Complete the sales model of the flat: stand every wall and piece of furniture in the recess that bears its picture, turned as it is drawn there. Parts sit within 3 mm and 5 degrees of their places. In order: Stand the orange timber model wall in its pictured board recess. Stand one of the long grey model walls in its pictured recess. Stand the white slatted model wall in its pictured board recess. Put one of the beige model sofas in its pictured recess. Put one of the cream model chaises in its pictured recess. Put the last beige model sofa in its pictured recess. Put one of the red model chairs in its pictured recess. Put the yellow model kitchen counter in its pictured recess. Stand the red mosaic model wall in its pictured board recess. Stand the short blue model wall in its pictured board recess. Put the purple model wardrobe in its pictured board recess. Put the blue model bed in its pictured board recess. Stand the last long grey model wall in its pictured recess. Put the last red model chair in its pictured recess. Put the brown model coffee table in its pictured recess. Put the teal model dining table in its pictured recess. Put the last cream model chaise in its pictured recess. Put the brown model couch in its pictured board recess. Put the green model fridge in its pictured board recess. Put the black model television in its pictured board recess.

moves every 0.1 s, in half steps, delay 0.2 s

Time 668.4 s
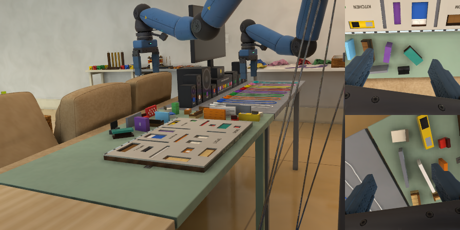C512 R589549670500600500437500422094e631513606 L473532604500600500437500422094e529490550

hold
B500500504
B499500513
B497500526
B495501538
B494501550
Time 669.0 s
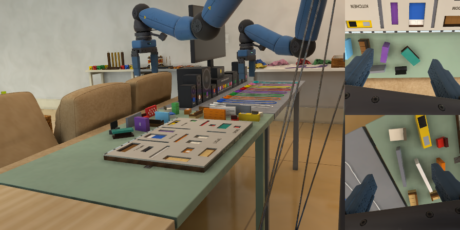C512 R584550669500600500440500420094e628513606 L471532598500600500440500420094e529490546

B494501559
B493501566
B492501571
B492501574
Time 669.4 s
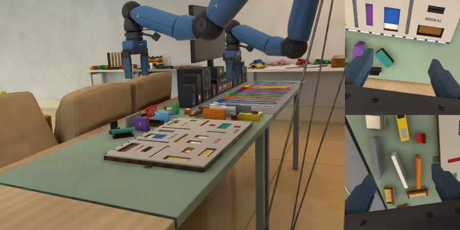C512 R563549657500600500455500411094e618513604 L464532568500600500455500411094e530490527

B492500575
B492500573
B493501569
B494501562
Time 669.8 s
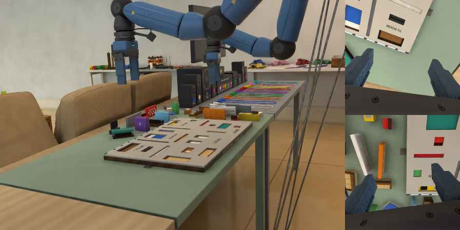C512 R542549641500600500474500403094e608513600 L463532534500600500474500403094e535490509

B494501554
B495500544
B497500532
L501498503 B498500520
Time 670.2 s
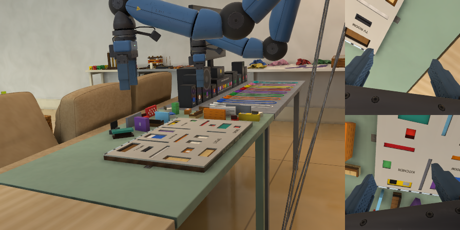C512 R526549622500600500492500400094e598513594 L468532502500600500492500400094e544490490

hold
hold
R501500503 L502500501 B500500500
R508500512500504500500 L512500497499498502500
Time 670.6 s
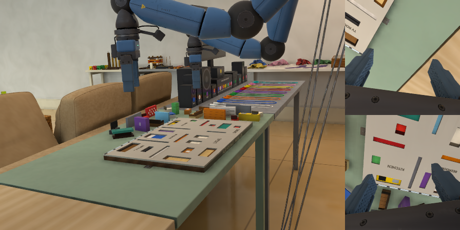C512 R523549617500600500497500400094e595513591 L470532494500600500497500400094e548490485

R517500525500510500460 L528500491500498504500
R533498550500520500460 L553498484501496507500
R546498573500530500460 L578498478501494512500
R559498594500538500500 L600500472503492517500
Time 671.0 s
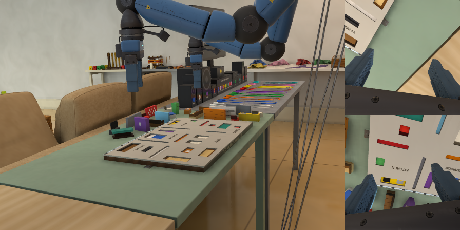C512 R526550623500600500489500401094e596514592 L476532492497600500499500400094e554496483

R567500606500542500460 L615500468504490521500
R570500610502544501460 L625498466503488519500
R567500606503542499500 L627498464502488516500
R553514587501534498500 L628500463501488512500
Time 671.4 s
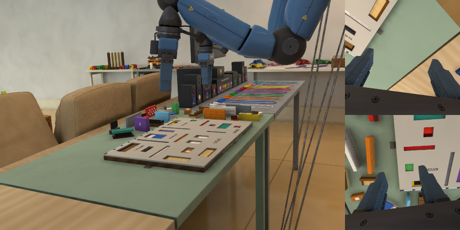C512 R540550645499600499459499409043e599514596 L500531486482598502506503400094e581511479

R539530565501526498500 L631502462501488507500
R522538538503516499500 L631502462499488502500
R510536517 L633502462499488497500
R505522504 L628510463499490493500
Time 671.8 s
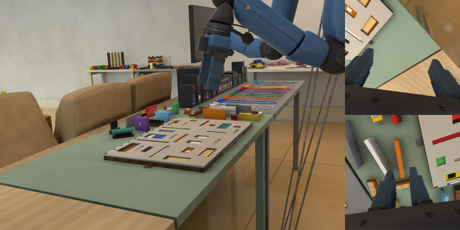C512 R548554659500600499442499418025e599513600 L525531479476597501514504401094e604515477

R502508501500500500500 L620522466498490490500
L597548473499492488500
L572572480500494485500
L546568490502496477500
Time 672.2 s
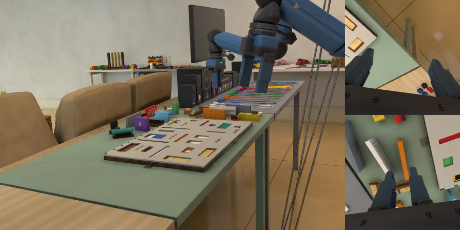C512 R549558660500600500441500419025e600513600 L554537471481598498522503402094e638511479

L526550496503498469500
L508526497502500477500
L501508498
L502500501501500498500
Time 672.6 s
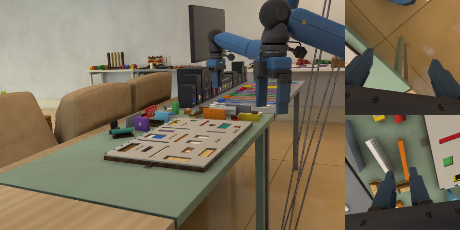C512 R549558661500600500441500419025e600513600 L561548469499600500524500403094e638511480

hold
hold
hold
R498504499 L498504499
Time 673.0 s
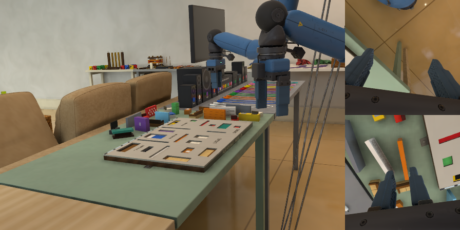C512 R549558661500600500441500419025e600513600 L561548469500600500524500403094e637511480

R498514499e500514500 L498514499e498514499
R500528500e500532500 L500530500e498532499
R500542500e500542500 L500542500e500542500
R500552500e501542498 L500550500e503542499
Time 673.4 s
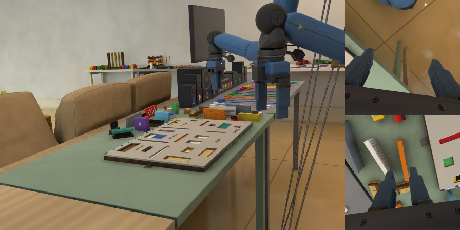C512 R549562660500600500441500419025e600516600 L561552469500600500524500403094e637515480

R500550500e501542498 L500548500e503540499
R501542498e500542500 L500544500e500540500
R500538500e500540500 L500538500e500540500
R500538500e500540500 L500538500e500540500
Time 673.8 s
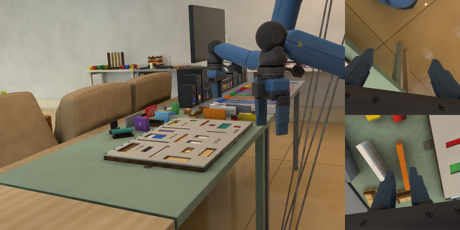C512 R549571660500600500441500419025e600523600 L561561469500600500524500403094e638521480

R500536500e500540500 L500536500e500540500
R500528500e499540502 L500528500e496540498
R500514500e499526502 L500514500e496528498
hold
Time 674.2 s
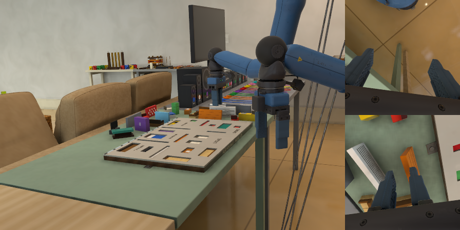C512 R549580660500600500441500419025e600534600 L561570469500600500524500403094e637533480

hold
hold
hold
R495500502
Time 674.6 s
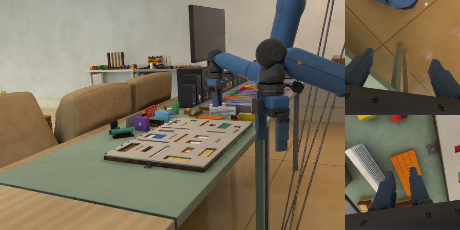C512 R549580660500600500441500419025e600535600 L561571469500600500524500403094e637534480

R486500502500498500500
R475500507
R468500508500496500500
R471500507
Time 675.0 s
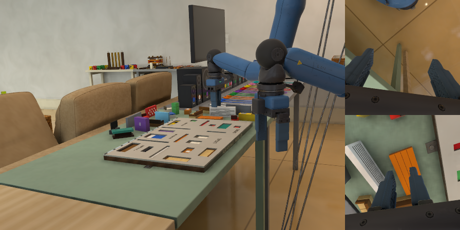C512 R546580661500600500442500418025e598535602 L561571469500600500524500403094e637534480

R481500504500498500500
R493500501
hold
hold
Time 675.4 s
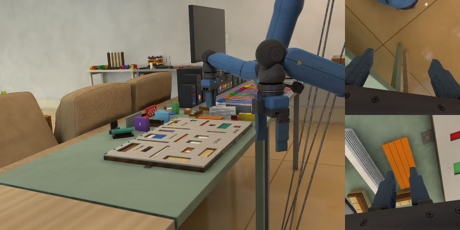C512 R542581662500600500444500417025e595534604 L561571469500600500524500403094e637534480

R508498497500502500500
R517498490500506500500
R532500481500512500500
R544500476500516500500
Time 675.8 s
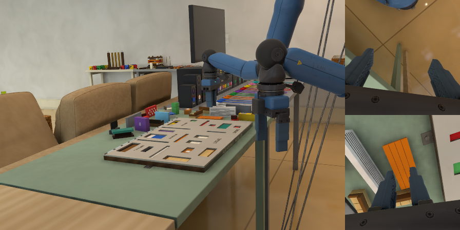C512 R543580662500600500443500418025e596534604 L561571469500600500524500403094e637534480

R544498476500516500500
R536500479500512500500
R522500486500508500500
R510500493 L500500500
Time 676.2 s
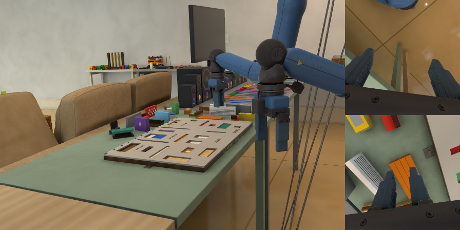C512 R552580656500600500433500425025e603536596 L561571469500600500524500403094e637534480

hold
hold
R502500501
hold
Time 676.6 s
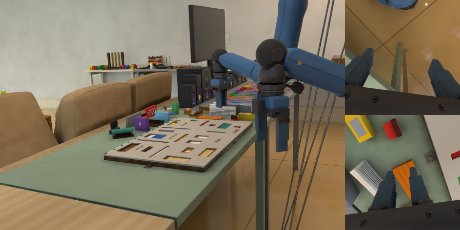C512 R553580655500600500432500427025e604537595 L561571469500600500524500403094e637534480

hold
hold
R494500504500494500500
R484500511500486500500
R473500521500474500500
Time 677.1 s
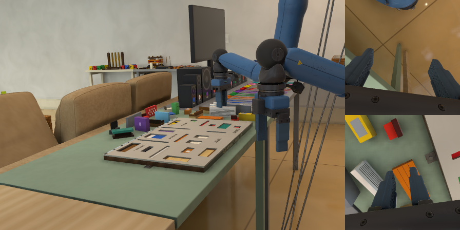C512 R553580656500600500433500426025e604537596 L561571469500600500524500403094e637534480

R464500528501464498500
R464500528501462498500
R470498524500468500500
R482498516501480503500
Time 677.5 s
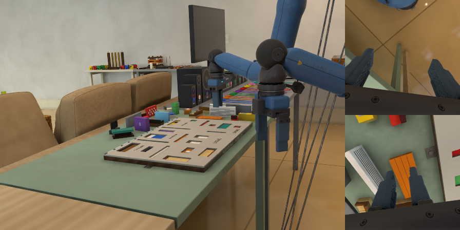C512 R547580660501600500450500413025e598535602 L561571469500600500524500403094e637534480

R492500508502490501500
hold
R500500500500500500500
hold
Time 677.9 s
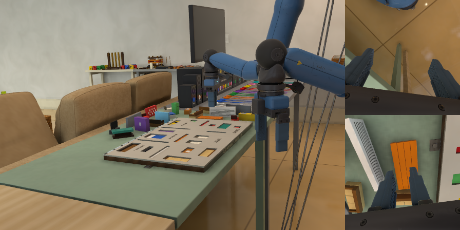C512 R544581663500600501462501407025e596534604 L561571469500600500524500403094e637534480

hold
R504498495501502503540
R509502489501506507500
R515520485502508510500
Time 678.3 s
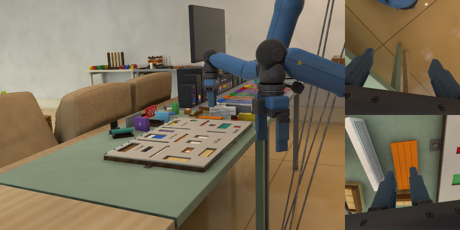C512 R544580663500600501462501408025e597534603 L561571469500600500524500403094e637534480

R516536483504510511500
R513542486503506508500
R507538494502502505500
R503524499
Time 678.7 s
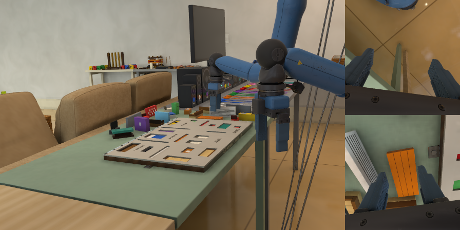C512 R547587660493600503456500410065e602536597 L561571469500600500524500403094e637534480

hold
hold
hold
hold
R498508499
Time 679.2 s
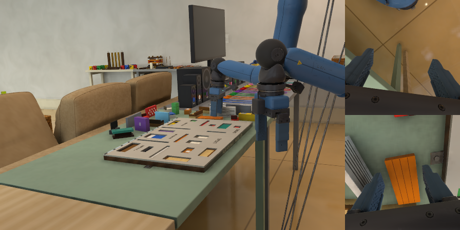C512 R547590660492600503456499410065e603537596 L561571469500600500524500403094e637534480

R497518501
R499522502501502498500
R499520502
R497514501502500501500
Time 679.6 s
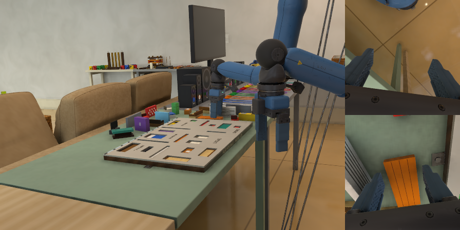C512 R547593660493600504456500410065e603536596 L561571469500600500524500403094e637534480

R500510500501500503477
R500506500500500500500
hold
hold
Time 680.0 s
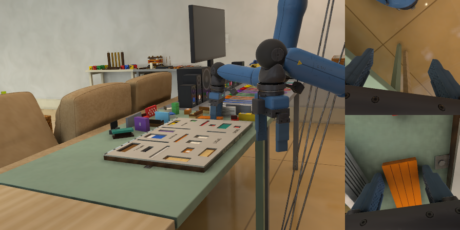C512 R547596660492600504455500410065e603536596 L561571469500600500524500403094e637534480

hold
hold
R500496500
R500482500504494500500
R500462500509488500500
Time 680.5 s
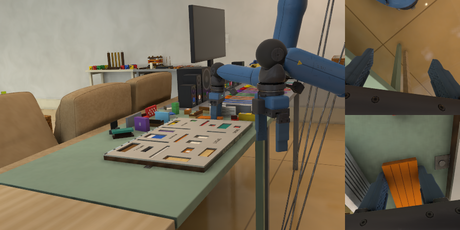C512 R547596660493600504456500410051e603536597 L561571469500600500524500403094e637534480

R502434501516480498500
R503414499524470495500
R503422499532460492500
R504442502538452488500
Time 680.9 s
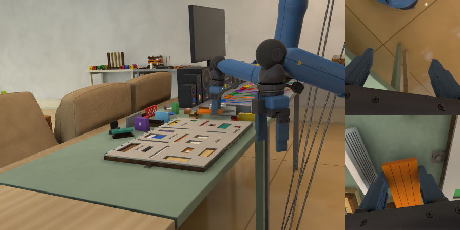C512 R547582660492599515470512405051e605537593 L561571469500600500524500403094e637534480

R503468503540450485500
R501486503541452481500
R502494501540454478500
R502496501539456476500
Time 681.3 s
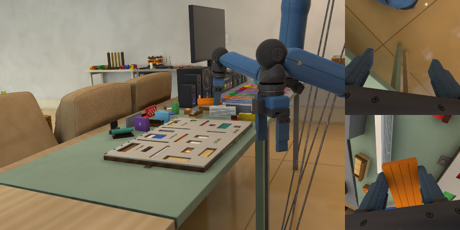C512 R547574660493591541508541409051e611538586 L561571469500600500524500403094e637534480

R502494501541458472500
R502494501542458470500
R503494499539460467500
R503494499540464463500
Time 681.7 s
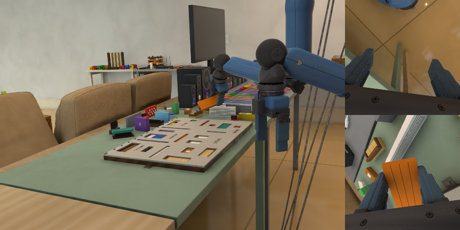C512 R548573660493578562541559430051e617538582 L561571469500600500524500403094e637534480

R503492499541468461500
R503492499540470459500
R503492499539474456500
R503492497540476454500
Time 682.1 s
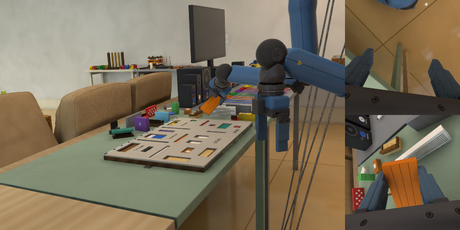C512 R548572660493558581573558464051e624537579 L561571469500600500524500403094e637534480

R503492497538478453500
R503490497539482452500
R503490497538488453500
R502492495535490456500
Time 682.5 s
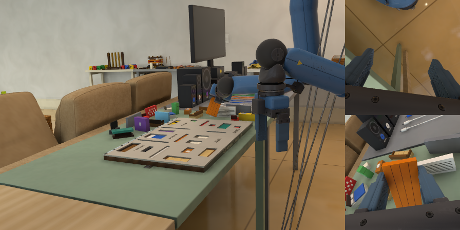C512 R549570660494530595595530496051e627537580 L561571469500600500524500403094e637534480

R502494496527494464500
R502498496520496474500
R501506498511498485500
R500512500504500495500
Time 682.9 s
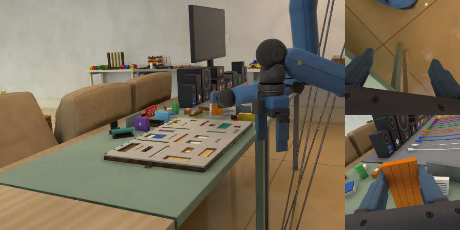C512 R549569659494510599600503505051e626537581 L561571469500600500524500403094e637534480

R500510500
R500504500500500500500
hold
hold
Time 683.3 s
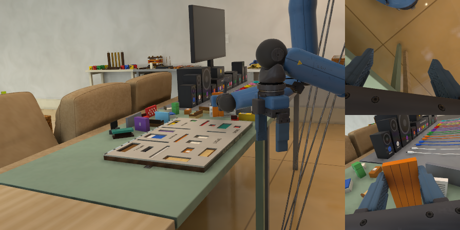C512 R549571659494509599600500506051e625537581 L561571469500600500524500403094e637534480

R502506501
R502512501
R502514501
R500516500
R500514500
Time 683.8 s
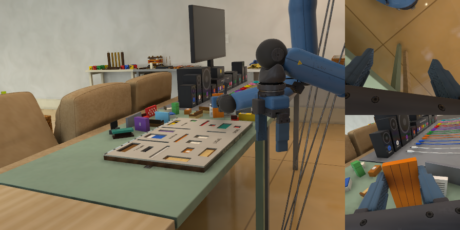C512 R549572659494509599600500506051e625537581 L561571469500600500524500403094e637534480

R500508500
hold
hold
R500500500500500500515
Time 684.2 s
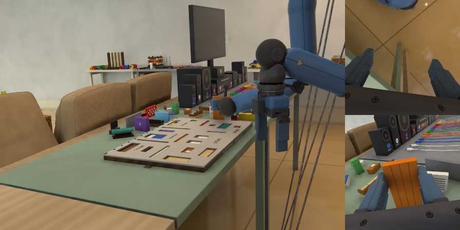C512 R549575659494509599600500506051e623537582 L561571469500600500524500403094e637534480

hold
hold
hold
hold
hold
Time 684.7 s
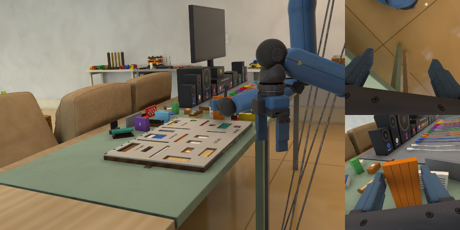C512 R549575659494509599600500506066e623537582 L561571469500600500524500403094e637534480

R500496500
R500482500
R502464501497500501500
R501438503495500507500
R498420505491498511500
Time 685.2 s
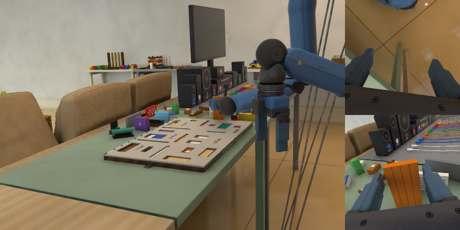C512 R549572659494509599600500506066e625537581 L561571469500600500524500403094e637534480

R496430509482498521500
R494452515473498532460
R491480520464500541500
R490500522457502549500
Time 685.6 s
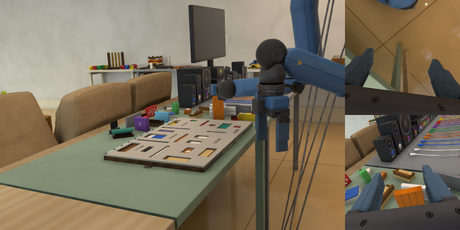C512 R549559660492517598599510506066e629536580 L561571469500600500524500403094e637534480

R490508522453506551500
R491510520451508551500
R494510519450510548500
R498508519448512547500
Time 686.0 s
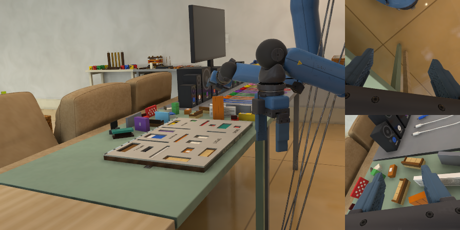C512 R547558665482545587587548493048e627537576 L561571469500600500524500403094e637534480

R507506514446516544500
R513506506445518541500
R517506497445518541500
R521506487444520538500
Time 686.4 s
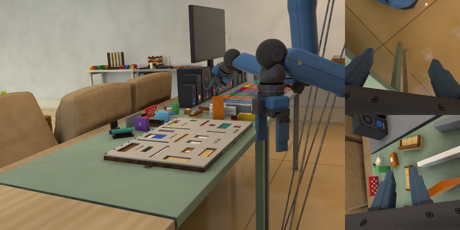C512 R547559669472566570568565466026e623537576 L561571469500600500524500403094e637534480

R522504481441522535500
R520502480441524531500
R519502478440524528500
R518502475439524525500
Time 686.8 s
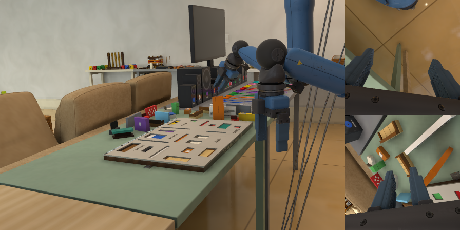C512 R552560666458582539537555426026e616538579 L561571469500600500524500403094e637534480

R517500477440524522500
R516500479444520517500
R514506482455516513500
R510514487468512508500
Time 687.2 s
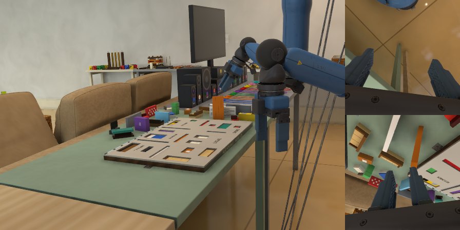C512 R556560662448584513516525405026e614538584 L561571469500600500524500403094e637534480

R505520493481506503500
R502524496493502501500
R501516498497502501500
R501506498
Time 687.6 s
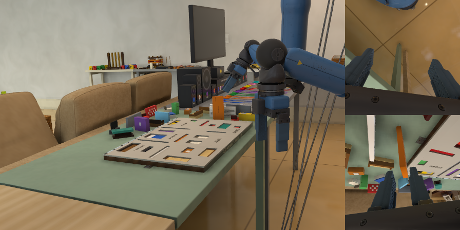C512 R558564659443582496506500400026e613538587 L561571469500600500524500403094e637534480

hold
hold
R491512500503498499500
R482524501
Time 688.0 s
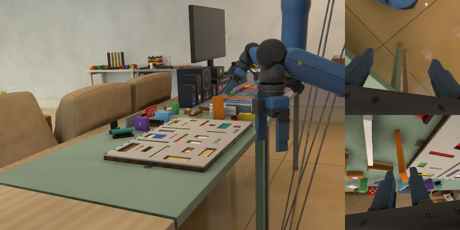C512 R558565659442582496505499400026e613538587 L561571469500600500524500403094e637534480

R478528499
R481526498
R487518499
R494510499500500500481
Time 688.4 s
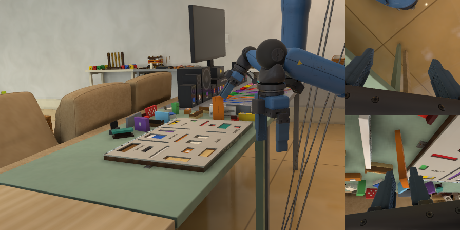C512 R554570659443582496506500400026e613538586 L561571469500600500524500403094e637534480

hold
hold
hold
hold
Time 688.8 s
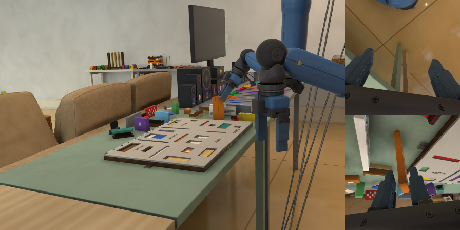C512 R553572658443582496506500400026e613538586 L561571469500600500524500403094e637534480

hold
R500496500
R499482497
R496466494496504498500
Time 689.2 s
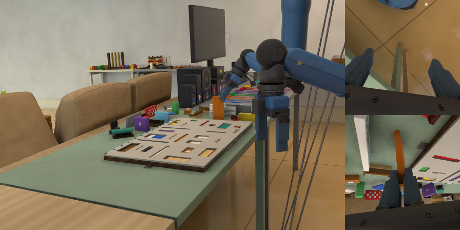C512 R553572658443582496506500400011e613538586 L561571469500600500524500403094e637534480

R489456484487510499500
R482454470477516497500
R473470453466526494500
R464490438456534491500
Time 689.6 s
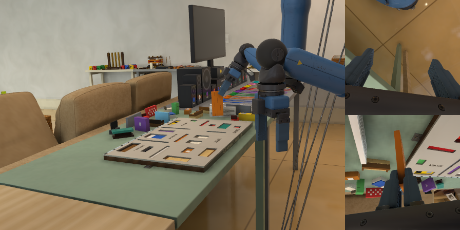C512 R551565656444582494501494400011e612538587 L561571469500600500524500403094e637534480

R459500429450538489500
R457500424447540487500
R457498424446542483500
R457498424447542481500
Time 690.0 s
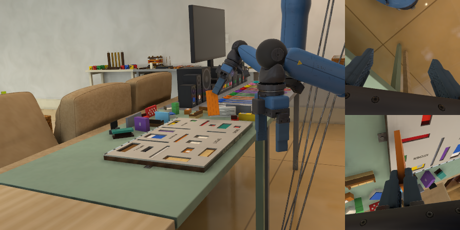C512 R542562640447582479470458414011e612538587 L561571469500600500524500403094e637534480

R455498423448542479500
R457498424447540477500
R456498426448540475500
R456498426449540471500
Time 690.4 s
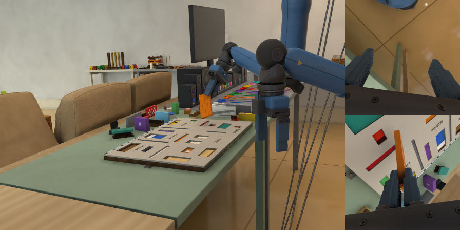C512 R534562625451580465442440444011e612538587 L561571469500600500524500403094e637534480

R456496426450538469500
R456496426450538469500
R454496425452538466500
R454500425453536464500
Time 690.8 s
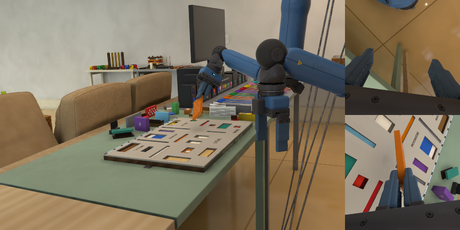C512 R523562606457573447416445493011e609538588 L561571469500600500524500403094e637534480

R456510426453534462500
R457526429453532462500
R461554439461528465500
R469574451467522470500
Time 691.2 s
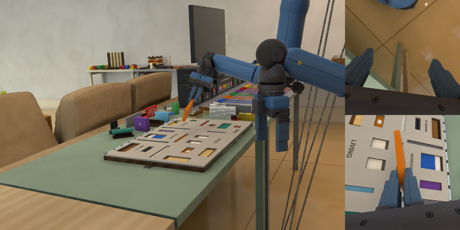C512 R514565590462564433408476530011e605537589 L561571469500600500524500403094e637534480

R480566467478516480500
R487548481488510488500
R494524493493506495500
R498506499
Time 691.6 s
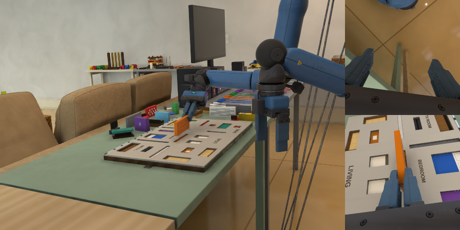C512 R509578582464558427410499544011e602537590 L561571469500600500524500403094e637534480

hold
hold
R498504499
R498508499
R498510499
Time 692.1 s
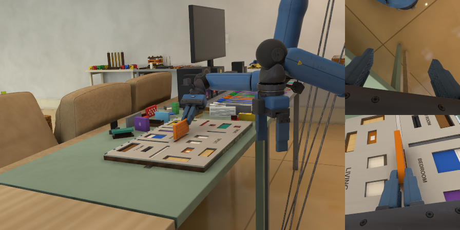C512 R508579581463558427411500545011e602537590 L561571469500600500524500403094e637534480

R499510502
R499512502
R500512500
hold
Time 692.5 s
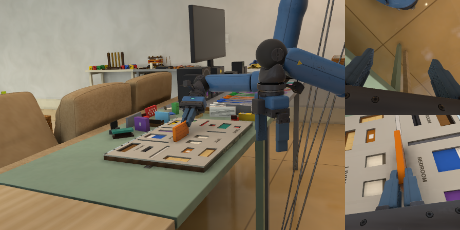C512 R508581581463558427411500545011e601537590 L561571469500600500524500403094e637534480

R500502500
hold
hold
R500500500500500500510
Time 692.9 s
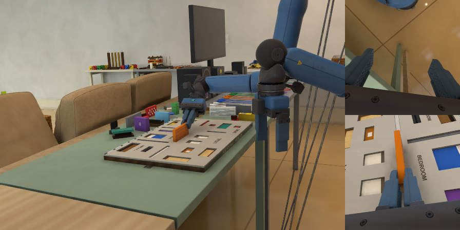C512 R508583581463557427411500545011e601537590 L561571469500600500524500403094e637534480

R500500500500500500509
hold
hold
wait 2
R502496501
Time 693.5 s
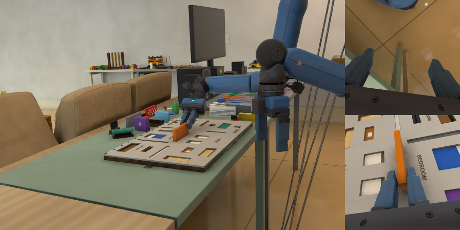C512 R508583581463557427411500545020e601537590 L561571469500600500524500403094e637534480

R502482501
R502464501
R507442510504496502500
R515430524509494504500
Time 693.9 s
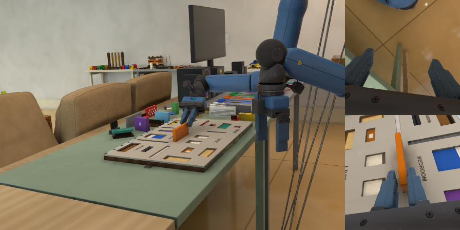C512 R508580581463557427411500545020e601537590 L561571469500600500524500403094e637534480

R532446547518488508500
R549474568526482510506
R562494591535478515500
R575502608542472519500
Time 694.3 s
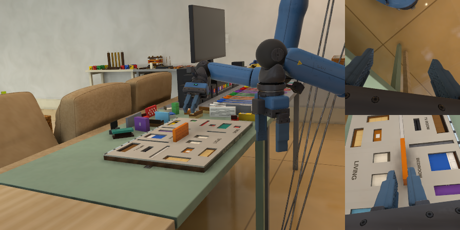C512 R515568591466565432407489536020e603537590 L561571469500600500524500403094e637534480

R581506614548470519500
R582508617551468518500
R584508616550466516500
R587506615552464510500
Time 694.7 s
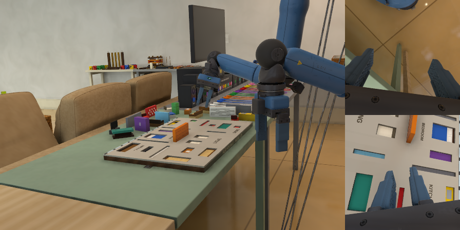C512 R529569613467579447406469513026e606537591 L561571469500600500524500403094e637534480

R587506615554462506500
R589506616553460499500
R592506613549458493500
R595504612543456486500
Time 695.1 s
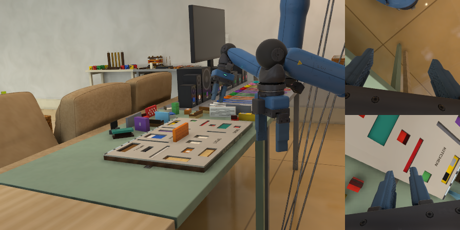C512 R548570638471592472410464474026e609538591 L561571469500600500524500403094e637534480

R596504610537456481500
R594508605529456478500
R584524592523460477500
R570540575515466480500
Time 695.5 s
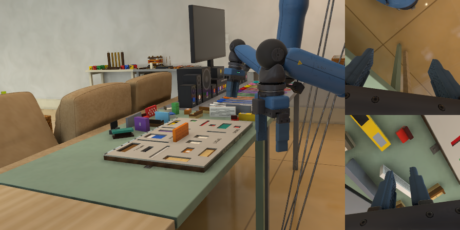C512 R568570662486599494422485439026e608537595 L561571469500600500524500403094e637534480

R550546550506476485500
R530540531500486491500
R514524513498492495500
R505508504
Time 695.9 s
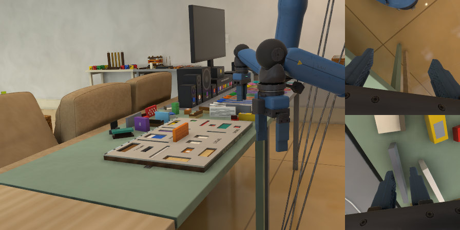C512 R582579676499600500437499422026e608536602 L561571469500600500524500403094e637534480

R500502500501500498500
hold
R500502500
R502514501
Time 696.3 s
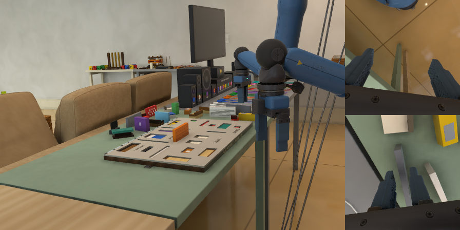C512 R583580677500600500438500422026e607536602 L561571469500600500524500403094e637534480

R502528501500502500500
R502536501
R500534500
R501524498
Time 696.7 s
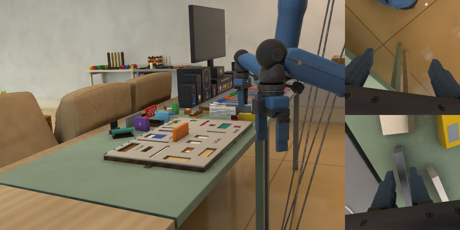C512 R583586677500600500437500422026e608536602 L561571469500600500524500403094e637534480

R501512498500500500480
R500504500
hold
hold
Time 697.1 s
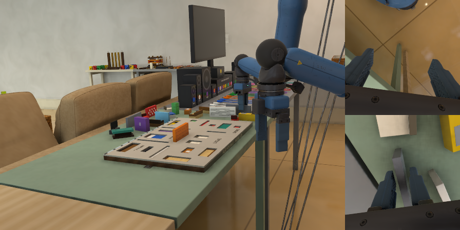C512 R583589677500600500437500422025e608536601 L561571469500600500524500403094e637534480

hold
hold
R500496500
R500482500
R498462499
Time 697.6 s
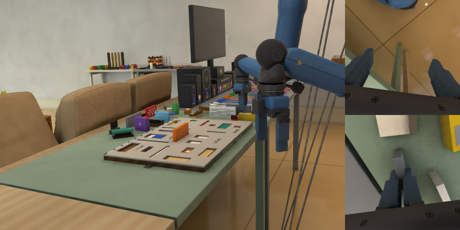C512 R583589677500600500437500422011e608536601 L561571469500600500524500403094e637534480

R489434491
R477414479500498500500
R455422463504496502500
R433444444507494505500
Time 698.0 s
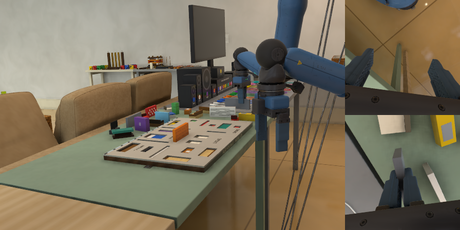C512 R580576675500600500438501422011e607536602 L561571469500600500524500403094e637534480

R412472426505492504500
R400492414503492503500
R394500409500492504500
R394500409498492504500
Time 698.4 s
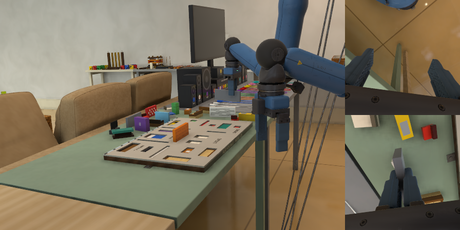C512 R565568662498600504441502419011e606537597 L561571469500600500524500403094e637534480

R394502407497492501500
R393502407496492500500
R393500407496492500500
R394500407496492500500
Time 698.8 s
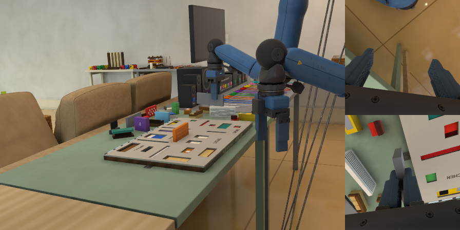C512 R539569639497600503447501415011e602537593 L561571469500600500524500403094e637534480

R394502407496492498500
R398508409495492496500
R409532420497492497500
R424554436498494499500
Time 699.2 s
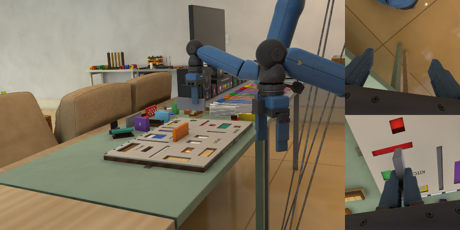C512 R520569622499600501451501413011e593535593 L561571469500600500524500403094e637534480

R448556455
R469544471499498502500
R486526487
hold
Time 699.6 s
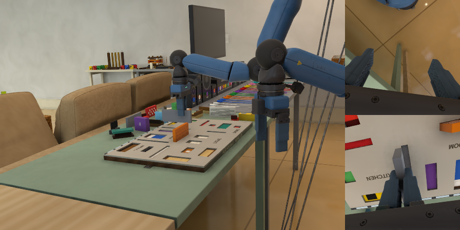C512 R505580608501600500455501411011e582532591 L561571469500600500524500403094e637534480

hold
R500498500
R500500500
R499504497
R500510496
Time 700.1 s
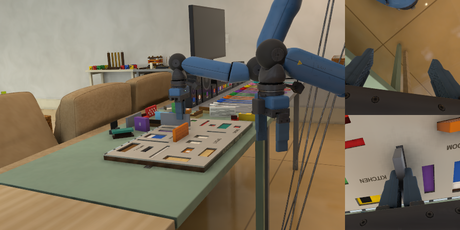C512 R504581608500600500455500411011e582532591 L561571469500600500524500403094e637534480

R501512498
R502510501
R500510500
R500512500
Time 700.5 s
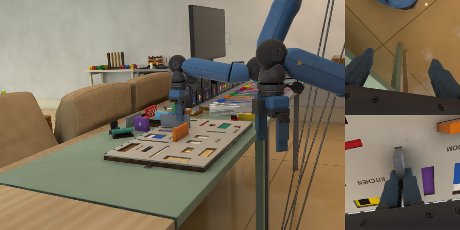C512 R504583607500600500455500411011e582532591 L561571469500600500524500403094e637534480

R500508500
hold
hold
R500500500499500502510
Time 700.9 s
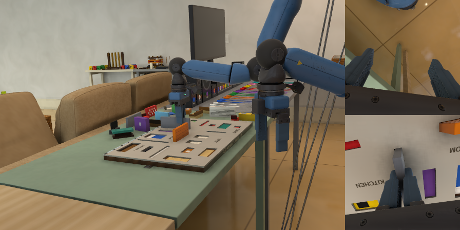C512 R504585607500600500455500411011e582532591 L561571469500600500524500403094e637534480

R500500500500500500509
R500500500500500500500
hold
hold
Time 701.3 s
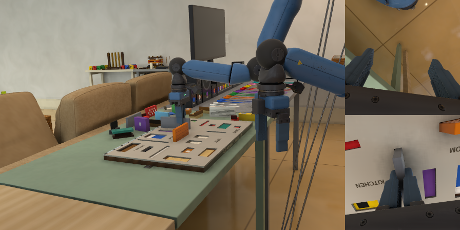C512 R504585607500600500455500411011e582532591 L561571469500600500524500403094e637534480

hold
R500490500
R500472500
R507450505
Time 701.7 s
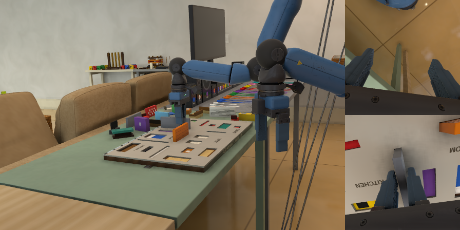C512 R504585607500600500455500411020e582532591 L561571469500600500524500403094e637534480

R515428515500498500500
R529430533500498500506
R547450552500498500500
R566474573501496503500
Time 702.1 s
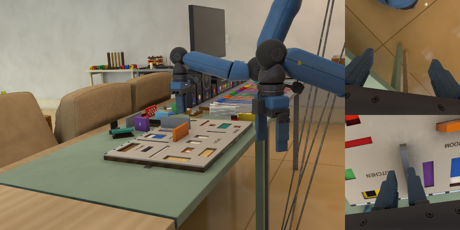C512 R506573610499600500456500410020e582532591 L561571469500600500524500403094e637534480

R580492590501496503500
R588500598503496503500
R591502601503494503500
R593502602504494502500
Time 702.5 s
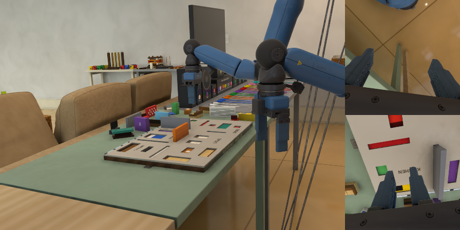C512 R524568630497600500459499409026e593535595 L561571469500600500524500403094e637534480

R593502602504496500500
R593504602503496497500
R591504601500496496500
R585520595498496495500
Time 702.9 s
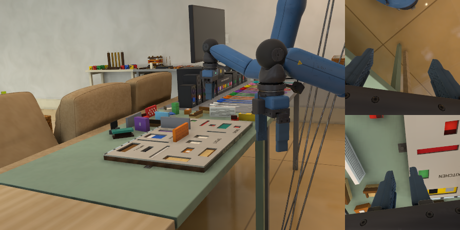C512 R542568649496600502462500408026e599536596 L561571469500600500524500403094e637534480

R574546581498496495500
R557558560498496495500
R537550540
R518534523
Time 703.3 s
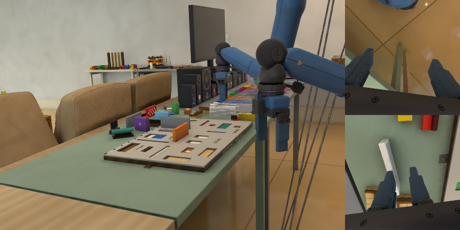C512 R559575668499600499465499406026e601535602 L561571469500600500524500403094e637534480

hold
R502504501
R500500500
hold
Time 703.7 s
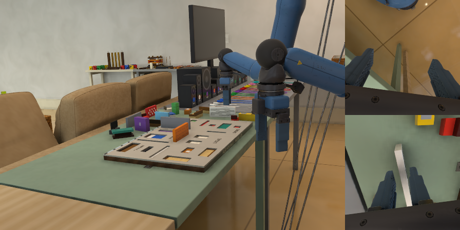C512 R562581672499600499465499406026e602535604 L561571469500600500524500403094e637534480

R500506500
R501522498
R501532498501500498500
R500532500
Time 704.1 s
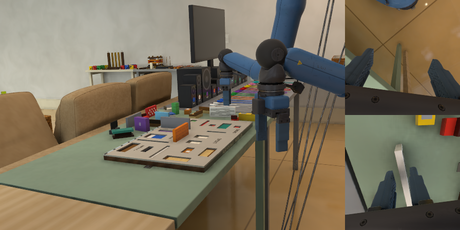C512 R563582672500600500465499406026e602535604 L561571469500600500524500403094e637534480

R500526500
R500518500
R500508500500500500481
R500502500
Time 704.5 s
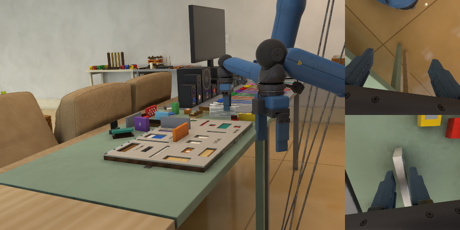C512 R563589672500600500465500406026e603535603 L561571469500600500524500403094e637534480

hold
hold
hold
hold
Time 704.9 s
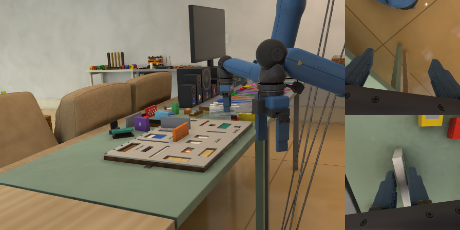C512 R563590672500600500465500406016e603535603 L561571469500600500524500403094e637534480

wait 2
R499490497
R498474495
R491450485502494501500
R480424465500488500500
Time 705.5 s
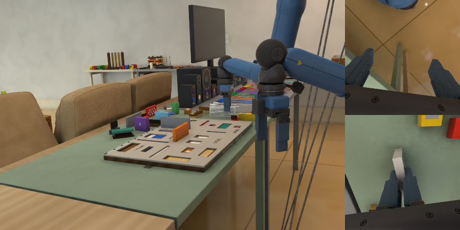C512 R563589672500600500465500406011e603535603 L561571469500600500524500403094e637534480

R465418441501482503500
R450432416505474504500
R440456399505468504500
R434480388503464503500
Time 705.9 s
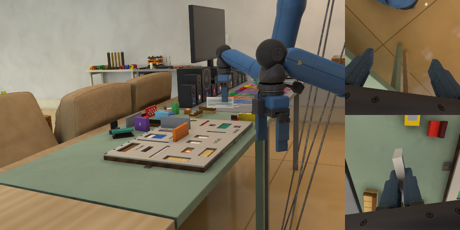C512 R558574665499600501473501404011e603536600 L561571469500600500524500403094e637534480

R432496382501462503500
R433500380499462502500
R432502382497462501500
R432502382497462501500
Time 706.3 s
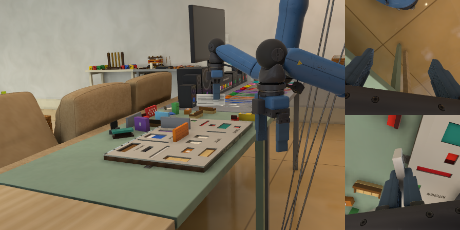C512 R544568641497600504499504400011e605537591 L561571469500600500524500403094e637534480

R431502380497462501500
R431500380498462499500
R431500380498462499500
R433500380497462497500
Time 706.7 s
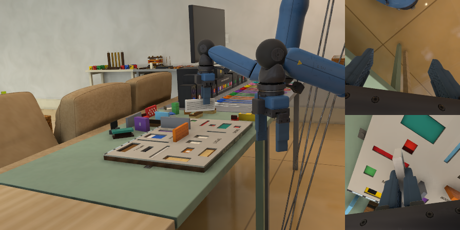C512 R528569612496600502531503405011e601537588 L561571469500600500524500403094e637534480

R432500382498462495500
R432500382498462495500
R433500380497462497500
R431500380498462499500
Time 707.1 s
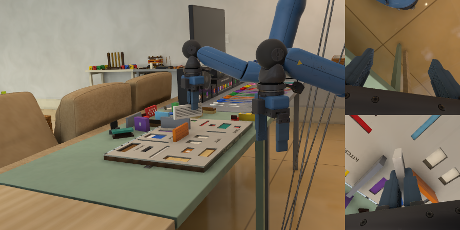C512 R513569586499600501557502418011e588534584 L561571469500600500524500403094e637534480

R431500380498462499500
R432500382498464499500
R437502391499466502500
R447504407499470502500
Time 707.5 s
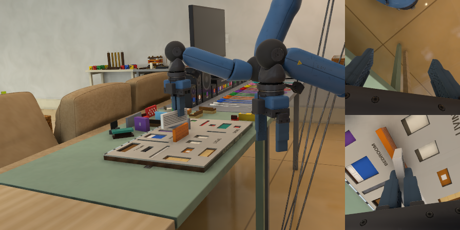C512 R499569560501600500577500437011e572528575 L561571469500600500524500403094e637534480

R461518430499478502500
R472544455499486502500
R486556476497492501500
R495550491
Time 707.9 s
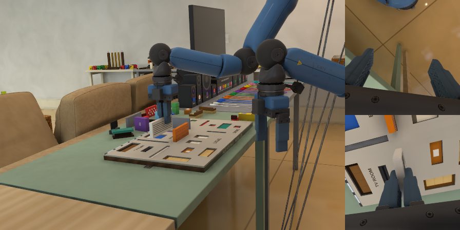C512 R489572542500600501588500453011e563521567 L561571469500600500524500403094e637534480

R498534499
hold
R500502500
hold
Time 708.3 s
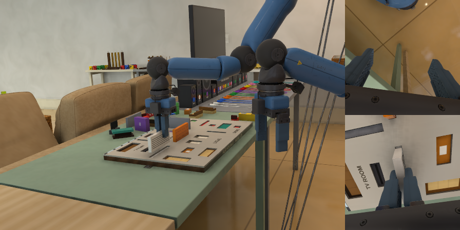C512 R487581540500600500589500455011e563520566 L561571469500600500524500403094e637534480

hold
R502504501503500499500
R502510501
R500510500
R500510500
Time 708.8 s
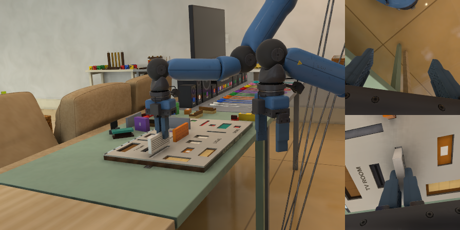C512 R487582540500600501589500455011e563520566 L561571469500600500524500403094e637534480

R500510500
R500512500
R500508500
hold
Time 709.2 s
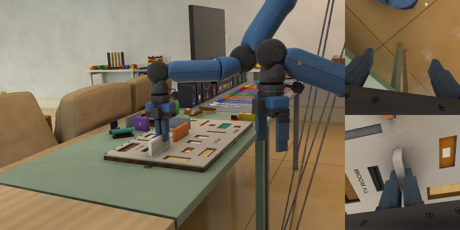C512 R487585540500600501589500455011e562520566 L561571469500600500524500403094e637534480

hold
R500500500500500500510
R500500500500500500509
hold
hold
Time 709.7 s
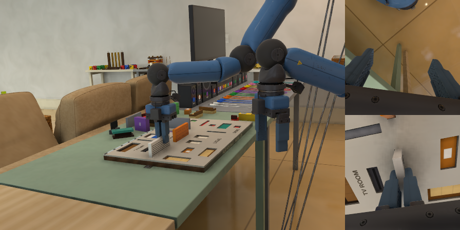C512 R487585540500600501589500455011e562520566 L561571469500600500524500403094e637534480

R500490500
R500472500
R504454506
R507442518
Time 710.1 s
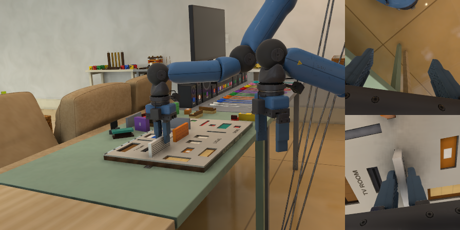C512 R487585540500600501589500455020e562520566 L561571469500600500524500403094e637534480

R511448540
R517468566
R525488592501500498530
R530498614500502500500
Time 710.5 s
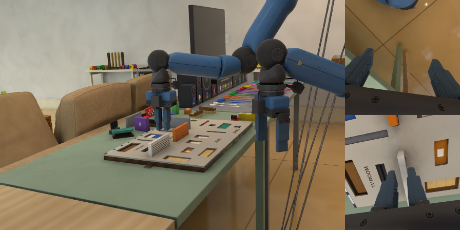C512 R489573546500600501589500455020e566523570 L561571469500600500524500403094e637534480

R534500625
R535500629
R535500629
R535502629501502498500
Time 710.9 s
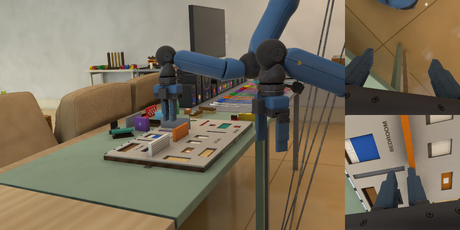C512 R495572568500600500589500454024e573528579 L561571469500600500524500403094e637534480

R535500629
R534500631502502501500
R536500632
R535500629
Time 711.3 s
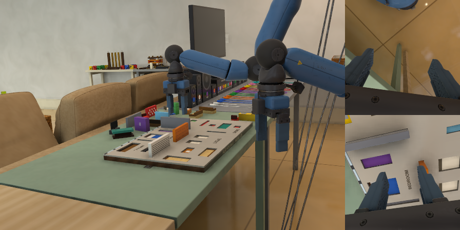C512 R503572600500600500588500453050e581532590 L561571469500600500524500403094e637534480

R535500629501502498500
R534500631
R533498633
R533500633502502501500
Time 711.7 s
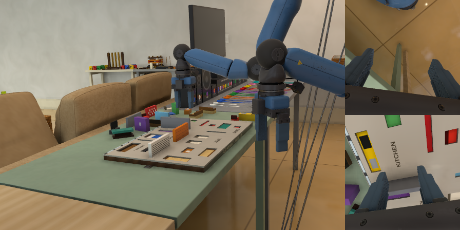C512 R511572628500600500588500452050e582531599 L561571469500600500524500403094e637534480

R534500631
R535504629
R530518620
R525544603500502500500
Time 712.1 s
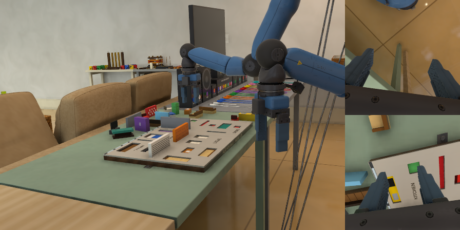C512 R518572654500600500587500451050e581529608 L561571469500600500524500403094e637534480

R519554576
R511548549
R506532527
R502514510
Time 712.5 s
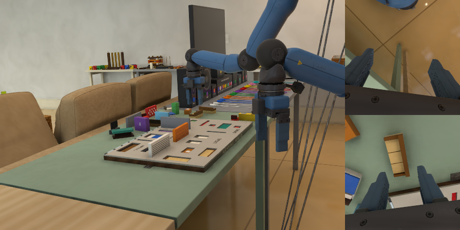C512 R524582677500600499587499451050e579523620 L561571469500600500524500403094e637534480

hold
hold
hold
R498516499
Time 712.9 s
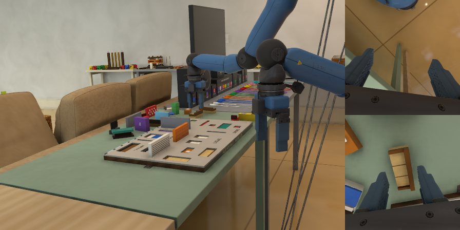C512 R525585679500600500587500451050e579523621 L561571469500600500524500403094e637534480

R499532497502500501500
R499538497
R500536500
R499524502
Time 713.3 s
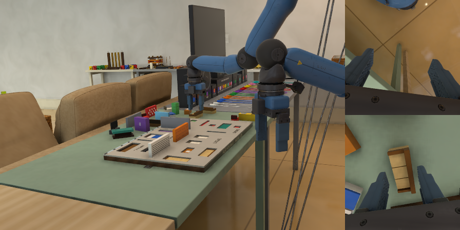C512 R524589679500600500587500451050e579523621 L561571469500600500524500403094e637534480

R500514500500500500477
hold
hold
hold
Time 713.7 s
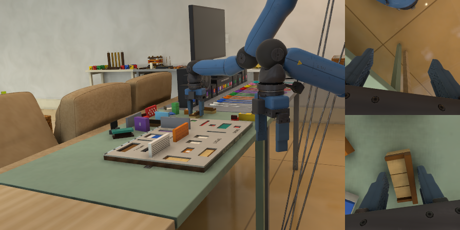C512 R524594679500600500587500451050e578522622 L561571469500600500524500403094e637534480

hold
hold
R500496500
R499482497500502500500
R500464491
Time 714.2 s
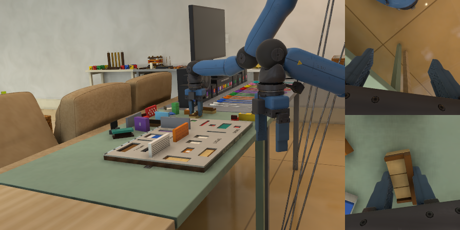C512 R524594679500600500587500451035e578522621 L561571469500600500524500403094e637534480

R496436470500508500500
R491414446500514500500
R487414416500522500500
R485430391498528499500
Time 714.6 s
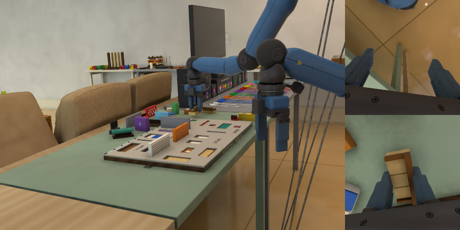C512 R523584675499600501585501447035e581526616 L561571469500600500524500403094e637534480

R482458374498532499500
R480484368498534499500
R478498366498536499500
R479502364498536499500
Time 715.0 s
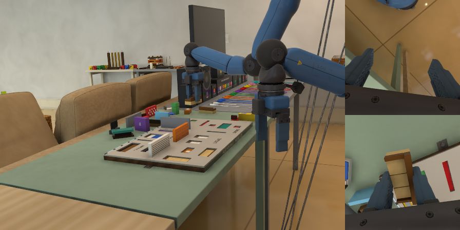C512 R520571654499600501574501432035e583530607 L561571469500600500524500403094e637534480

R479502364498536499500
R479500364497536501500
R477500363499536502500
R477502365500536500500
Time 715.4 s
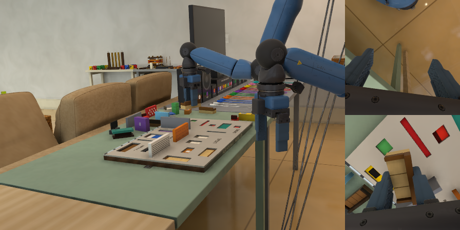C512 R516571625500600501553501415035e587533595 L561571469500600500524500403094e637534480

R478502366498536499500
R479502364497536501500
R479502364497536501500
R479502364498536499500
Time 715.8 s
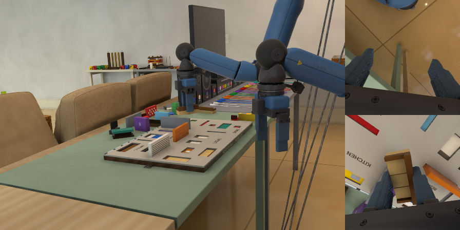C512 R511571592500600501525501403035e587534585 L561571469500600500524500403094e637534480

R477500363498536499500
R476500362499536502500
R477500363499536502500
R477502363497536501500
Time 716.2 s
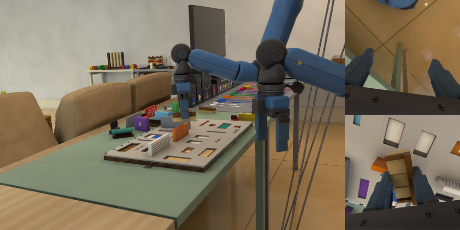C512 R507571566500600501502501400035e583533579 L561571469500600500524500403094e637534480

R477508365497536501500
R480518368500534500500
R482542383500530500500
R484564403497526501500
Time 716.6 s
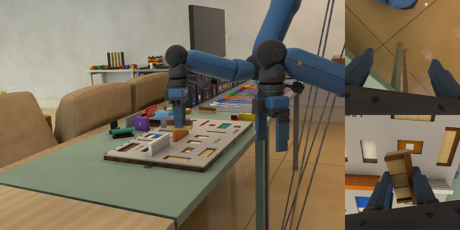C512 R502572537500600501475501403035e575527567 L561571469500600500524500403094e637534480

R490562434497518501500
R493544462499510502500
R497524483
R500508496499502502500
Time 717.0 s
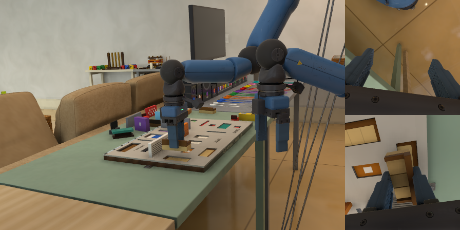C512 R499585515500600501457501410035e567519555 L561571469500600500524500403094e637534480

hold
hold
R501502498498500499500
R501506498
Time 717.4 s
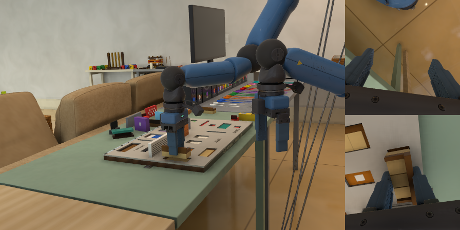C512 R499587514499600501455500411035e567519555 L561571469500600500524500403094e637534480

R501508498
R501508498
R502510501
R502512501
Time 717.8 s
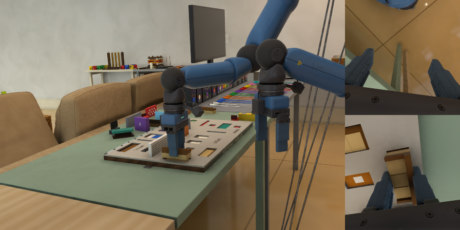C512 R499588513500600500455500411035e567519555 L561571469500600500524500403094e637534480

R500508500
hold
hold
hold
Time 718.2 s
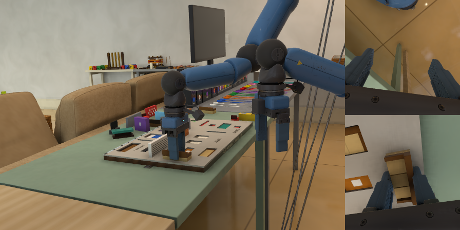C512 R499590513500600500455500411035e566519555 L561571469500600500524500403094e637534480

R500500500500500500510
R500500500500500500509
hold
hold
R502490501
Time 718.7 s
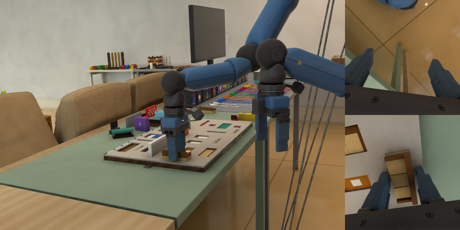C512 R499590513500600500455500411045e566519555 L561571469500600500524500403094e637534480

R502472501
R499452502
R498434504
R496438520501496498500
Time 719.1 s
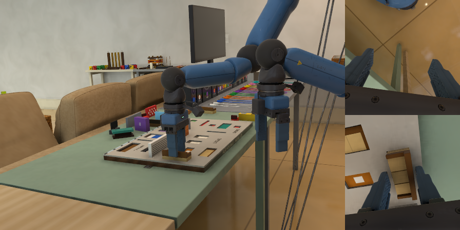C512 R499584513500600500455500411044e567520555 L561571469500600500524500403094e637534480

R490462542501492498500
R484484570500488500500
R481494597500482500500
R485498618500478500504
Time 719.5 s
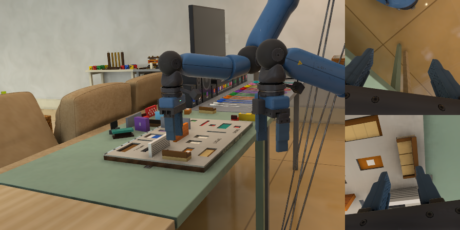C512 R497575522500600500460500408044e567522560 L561571469500600500524500403094e637534480

R488502630500478500500
R496502634501476498500
R504500635501476498500
R513500635500476500500
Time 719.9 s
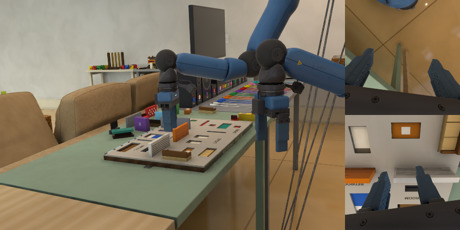C512 R494575546500600499474499403048e569525569 L561571469500600500524500403094e637534480

R520500633502476501500
R529500633502476501500
R536500632502476501500
R544500629500476500500
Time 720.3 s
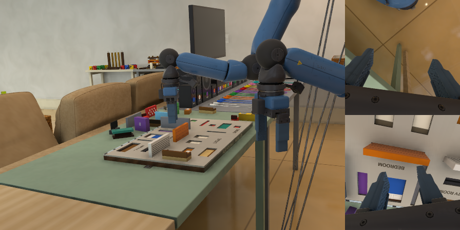C512 R498575579500600499495499400048e577530583 L561571469500600500524500403094e637534480

R552500626501476498500
R559500623503476499500
R566500617502476501500
R574500614502476501500
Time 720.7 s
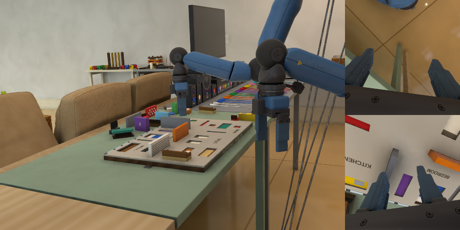C512 R509575607500600499513499401048e585533591 L561571469500600500524500403094e637534480

R581500608503476499500
R590500603501476498500
R595500597501474498500
R600500590502474501500
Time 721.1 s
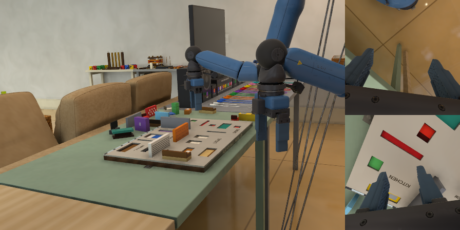C512 R527575631500600499531499405048e595535594 L561571469500600500524500403094e637534480

R608500583502476501500
R614500574501476498500
R619500568501476498500
R623500559503476499500
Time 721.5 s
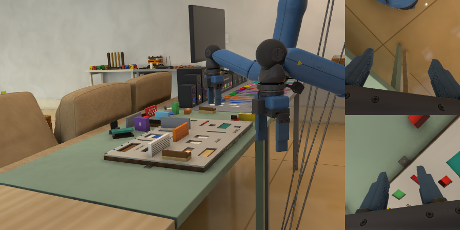C512 R547575648500600499547499412048e602537595 L561571469500600500524500403094e637534480

R627500550503476499500
R625500538501476498500
R621500527501478498500
R606512518501482498500
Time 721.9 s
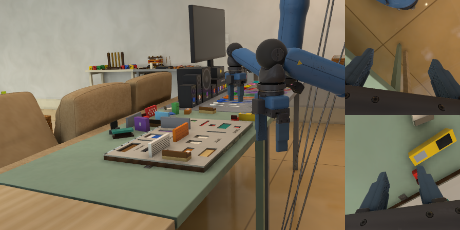C512 R578575661499600499564500423048e610538591 L561571469500600500524500403094e637534480

R582532508501486498500
R553544504501490498500
R527544503
R509532500501498498500
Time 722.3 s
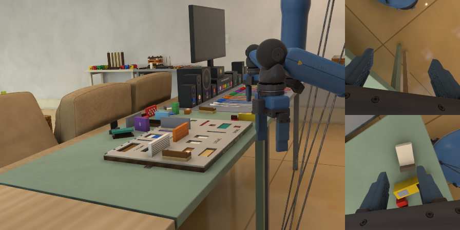C512 R596581663500600499572500431048e613538587 L561571469500600500524500403094e637534480

R503514499
hold
hold
R499516502
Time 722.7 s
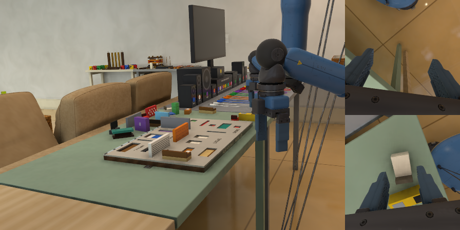C512 R597585663500600500573500432048e613538586 L561571469500600500524500403094e637534480

R499532502500502500500
R499538502
R500534500
R500524500
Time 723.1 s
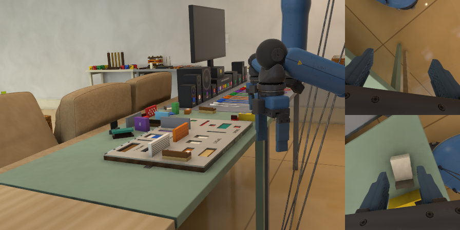C512 R597591663500600500572499431048e613538586 L561571469500600500524500403094e637534480

R500514500502500501477
hold
hold
hold
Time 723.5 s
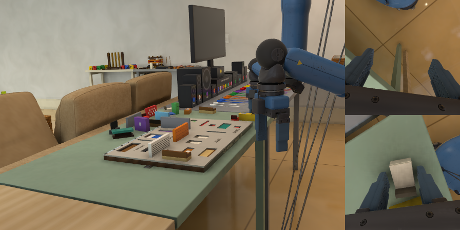C512 R597594664500600500572500431048e613538585 L561571469500600500524500403094e637534480

hold
hold
R500498500
R498482499
R489462500500504500490
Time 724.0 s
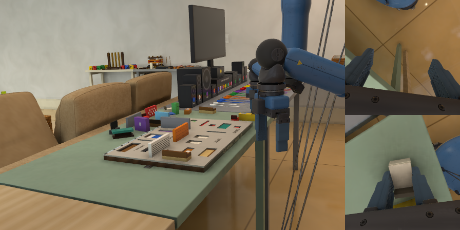C512 R597594664500600500572500431033e613538585 L561571469500600500524500403094e637534480

R468434499500510500500
R444412497500514500500
R414414492500522500500
R387432483501532503500
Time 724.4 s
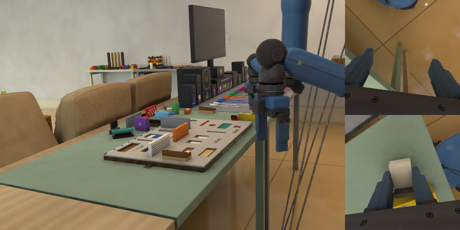C512 R592583663500600501569500427033e613538587 L561571469500600500524500403094e637534480

R374460468501536503500
R370484453499536502500
R374496440498538504500
R381500428498538504500
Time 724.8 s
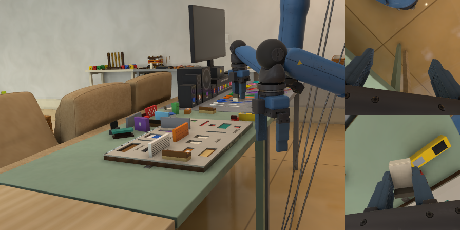C512 R572571659500600502553502415033e609537592 L561571469500600500524500403094e637534480

R390500416498538504500
R398500404499538502500
R409500394497538501500
R419500386497538501500
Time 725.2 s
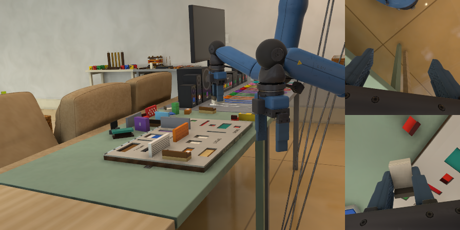C512 R543571641499600502523502403033e602537593 L561571469500600500524500403094e637534480

R432502376497540501500
R446502371497540501500
R459500366497538501500
R470500364497538501500
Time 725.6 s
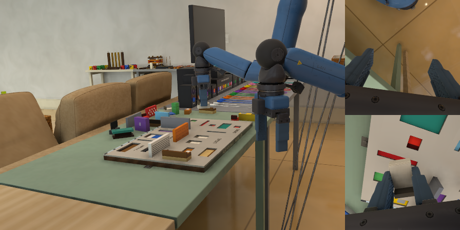C512 R527571616500600501494501400033e598537589 L561571469500600500524500403094e637534480

R484506368497536501500
R496516376498534499500
R503542400498528499500
R506566428498520499500
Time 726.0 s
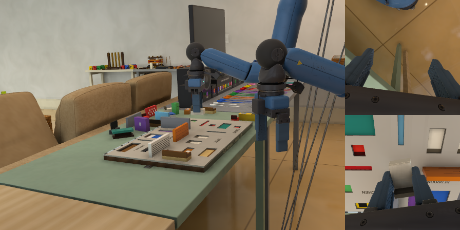C512 R521572587500600501467501406033e598537584 L561571469500600500524500403094e637534480

R505564459497512501500
R504548482
R501528494
R501510498500500500500
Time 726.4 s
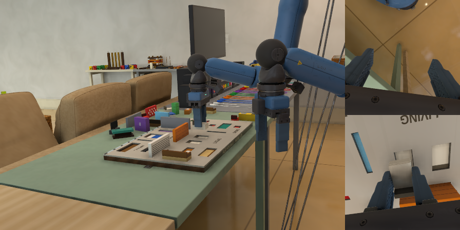C512 R522584573500600500455500411033e601537583 L561571469500600500524500403094e637534480

hold
hold
R501504498
R502508496
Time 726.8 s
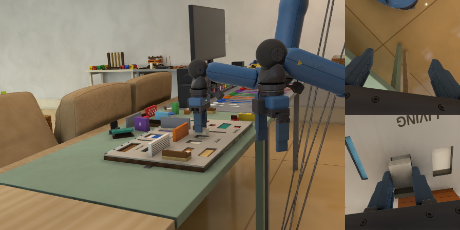C512 R522586573500600500455500411033e601537583 L561571469500600500524500403094e637534480

R501508498
R500506500
R500504500
R500506500
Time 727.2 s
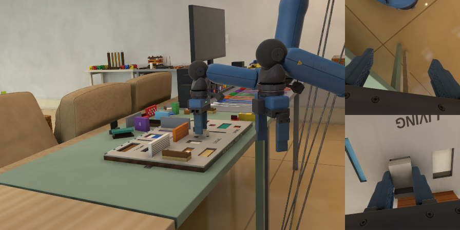C512 R523588573500600500455500411033e601537583 L561571469500600500524500403094e637534480

R502510501
R502512501
hold
hold
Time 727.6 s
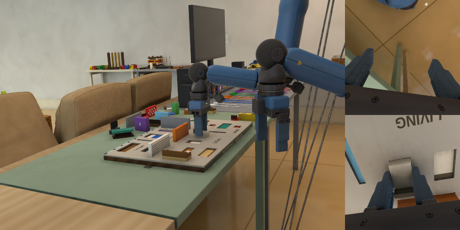C512 R523590573500600500455500411033e602537583 L561571469500600500524500403094e637534480

hold
R500500500500500500510
R500500500500500500509
hold
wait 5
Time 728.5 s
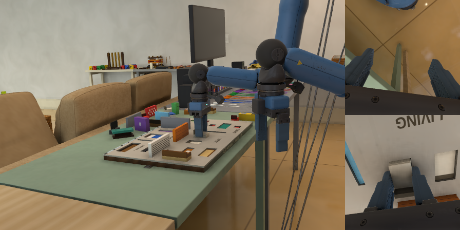C512 R523590573500600500455500411041e602537583 L561571469500600500524500403094e637534480

R500490500
R500474500
R501450507
R503422519
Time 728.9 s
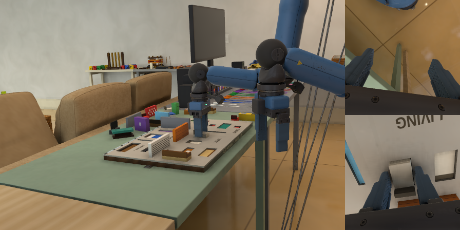C512 R523589573500600500455500411042e602537583 L561571469500600500524500403094e637534480

R504414541500502504500
R507424569500502509500
R513448595500504509508
R517474619502506505500
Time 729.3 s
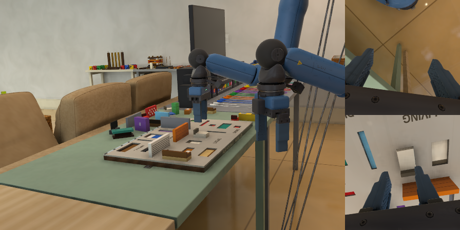C512 R523574577498600500455499411042e601537583 L561571469500600500524500403094e637534480

R518494633504506502500
R518500637504506500500
R520500638503506497500
R520500638502506496500
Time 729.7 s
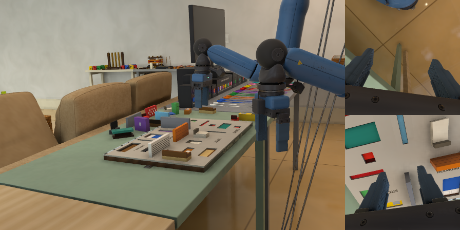C512 R527567605494600501451498413050e603537587 L561571469500600500524500403094e637534480

R520502638502506496500
R522502639502506495500
R523500637501506494500
R523500637499506493500
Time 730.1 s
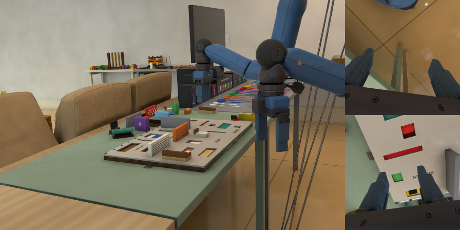C512 R530567631495600501448499415050e598536593 L561571469500600500524500403094e637534480

R521500636498506495500
R520500638499506497500
R520506638501506498500
R521518636503506499500
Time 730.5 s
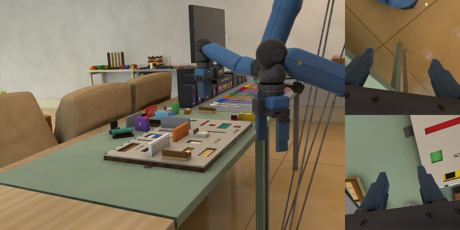C512 R535567664500600499444499417050e588530612 L561571469500600500524500403094e637534480

R518540626502506501500
R515568609
R512574582502504501500
R508560552
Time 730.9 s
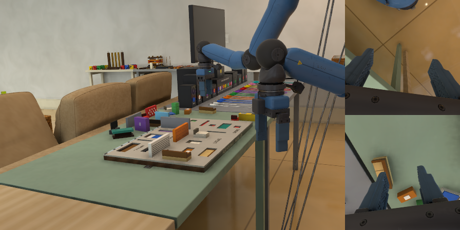C512 R539574692500600499440499420050e584520629 L561571469500600500524500403094e637534480

R503536528
R501514512
R501502503
hold
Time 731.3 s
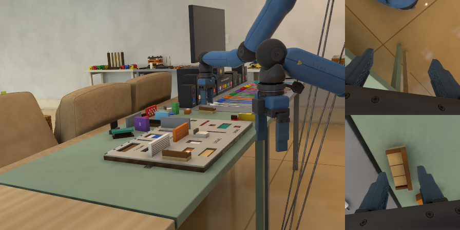C512 R541585703500600499439500421050e582515635 L561571469500600500524500403094e637534480

hold
R502516501
R504532502
R502538501
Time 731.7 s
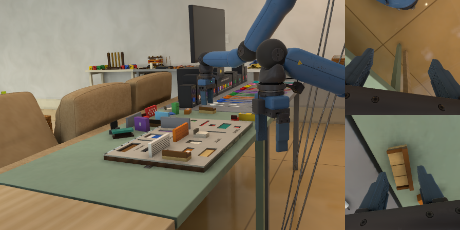C512 R541585703500600500439500421050e582515635 L561571469500600500524500403094e637534480

R500534500
R500524500
R500512500500500500477
R500504500
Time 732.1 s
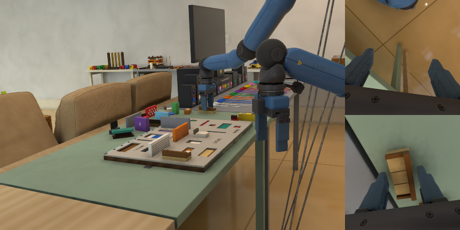C512 R541593703500600500439500421050e582514637 L561571469500600500524500403094e637534480

hold
hold
hold
hold
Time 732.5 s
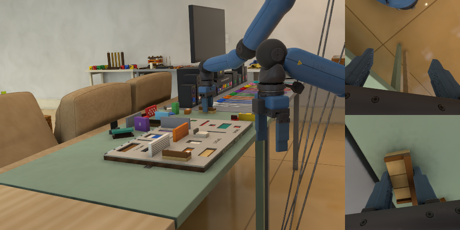C512 R541594703500600500439500421035e581513637 L561571469500600500524500403094e637534480

R500496500
R500480496
R500462489500498500500
R498442471500492500500
R494430445500484500500
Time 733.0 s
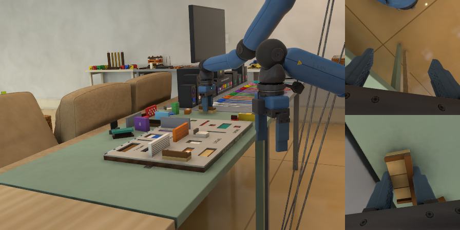C512 R541591702500600500439500421035e582516635 L561571469500600500524500403094e637534480

R491444413500474500500
R488470388498468499500
R487490372499464497500
R486498365498462499500
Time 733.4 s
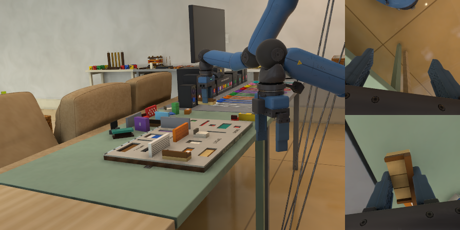C512 R540579688500600501451500413035e587526620 L561571469500600500524500403094e637534480

R487502361498460499500
R487502361498460499500
R487502361498460499500
R486502363498460499500
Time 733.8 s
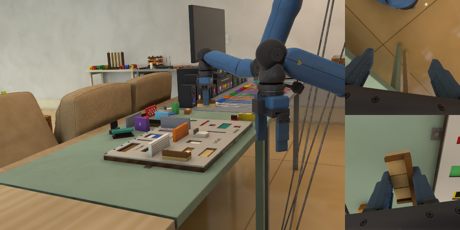C512 R537578662500600501475501403035e592533606 L561571469500600500524500403094e637534480

R485502362497460501500
R485500362497460501500
R486500363498460499500
R487502361498460499500
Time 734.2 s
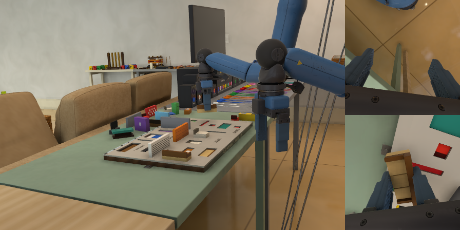C512 R534578628500600501508500400035e603537589 L561571469500600500524500403094e637534480

R485502360497460501500
R485502362497460501500
R485502362498460499500
R485502360498460499500
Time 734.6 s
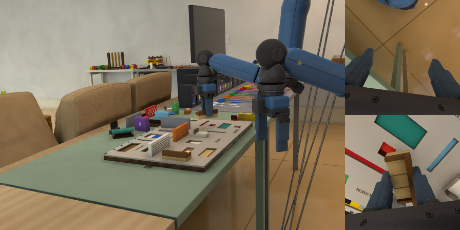C512 R532578602500600501534500406035e607538586 L561571469500600500524500403094e637534480

R485502360497460501500
R485500360497460501500
R485500362498460499500
R486502363498460499500
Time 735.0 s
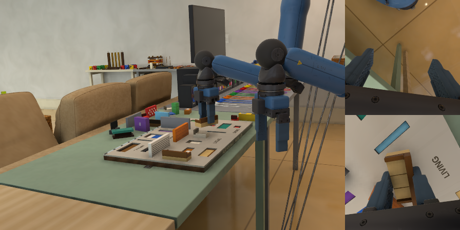C512 R528579569500600501563500422035e604537582 L561571469500600500524500403094e637534480

R487502367498462499500
R487502376498466499500
R489512401497472501500
R492526429499480502500
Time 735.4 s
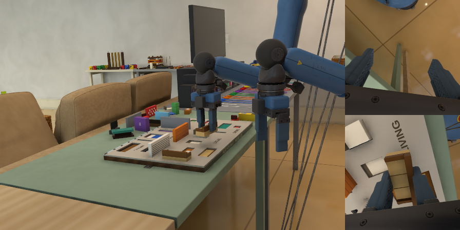C512 R526579540501600501583500444035e594535574 L561571469500600500524500403094e637534480

R496534459500488500500
R499532482
R501520494
hold
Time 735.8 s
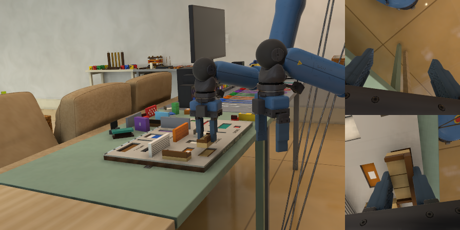C512 R524584527501600501589500455035e591534570 L561571469500600500524500403094e637534480

R500500500
hold
R500500500
R500504500500498500500
R500510500
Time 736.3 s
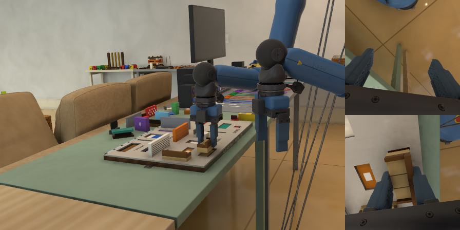C512 R524586526500600500589500455035e591534570 L561571469500600500524500403094e637534480

R501512498
R501510498497500501500
R500510500
R499512502500500500500
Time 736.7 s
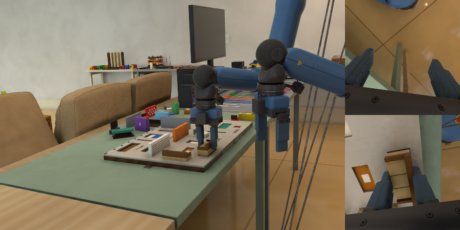C512 R524588526500600500590500456035e591534570 L561571469500600500524500403094e637534480

R500508500
R500502500
hold
hold
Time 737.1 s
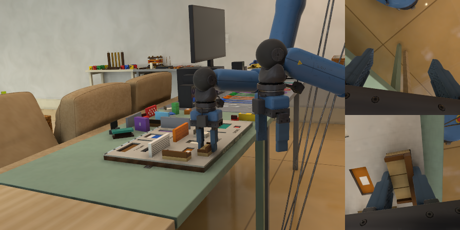C512 R524590526500600500590500456035e591534570 L561571469500600500524500403094e637534480

R500500500500500500510
R500500500500500500509
hold
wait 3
R502490501
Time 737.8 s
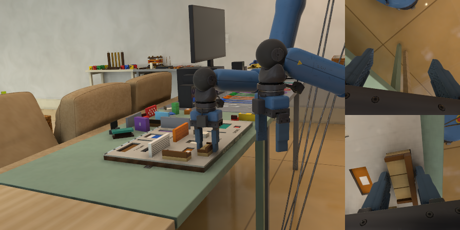C512 R524590526500600500590500456044e591534570 L561571469500600500524500403094e637534480

R502474501
R499460502
R498452504500502500500
R495460517500514500500
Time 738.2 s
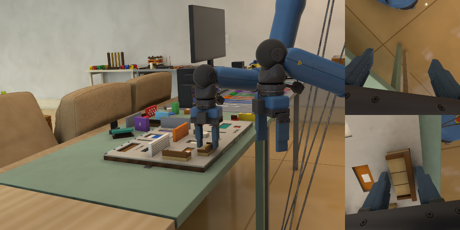C512 R524585526500600500590500456044e591534570 L561571469500600500524500403094e637534480

R487478538500528500500
R482494566500546500500
R476500594500564500500
R477500617500578500497
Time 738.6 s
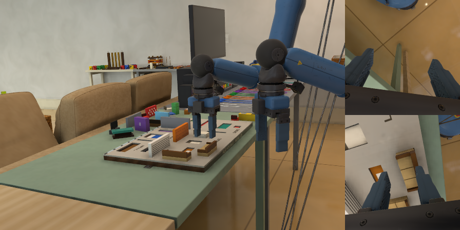C512 R522580535500600500578500438044e591534572 L561571469500600500524500403094e637534480

R482500630500586500500
R493502635503590499500
R502500634503590499500
R513500635502590501500
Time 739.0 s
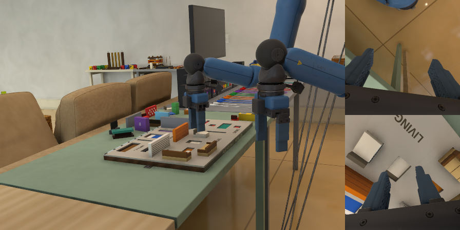C512 R518580562500600499526499403043e594536580 L561571469500600500524500403094e637534480

R522500634502590501500
R531500632503592499500
R542500628503590499500
R552500626503590499500
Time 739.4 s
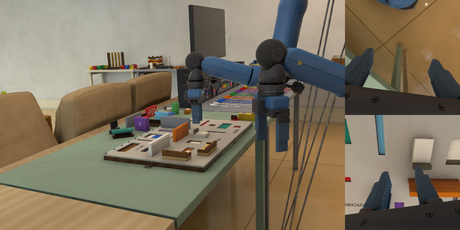C512 R522580591500600499458499409041e600537585 L561571469500600500524500403094e637534480

R562500622500590500500
R574500614502590501500
R583502609503592499500
R589500601501590498500
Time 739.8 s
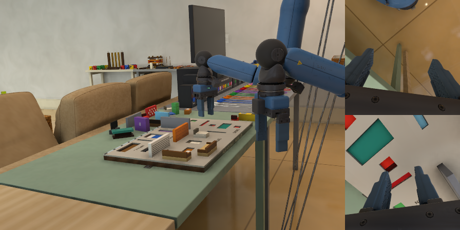C512 R535580618499600499410499456041e607538587 L561571469500600500524500403094e637534480

R597500591501590498500
R597504578503582499500
R587512560503570499500
R568518543501554498500
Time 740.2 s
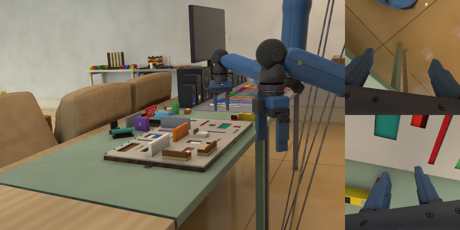C512 R556580638499600499402499522041e613538585 L561571469500600500524500403094e637534480

R545524527501534498500
R525522513501518498500
hold
R502502501
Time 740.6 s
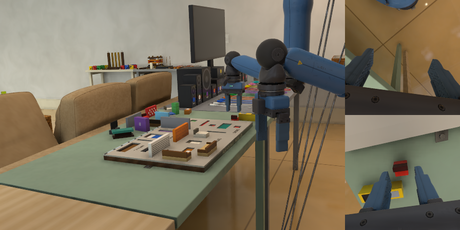C512 R567585645499600499413500549041e615538582 L561571469500600500524500403094e637534480

R500500500503500499500
hold
R500498500500500500500
R500506500
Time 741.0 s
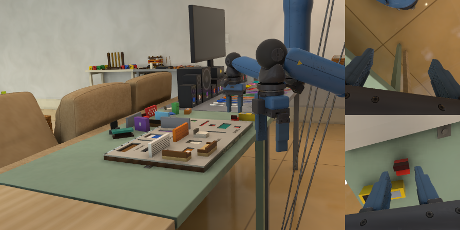C512 R567585645500600500413500550041e615538582 L561571469500600500524500403094e637534480

R500522500
R501534498
R501534498
R500528500
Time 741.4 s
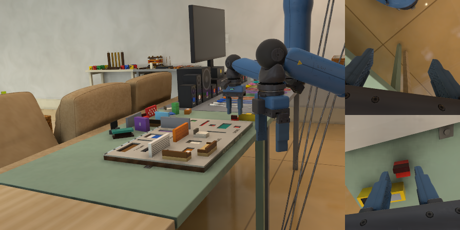C512 R567590645500600500413500550041e616538582 L561571469500600500524500403094e637534480

R500518500
R500508500500500500478
hold
hold
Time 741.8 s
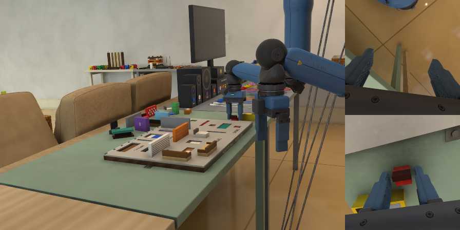C512 R567594644500600500413500550041e616538581 L561571469500600500524500403094e637534480

hold
hold
hold
R498490499
R496474498500496500490
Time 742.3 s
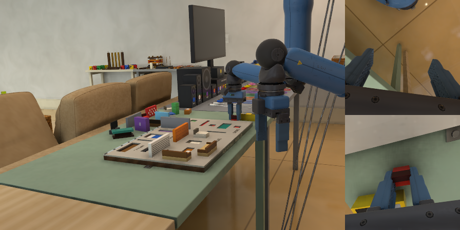C512 R567594644500600500413500550027e616538581 L561571469500600500524500403094e637534480

R485458494500486500500
R472450485500470500500
R455458469500450500500
R441480450500428500500
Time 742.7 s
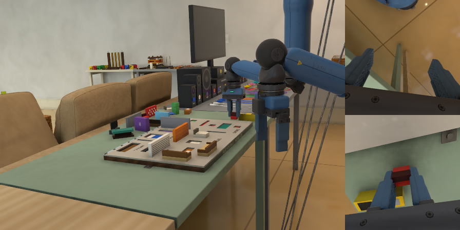C512 R565587643500600500410500543027e615538582 L561571469500600500524500403094e637534480

R448494429498412499500
R469498407498404499500
R493500396499402502500
R518500396499402502500
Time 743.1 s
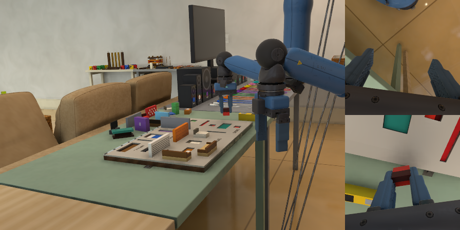C512 R554583631501600500401501487027e617538582 L561571469500600500524500403094e637534480

R532502407497408501500
R538504423498420499500
R533508445498440499500
R524514465498462499500
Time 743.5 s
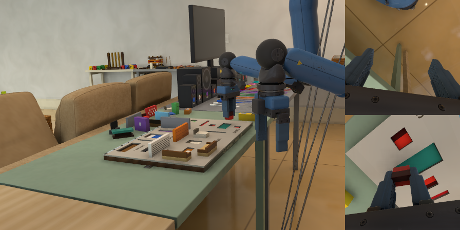C512 R557583611500600500428500430027e628536577 L561571469500600500524500403094e637534480

R514514482500480500500
R505506493
hold
hold
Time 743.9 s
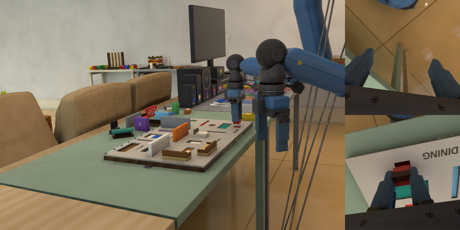C512 R562585603500600500455500411027e637534576 L561571469500600500524500403094e637534480

R500506500498500499500
R501512498496500498500
R501514498
R500512500
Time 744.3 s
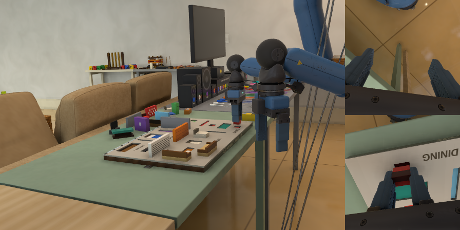C512 R562586603500600499455500411027e637534576 L561571469500600500524500403094e637534480

R500514500
R500514500
hold
hold
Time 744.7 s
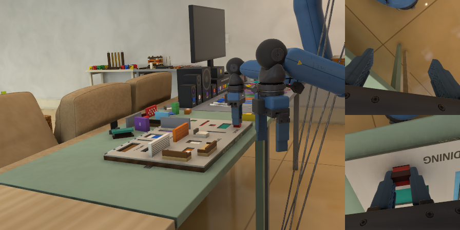C512 R562590602501600499455499411027e637534576 L561571469500600500524500403094e637534480

R500502500500500500510
R500502500500500500509
hold
hold
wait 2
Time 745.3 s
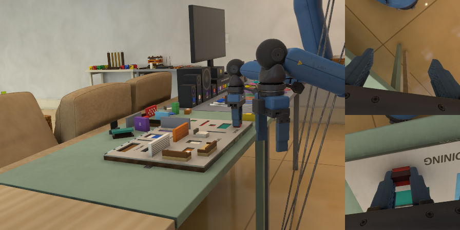C512 R562590602501600499455499411032e637534576 L561571469500600500524500403094e637534480

R500496500
R500482500
R500466500
R499458502500502500500
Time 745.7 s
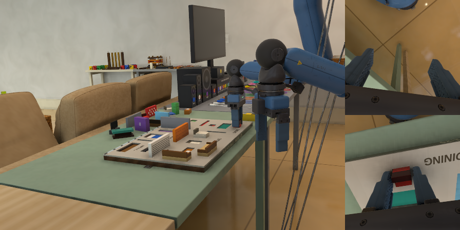C512 R562590602501600499455499411036e637534576 L561571469500600500524500403094e637534480

R498458505500508500500
R494472515500522500500
R487490525500540500504
R480500539501562498500
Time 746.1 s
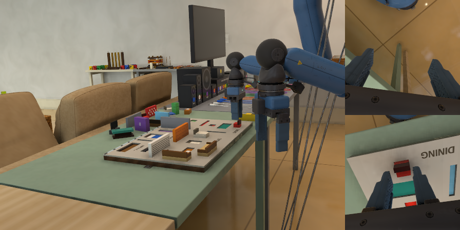C512 R562582603500600499453499412036e636535576 L561571469500600500524500403094e637534480

R478500554501582498500
R481500564501592498500
R483500567502598501500
R489500569502600501500
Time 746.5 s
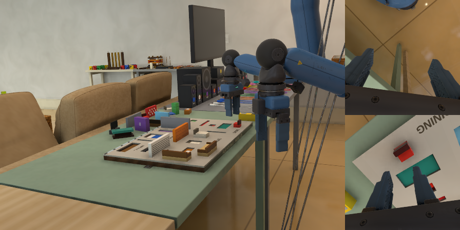C512 R558581611501600499419500441036e628536577 L561571469500600500524500403094e637534480

R498498569503600499500
R509498569503600499500
R517500566502600501500
R527500562500600500500
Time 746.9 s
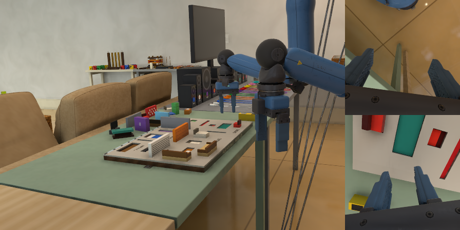C512 R556581628500600499403501522040e617538581 L561571469500600500524500403094e637534480

R537498560501602498500
R547498552503602499500
R554500541502600501500
R560500533502600501500
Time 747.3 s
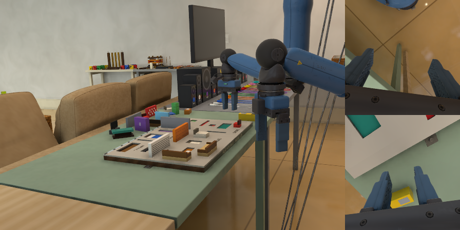C512 R563580642500600499446501584040e614538583 L561571469500600500524500403094e637534480

R564500524501596498500
R557506514501584498500
R547514508500570500500
R533522504500550500500
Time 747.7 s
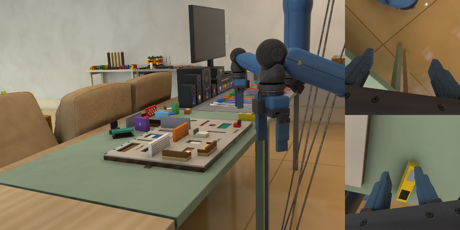C512 R576581649500600500517500599040e616538580 L561571469500600500524500403094e637534480

R522524501501530498500
R510516502
hold
R498500499500500500500
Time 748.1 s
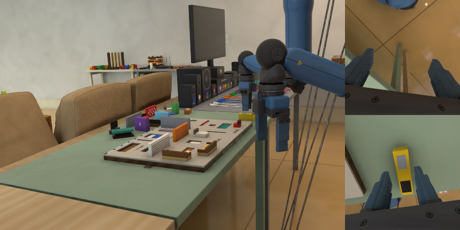C512 R583585650500600500548500588040e616538578 L561571469500600500524500403094e637534480

hold
hold
R500514500
R500528500
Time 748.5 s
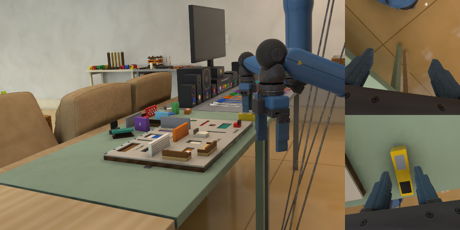C512 R583586650500600500548500588040e616538578 L561571469500600500524500403094e637534480

R500534500
R500532500
R500522500
R500512500500500500477
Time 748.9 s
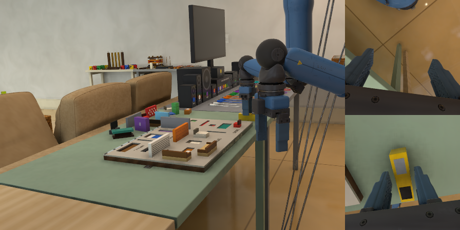C512 R583592650500600500548500588040e617538577 L561571469500600500524500403094e637534480

hold
hold
hold
R500500500
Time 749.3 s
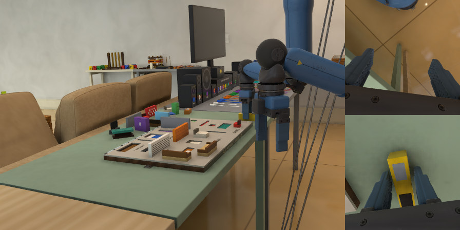C512 R583594650500600500548500588026e617538577 L561571469500600500524500403094e637534480

hold
R500498500
R498484499500498500490
R490468498500494500500
R469462495500484500500
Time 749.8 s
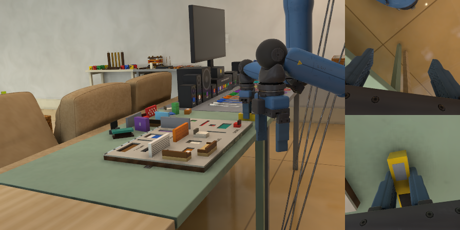C512 R582594650500600500548500588025e617538578 L561571469500600500524500403094e637534480

R445464491500470500500
R414478486500454500500
R388492481500442500500
R372498478499434502500
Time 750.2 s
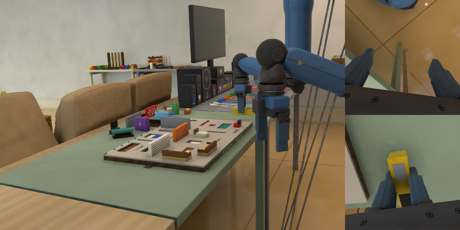C512 R571586648500600500527500596025e615538582 L561571469500600500524500403094e637534480

R366500478499430502500
R364500477499428502500
R364500477499426502500
R362498476499426502500
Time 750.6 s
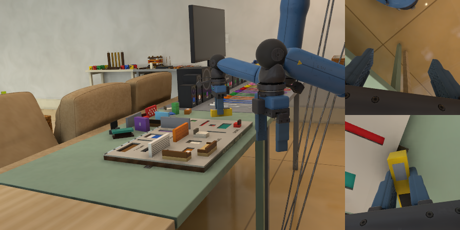C512 R542586642500600500475500597025e603537592 L561571469500600500524500403094e637534480

R364498477499428502500
R369500479499430502500
R379500481499436502500
R402498485500448500500
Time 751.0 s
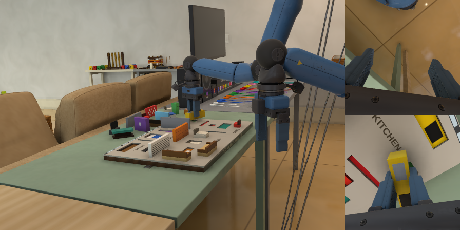C512 R512586637500600500428500570025e583531600 L561571469500600500524500403094e637534480

R431498489500462500500
R461498494499478502500
R484498497
R496498500501498503500
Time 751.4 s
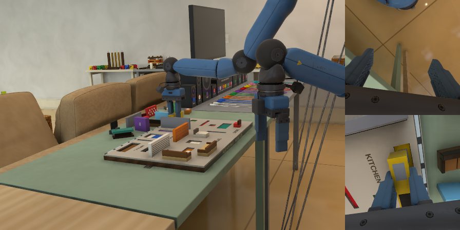C512 R497586634501600500411501547025e571525603 L561571469500600500524500403094e637534480

hold
R500500500500500500500
R500500500
hold
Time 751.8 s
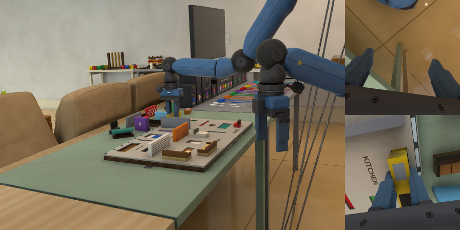C512 R496586634500600500411500545025e569524603 L561571469500600500524500403094e637534480

R499504502498500499500
R499510502
R500512500
R500514500
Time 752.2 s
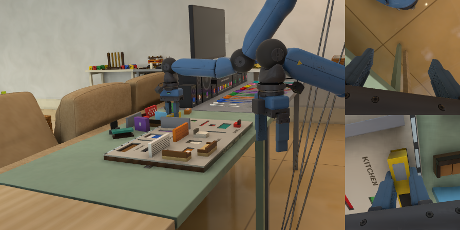C512 R495587634500600499411501545025e569524603 L561571469500600500524500403094e637534480

R501514498
R500512500
R500508500
hold
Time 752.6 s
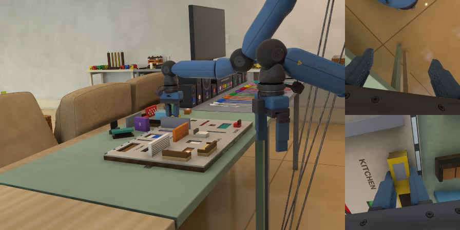C512 R495590634500600499411500545025e568524603 L561571469500600500524500403094e637534480

hold
L491500491500496500500
L477500479500488500500
L459500455499480502500
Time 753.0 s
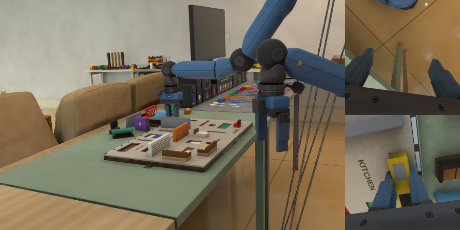C512 R495590634500600500411500545025e568524603 L561571469500600500524500403094e637534480

L445500432498470504500
L444498403498462504500
L456498382498456504500
L490498373497452503500
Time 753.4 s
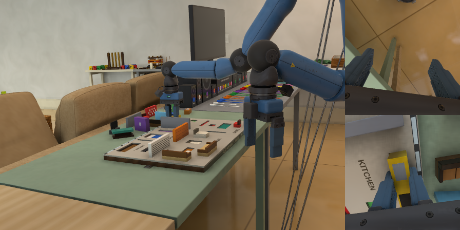C512 R495590634500600500411500545025e568524603 L551571457498600500542501409094e627536481

L530500378497452501500
L559502406499458497500
L572508440500466496500
L560516468502476496500
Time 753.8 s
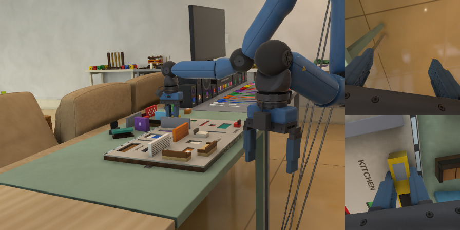C512 R495590634500600500411500545025e569524603 L552571431497600499570501429094e613538479

L541520486502486496500
L521514496
hold
hold
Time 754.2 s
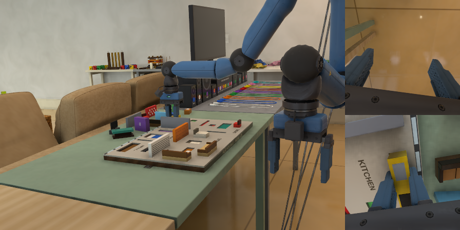C512 R495590634500600500411500545025e568524603 L564574424500600500581500441094e615538481

hold
hold
R502504501498500499510
R502504501498500499509
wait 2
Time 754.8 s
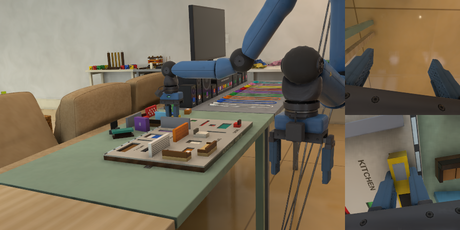C512 R495590634500600499411500545025e568523604 L564574424500600500581500441094e615538482

R500490500500500500500
R501472498
R501448498
R500424500
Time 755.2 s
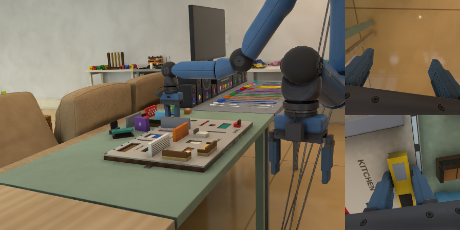C512 R495589634501600499411501545034e569524603 L564574424500600500581500441094e615538482

R499422502
R499440502
R500464500
R500484500
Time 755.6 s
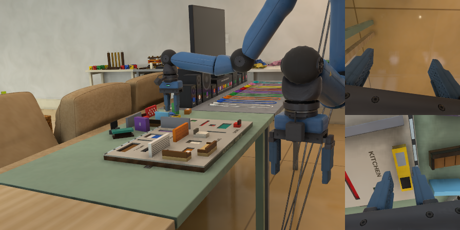C512 R495574634500600499411500545034e568524604 L564574424500600500581500441094e615538482

hold
hold
hold
B502497500
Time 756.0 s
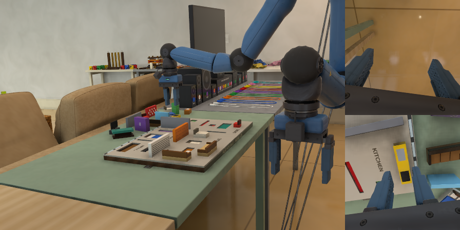C512 R495571634500600499411501545034e568523604 L564574424500600500581500441094e615538482

B508490500
L499500502500498500500 B516479500
B524469500
B529461500
B532457500
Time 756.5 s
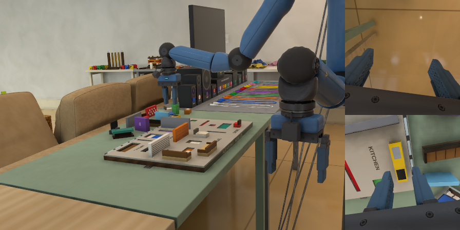C512 R492570640500600500411500545034e562523612 L560575429500600500581500441094e609538490

B532457500
B530461500
B525467501
B518476501
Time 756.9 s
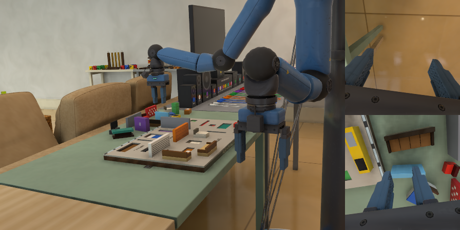C512 R477572660501600499411501545034e549523631 L546574450500600499581499441094e596538509

B510486500
hold
hold
hold
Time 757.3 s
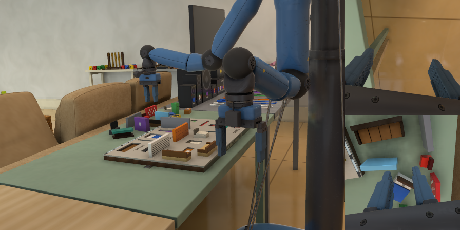C512 R470572670501600499411501545034e543523639 L539574460501600499581499442094e590538516

L502500496
hold
hold
hold
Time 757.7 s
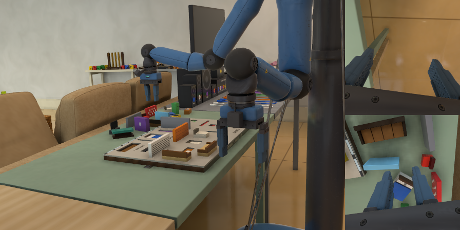C512 R471571668500600499411501545034e544523638 L540574458500600500581500442094e591538516

hold
hold
hold
R497500512
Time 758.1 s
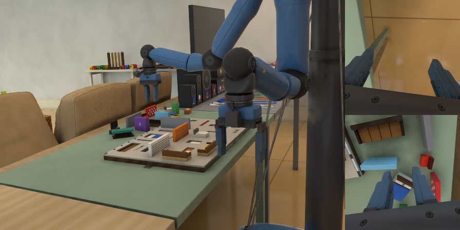C512 R471571669501600499411501545034e543523638 L539574459500600500581500441094e591538516

R494500528500500500492
R492500553
R488500576
R484500591
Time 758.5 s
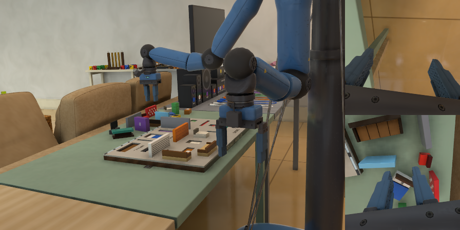C512 R470571673500600499411501545034e541521641 L540574458500600500581500442094e591538516

R483498597502498501500
R487498584
R490498561
R494500534
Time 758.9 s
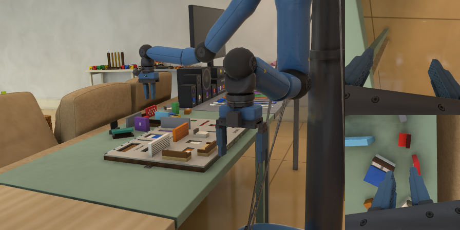C512 R467571693501600499410501544026e534511653 L540574459500600500581500442094e591538516

R496500514
hold
hold
hold
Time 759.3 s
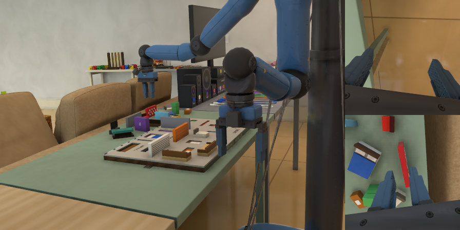C512 R465572699500600499410501544026e532507656 L540574459500600500581500442094e591538516

hold
R500502500 L500500500
R500512500e503512499 L500510500e500510500
R500526500e503530499 L500526500e500526500
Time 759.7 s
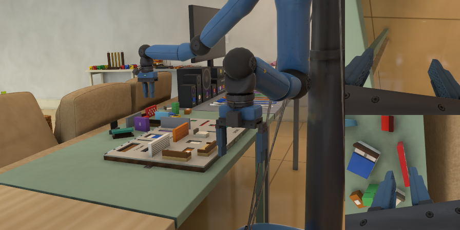C512 R465572699500600500410500544026e532507656 L540574459500600500581500442094e591538516

R502536501e503542499 L500538500e500540500
R500536500e501540498 L500536500e500540500
R500528500e501530498 L500526500e500528500
hold
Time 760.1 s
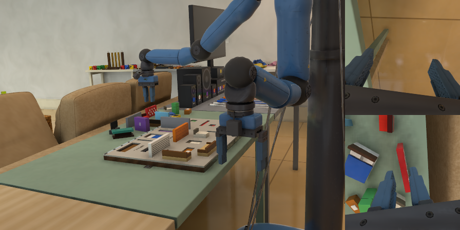C512 R465579699500600500410500544026e532515656 L539582459500600500581500442094e591545516

hold
hold
hold
hold
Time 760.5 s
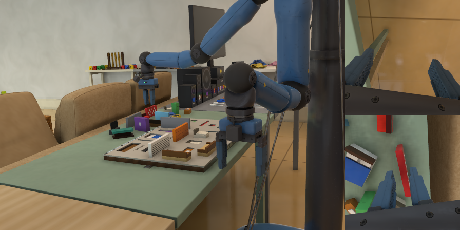C512 R465580699500600500410500544026e532516656 L539583458500600500581500442094e591546516

R499516502
R498532504
R499538502502502501500
R500534500
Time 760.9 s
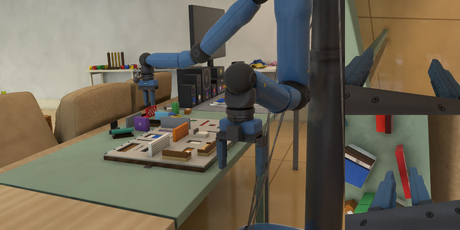C512 R465583700500600500410500544026e532516656 L539583458500600500581500442094e591546516

R500524500
R500512500499500502481
R500504500
R500502500500500500500
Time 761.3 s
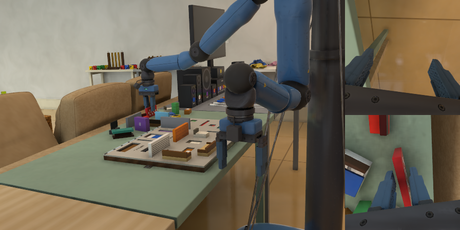C512 R465589700500600500411500545026e531514657 L539583459500600500581500442094e591546516

hold
hold
R500498500
R500496500
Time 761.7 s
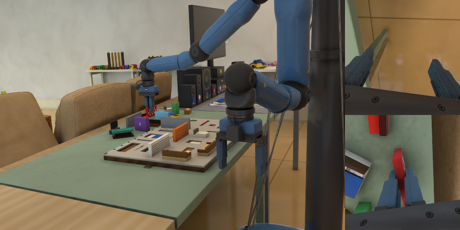C512 R465590700500600500411500545011e531514657 L539583459500600500581500442094e591546516

R502482496
R505464493
R518442479
R531426464
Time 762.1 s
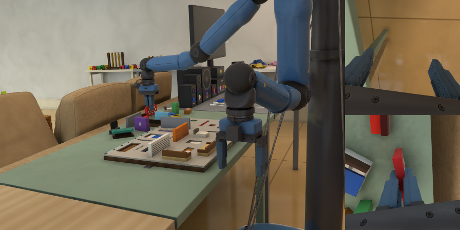C512 R465586699500600500411500545011e532516656 L539583459500600500581500442094e591546516

R547436444500500500500
R558454427502500501500
R571476413503500503500
R580492404503500508500
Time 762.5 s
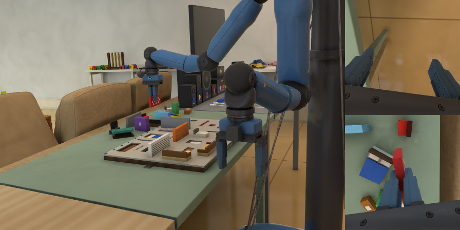C512 R475572688498600501411498545011e543529646 L539583459500600500581500442094e591546516

R585500398503500508500
R586500396503500508500
R584502395500500509500
R586502396501500507500
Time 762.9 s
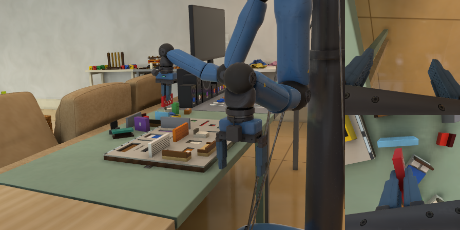C512 R493571666492600505411490544011e564542631 L540583459500600500581500442094e591546516

R586502396500500504500
R586502394497500503500
R582502399495500502500
R580502404494500499500
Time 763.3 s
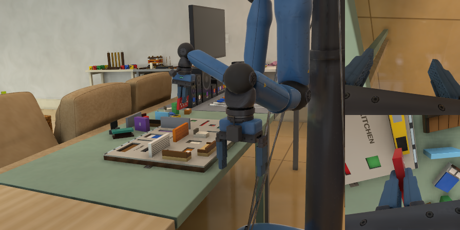C512 R509571647487599505411486544011e582546621 L539583458500600500581500442094e591546516

R569516419495500491500
R554538438494500484500
R535548461495500482500
R517544481496500485500
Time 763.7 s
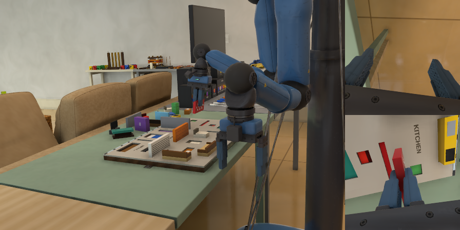C512 R527575626492600502411492545011e605545617 L540583458500600500581500442094e591546516

R508530492498500490500
hold
hold
R502500501
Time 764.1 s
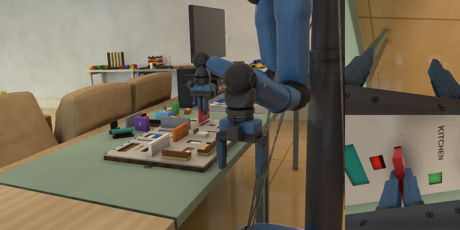C512 R529581624500600500411500545011e606545617 L539583459500600500581500442094e591546516

R502506501
R503510499 L500500500
R501510498
R500510500
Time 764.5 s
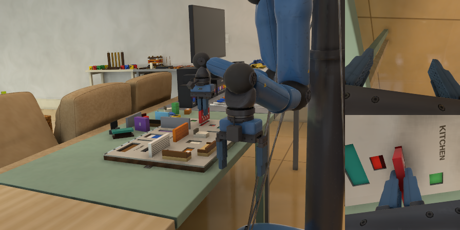C512 R529583624500600500411500545011e606545617 L540583458500600500581500442094e591546516

R500512500
R500512500
R500508500
hold
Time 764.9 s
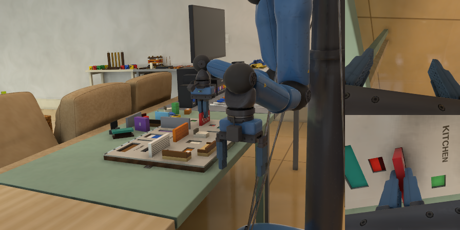C512 R529585624500600500411500545011e607545617 L540583458500600500581500442094e591546516

hold
R500498500500500500510
R500498500500500500509
hold
R500500500
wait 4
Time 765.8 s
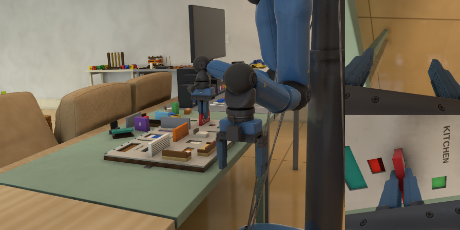C512 R529586624500600500411500545011e607545617 L540583458500600500581500442094e591546516

R500496500
R500482500
R499466502
R495450502501498507500
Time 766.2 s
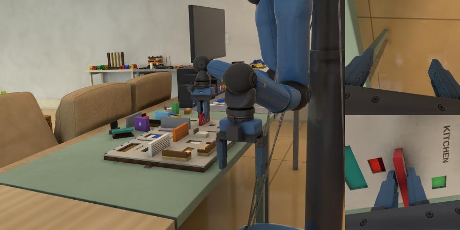C512 R529585624500600500411500545020e607545617 L540583458500600500581500442094e591546516

R489442506502494514500
R477458518502482514500
R459480532505466509506
R438494551507446503500
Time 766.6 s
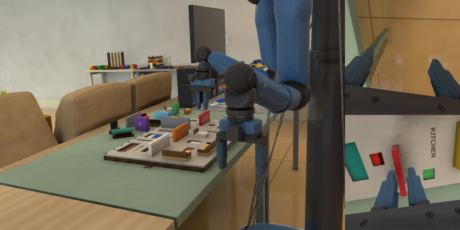C512 R527573626491600501408492539020e605545617 L540583458500600500581500442094e591546516

R418500567509430500500
R406502579510420498500
R401500585511414496500
R401498585510410493500
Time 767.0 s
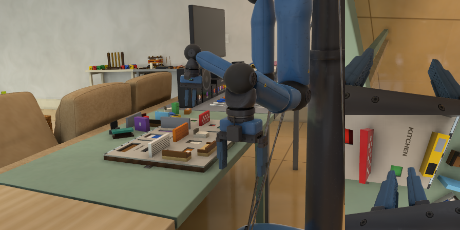C512 R513573637490599502401490498024e593547618 L540583458500600500581500442094e591546516

R405502581506412492500
R416514570502424490500
R431526557500438489500
R454532541500456491500
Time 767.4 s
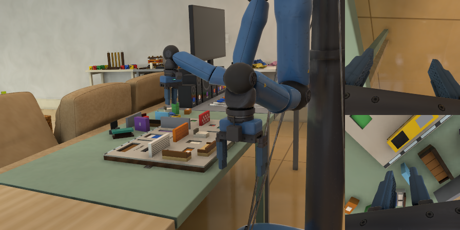C512 R489574656495600501426497433026e563542629 L540583458500600500581500442094e591546516

R474532524501474494500
R490520509501488498500
R497506501
hold
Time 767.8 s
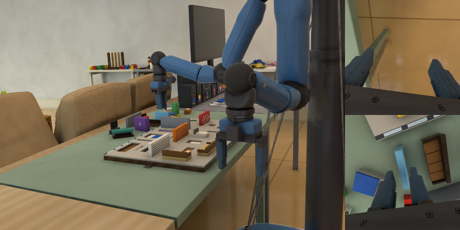C512 R482580663500600500443500418026e554539633 L539583459500600500581500442094e591546516

R501500498500500500500
R500502500
R500516500
R500530500
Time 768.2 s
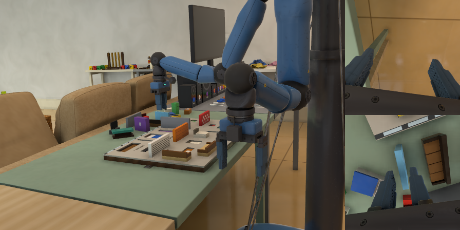C512 R482581663500600500444500417026e555539633 L540583458500600500581500442094e591546516

R503536499
R503532499
R500524500
R500512500500500500481
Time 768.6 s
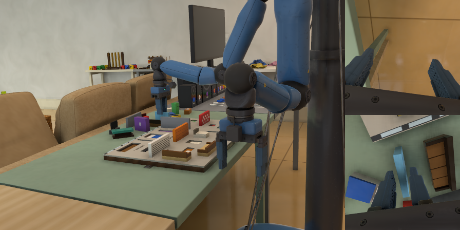C512 R483588662500600500444500417026e556539632 L540583458500600500581500442094e591546516

R500504500
hold
hold
hold
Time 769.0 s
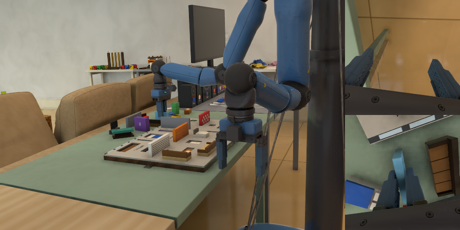C512 R482590662501600500444500417011e556539632 L540583458500600500581500442094e591546516

hold
R500496500
R502484496
R506464492501500503500
R518434475502500505500
R530410457503498508500
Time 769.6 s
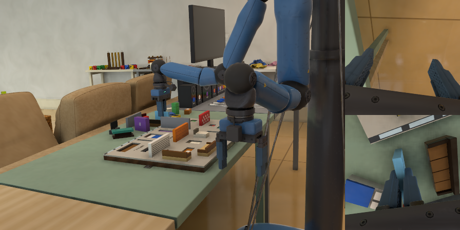C512 R483587662500600500444500417011e556540632 L539583459500600500581500442094e591546516

R544410434505496518500
R554422419508496527500
R564446404504494526500
R573472395499494517500
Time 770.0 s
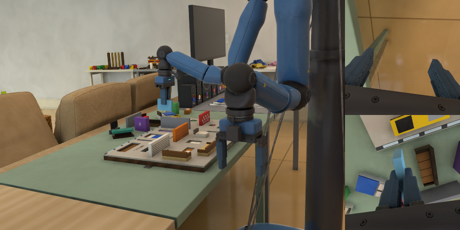C512 R490569651489599504445497417011e569544625 L539583459500600500581500442094e591546516

R578490388496494509500
R581498387494494504500
R581502385491492500500
R581502385490492498500
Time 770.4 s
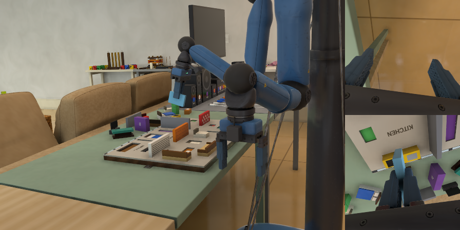C512 R504563631477597504449491415011e586547619 L540583458500600500581500442094e591546516

R583512386491492491500
R584524389491494485500
R577550401496494479500
R567576418501494472500
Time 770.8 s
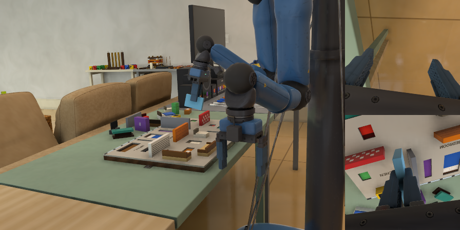C512 R522564606479598497453487412011e603545621 L540583458500600500581500442094e591546516

R550574441505496474500
R531554464506498481500
R517530481504500491500
hold
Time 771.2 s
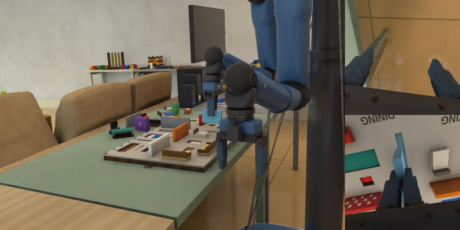C512 R536577589496600498455496411011e604545627 L540583458500600500581500442094e591546516

hold
hold
R502506501501498498500
R504512500
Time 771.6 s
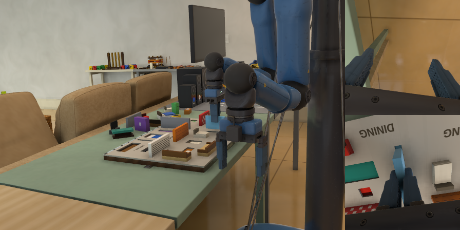C512 R538581586500600500455500411011e603545628 L540583458500600500581500442094e591546516

R503510499
R500506500
R500506500
R500506500
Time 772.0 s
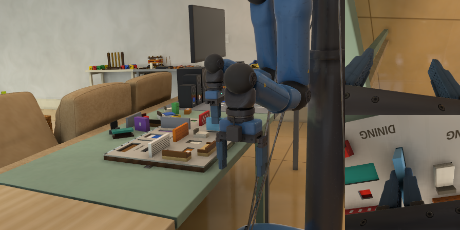C512 R539583586501600500456501410011e604545628 L540583458500600500581500442094e591546516

R500508500
R500510500
R500508500
hold
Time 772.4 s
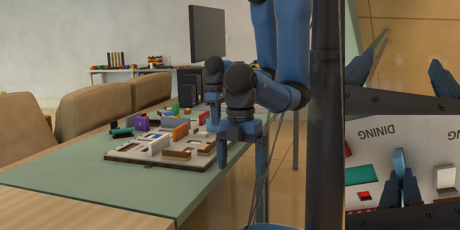C512 R539585586501600500456500410011e604545628 L540583458500600500581500442094e591546516

hold
R500500500500500500510
R500500500500500500509
hold
hold
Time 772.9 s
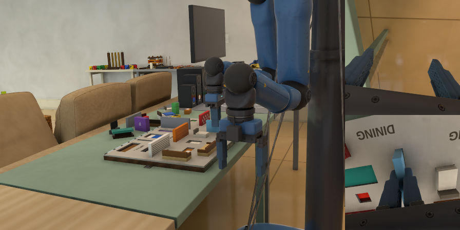C512 R539586586501600500456500410011e604545628 L540583458500600500581500442094e591546516

R500496500
R500482500
R497464501499500502500
R487448505494502508500
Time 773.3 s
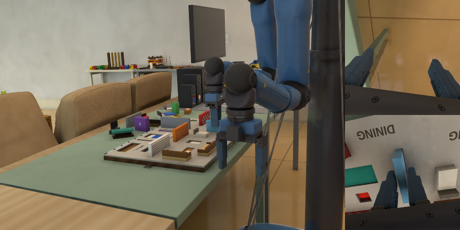C512 R539585586501600500456500410020e604545628 L540583458500600500581500442094e591546516

R470444513491504516518
R447464527494504513500
R423486540499506508500
R400496554502510505500
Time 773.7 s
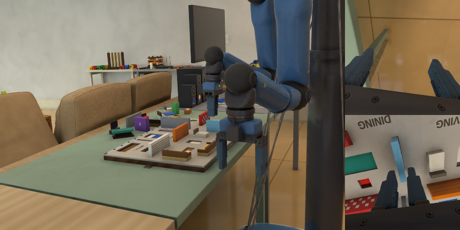C512 R532574589492600495454492412020e603545626 L540583458500600500581500442094e591546516

R384500565504510502500
R378502568504510500500
R378500568503512499500
R378500568503512497500
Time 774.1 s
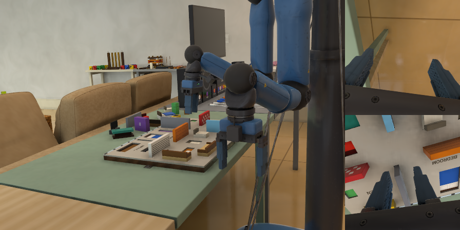C512 R512574601491600497449492414038e592547619 L540583458500600500581500442094e591546516

R380500569503512493500
R380500567502510490500
R383500566502510490500
R395506559501510492500
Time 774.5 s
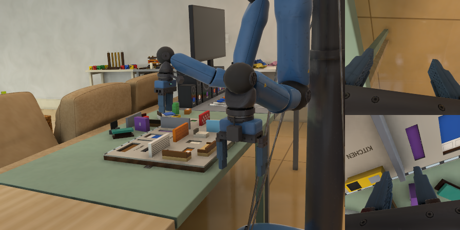C512 R485574615495600499441496419038e567544618 L540583458500600500581500442094e591546516

R415512548500508496500
R442520533500506500500
R466524518502504501500
R484518506
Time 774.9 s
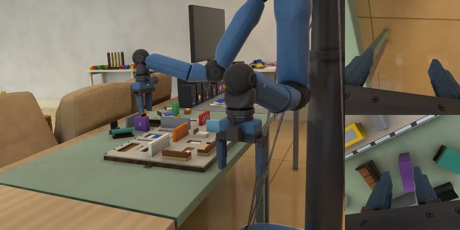C512 R464576627501600499436500423038e544534622 L539583459500600500581500442094e591546516

hold
hold
R500500500
R500502500
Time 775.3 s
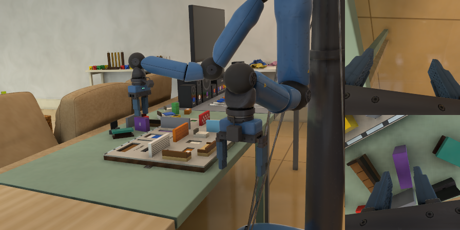C512 R461579629500600500435500424038e540532623 L540583458500600500581500442094e591546516

R498514499
R498528499
R498534499
R500532500
R500522500
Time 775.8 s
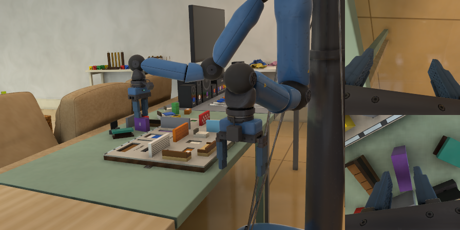C512 R461583629500600500435500424038e540532623 L540583458500600500581500442094e591546516

R500512500499500502477
hold
hold
R500500500
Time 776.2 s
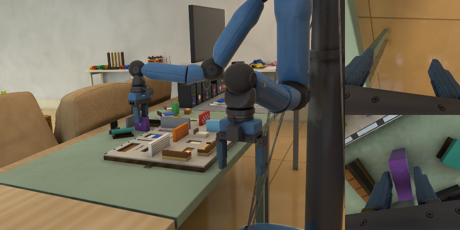C512 R461587629500600500435500424038e540532623 L539583458500600500581500442094e591546516

hold
hold
R500496500
R500482500
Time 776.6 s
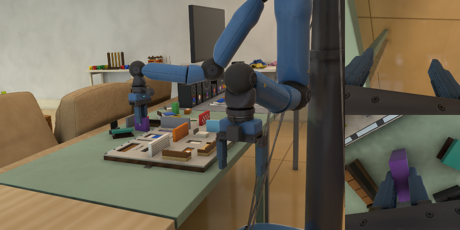C512 R461587629500600500435499424023e540532623 L540583458500600500581500442094e591546516

R501464498
R509434491500498504500
R519412482501494507500
R536414463501490512500
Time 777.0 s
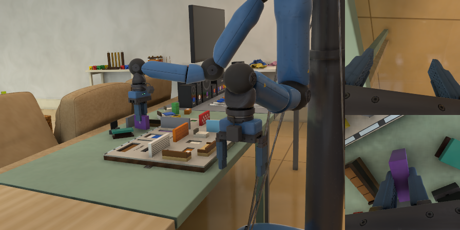C512 R461584629500600500435499424023e540532623 L539583459500600500581500442094e591546516

R553432445501486513500
R569464428501482513500
R580500417499480508500
R581540422500480496500
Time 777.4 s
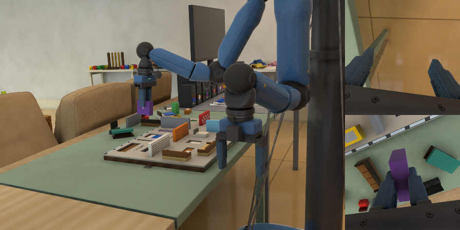C512 R468566621491600500441494420023e548537620 L539583458500600500581500442094e591546516

R570566437501484483500
R550564456502488481500
R529548474500492485500
R514526489
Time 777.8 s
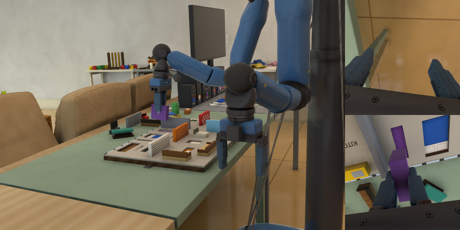C512 R486574604495600500453497412023e564543615 L540583458500600500581500442094e591546516

hold
hold
hold
R500498500
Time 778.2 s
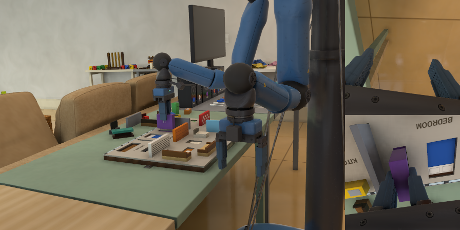C512 R489579602499600499455499411023e565543615 L539583458500600500581500442094e591546516

hold
hold
R500498500
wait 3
R499504497501500498500
R499510497
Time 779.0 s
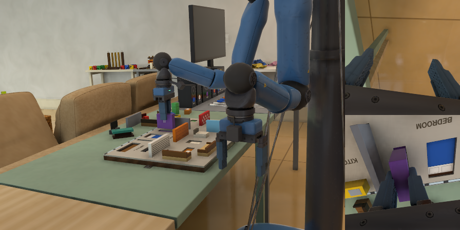C512 R488579602499600499455499411023e564543615 L540583458500600500581500442094e591546516

R500512500
R502512501
R502512501
R500512500
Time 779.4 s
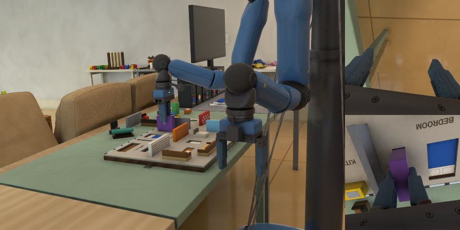C512 R488582601500600500455500411023e565543615 L539583458500600500581500442094e591546516

hold
hold
hold
R500500500500502500510
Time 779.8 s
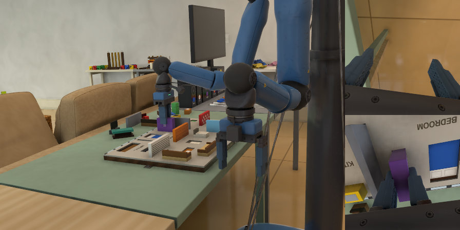C512 R488583601500600500455500411023e565543615 L539583458500600500581500442094e591546516

R500500500500502500509
hold
hold
hold
hold
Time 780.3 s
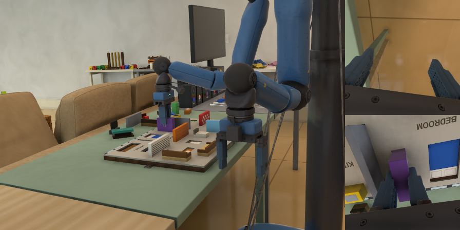C512 R488583601500600500455500411032e565543615 L540583458500600500581500442094e591546516

R502490501
R502474501
R498450505499498508500
R493424516499494522500
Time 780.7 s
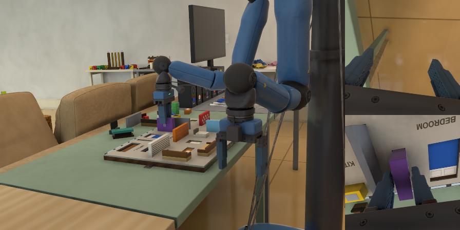C512 R489581601500600500455500411032e565543615 L540583458500600500581500442094e591546516

R494420539499488528538
R495436566502480525500
R495460594508474517500
R496482618513468506500
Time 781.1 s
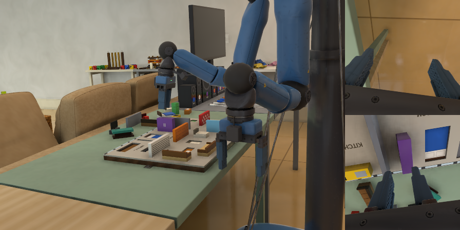C512 R487565610483598498464492407032e568544617 L540583458500600500581500442094e591546516

R498496633516466498500
R498502637515464496500
R500502638514462493500
R501500636514462493500
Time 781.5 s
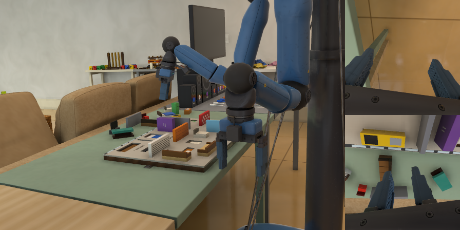C512 R486563637481598503489501401032e567544623 L539583458500600500581500442094e591546516

R501512636513464490500
R501534636508464486500
R501558625505466485500
R501580606501470487500
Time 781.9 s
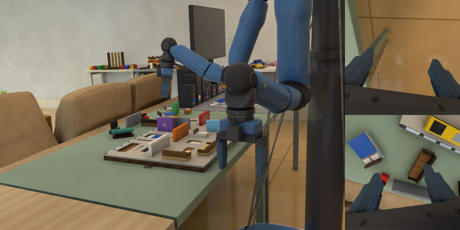C512 R486565663485599506514508401070e562542630 L540583458500600500581500442094e591546516

R503582578499478487500
R505562548494486484500
R505536524493492486500
R500514509497496492500
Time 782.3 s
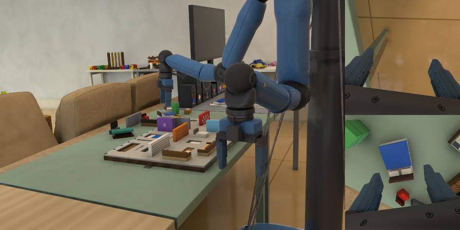C512 R487581684495600503534504406070e557538639 L539583459500600500581500442094e591546516

hold
hold
hold
R498518499
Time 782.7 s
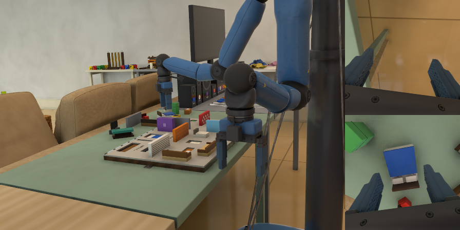C512 R487584686500600500537500407070e553536642 L539583458500600500581500442094e591546516

R498538499
R498546499
R498544499499500502500
R500530500
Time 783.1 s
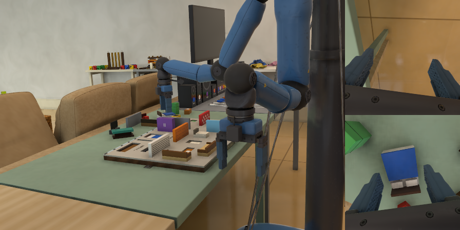C512 R487589686500600500537500407070e553536642 L540583458500600500581500442094e591546516

R502514501500500500477
hold
R500500500
hold
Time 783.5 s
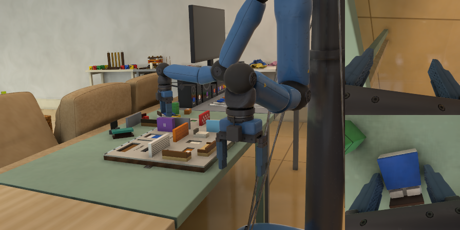C512 R487595686500600500537500407069e554536642 L540583458500600500581500442094e591546516

hold
hold
R501498498
R500484496500502500500
R500462491
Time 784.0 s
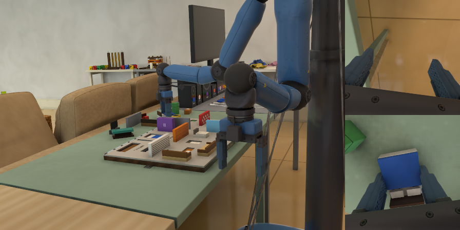C512 R487595686500600500537500407055e554536642 L540583458500600500581500442094e591546516

R498432471500508500500
R495412443500514500500
R492414414501520503500
R488430390500526504500
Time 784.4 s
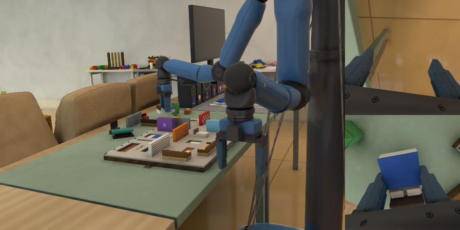C512 R486581679499600501531501405055e554537639 L540583459500600500581500442094e591546516

R487460372499530506500
R486484365499532508500
R486496363497532507500
R487498361496532505500
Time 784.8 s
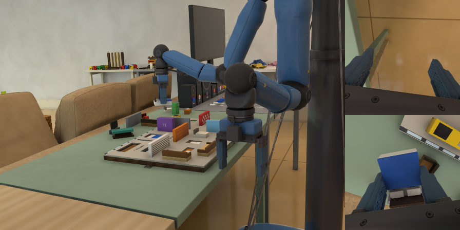C512 R484572657496600502513502401055e556540632 L540583458500600500581500442094e591546516

R487500361495532502500
R485500360495532502500
R485500360494532499500
R487500361495532498500
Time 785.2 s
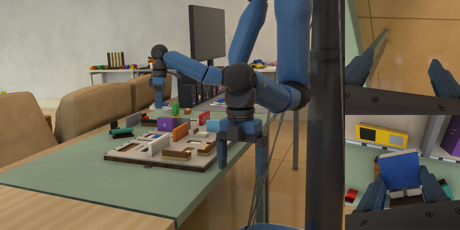C512 R481571623493600501485500401055e559542620 L540583459500600500581500442094e591546516

R488500368495532496500
R491502378496530494500
R492506400499524493500
R494516430501516494500
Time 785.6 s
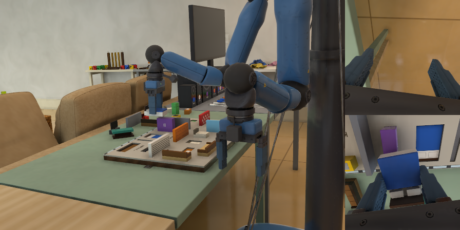C512 R478572594496600500462498407055e554539611 L540583458500600500581500442094e591546516

R498542460500508496500
R499562482498504499500
R500562496
R500546500
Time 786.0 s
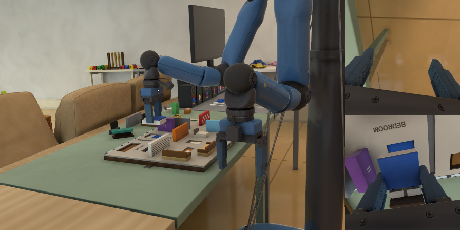C512 R478578584500600501455501411055e552538607 L539583458500600500581500442094e591546516

R500524500500500500500
hold
hold
hold
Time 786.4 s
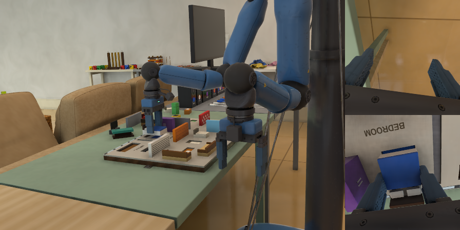C512 R478587584500600500455500411055e553539608 L540583458500600500581500442094e591546516

R502504501
R504510502
R502510501
R500510500
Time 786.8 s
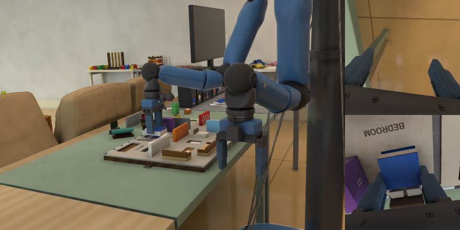C512 R478587584500600500455500411055e554539608 L540583458500600500581500442094e591546516

R500510500
R502512501
hold
hold
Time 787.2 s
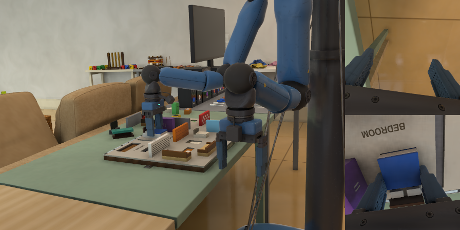C512 R478590584500600500455500411055e554539608 L539583458500600500581500442094e591546516

R500500500
hold
R500500500500500500510
R500500500500500500509
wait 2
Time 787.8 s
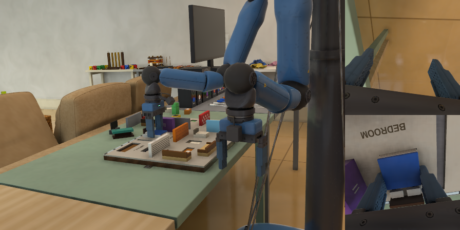C512 R478591584500600500455500411055e554539608 L540583458500600500581500442094e591546516

R500496500
R500480500
R500462500
R500438500
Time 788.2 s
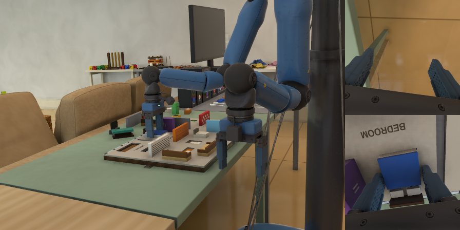C512 R478590584500600500455500411064e554539608 L540583458500600500581500442094e591546516

R499424502
R494436513500508500500
R488460527500518500462
R475484552501534498500
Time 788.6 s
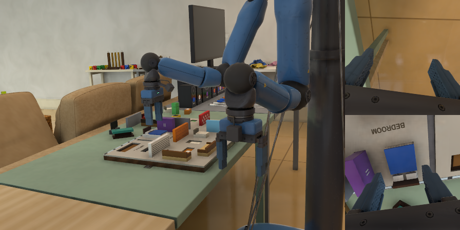C512 R478575585499600500453500412064e552538607 L540583458500600500581500442094e591546516

R462496577501550498500
R451500601500566500500
R445500615500576500500
R441500623500578500500
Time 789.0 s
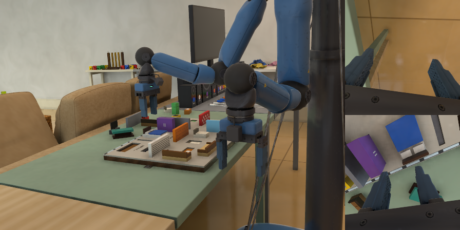C512 R471573598500600500429500429036e548536610 L540583458500600500581500442094e591546516

R440500625500580500500
R440500625502580501500
R440500620502578501500
R449512606502570501500
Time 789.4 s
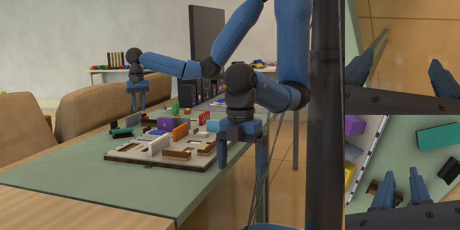C512 R458573625501600499402501482026e538531620 L540583458500600500581500442094e591546516

R457524586502558501500
R471532560501540503500
R482532536501522503500
R492522514502510501500
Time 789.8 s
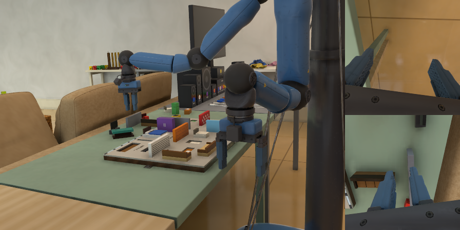C512 R447578648501600499406501533026e525519632 L539583459500600500581500442094e591546516

R497506503
hold
hold
R500514500499498502500
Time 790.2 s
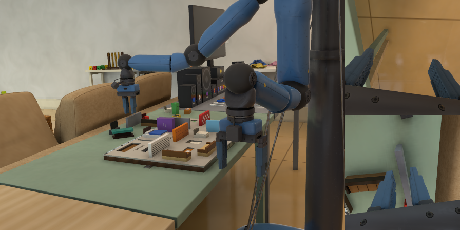C512 R446581650501600500407501538026e524517633 L540583458500600500581500442094e591546516

R500530500
R500536500
R498532499
R500522500
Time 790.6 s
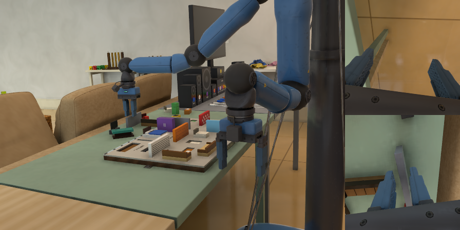C512 R446586649500600500407500537026e524517633 L540583459500600500581500442094e591546516

R500512500502500501480
R500504500
hold
hold
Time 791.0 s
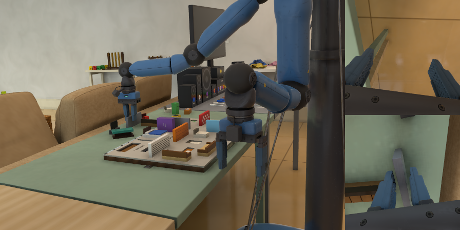C512 R446589649500600500407500537026e523517633 L539583458500600500581500442094e591546516

hold
hold
R500496500
R502482496
R504464491500496500500
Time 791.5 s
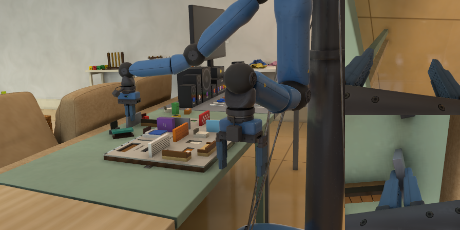C512 R446589649500600500407500537011e523517633 L540583458500600500581500442094e591546516

R514438473498486499500
R522420451500474500500
R535432421500462500500
R545458398501450498500
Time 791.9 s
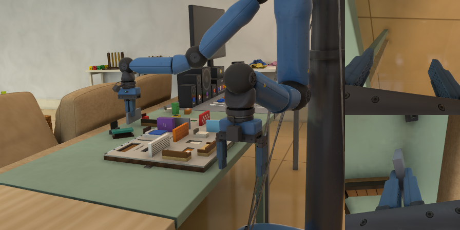C512 R448579645499600500405499530011e528522630 L539583459500600500581500442094e591546516

R549480384501442498500
R552494377499438497500
R554500373499438497500
R554502373498438499500
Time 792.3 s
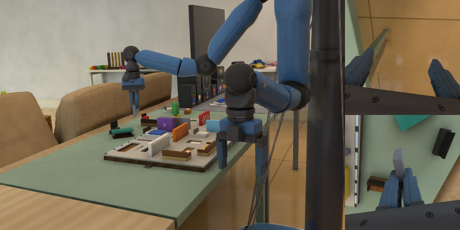C512 R457571623499600501400499492011e537530619 L540583458500600500581500442094e591546516

R554502373500436500500
R554500373500436500500
R553500375498438499500
R552500378499440497500
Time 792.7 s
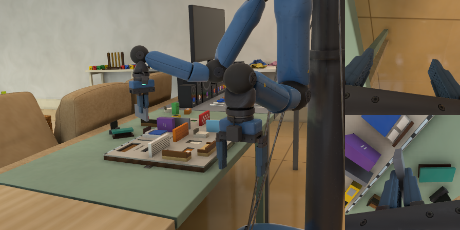C512 R469571595499600501415499447011e546535609 L540583458500600500581500442094e591546516

R545500393501446498500
R536504413500456500500
R524522441498470499500
R515540465498482499500
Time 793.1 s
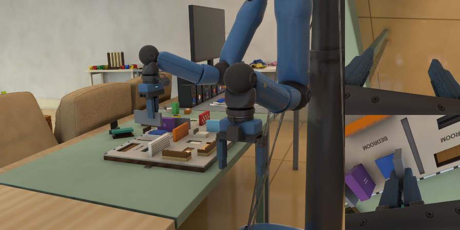C512 R480571571500600501445500416011e550536601 L540583458500600500581500442094e591546516

R507544484
R502538495
R500522500
hold
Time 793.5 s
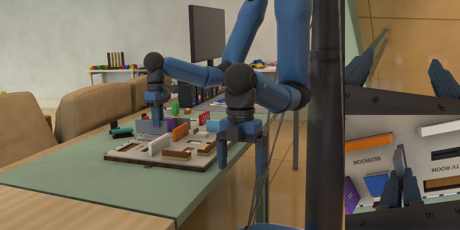C512 R483579564500600500455500410011e552537600 L540583458500600500581500442094e591546516

hold
hold
R500506500
R500510500
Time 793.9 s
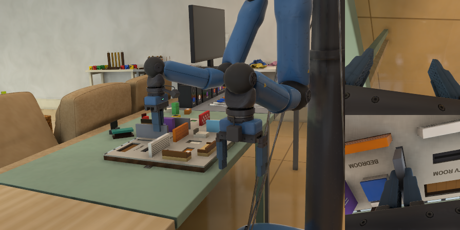C512 R483581564500600500455500411011e553537600 L540583458500600500581500442094e591546516

R501510498
R501510498
R500512500
R500512500
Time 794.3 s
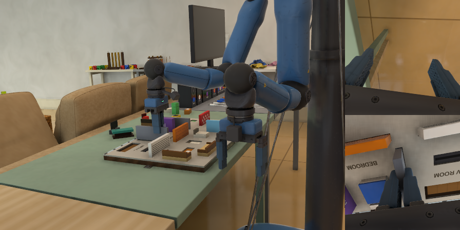C512 R483584564500600500455500411011e553537600 L540583458500600500581500442094e591546516

R500508500501500503500
R500502500
R500500500500500500500
hold
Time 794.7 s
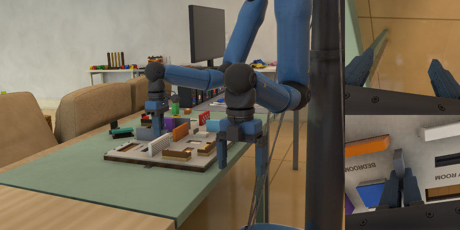C512 R483585564499600500455500411011e554537600 L540583458500600500581500442094e591546516

R500500500500500500510
R500500500500500500509
hold
hold
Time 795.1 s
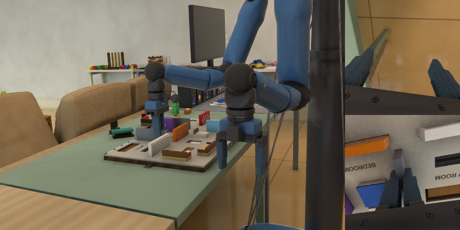C512 R483585564500600500455500411018e553537600 L540583458500600500581500442094e591546516

R500496500
R500482500
R500462504
R496436514499500502500
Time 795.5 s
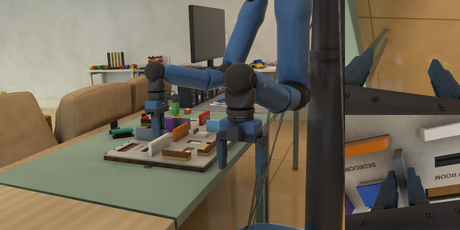C512 R483584564500600500455500411020e553537600 L540583458500600500581500442094e591546516

R494422528498502504500
R488436556498504505500
R481462583496506509522
R476484609499506508500
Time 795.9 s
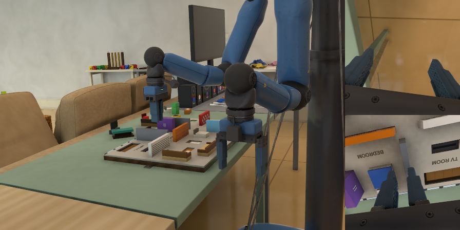C512 R481570570497600499454497411020e552537602 L540583458500600500581500442094e591546516

R475496627500508504500
R475500635501508503500
R475500635503508499500
R475500635503510497500
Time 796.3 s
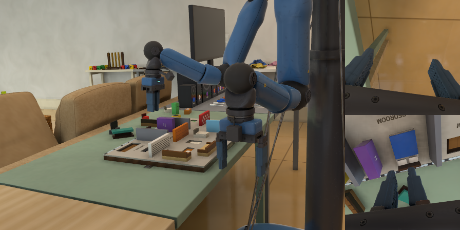C512 R476567593492600498450494414028e553539609 L540583459500600500581500442094e591546516

R475500635503510497500
R475500635504508495500
R475500635503508493500
R475500635501508492500
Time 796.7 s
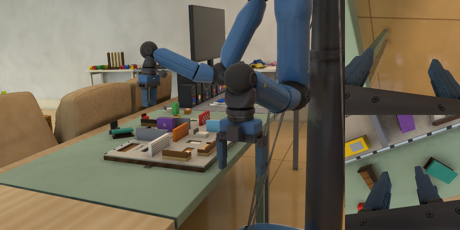C512 R471568623494600499444496417042e550538619 L540583458500600500581500442094e591546516

R475502635499510493500
R476512634500510496500
R476526629501508498500
R478552615503506499500
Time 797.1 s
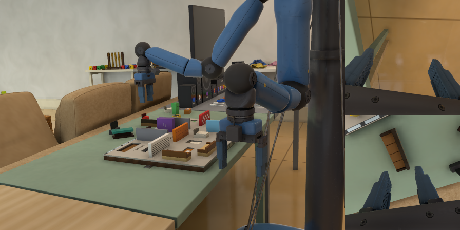C512 R465568652500600499439499421042e541532631 L539583458500600500581500442094e591546516

R482574595502506501500
R488568567
R492548538502502501500
R495524515502502501500
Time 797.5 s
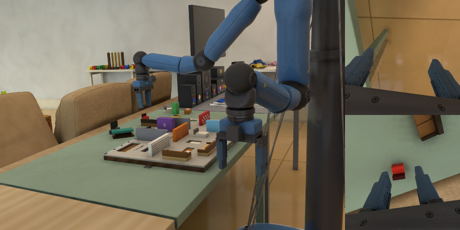C512 R461582677501600499435500424042e533523644 L539583459500600500581500442094e591546516

hold
hold
hold
R498518499
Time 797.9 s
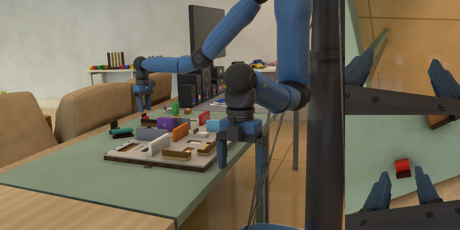C512 R460585679500600500434500425042e532521646 L540583458500600500581500442094e591546516

R499532497
R501536498
R500534500
R500524500
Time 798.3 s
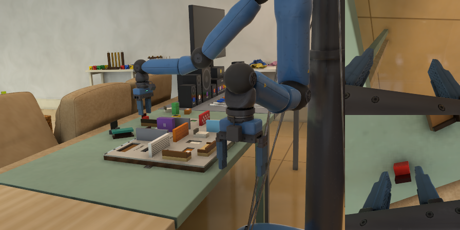C512 R460590679501600500434500425042e532521646 L540583459500600500581500442094e591546516

R500512500499500502477
hold
hold
hold
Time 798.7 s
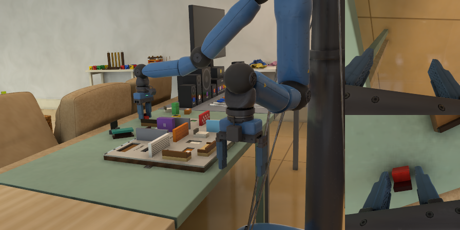C512 R460594679500600500434500425042e531520646 L539583458500600500581500442094e591546516

hold
hold
R500496500
R503482497
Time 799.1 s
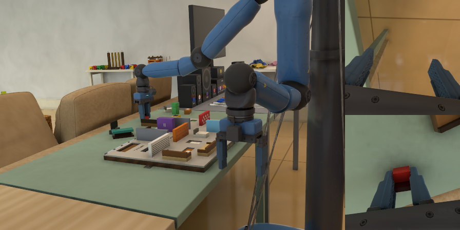C512 R460594679500600500434500425027e531520646 L540583458500600500581500442094e591546516

R508464492
R521440483500498500500
R537422471500496500500
R559426452500494500500
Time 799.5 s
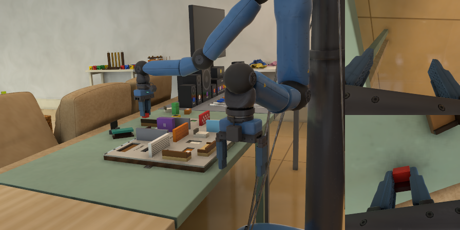C512 R461589678500600500434499425027e533522645 L539583459500600500581500442094e591546516

R577442436500492500500
R590466424501492503500
R600488417504490506500
R604500413503490508500
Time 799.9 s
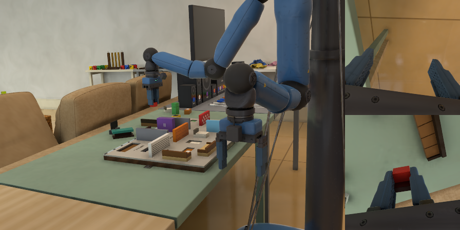C512 R477574664497600501439499421027e550536635 L540583458500600500581500442094e591546516

R602502412502490510500
R604502413501490507500
R604502413500490504500
R605502411499490502500
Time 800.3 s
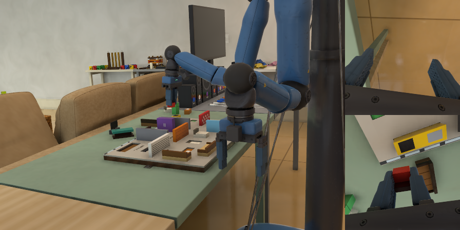C512 R500573646490599503445497417027e577546622 L540583458500600500581500442094e591546516

R605502411498490499500
R602502414495490496500
R597502420496490494500
R581504435497492492500
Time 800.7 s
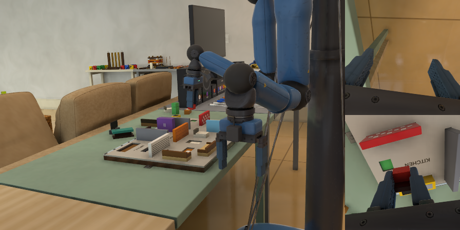C512 R523573627489599502451496413027e602546617 L540583458500600500581500442094e591546516

R561508451497496492500
R538526469498498490500
R520550485499498487500
R509556495
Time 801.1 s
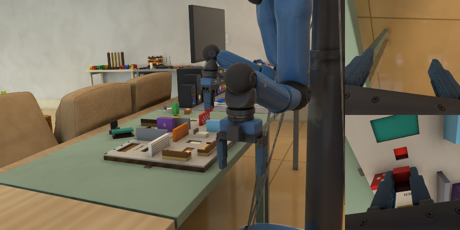C512 R536575616494600500455498411027e614543620 L540583458500600500581500442094e591546516

R501548498
R500530500500500500500
hold
hold
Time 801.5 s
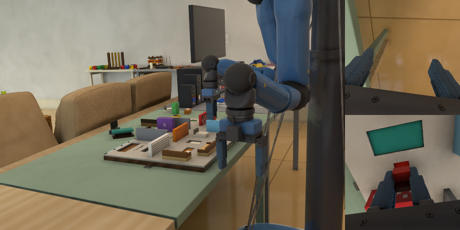C512 R538586615499600500455500411027e616542621 L539583458500600500581500442094e591546516

R500500500
hold
hold
R503504499
R503510499499500497500
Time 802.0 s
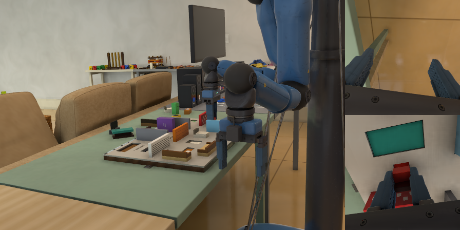C512 R538586615499600500455500411027e616542621 L540583458500600500581500442094e591546516

R502510501
R500510500
R500512500
R500512500
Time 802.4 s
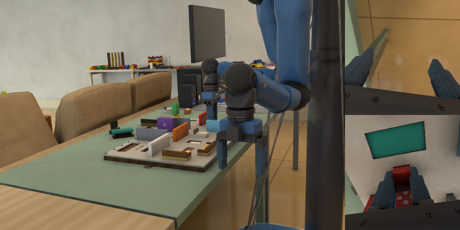C512 R538589615501600500455500411027e616542621 L540583458500600500581500442094e591546516

R500508500
hold
hold
R500500500500500500510
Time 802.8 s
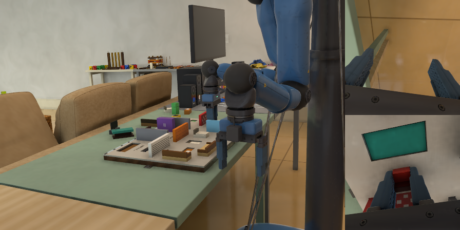C512 R538590615501600500455500411027e617542621 L540583458500600500581500442094e591546516

R500500500500500500509
hold
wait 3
R500496500
R500480500
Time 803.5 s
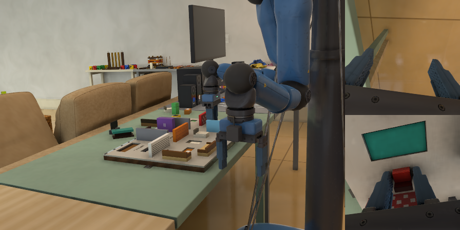C512 R538590615501600500455500411036e617542621 L540583458500600500581500442094e591546516

R500462500
R498444504501502503500
R498434510499504506500
R492450529499512506500
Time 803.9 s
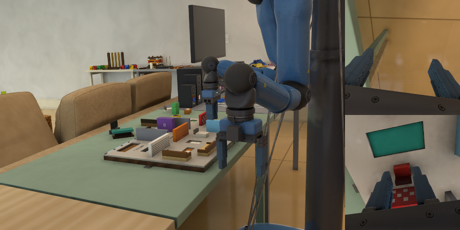C512 R538583615500600500455500411036e616543621 L540583458500600500581500442094e591546516

R485474554499522506506
R476490583502536505500
R472498608503548503500
R469500624503554503500
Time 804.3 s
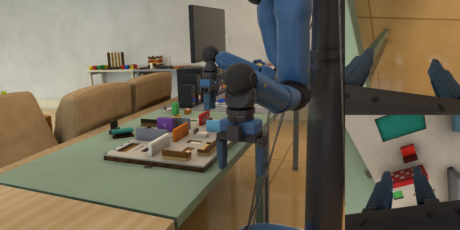C512 R535575626495600500440497420038e612544615 L540583458500600500581500442094e591546516

R467500634502558505500
R465500638503558503500
R466502636501558503500
R467500634500558500500
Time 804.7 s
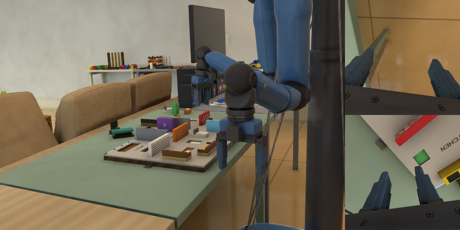C512 R527575655493600503413495451042e596546615 L540583458500600500581500442094e591546516

R467500634499558497500
R467500634495558496500
R468500630493558495500
R473502615493550495500
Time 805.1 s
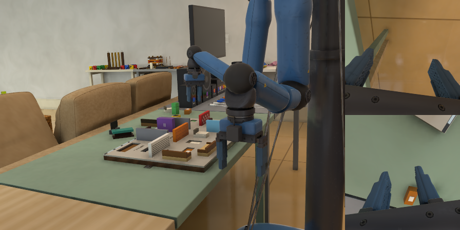C512 R521575680495600504401496487042e581546625 L540583458500600500581500442094e591546516

R478504593495542496500
R485510563499530497500
R490514537501518498500
R495508517
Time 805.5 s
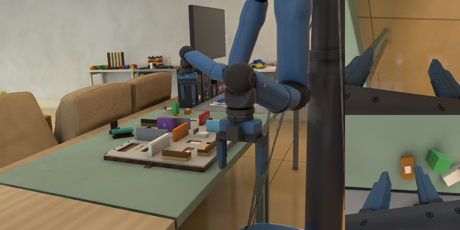C512 R515577704499600499403500524042e566539646 L539583459500600500581500442094e591546516

hold
hold
hold
R500518500
R500538500
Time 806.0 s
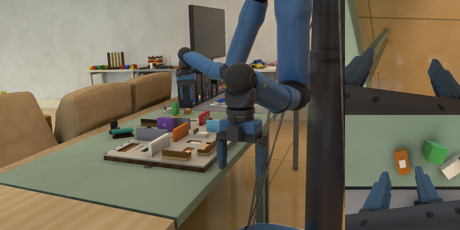C512 R515578706500600500404500528042e565539647 L540583458500600500581500442094e591546516

R500552500
R500556500
R500552500
R500542500
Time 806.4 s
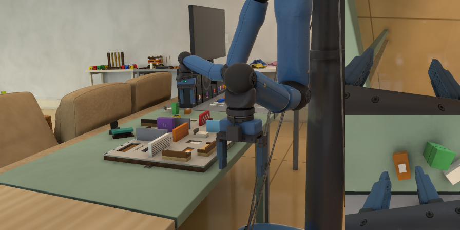C512 R515587707500600500404500527042e566539646 L540583458500600500581500442094e591546516

R500526500
R500512500500500500477
R500504500
hold
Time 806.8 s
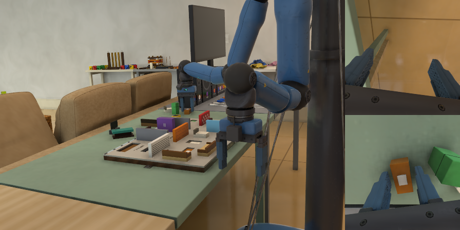C512 R515595707500600500404500527042e566540646 L540583459500600500581500442094e591546516

hold
hold
hold
R500496500
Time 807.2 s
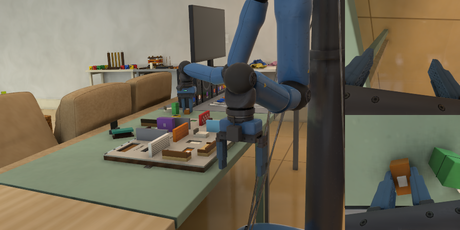C512 R515595707500600500404500527027e566540646 L540583458500600500581500442094e591546516

R500482496500500500490
R500464489
R500438471502502501500
R497418448503502503500
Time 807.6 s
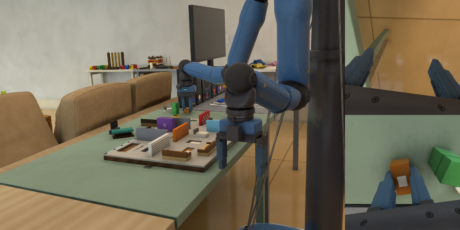C512 R515592706500600500404500527027e566540645 L540583459500600500581500442094e591546516

R495422417505502504500
R495442393506504507500
R493468377503504508500
R493490368501504507500
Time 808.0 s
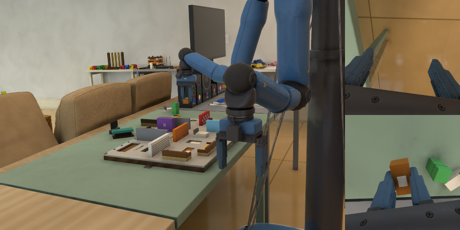C512 R514577692497600504404496529027e569542639 L540583459500600500581500442094e591546516

R492500365499504506500
R493502363498504505500
R493502363496504505500
R493502363494504504500
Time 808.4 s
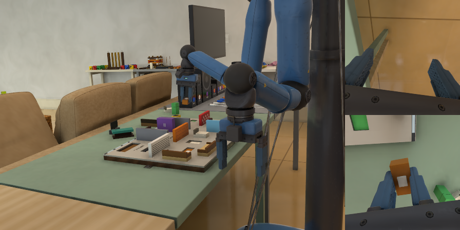C512 R512574660491599506406490532027e583546622 L540583458500600500581500442094e591546516

R493500363493504501500
R494500362493504501500
R494502362493504501500
R495502362493504501500
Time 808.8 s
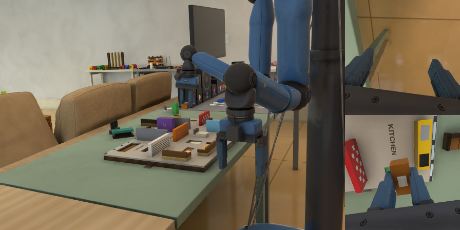C512 R511574634490599503407490535027e589547619 L540583458500600500581500442094e591546516

R495500362491504500500
R493500363492504499500
R493502363495504498500
R494502362495504498500
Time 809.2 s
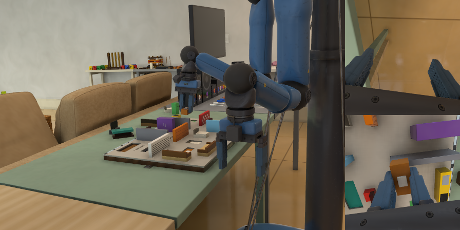C512 R510574601490599499408491539027e588547618 L540583459500600500581500442094e591546516

R494500362495504496500
R495500362495504496500
R495500362498504495500
R496500365501504492500
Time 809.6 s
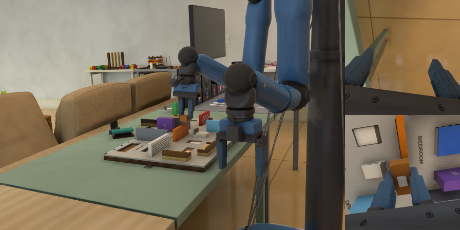C512 R509574571492600497409494542027e577545611 L540583458500600500581500442094e591546516

R496502371502504490500
R497510383504504491500
R497532407
R497552433501502498500
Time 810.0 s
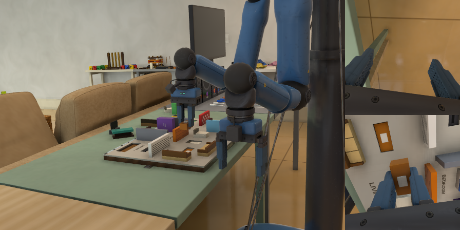C512 R508575543499600500410499544027e565540596 L539583458500600500581500442094e591546516

R499554462
R501544483
R501524494
R499508497
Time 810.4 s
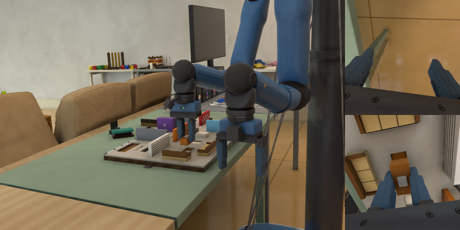C512 R508585534500600501411500545027e563538591 L540583458500600500581500442094e591546516

hold
hold
R500504500501500498500
R500508500503500497500
R500510500
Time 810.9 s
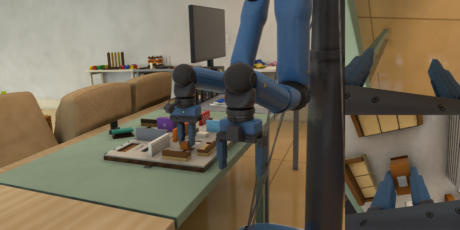C512 R508587533500600500411500545027e562538591 L540583458500600500581500442094e591546516

R503510499
R502512501
R502512501
R500508500
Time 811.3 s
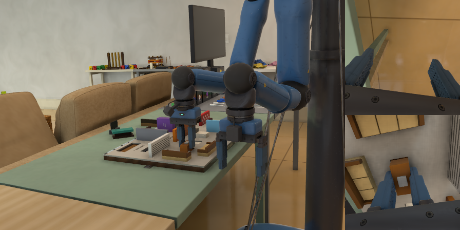C512 R508589533501600502411500545027e562538590 L539583458500600500581500442094e591546516

hold
hold
R500500500500500500510
R500500500500500500509
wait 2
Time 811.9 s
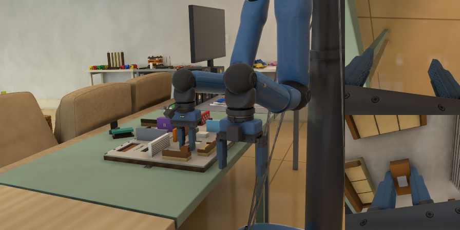C512 R508591533501600502411500545027e562538590 L540583458500600500581500442094e591546516

hold
hold
R500496500
R500482500
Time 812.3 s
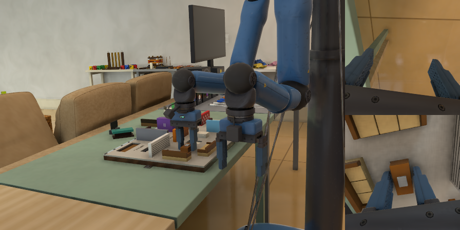C512 R508591533501600502411500545036e562538590 L540583458500600500581500442094e591546516

R499464502500498500500
R491444509500492500500
R482432521500482500500
R464446541498464499500
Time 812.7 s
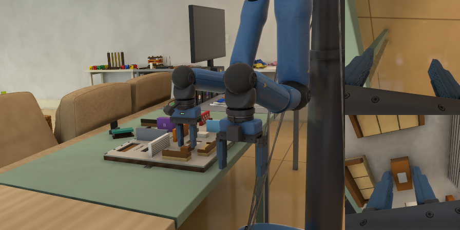C512 R508585534501600502410500544036e562538590 L540583458500600500581500442094e591546516

R446472562499446497518
R431490581501430498500
R420496591500418500500
R413500597498412499500
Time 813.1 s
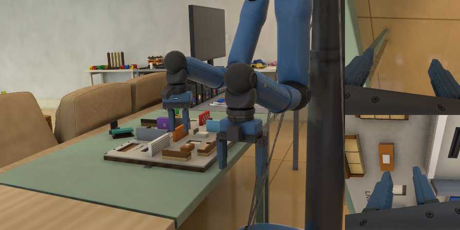C512 R498576544501600501401501513036e557537594 L540583458500600500581500442094e591546516

R412500599498408499500
R414500600500408500500
R414500600499410502500
R414500600499410502500
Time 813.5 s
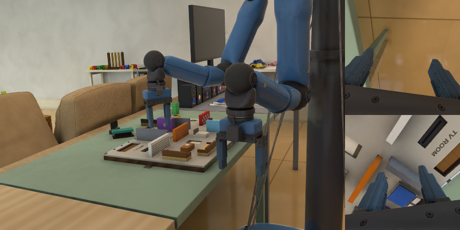C512 R479576566501600500414501448054e547534600 L540583458500600500581500442094e591546516

R414500600500410500500
R412500599500410500500
R417504594499412502500
R426522583499422502500
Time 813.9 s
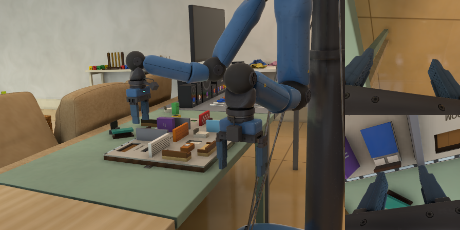C512 R463576585501600500458501409054e538530605 L540583458500600500581500442094e591546516

R439538569499436502500
R459542548501456503500
R477538527501472503500
R490524509
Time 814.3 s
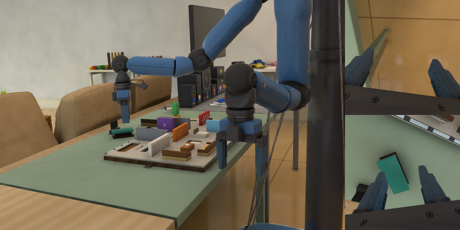C512 R445582605501600499518499402054e524519613 L539583459500600500581500442094e591546516

hold
R501500498
R503500499500500500500
R500502500
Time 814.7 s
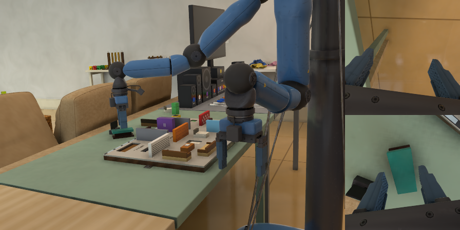C512 R443586607500600500527500404054e522517614 L539583458500600500581500442094e591546516

R500514500
R501526498500498500500
R501532498
R498530499
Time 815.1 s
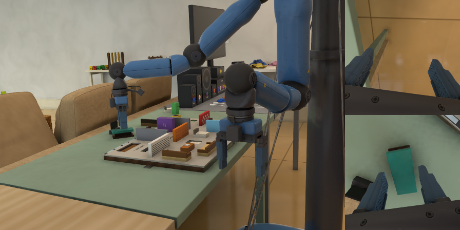C512 R443588607500600500527500404054e522516614 L540583458500600500581500442094e591546516

R500522500
R500512500502500501477
R500506500
R500500500
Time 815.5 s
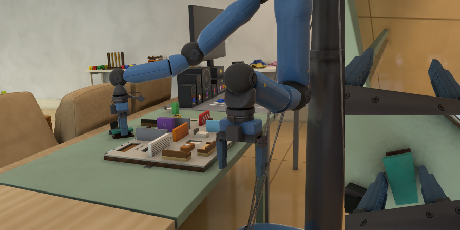C512 R443594607500600500528500404054e520515613 L539583458500600500581500442094e591546516

hold
hold
hold
R500496500
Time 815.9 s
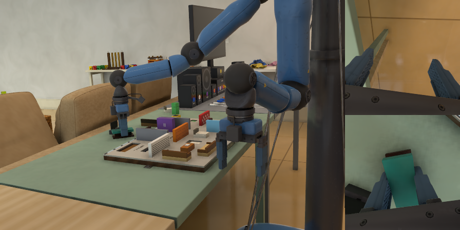C512 R443594607500600500528500404039e520515613 L540583458500600500581500442094e591546516

R500482500
R503464499500502500500
R513438499500508500500
R529416500500516500500
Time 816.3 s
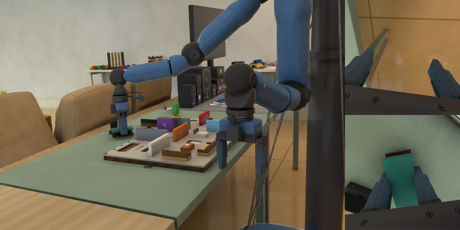C512 R443590607500600500527500404039e522516613 L539583458500600500581500442094e591546516

R552416501498532499500
R576430501498548499500
R600456501499562502500
R616480499498572505500
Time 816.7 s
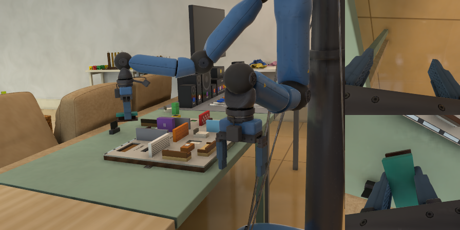C512 R454573607499600500504500400039e533527614 L539583458500600500581500442094e591546516

R627496499496580509500
R631500501494584508500
R633500500492584508500
R633500500490584509500
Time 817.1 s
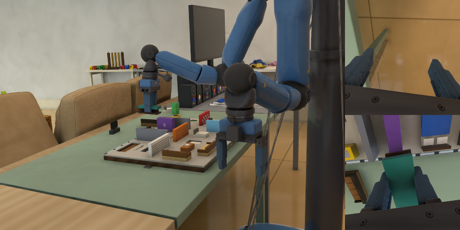C512 R477571607493600499456496411039e552539615 L539583458500600500581500442094e591546516

R635502501489586506500
R635502501488586501500
R636502499488584497500
R636502499488584493500
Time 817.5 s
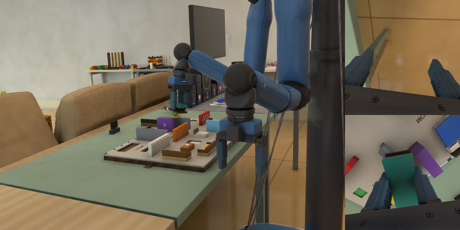C512 R506571608486599498411487455039e582546618 L540583458500600500581500442094e591546516

R631508501492582488500
R624516502496576485500
R602540501498562484500
R576564501500544485500
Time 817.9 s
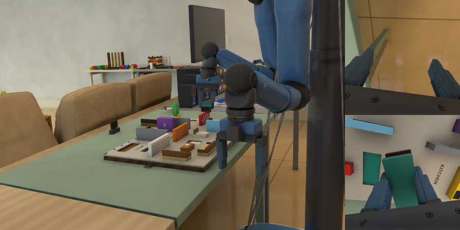C512 R538572608493600499403493522039e615543624 L540583458500600500581500442094e591546516

R546564501500526489500
R520548500500512496500
R506526501500504500500
hold
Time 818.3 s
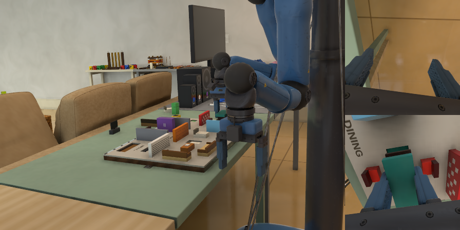C512 R549585608500600500410500544039e625539628 L540583459500600500581500442094e591546516

R500500500
hold
R500500500
R501504498
R502510496498500499500
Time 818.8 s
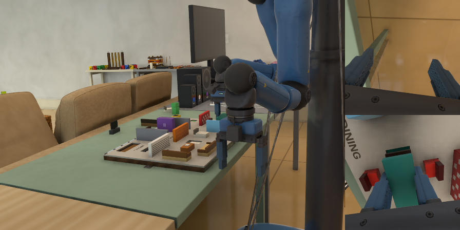C512 R549586608500600500410500544039e626538628 L540583458500600500581500442094e591546516

R501512498
R500512500
R500512500
R500512500
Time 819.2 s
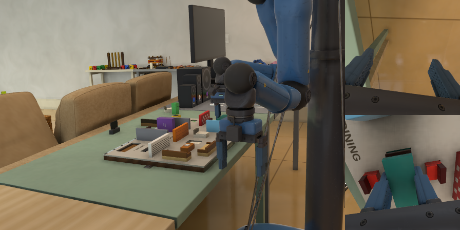C512 R549588608500600499410501544039e626538628 L540583458500600500581500442094e591546516

R500510500
hold
hold
R500500500500502500510
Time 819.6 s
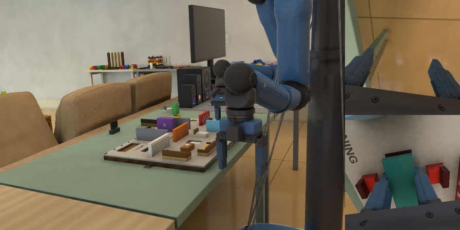C512 R549590608500600499410500544039e626538629 L540583458500600500581500442094e591546516

R500500500500502500509
R500500500500500500500
hold
R500498500
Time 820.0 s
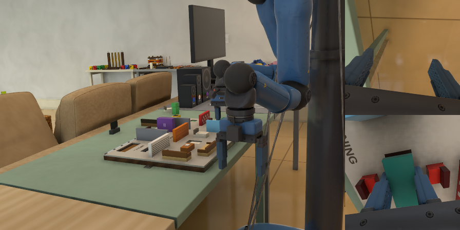C512 R549590608500600499411501545046e626538629 L540583458500600500581500442094e591546516

R500486500
R500468500
R499446502500498500500
R498430505500496500500
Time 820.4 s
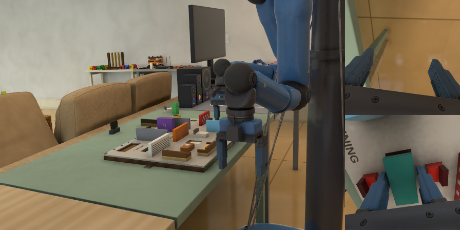C512 R549587608500600499411500545048e626538629 L540583458500600500581500442094e591546516

R488442521500488500500
R477466542501476503500
R465486565501462503500
R456496585503452503500
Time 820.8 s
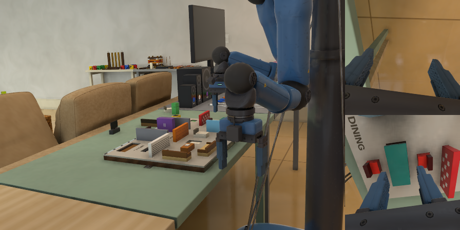C512 R547575613499600499407499536048e623540623 L540583458500600500581500442094e591546516

R448500597504444506500
R444500606507440505500
R441500614509436504500
R438502619511432505500
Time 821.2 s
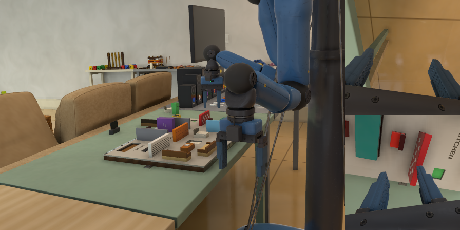C512 R538575630496600500400496502048e615543614 L540583458500600500581500442094e591546516

R438502621512430503500
R437500623511430500500
R437498623508430497500
R438500621505430493500
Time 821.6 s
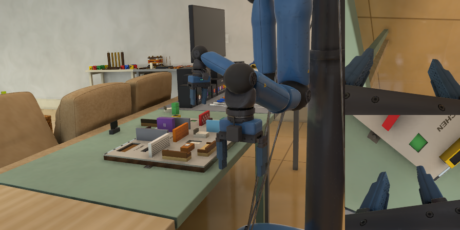C512 R522575659492600504416496446048e590547618 L540583458500600500581500442094e591546516

R438500621502430490500
R438500621500430489500
R438500619500430491500
R438500619498430495500
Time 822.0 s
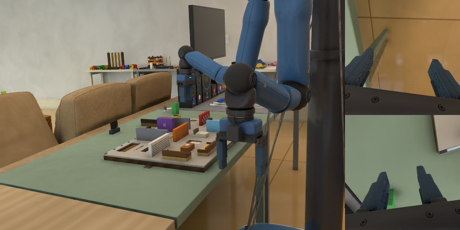C512 R511575682496600502449500414048e574544631 L540583458500600500581500442094e591546516

R439498617499432497500
R442498612501436498500
R449510596502444501500
R459530572502456501500
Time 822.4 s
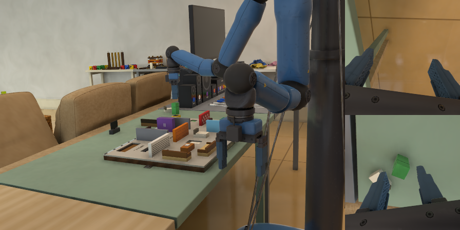C512 R496575711501600499504499400048e552530656 L540583459500600500581500442094e591546516

R472542549502470501500
R485542524502486501500
R492534508501494503500
R496518500
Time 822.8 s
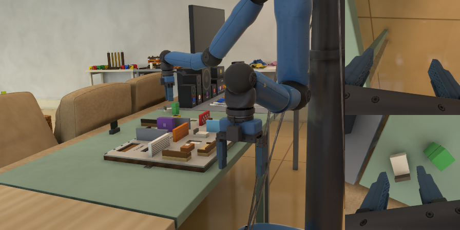C512 R491582723501600499526499404048e546521664 L539583459500600500581500442094e591546516

R498504499502500501500
hold
hold
R496516498
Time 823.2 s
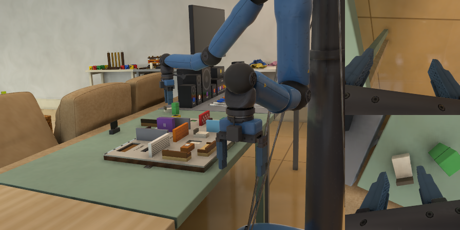C512 R490585723500600500528500404048e545520665 L540583458500600500581500442094e591546516

R495532498
R496536498
R498534499
R500524500
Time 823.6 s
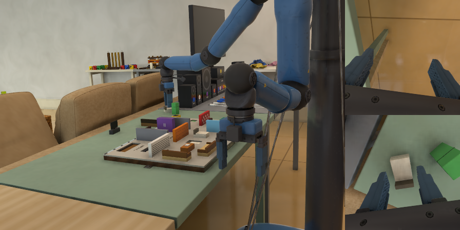C512 R489590723500600500528500404048e544520665 L540583458500600500581500442094e591546516

R500512500500500500477
R500504500
hold
hold
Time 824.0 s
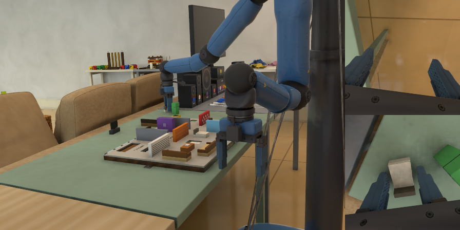C512 R489594723500600500528500404048e543518666 L540583458500600500581500442094e591546516

hold
hold
R502498501
R502484501
R500464500500500500490
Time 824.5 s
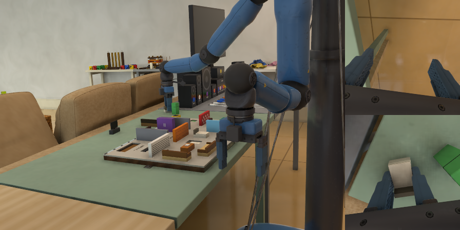C512 R489594723500600500528500404033e543518666 L540583458500600500581500442094e591546516

R500434496
R502412490500502500500
R505414469500504500500
R509430445498508499500
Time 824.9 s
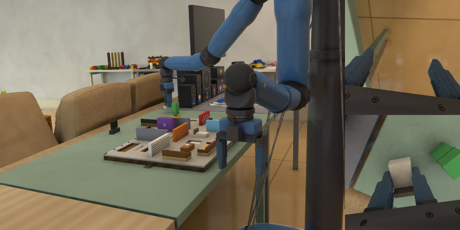C512 R489586723500600500528500404033e545520665 L539583459500600500581500442094e591546516

R513460416498510499500
R515484393498514499500
R516498374501516503500
R518500366504516506500
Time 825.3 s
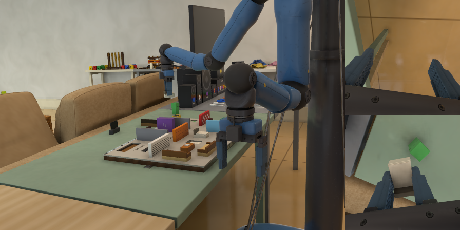C512 R491571708500600500521501402033e550531653 L540583459500600500581500442094e591546516

R519500364503518508500
R519500364502518510500
R518502366500516509500
R517502363498516510500
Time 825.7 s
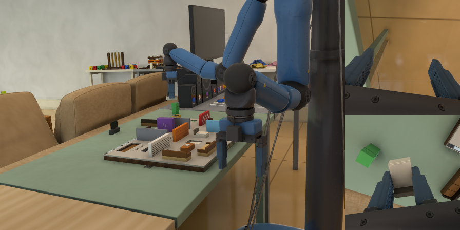C512 R495571683496600504510504401033e560539639 L539583458500600500581500442094e591546516

R517502363496518509500
R517502363495518507500
R518502361493518506500
R520502362491516505500
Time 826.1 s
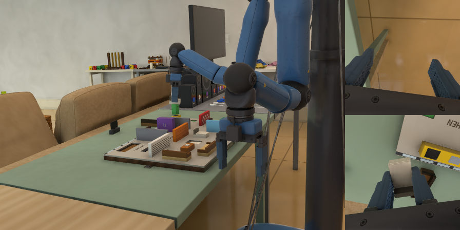C512 R499571654489599505497504400033e573545625 L540583458500600500581500442094e591546516

R520500362490516502500
R518500361489516500500
R520502362489518500500
R520502362489518500500
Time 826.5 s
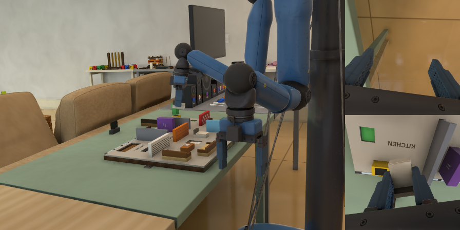C512 R504571620486599501482499402033e584546619 L540583458500600500581500442094e591546516

R520502360488516497500
R520500360488516497500
R520500362491516496500
R518502366492516494500
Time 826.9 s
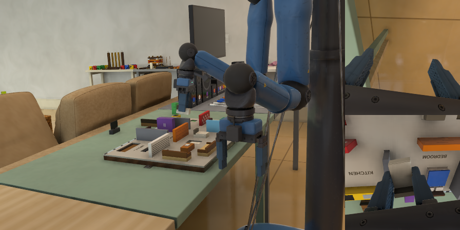C512 R508571590487599496470492405033e583546616 L540583458500600500581500442094e591546516

R517508383495514491500
R516518404500512491500
R514542434506510487500
R511564461510506483500
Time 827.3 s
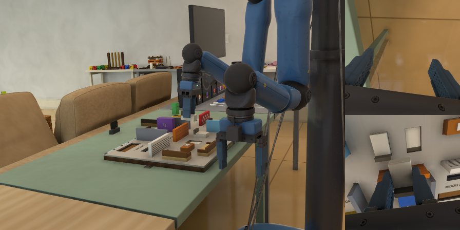C512 R512571566490599494460491409033e578546611 L540583458500600500581500442094e591546516

R505564483507502488500
R502546495
R500524500
hold
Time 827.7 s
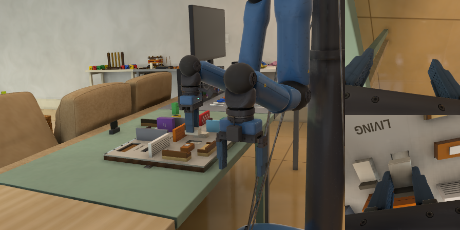C512 R514584556500600500455500411033e574544606 L539583458500600500581500442094e591546516

hold
hold
R503506499504500506500
R504510500506500511500
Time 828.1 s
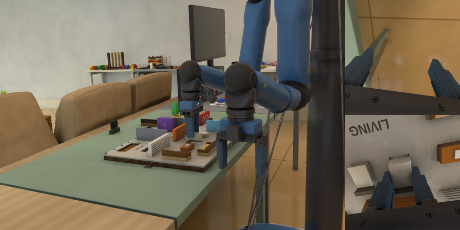C512 R514586557500600500455500411033e574545606 L540583458500600500581500442094e591546516

R502508501505500509500
R502506501
R500506500
R500506500
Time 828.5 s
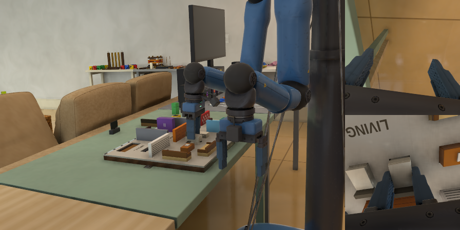C512 R514588556494600503455500411033e576545607 L540583458500600500581500442094e591546516

R500510500
R500512500
R500508500
hold
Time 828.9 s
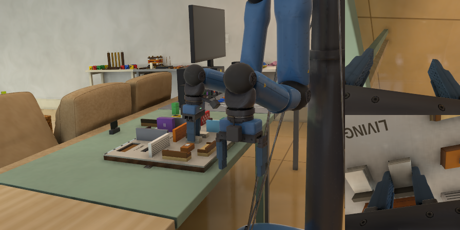C512 R514590556494600503455500411033e576545607 L539583458500600500581500442094e591546516

hold
R500504500500500500510
R500504500500500500509
hold
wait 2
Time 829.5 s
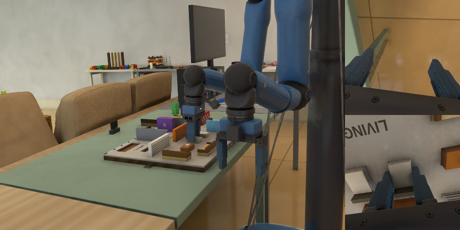C512 R514590556495600503455500411033e576545607 L540583459500600500581500442094e591546516

hold
R502494501
R502480501
R499464502
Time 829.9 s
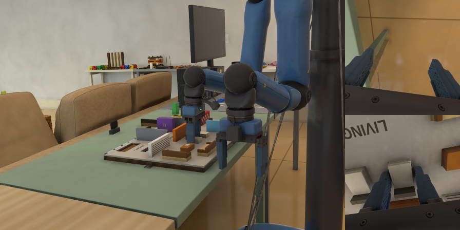C512 R514590556495600503455500411042e576545607 L540583458500600500581500442094e591546516

R493440510498500504500
R487426525498500505500
R476438549495500507500
R465460574494500508510
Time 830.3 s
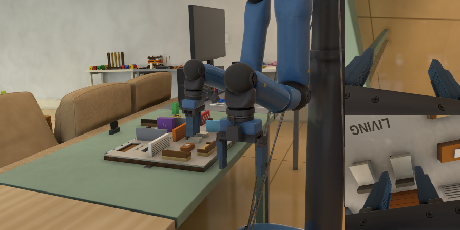C512 R514582557493600502455499411042e576545607 L540583458500600500581500442094e591546516

R456482599
R449496615
R446500623503500499500
R444500622
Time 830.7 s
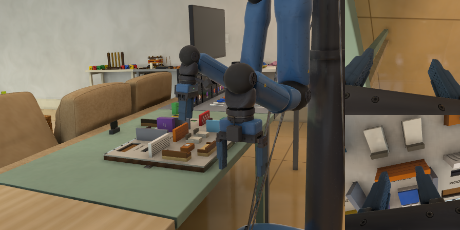C512 R507573573488599498455493411051e577545611 L540583458500600500581500442094e591546516

R443500624503500497500
R445502624504500495500
R445500624504502495500
R447500625502502495500
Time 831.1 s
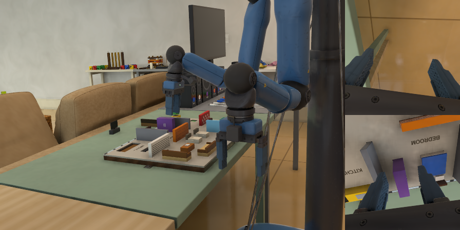C512 R495573599490599499456495411052e573545615 L540583458500600500581500442094e591546516

R447502625501500492500
R448510622502500490500
R453532606501500492500
R462552586500500496500
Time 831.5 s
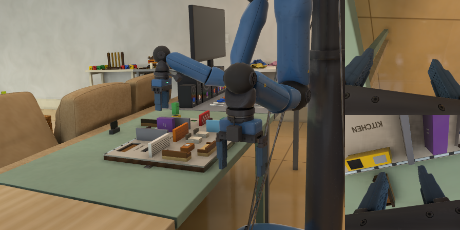C512 R483573626495600500455498411052e561542621 L540583458500600500581500442094e591546516

R474554559
R485544535
R491524516
hold
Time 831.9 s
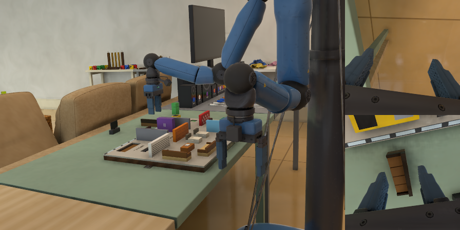C512 R475582645500600500455499411052e552538628 L539583459500600500581500442094e591546516

R500500500
R500500500501500498500
R500500500
R500500500500500500500
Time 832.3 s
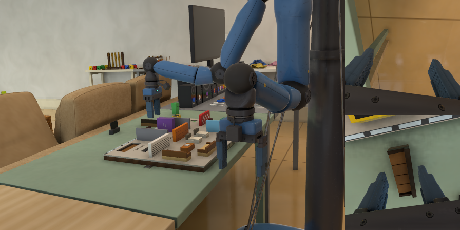C512 R474585647499600500455500411052e551538628 L540583458500600500581500442094e591546516

hold
hold
R501514498
R499528497
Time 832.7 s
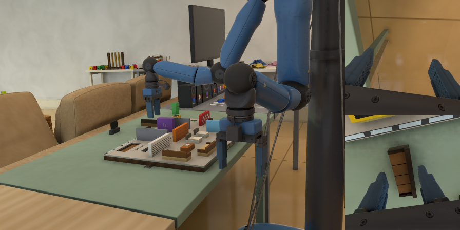C512 R474585647500600500455500411052e551538628 L540583458500600500581500442094e591546516

R501536498
R500534500
R500524500
R500512500500500500477
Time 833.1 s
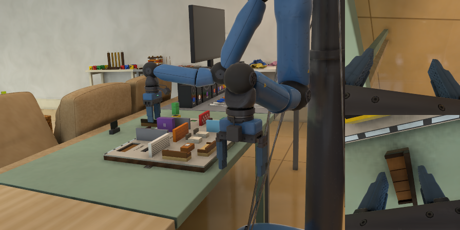C512 R474592647500600500455500411052e551538628 L540583458500600500581500442094e591546516

hold
hold
hold
hold
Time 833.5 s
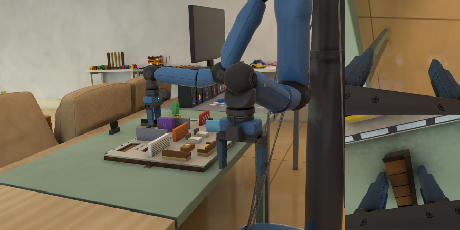C512 R473594647500600500455500411038e551538628 L540583458500600500581500442094e591546516

hold
R500496500
R499484497
R498464490500504500500
R495434472500514500500
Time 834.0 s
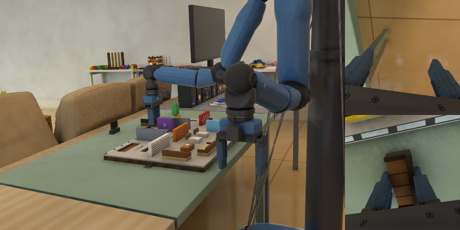C512 R473593647500600500455500411037e551538628 L539583459500600500581500442094e591546516

R490412448500524500500
R484414418500536500500
R480430393498548499500
R475458378498556499500
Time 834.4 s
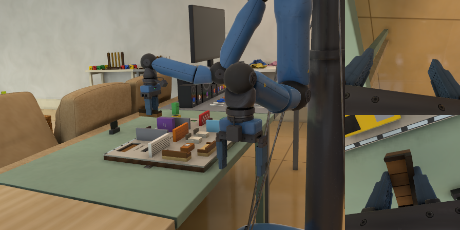C512 R471576636500600501439500420037e548537625 L540583459500600500581500442094e591546516

R472482370498560499500
R473494368500562500500
R474498366499562502500
R474500366499560502500
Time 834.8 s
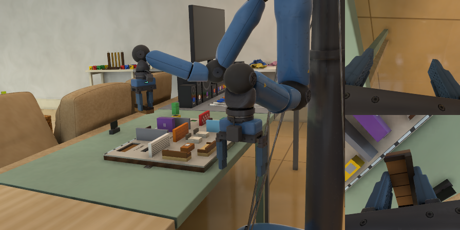C512 R466571608500600501411501454037e542534614 L539583458500600500581500442094e591546516

R473500368497560501500
R473498368497562501500
R473498368499562502500
R474498375499558502500
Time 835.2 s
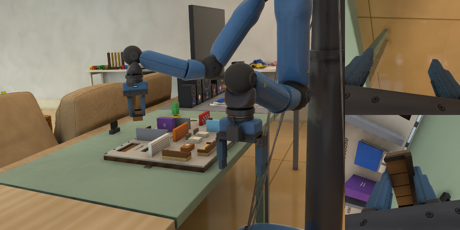C512 R460571579500600500400500499037e535527602 L540583458500600500581500442094e591546516

R476500387499552502500
R481506409497542501500
R487516435498532499500
R491542465500518500500
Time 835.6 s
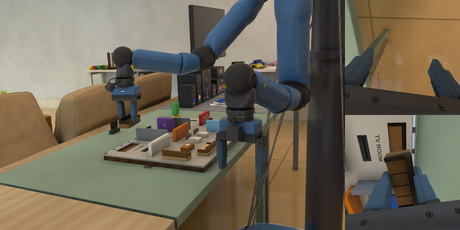C512 R456571556500600500406500534037e529518591 L539583458500600500581500442094e591546516

R495562487499508502500
R497562497
R500546500
R501524503
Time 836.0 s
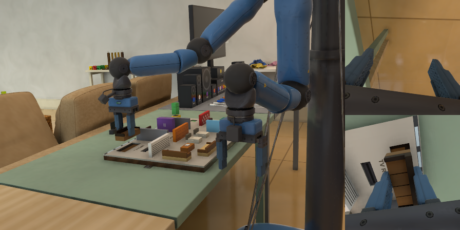C512 R455581549500600500411500545037e525511585 L540583458500600500581500442094e591546516

hold
hold
R500498500
hold
hold
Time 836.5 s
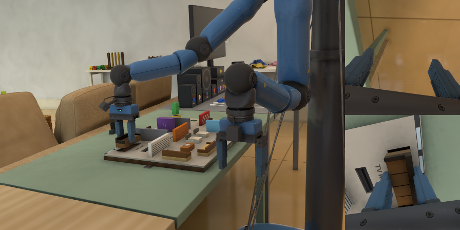C512 R455586549500600500411500545037e524510585 L540583458500600500581500442094e591546516

R498504499
R498510499500498500500
R500512500
R500512500
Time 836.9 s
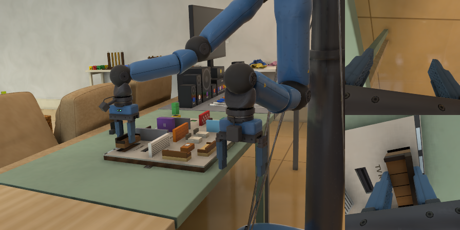C512 R454586549500600500411500545037e524509585 L539583458500600500581500442094e591546516

R500512500
R500510500
R500506500
hold
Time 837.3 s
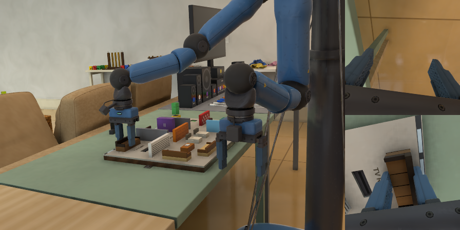C512 R454589549500600500410500544037e522506584 L539583458500600500581500442094e591546516

hold
R502500501500500500510
R502500501500500500508
hold
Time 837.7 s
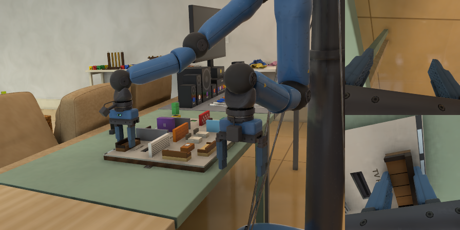C512 R454590549500600500410500544037e522506584 L540583458500600500581500442094e591546516

hold
R500498500
R498482499
R500462500
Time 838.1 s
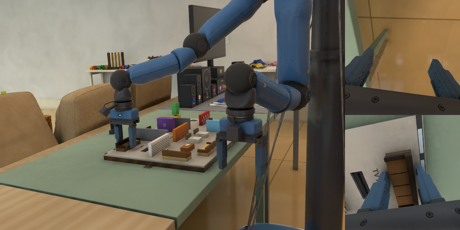C512 R454590549500600500410500544045e522506584 L540583458500600500581500442094e591546516

R503440512
R508428527501502498500
R516440553
R524464579500504500500
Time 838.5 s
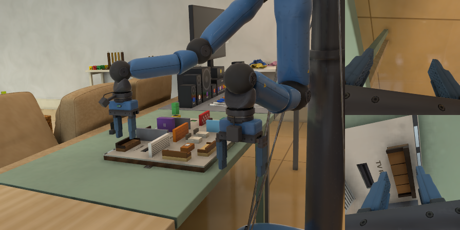C512 R454580550500600500410500544045e525511586 L539583458500600500581500442094e591546516

R532484606500504500500
R536496625501504498500
R539500635501506498500
R539500635501506498500
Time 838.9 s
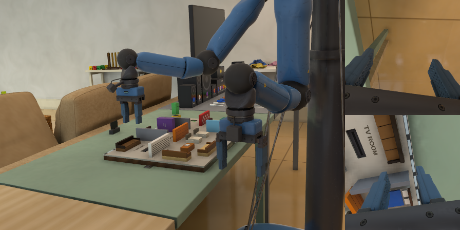C512 R460573569499600500412500547045e533524596 L539583458500600500581500442094e591546516

R539502635503506499500
R539502635503506499500
R539500635500506500500
R539500635500506500500
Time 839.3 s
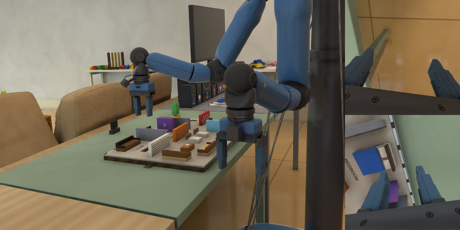C512 R469573602500600500414500551045e546535613 L540583458500600500581500442094e591546516

R539502635502504501500
R537500634503504503500
R537500634503506503500
R537500634502506501500
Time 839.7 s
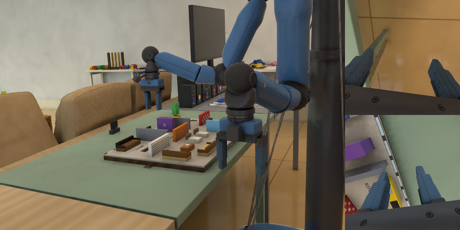C512 R477573631498600500416499554045e554539623 L540583459500600500581500442094e591546516

R539500635503506499500
R539500635503506499500
R539500635502506496500
R539500635500506496500
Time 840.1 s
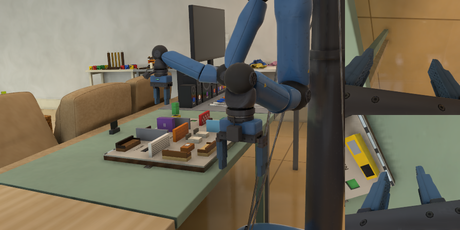C512 R486573660498600501419498558045e557540632 L540583458500600500581500442094e591546516

R539500635500506496500
R538502633
R533506618500504500500
R529512598502504501500
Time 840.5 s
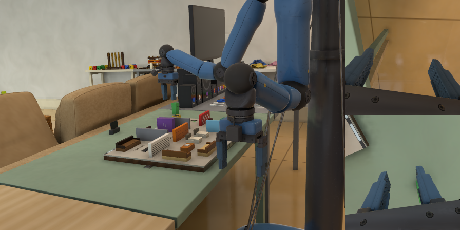C512 R494573689500600500421500561045e555536644 L540583458500600500581500442094e591546516

R519520570
R512524542501502498500
R504516521
R501506507502500501500
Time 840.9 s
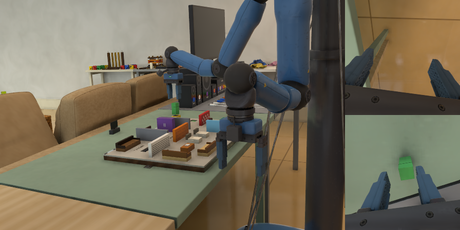C512 R499577705501600500422501563045e555533651 L540583459500600500581500442094e591546516

hold
hold
R500516500
R497534501
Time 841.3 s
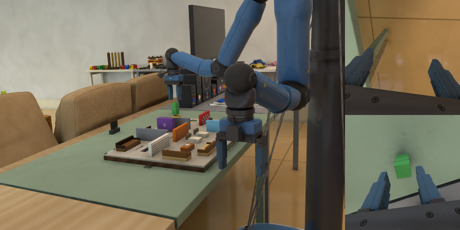C512 R499578706500600500422500563045e555533651 L540583458500600500581500442094e591546516

R497544501
R500548500
R501546498
R500538500
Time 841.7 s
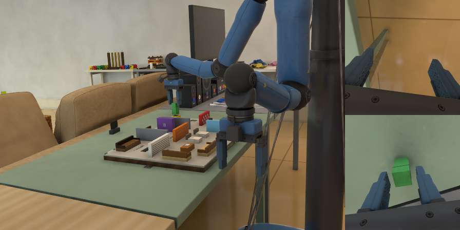C512 R498587706500600500422500563045e556534651 L539583459500600500581500442094e591546516

R500524500
R500512500499502502478
hold
R500500500500500500500
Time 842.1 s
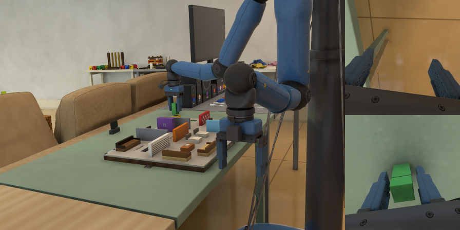C512 R498593706500600500422500563045e556534651 L540583458500600500581500442094e591546516

hold
hold
hold
R500496500
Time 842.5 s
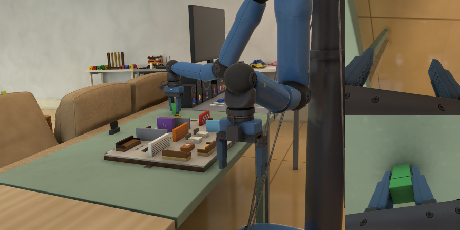C512 R498593706500600500423500563031e556534651 L540583458500600500581500442094e591546516

R501484498
R504470491500498500490
R508462471
R516462450500496500500
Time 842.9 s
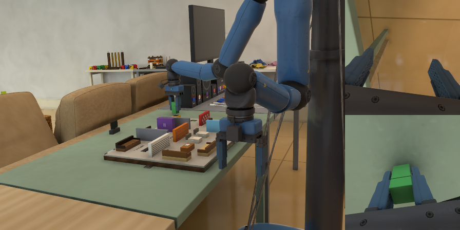C512 R498591706500600500423500563031e556534651 L539583459500600500581500442094e591546516

R523478423500492500500
R531494400498490499500
R537500383498490499500
R538500375498488499500
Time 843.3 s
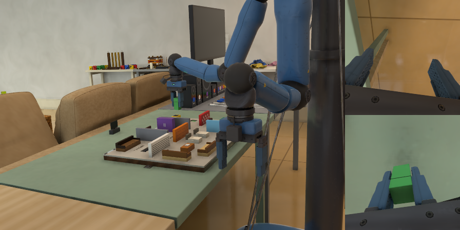C512 R503584690500600500419500559031e564541639 L540583459500600500581500442094e591546516

R539500373498488499500
R541502374498488499500
R538502379500488500500
R533502390500490500500
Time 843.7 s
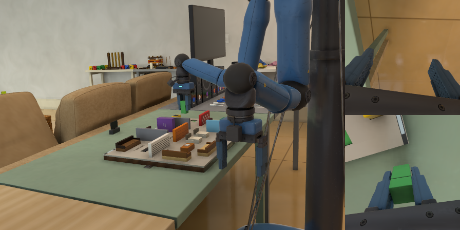C512 R512584662500600500414500552031e580546624 L540583458500600500581500442094e591546516

R527500414498492499500
R519500438498494499500
R509502465498496499500
R504502486
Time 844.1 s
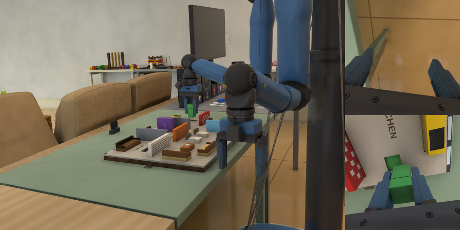C512 R518584643500600501411500546031e591547618 L540583458500600500581500442094e591546516

R502500496
hold
hold
R500506500
R500512500
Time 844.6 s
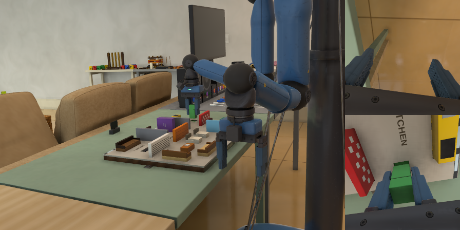C512 R519584641500600500411500545031e592547618 L540583458500600500581500442094e591546516

R501514498
R501512498
R500512500
R500512500
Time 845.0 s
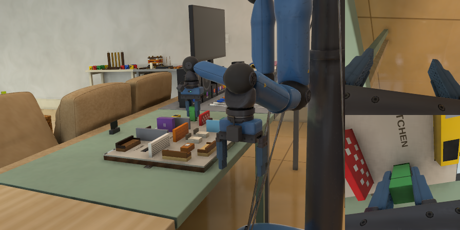C512 R519587641500600500411500545031e593547617 L540583458500600500581500442094e591546516

R500508500
hold
hold
R500500500500500500510
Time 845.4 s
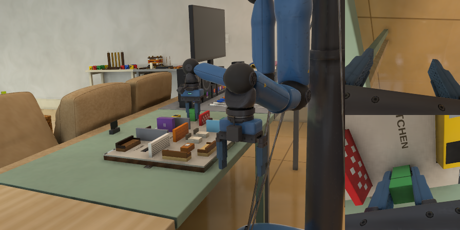C512 R519589641500600500411500545031e593546617 L540583458500600500581500442094e591546516

R500500500500500500509
hold
hold
R500492500
R500476500
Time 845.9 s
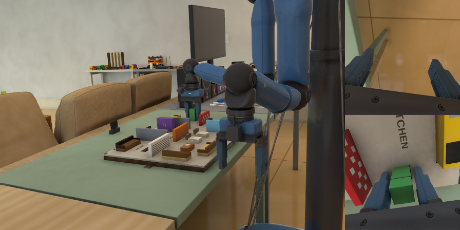C512 R519589641500600500411500545040e593546617 L540583458500600500581500442094e591546516

R497452501501500507500
R496428500504500515500
R497426501507500518500
R497444501506500516500
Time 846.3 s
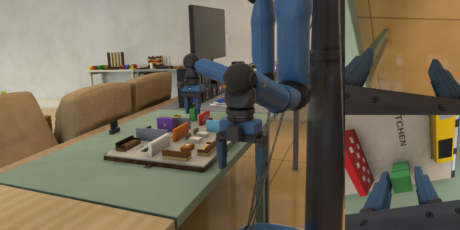C512 R518579641495600501411495545040e594546617 L539583459500600500581500442094e591546516

R497468501502500510500
R497486501
hold
R500500500
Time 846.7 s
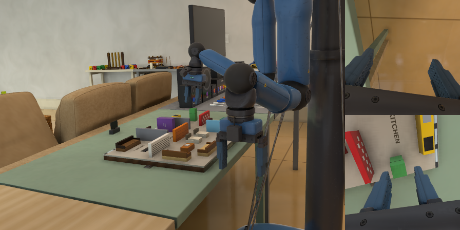C512 R518571641486599504412486545040e595546617 L540583458500600500581500442094e591546516

hold
hold
B501501500
B504507502
B509520507
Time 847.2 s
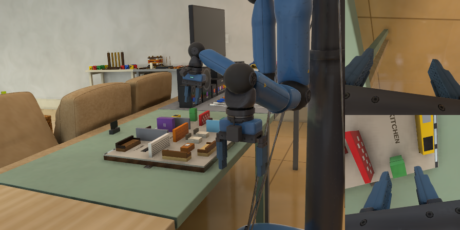C512 R518571641486599504412486545040e595546617 L540583458500600500581500442094e590546516

B515534512
B520545515
B523551516
B524551517
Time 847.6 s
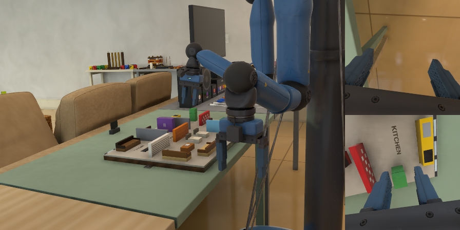C512 R511571630486599503411486543040e587546603 L538582448500600499583500444094e586546503

B521546516
B517537513
B511525508
B505511504
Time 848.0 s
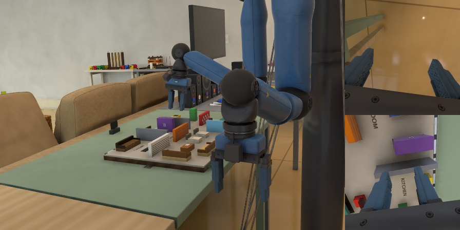C512 R498571604487599504409486538040e577546586 L533584423500600500585500447094e580546485

hold
hold
hold
hold
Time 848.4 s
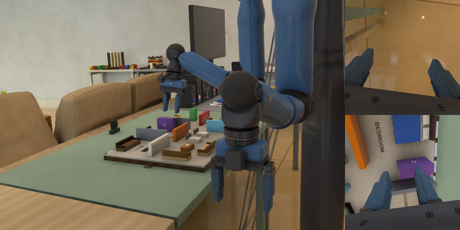C512 R495571596486599503408486537040e574546579 L532584416500600500586500449094e578546478

hold
hold
hold
hold
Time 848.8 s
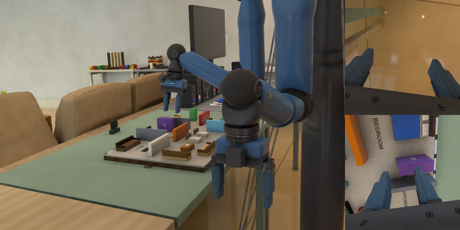C512 R495571597486599503408486537040e574546579 L532583417500600500586500449094e578546478

hold
R489500506
R473500512500500500494
R446500522
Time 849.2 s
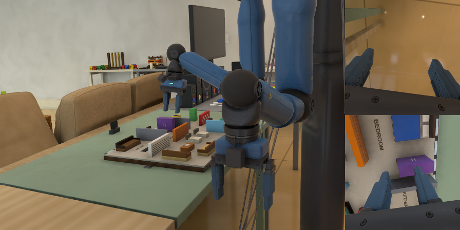C512 R495571597486599503408486537040e573546579 L532583417500600500586500449094e578546478

R424500534
R401500546500502496500
R386500555499502493500
R378498558498500490500
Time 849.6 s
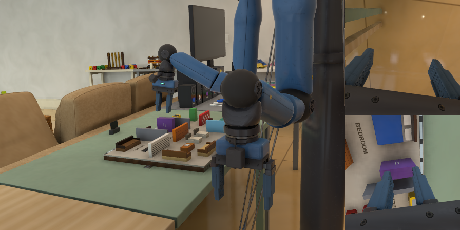C512 R484571601486599503408486537034e562546582 L532583416500600500586500449094e578546478

R378498558499500488500
R377498555498500490500
R382502553499500493500
R398518547500500496500
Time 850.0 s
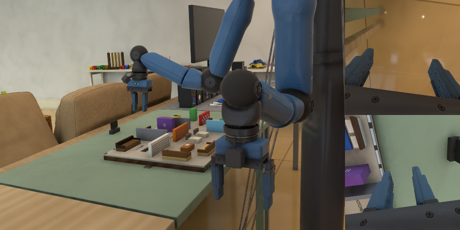C512 R455571615495600501408495538034e526536593 L532583416500600500586500449094e578546478

R415534539499502497500
R441542529
R464538517500500500500
R483526508
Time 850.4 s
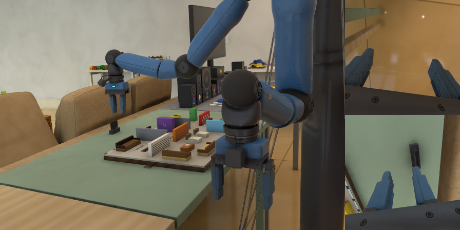C512 R435575624500600500408500538034e511524599 L532583416500600500586500449094e578546478

hold
hold
R501500498
hold
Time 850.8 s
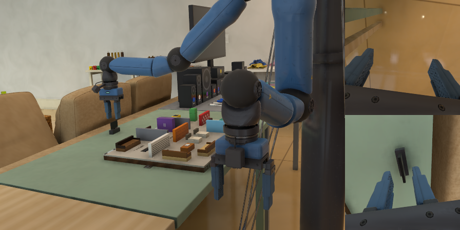C512 R430581626500600500408500539034e506519601 L532583416500600500586500449094e578546478

R499514497
R500528496
R499540497
R501546498
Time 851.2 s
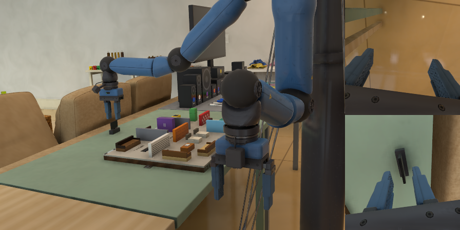C512 R430582626500600500408500539034e506519601 L532583416500600500586500449094e578546478

R500542500
R500534500
R500522500
R500514500500500500477
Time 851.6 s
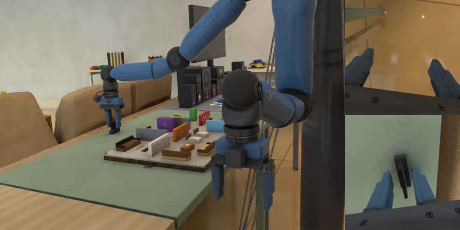C512 R430592625500600500408500538034e504518601 L532583416500600500586500449094e578546478

hold
hold
hold
hold
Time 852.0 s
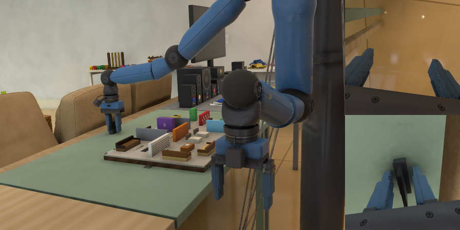C512 R430595625500600500408500538034e504517601 L532583416500600500586500449094e578546478

hold
R500498500
R502484496
R503466493
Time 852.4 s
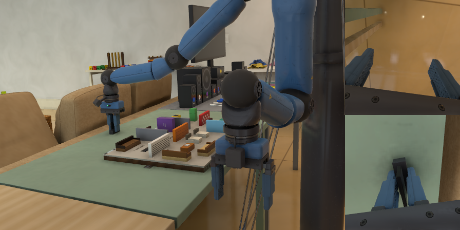C512 R430595625500600500408500538019e504517601 L532583416500600500586500449094e578546478

R512442477
R522420460500502500500
R535418435
R547426409501502498500
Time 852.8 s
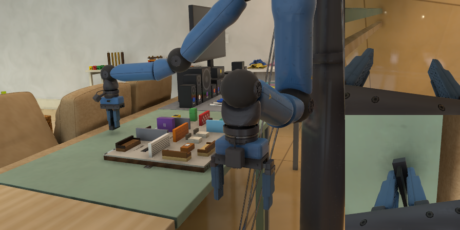C512 R431587623500600500408500538019e507521599 L532583417500600500586500449094e578546478

R557452392501502498500
R561478383
R562494379498504499500
R563500377498504504500
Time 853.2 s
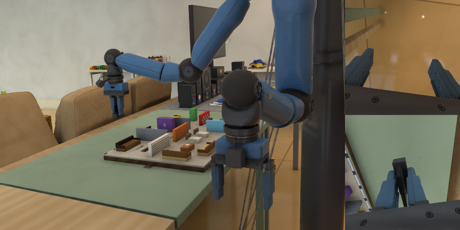C512 R441572605499600501408499540019e518531590 L532583416500600500586500449094e578546478

R561502376499504508500
R561502378498502510500
R561506378496502505500
R561514378
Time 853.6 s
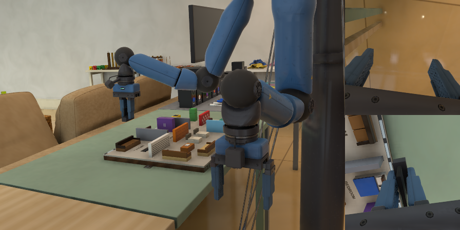C512 R454571578496600501409496542019e532539580 L532583416500600500586500449094e578546478

R555536391498504495500
R549562408500504491500
R538566434500502489500
R523552458501500494500
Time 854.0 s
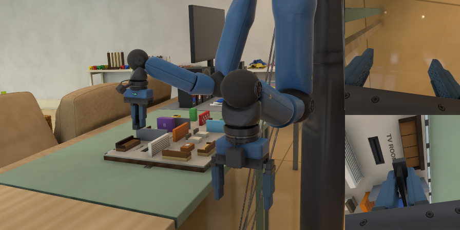C512 R469577551496600500411496544019e545543573 L532583416500600500586500449094e578546478

R512532479
hold
R501502498
hold
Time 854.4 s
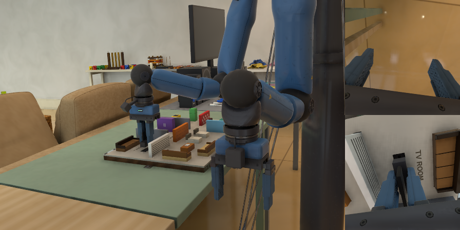C512 R473586543500600500410499545019e546544572 L532583416500600500586500449094e578546478

hold
hold
R500504500501500498500
R498510499499500497500
R498512499
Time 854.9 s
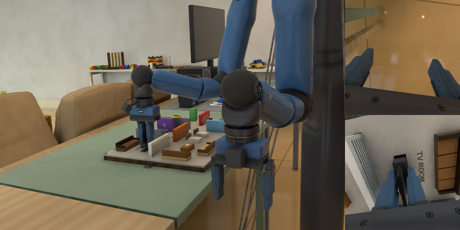C512 R473587543500600500411500545019e546544572 L532583416500600500586500449094e578546478

R500510500
R500510500
R500512500
R500508500
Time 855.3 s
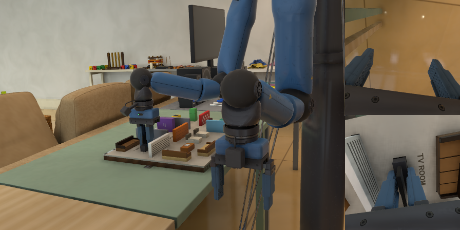C512 R473589543501600500411501545019e546544572 L532583416500600500586500449094e578546478

hold
hold
R500500500500502500510
R500500500500502500509
hold
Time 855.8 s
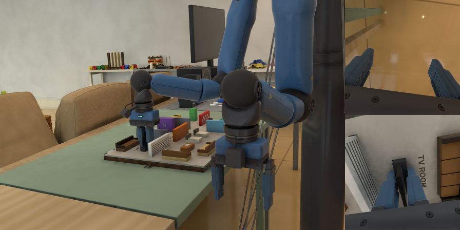C512 R473591543501600500411501545019e546544572 L532583416500600500586500449094e578546478

hold
R500492500
R500478500
R502452501499498502500
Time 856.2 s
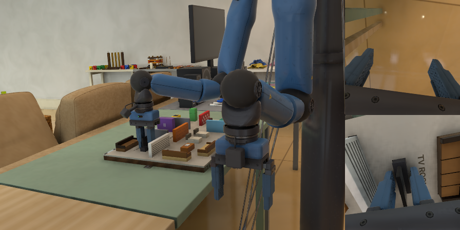C512 R473591543501600500411501545028e546544572 L532583416500600500586500449094e578546478

R504422502498498505500
R514402504495500517540
R528392510488502532540
R554400522486500536540
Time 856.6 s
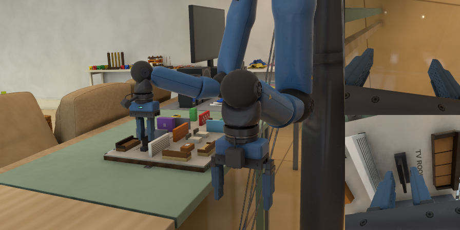C512 R473578543497600498411498545028e547544572 L532583416500600500586500449094e578546478

R582422532489500530540
R594450535494500519540
R588478534497500507540
R570494529499500502540
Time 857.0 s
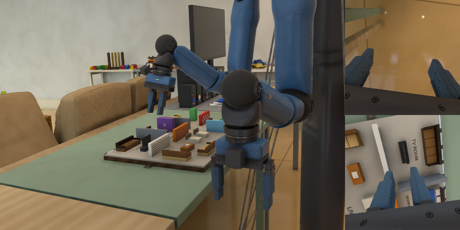C512 R484560547475596490413482546028e561546578 L532583416500600500586500449094e578546478

R547500518501500498540
R525502509
R509502504
hold
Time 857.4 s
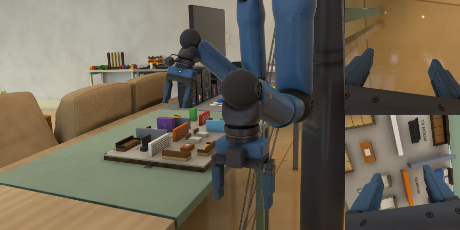C512 R500556553472595489414480546068e578546584 L532583416500600500586500449094e578546478

hold
hold
hold
hold
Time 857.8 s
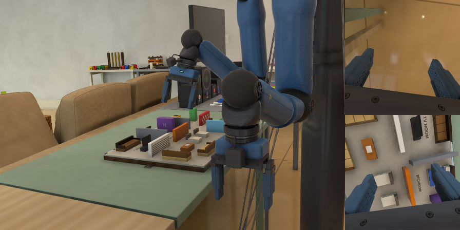C512 R501557554472595489413480546093e578546585 L532583416500600500586500449094e578546478

hold
hold
hold
hold
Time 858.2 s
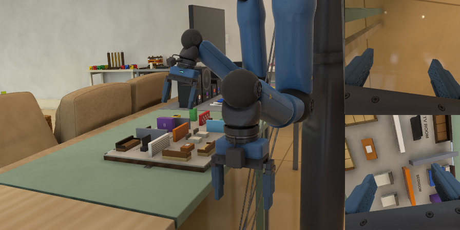C512 R501557554472595489413480546093e578546585 L532583416500600500586500449094e578546478

hold
hold
hold
hold
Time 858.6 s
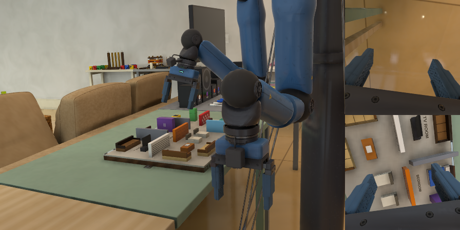C512 R501557554472595489413480546093e578546585 L532583416500600500586500449094e578546478

done
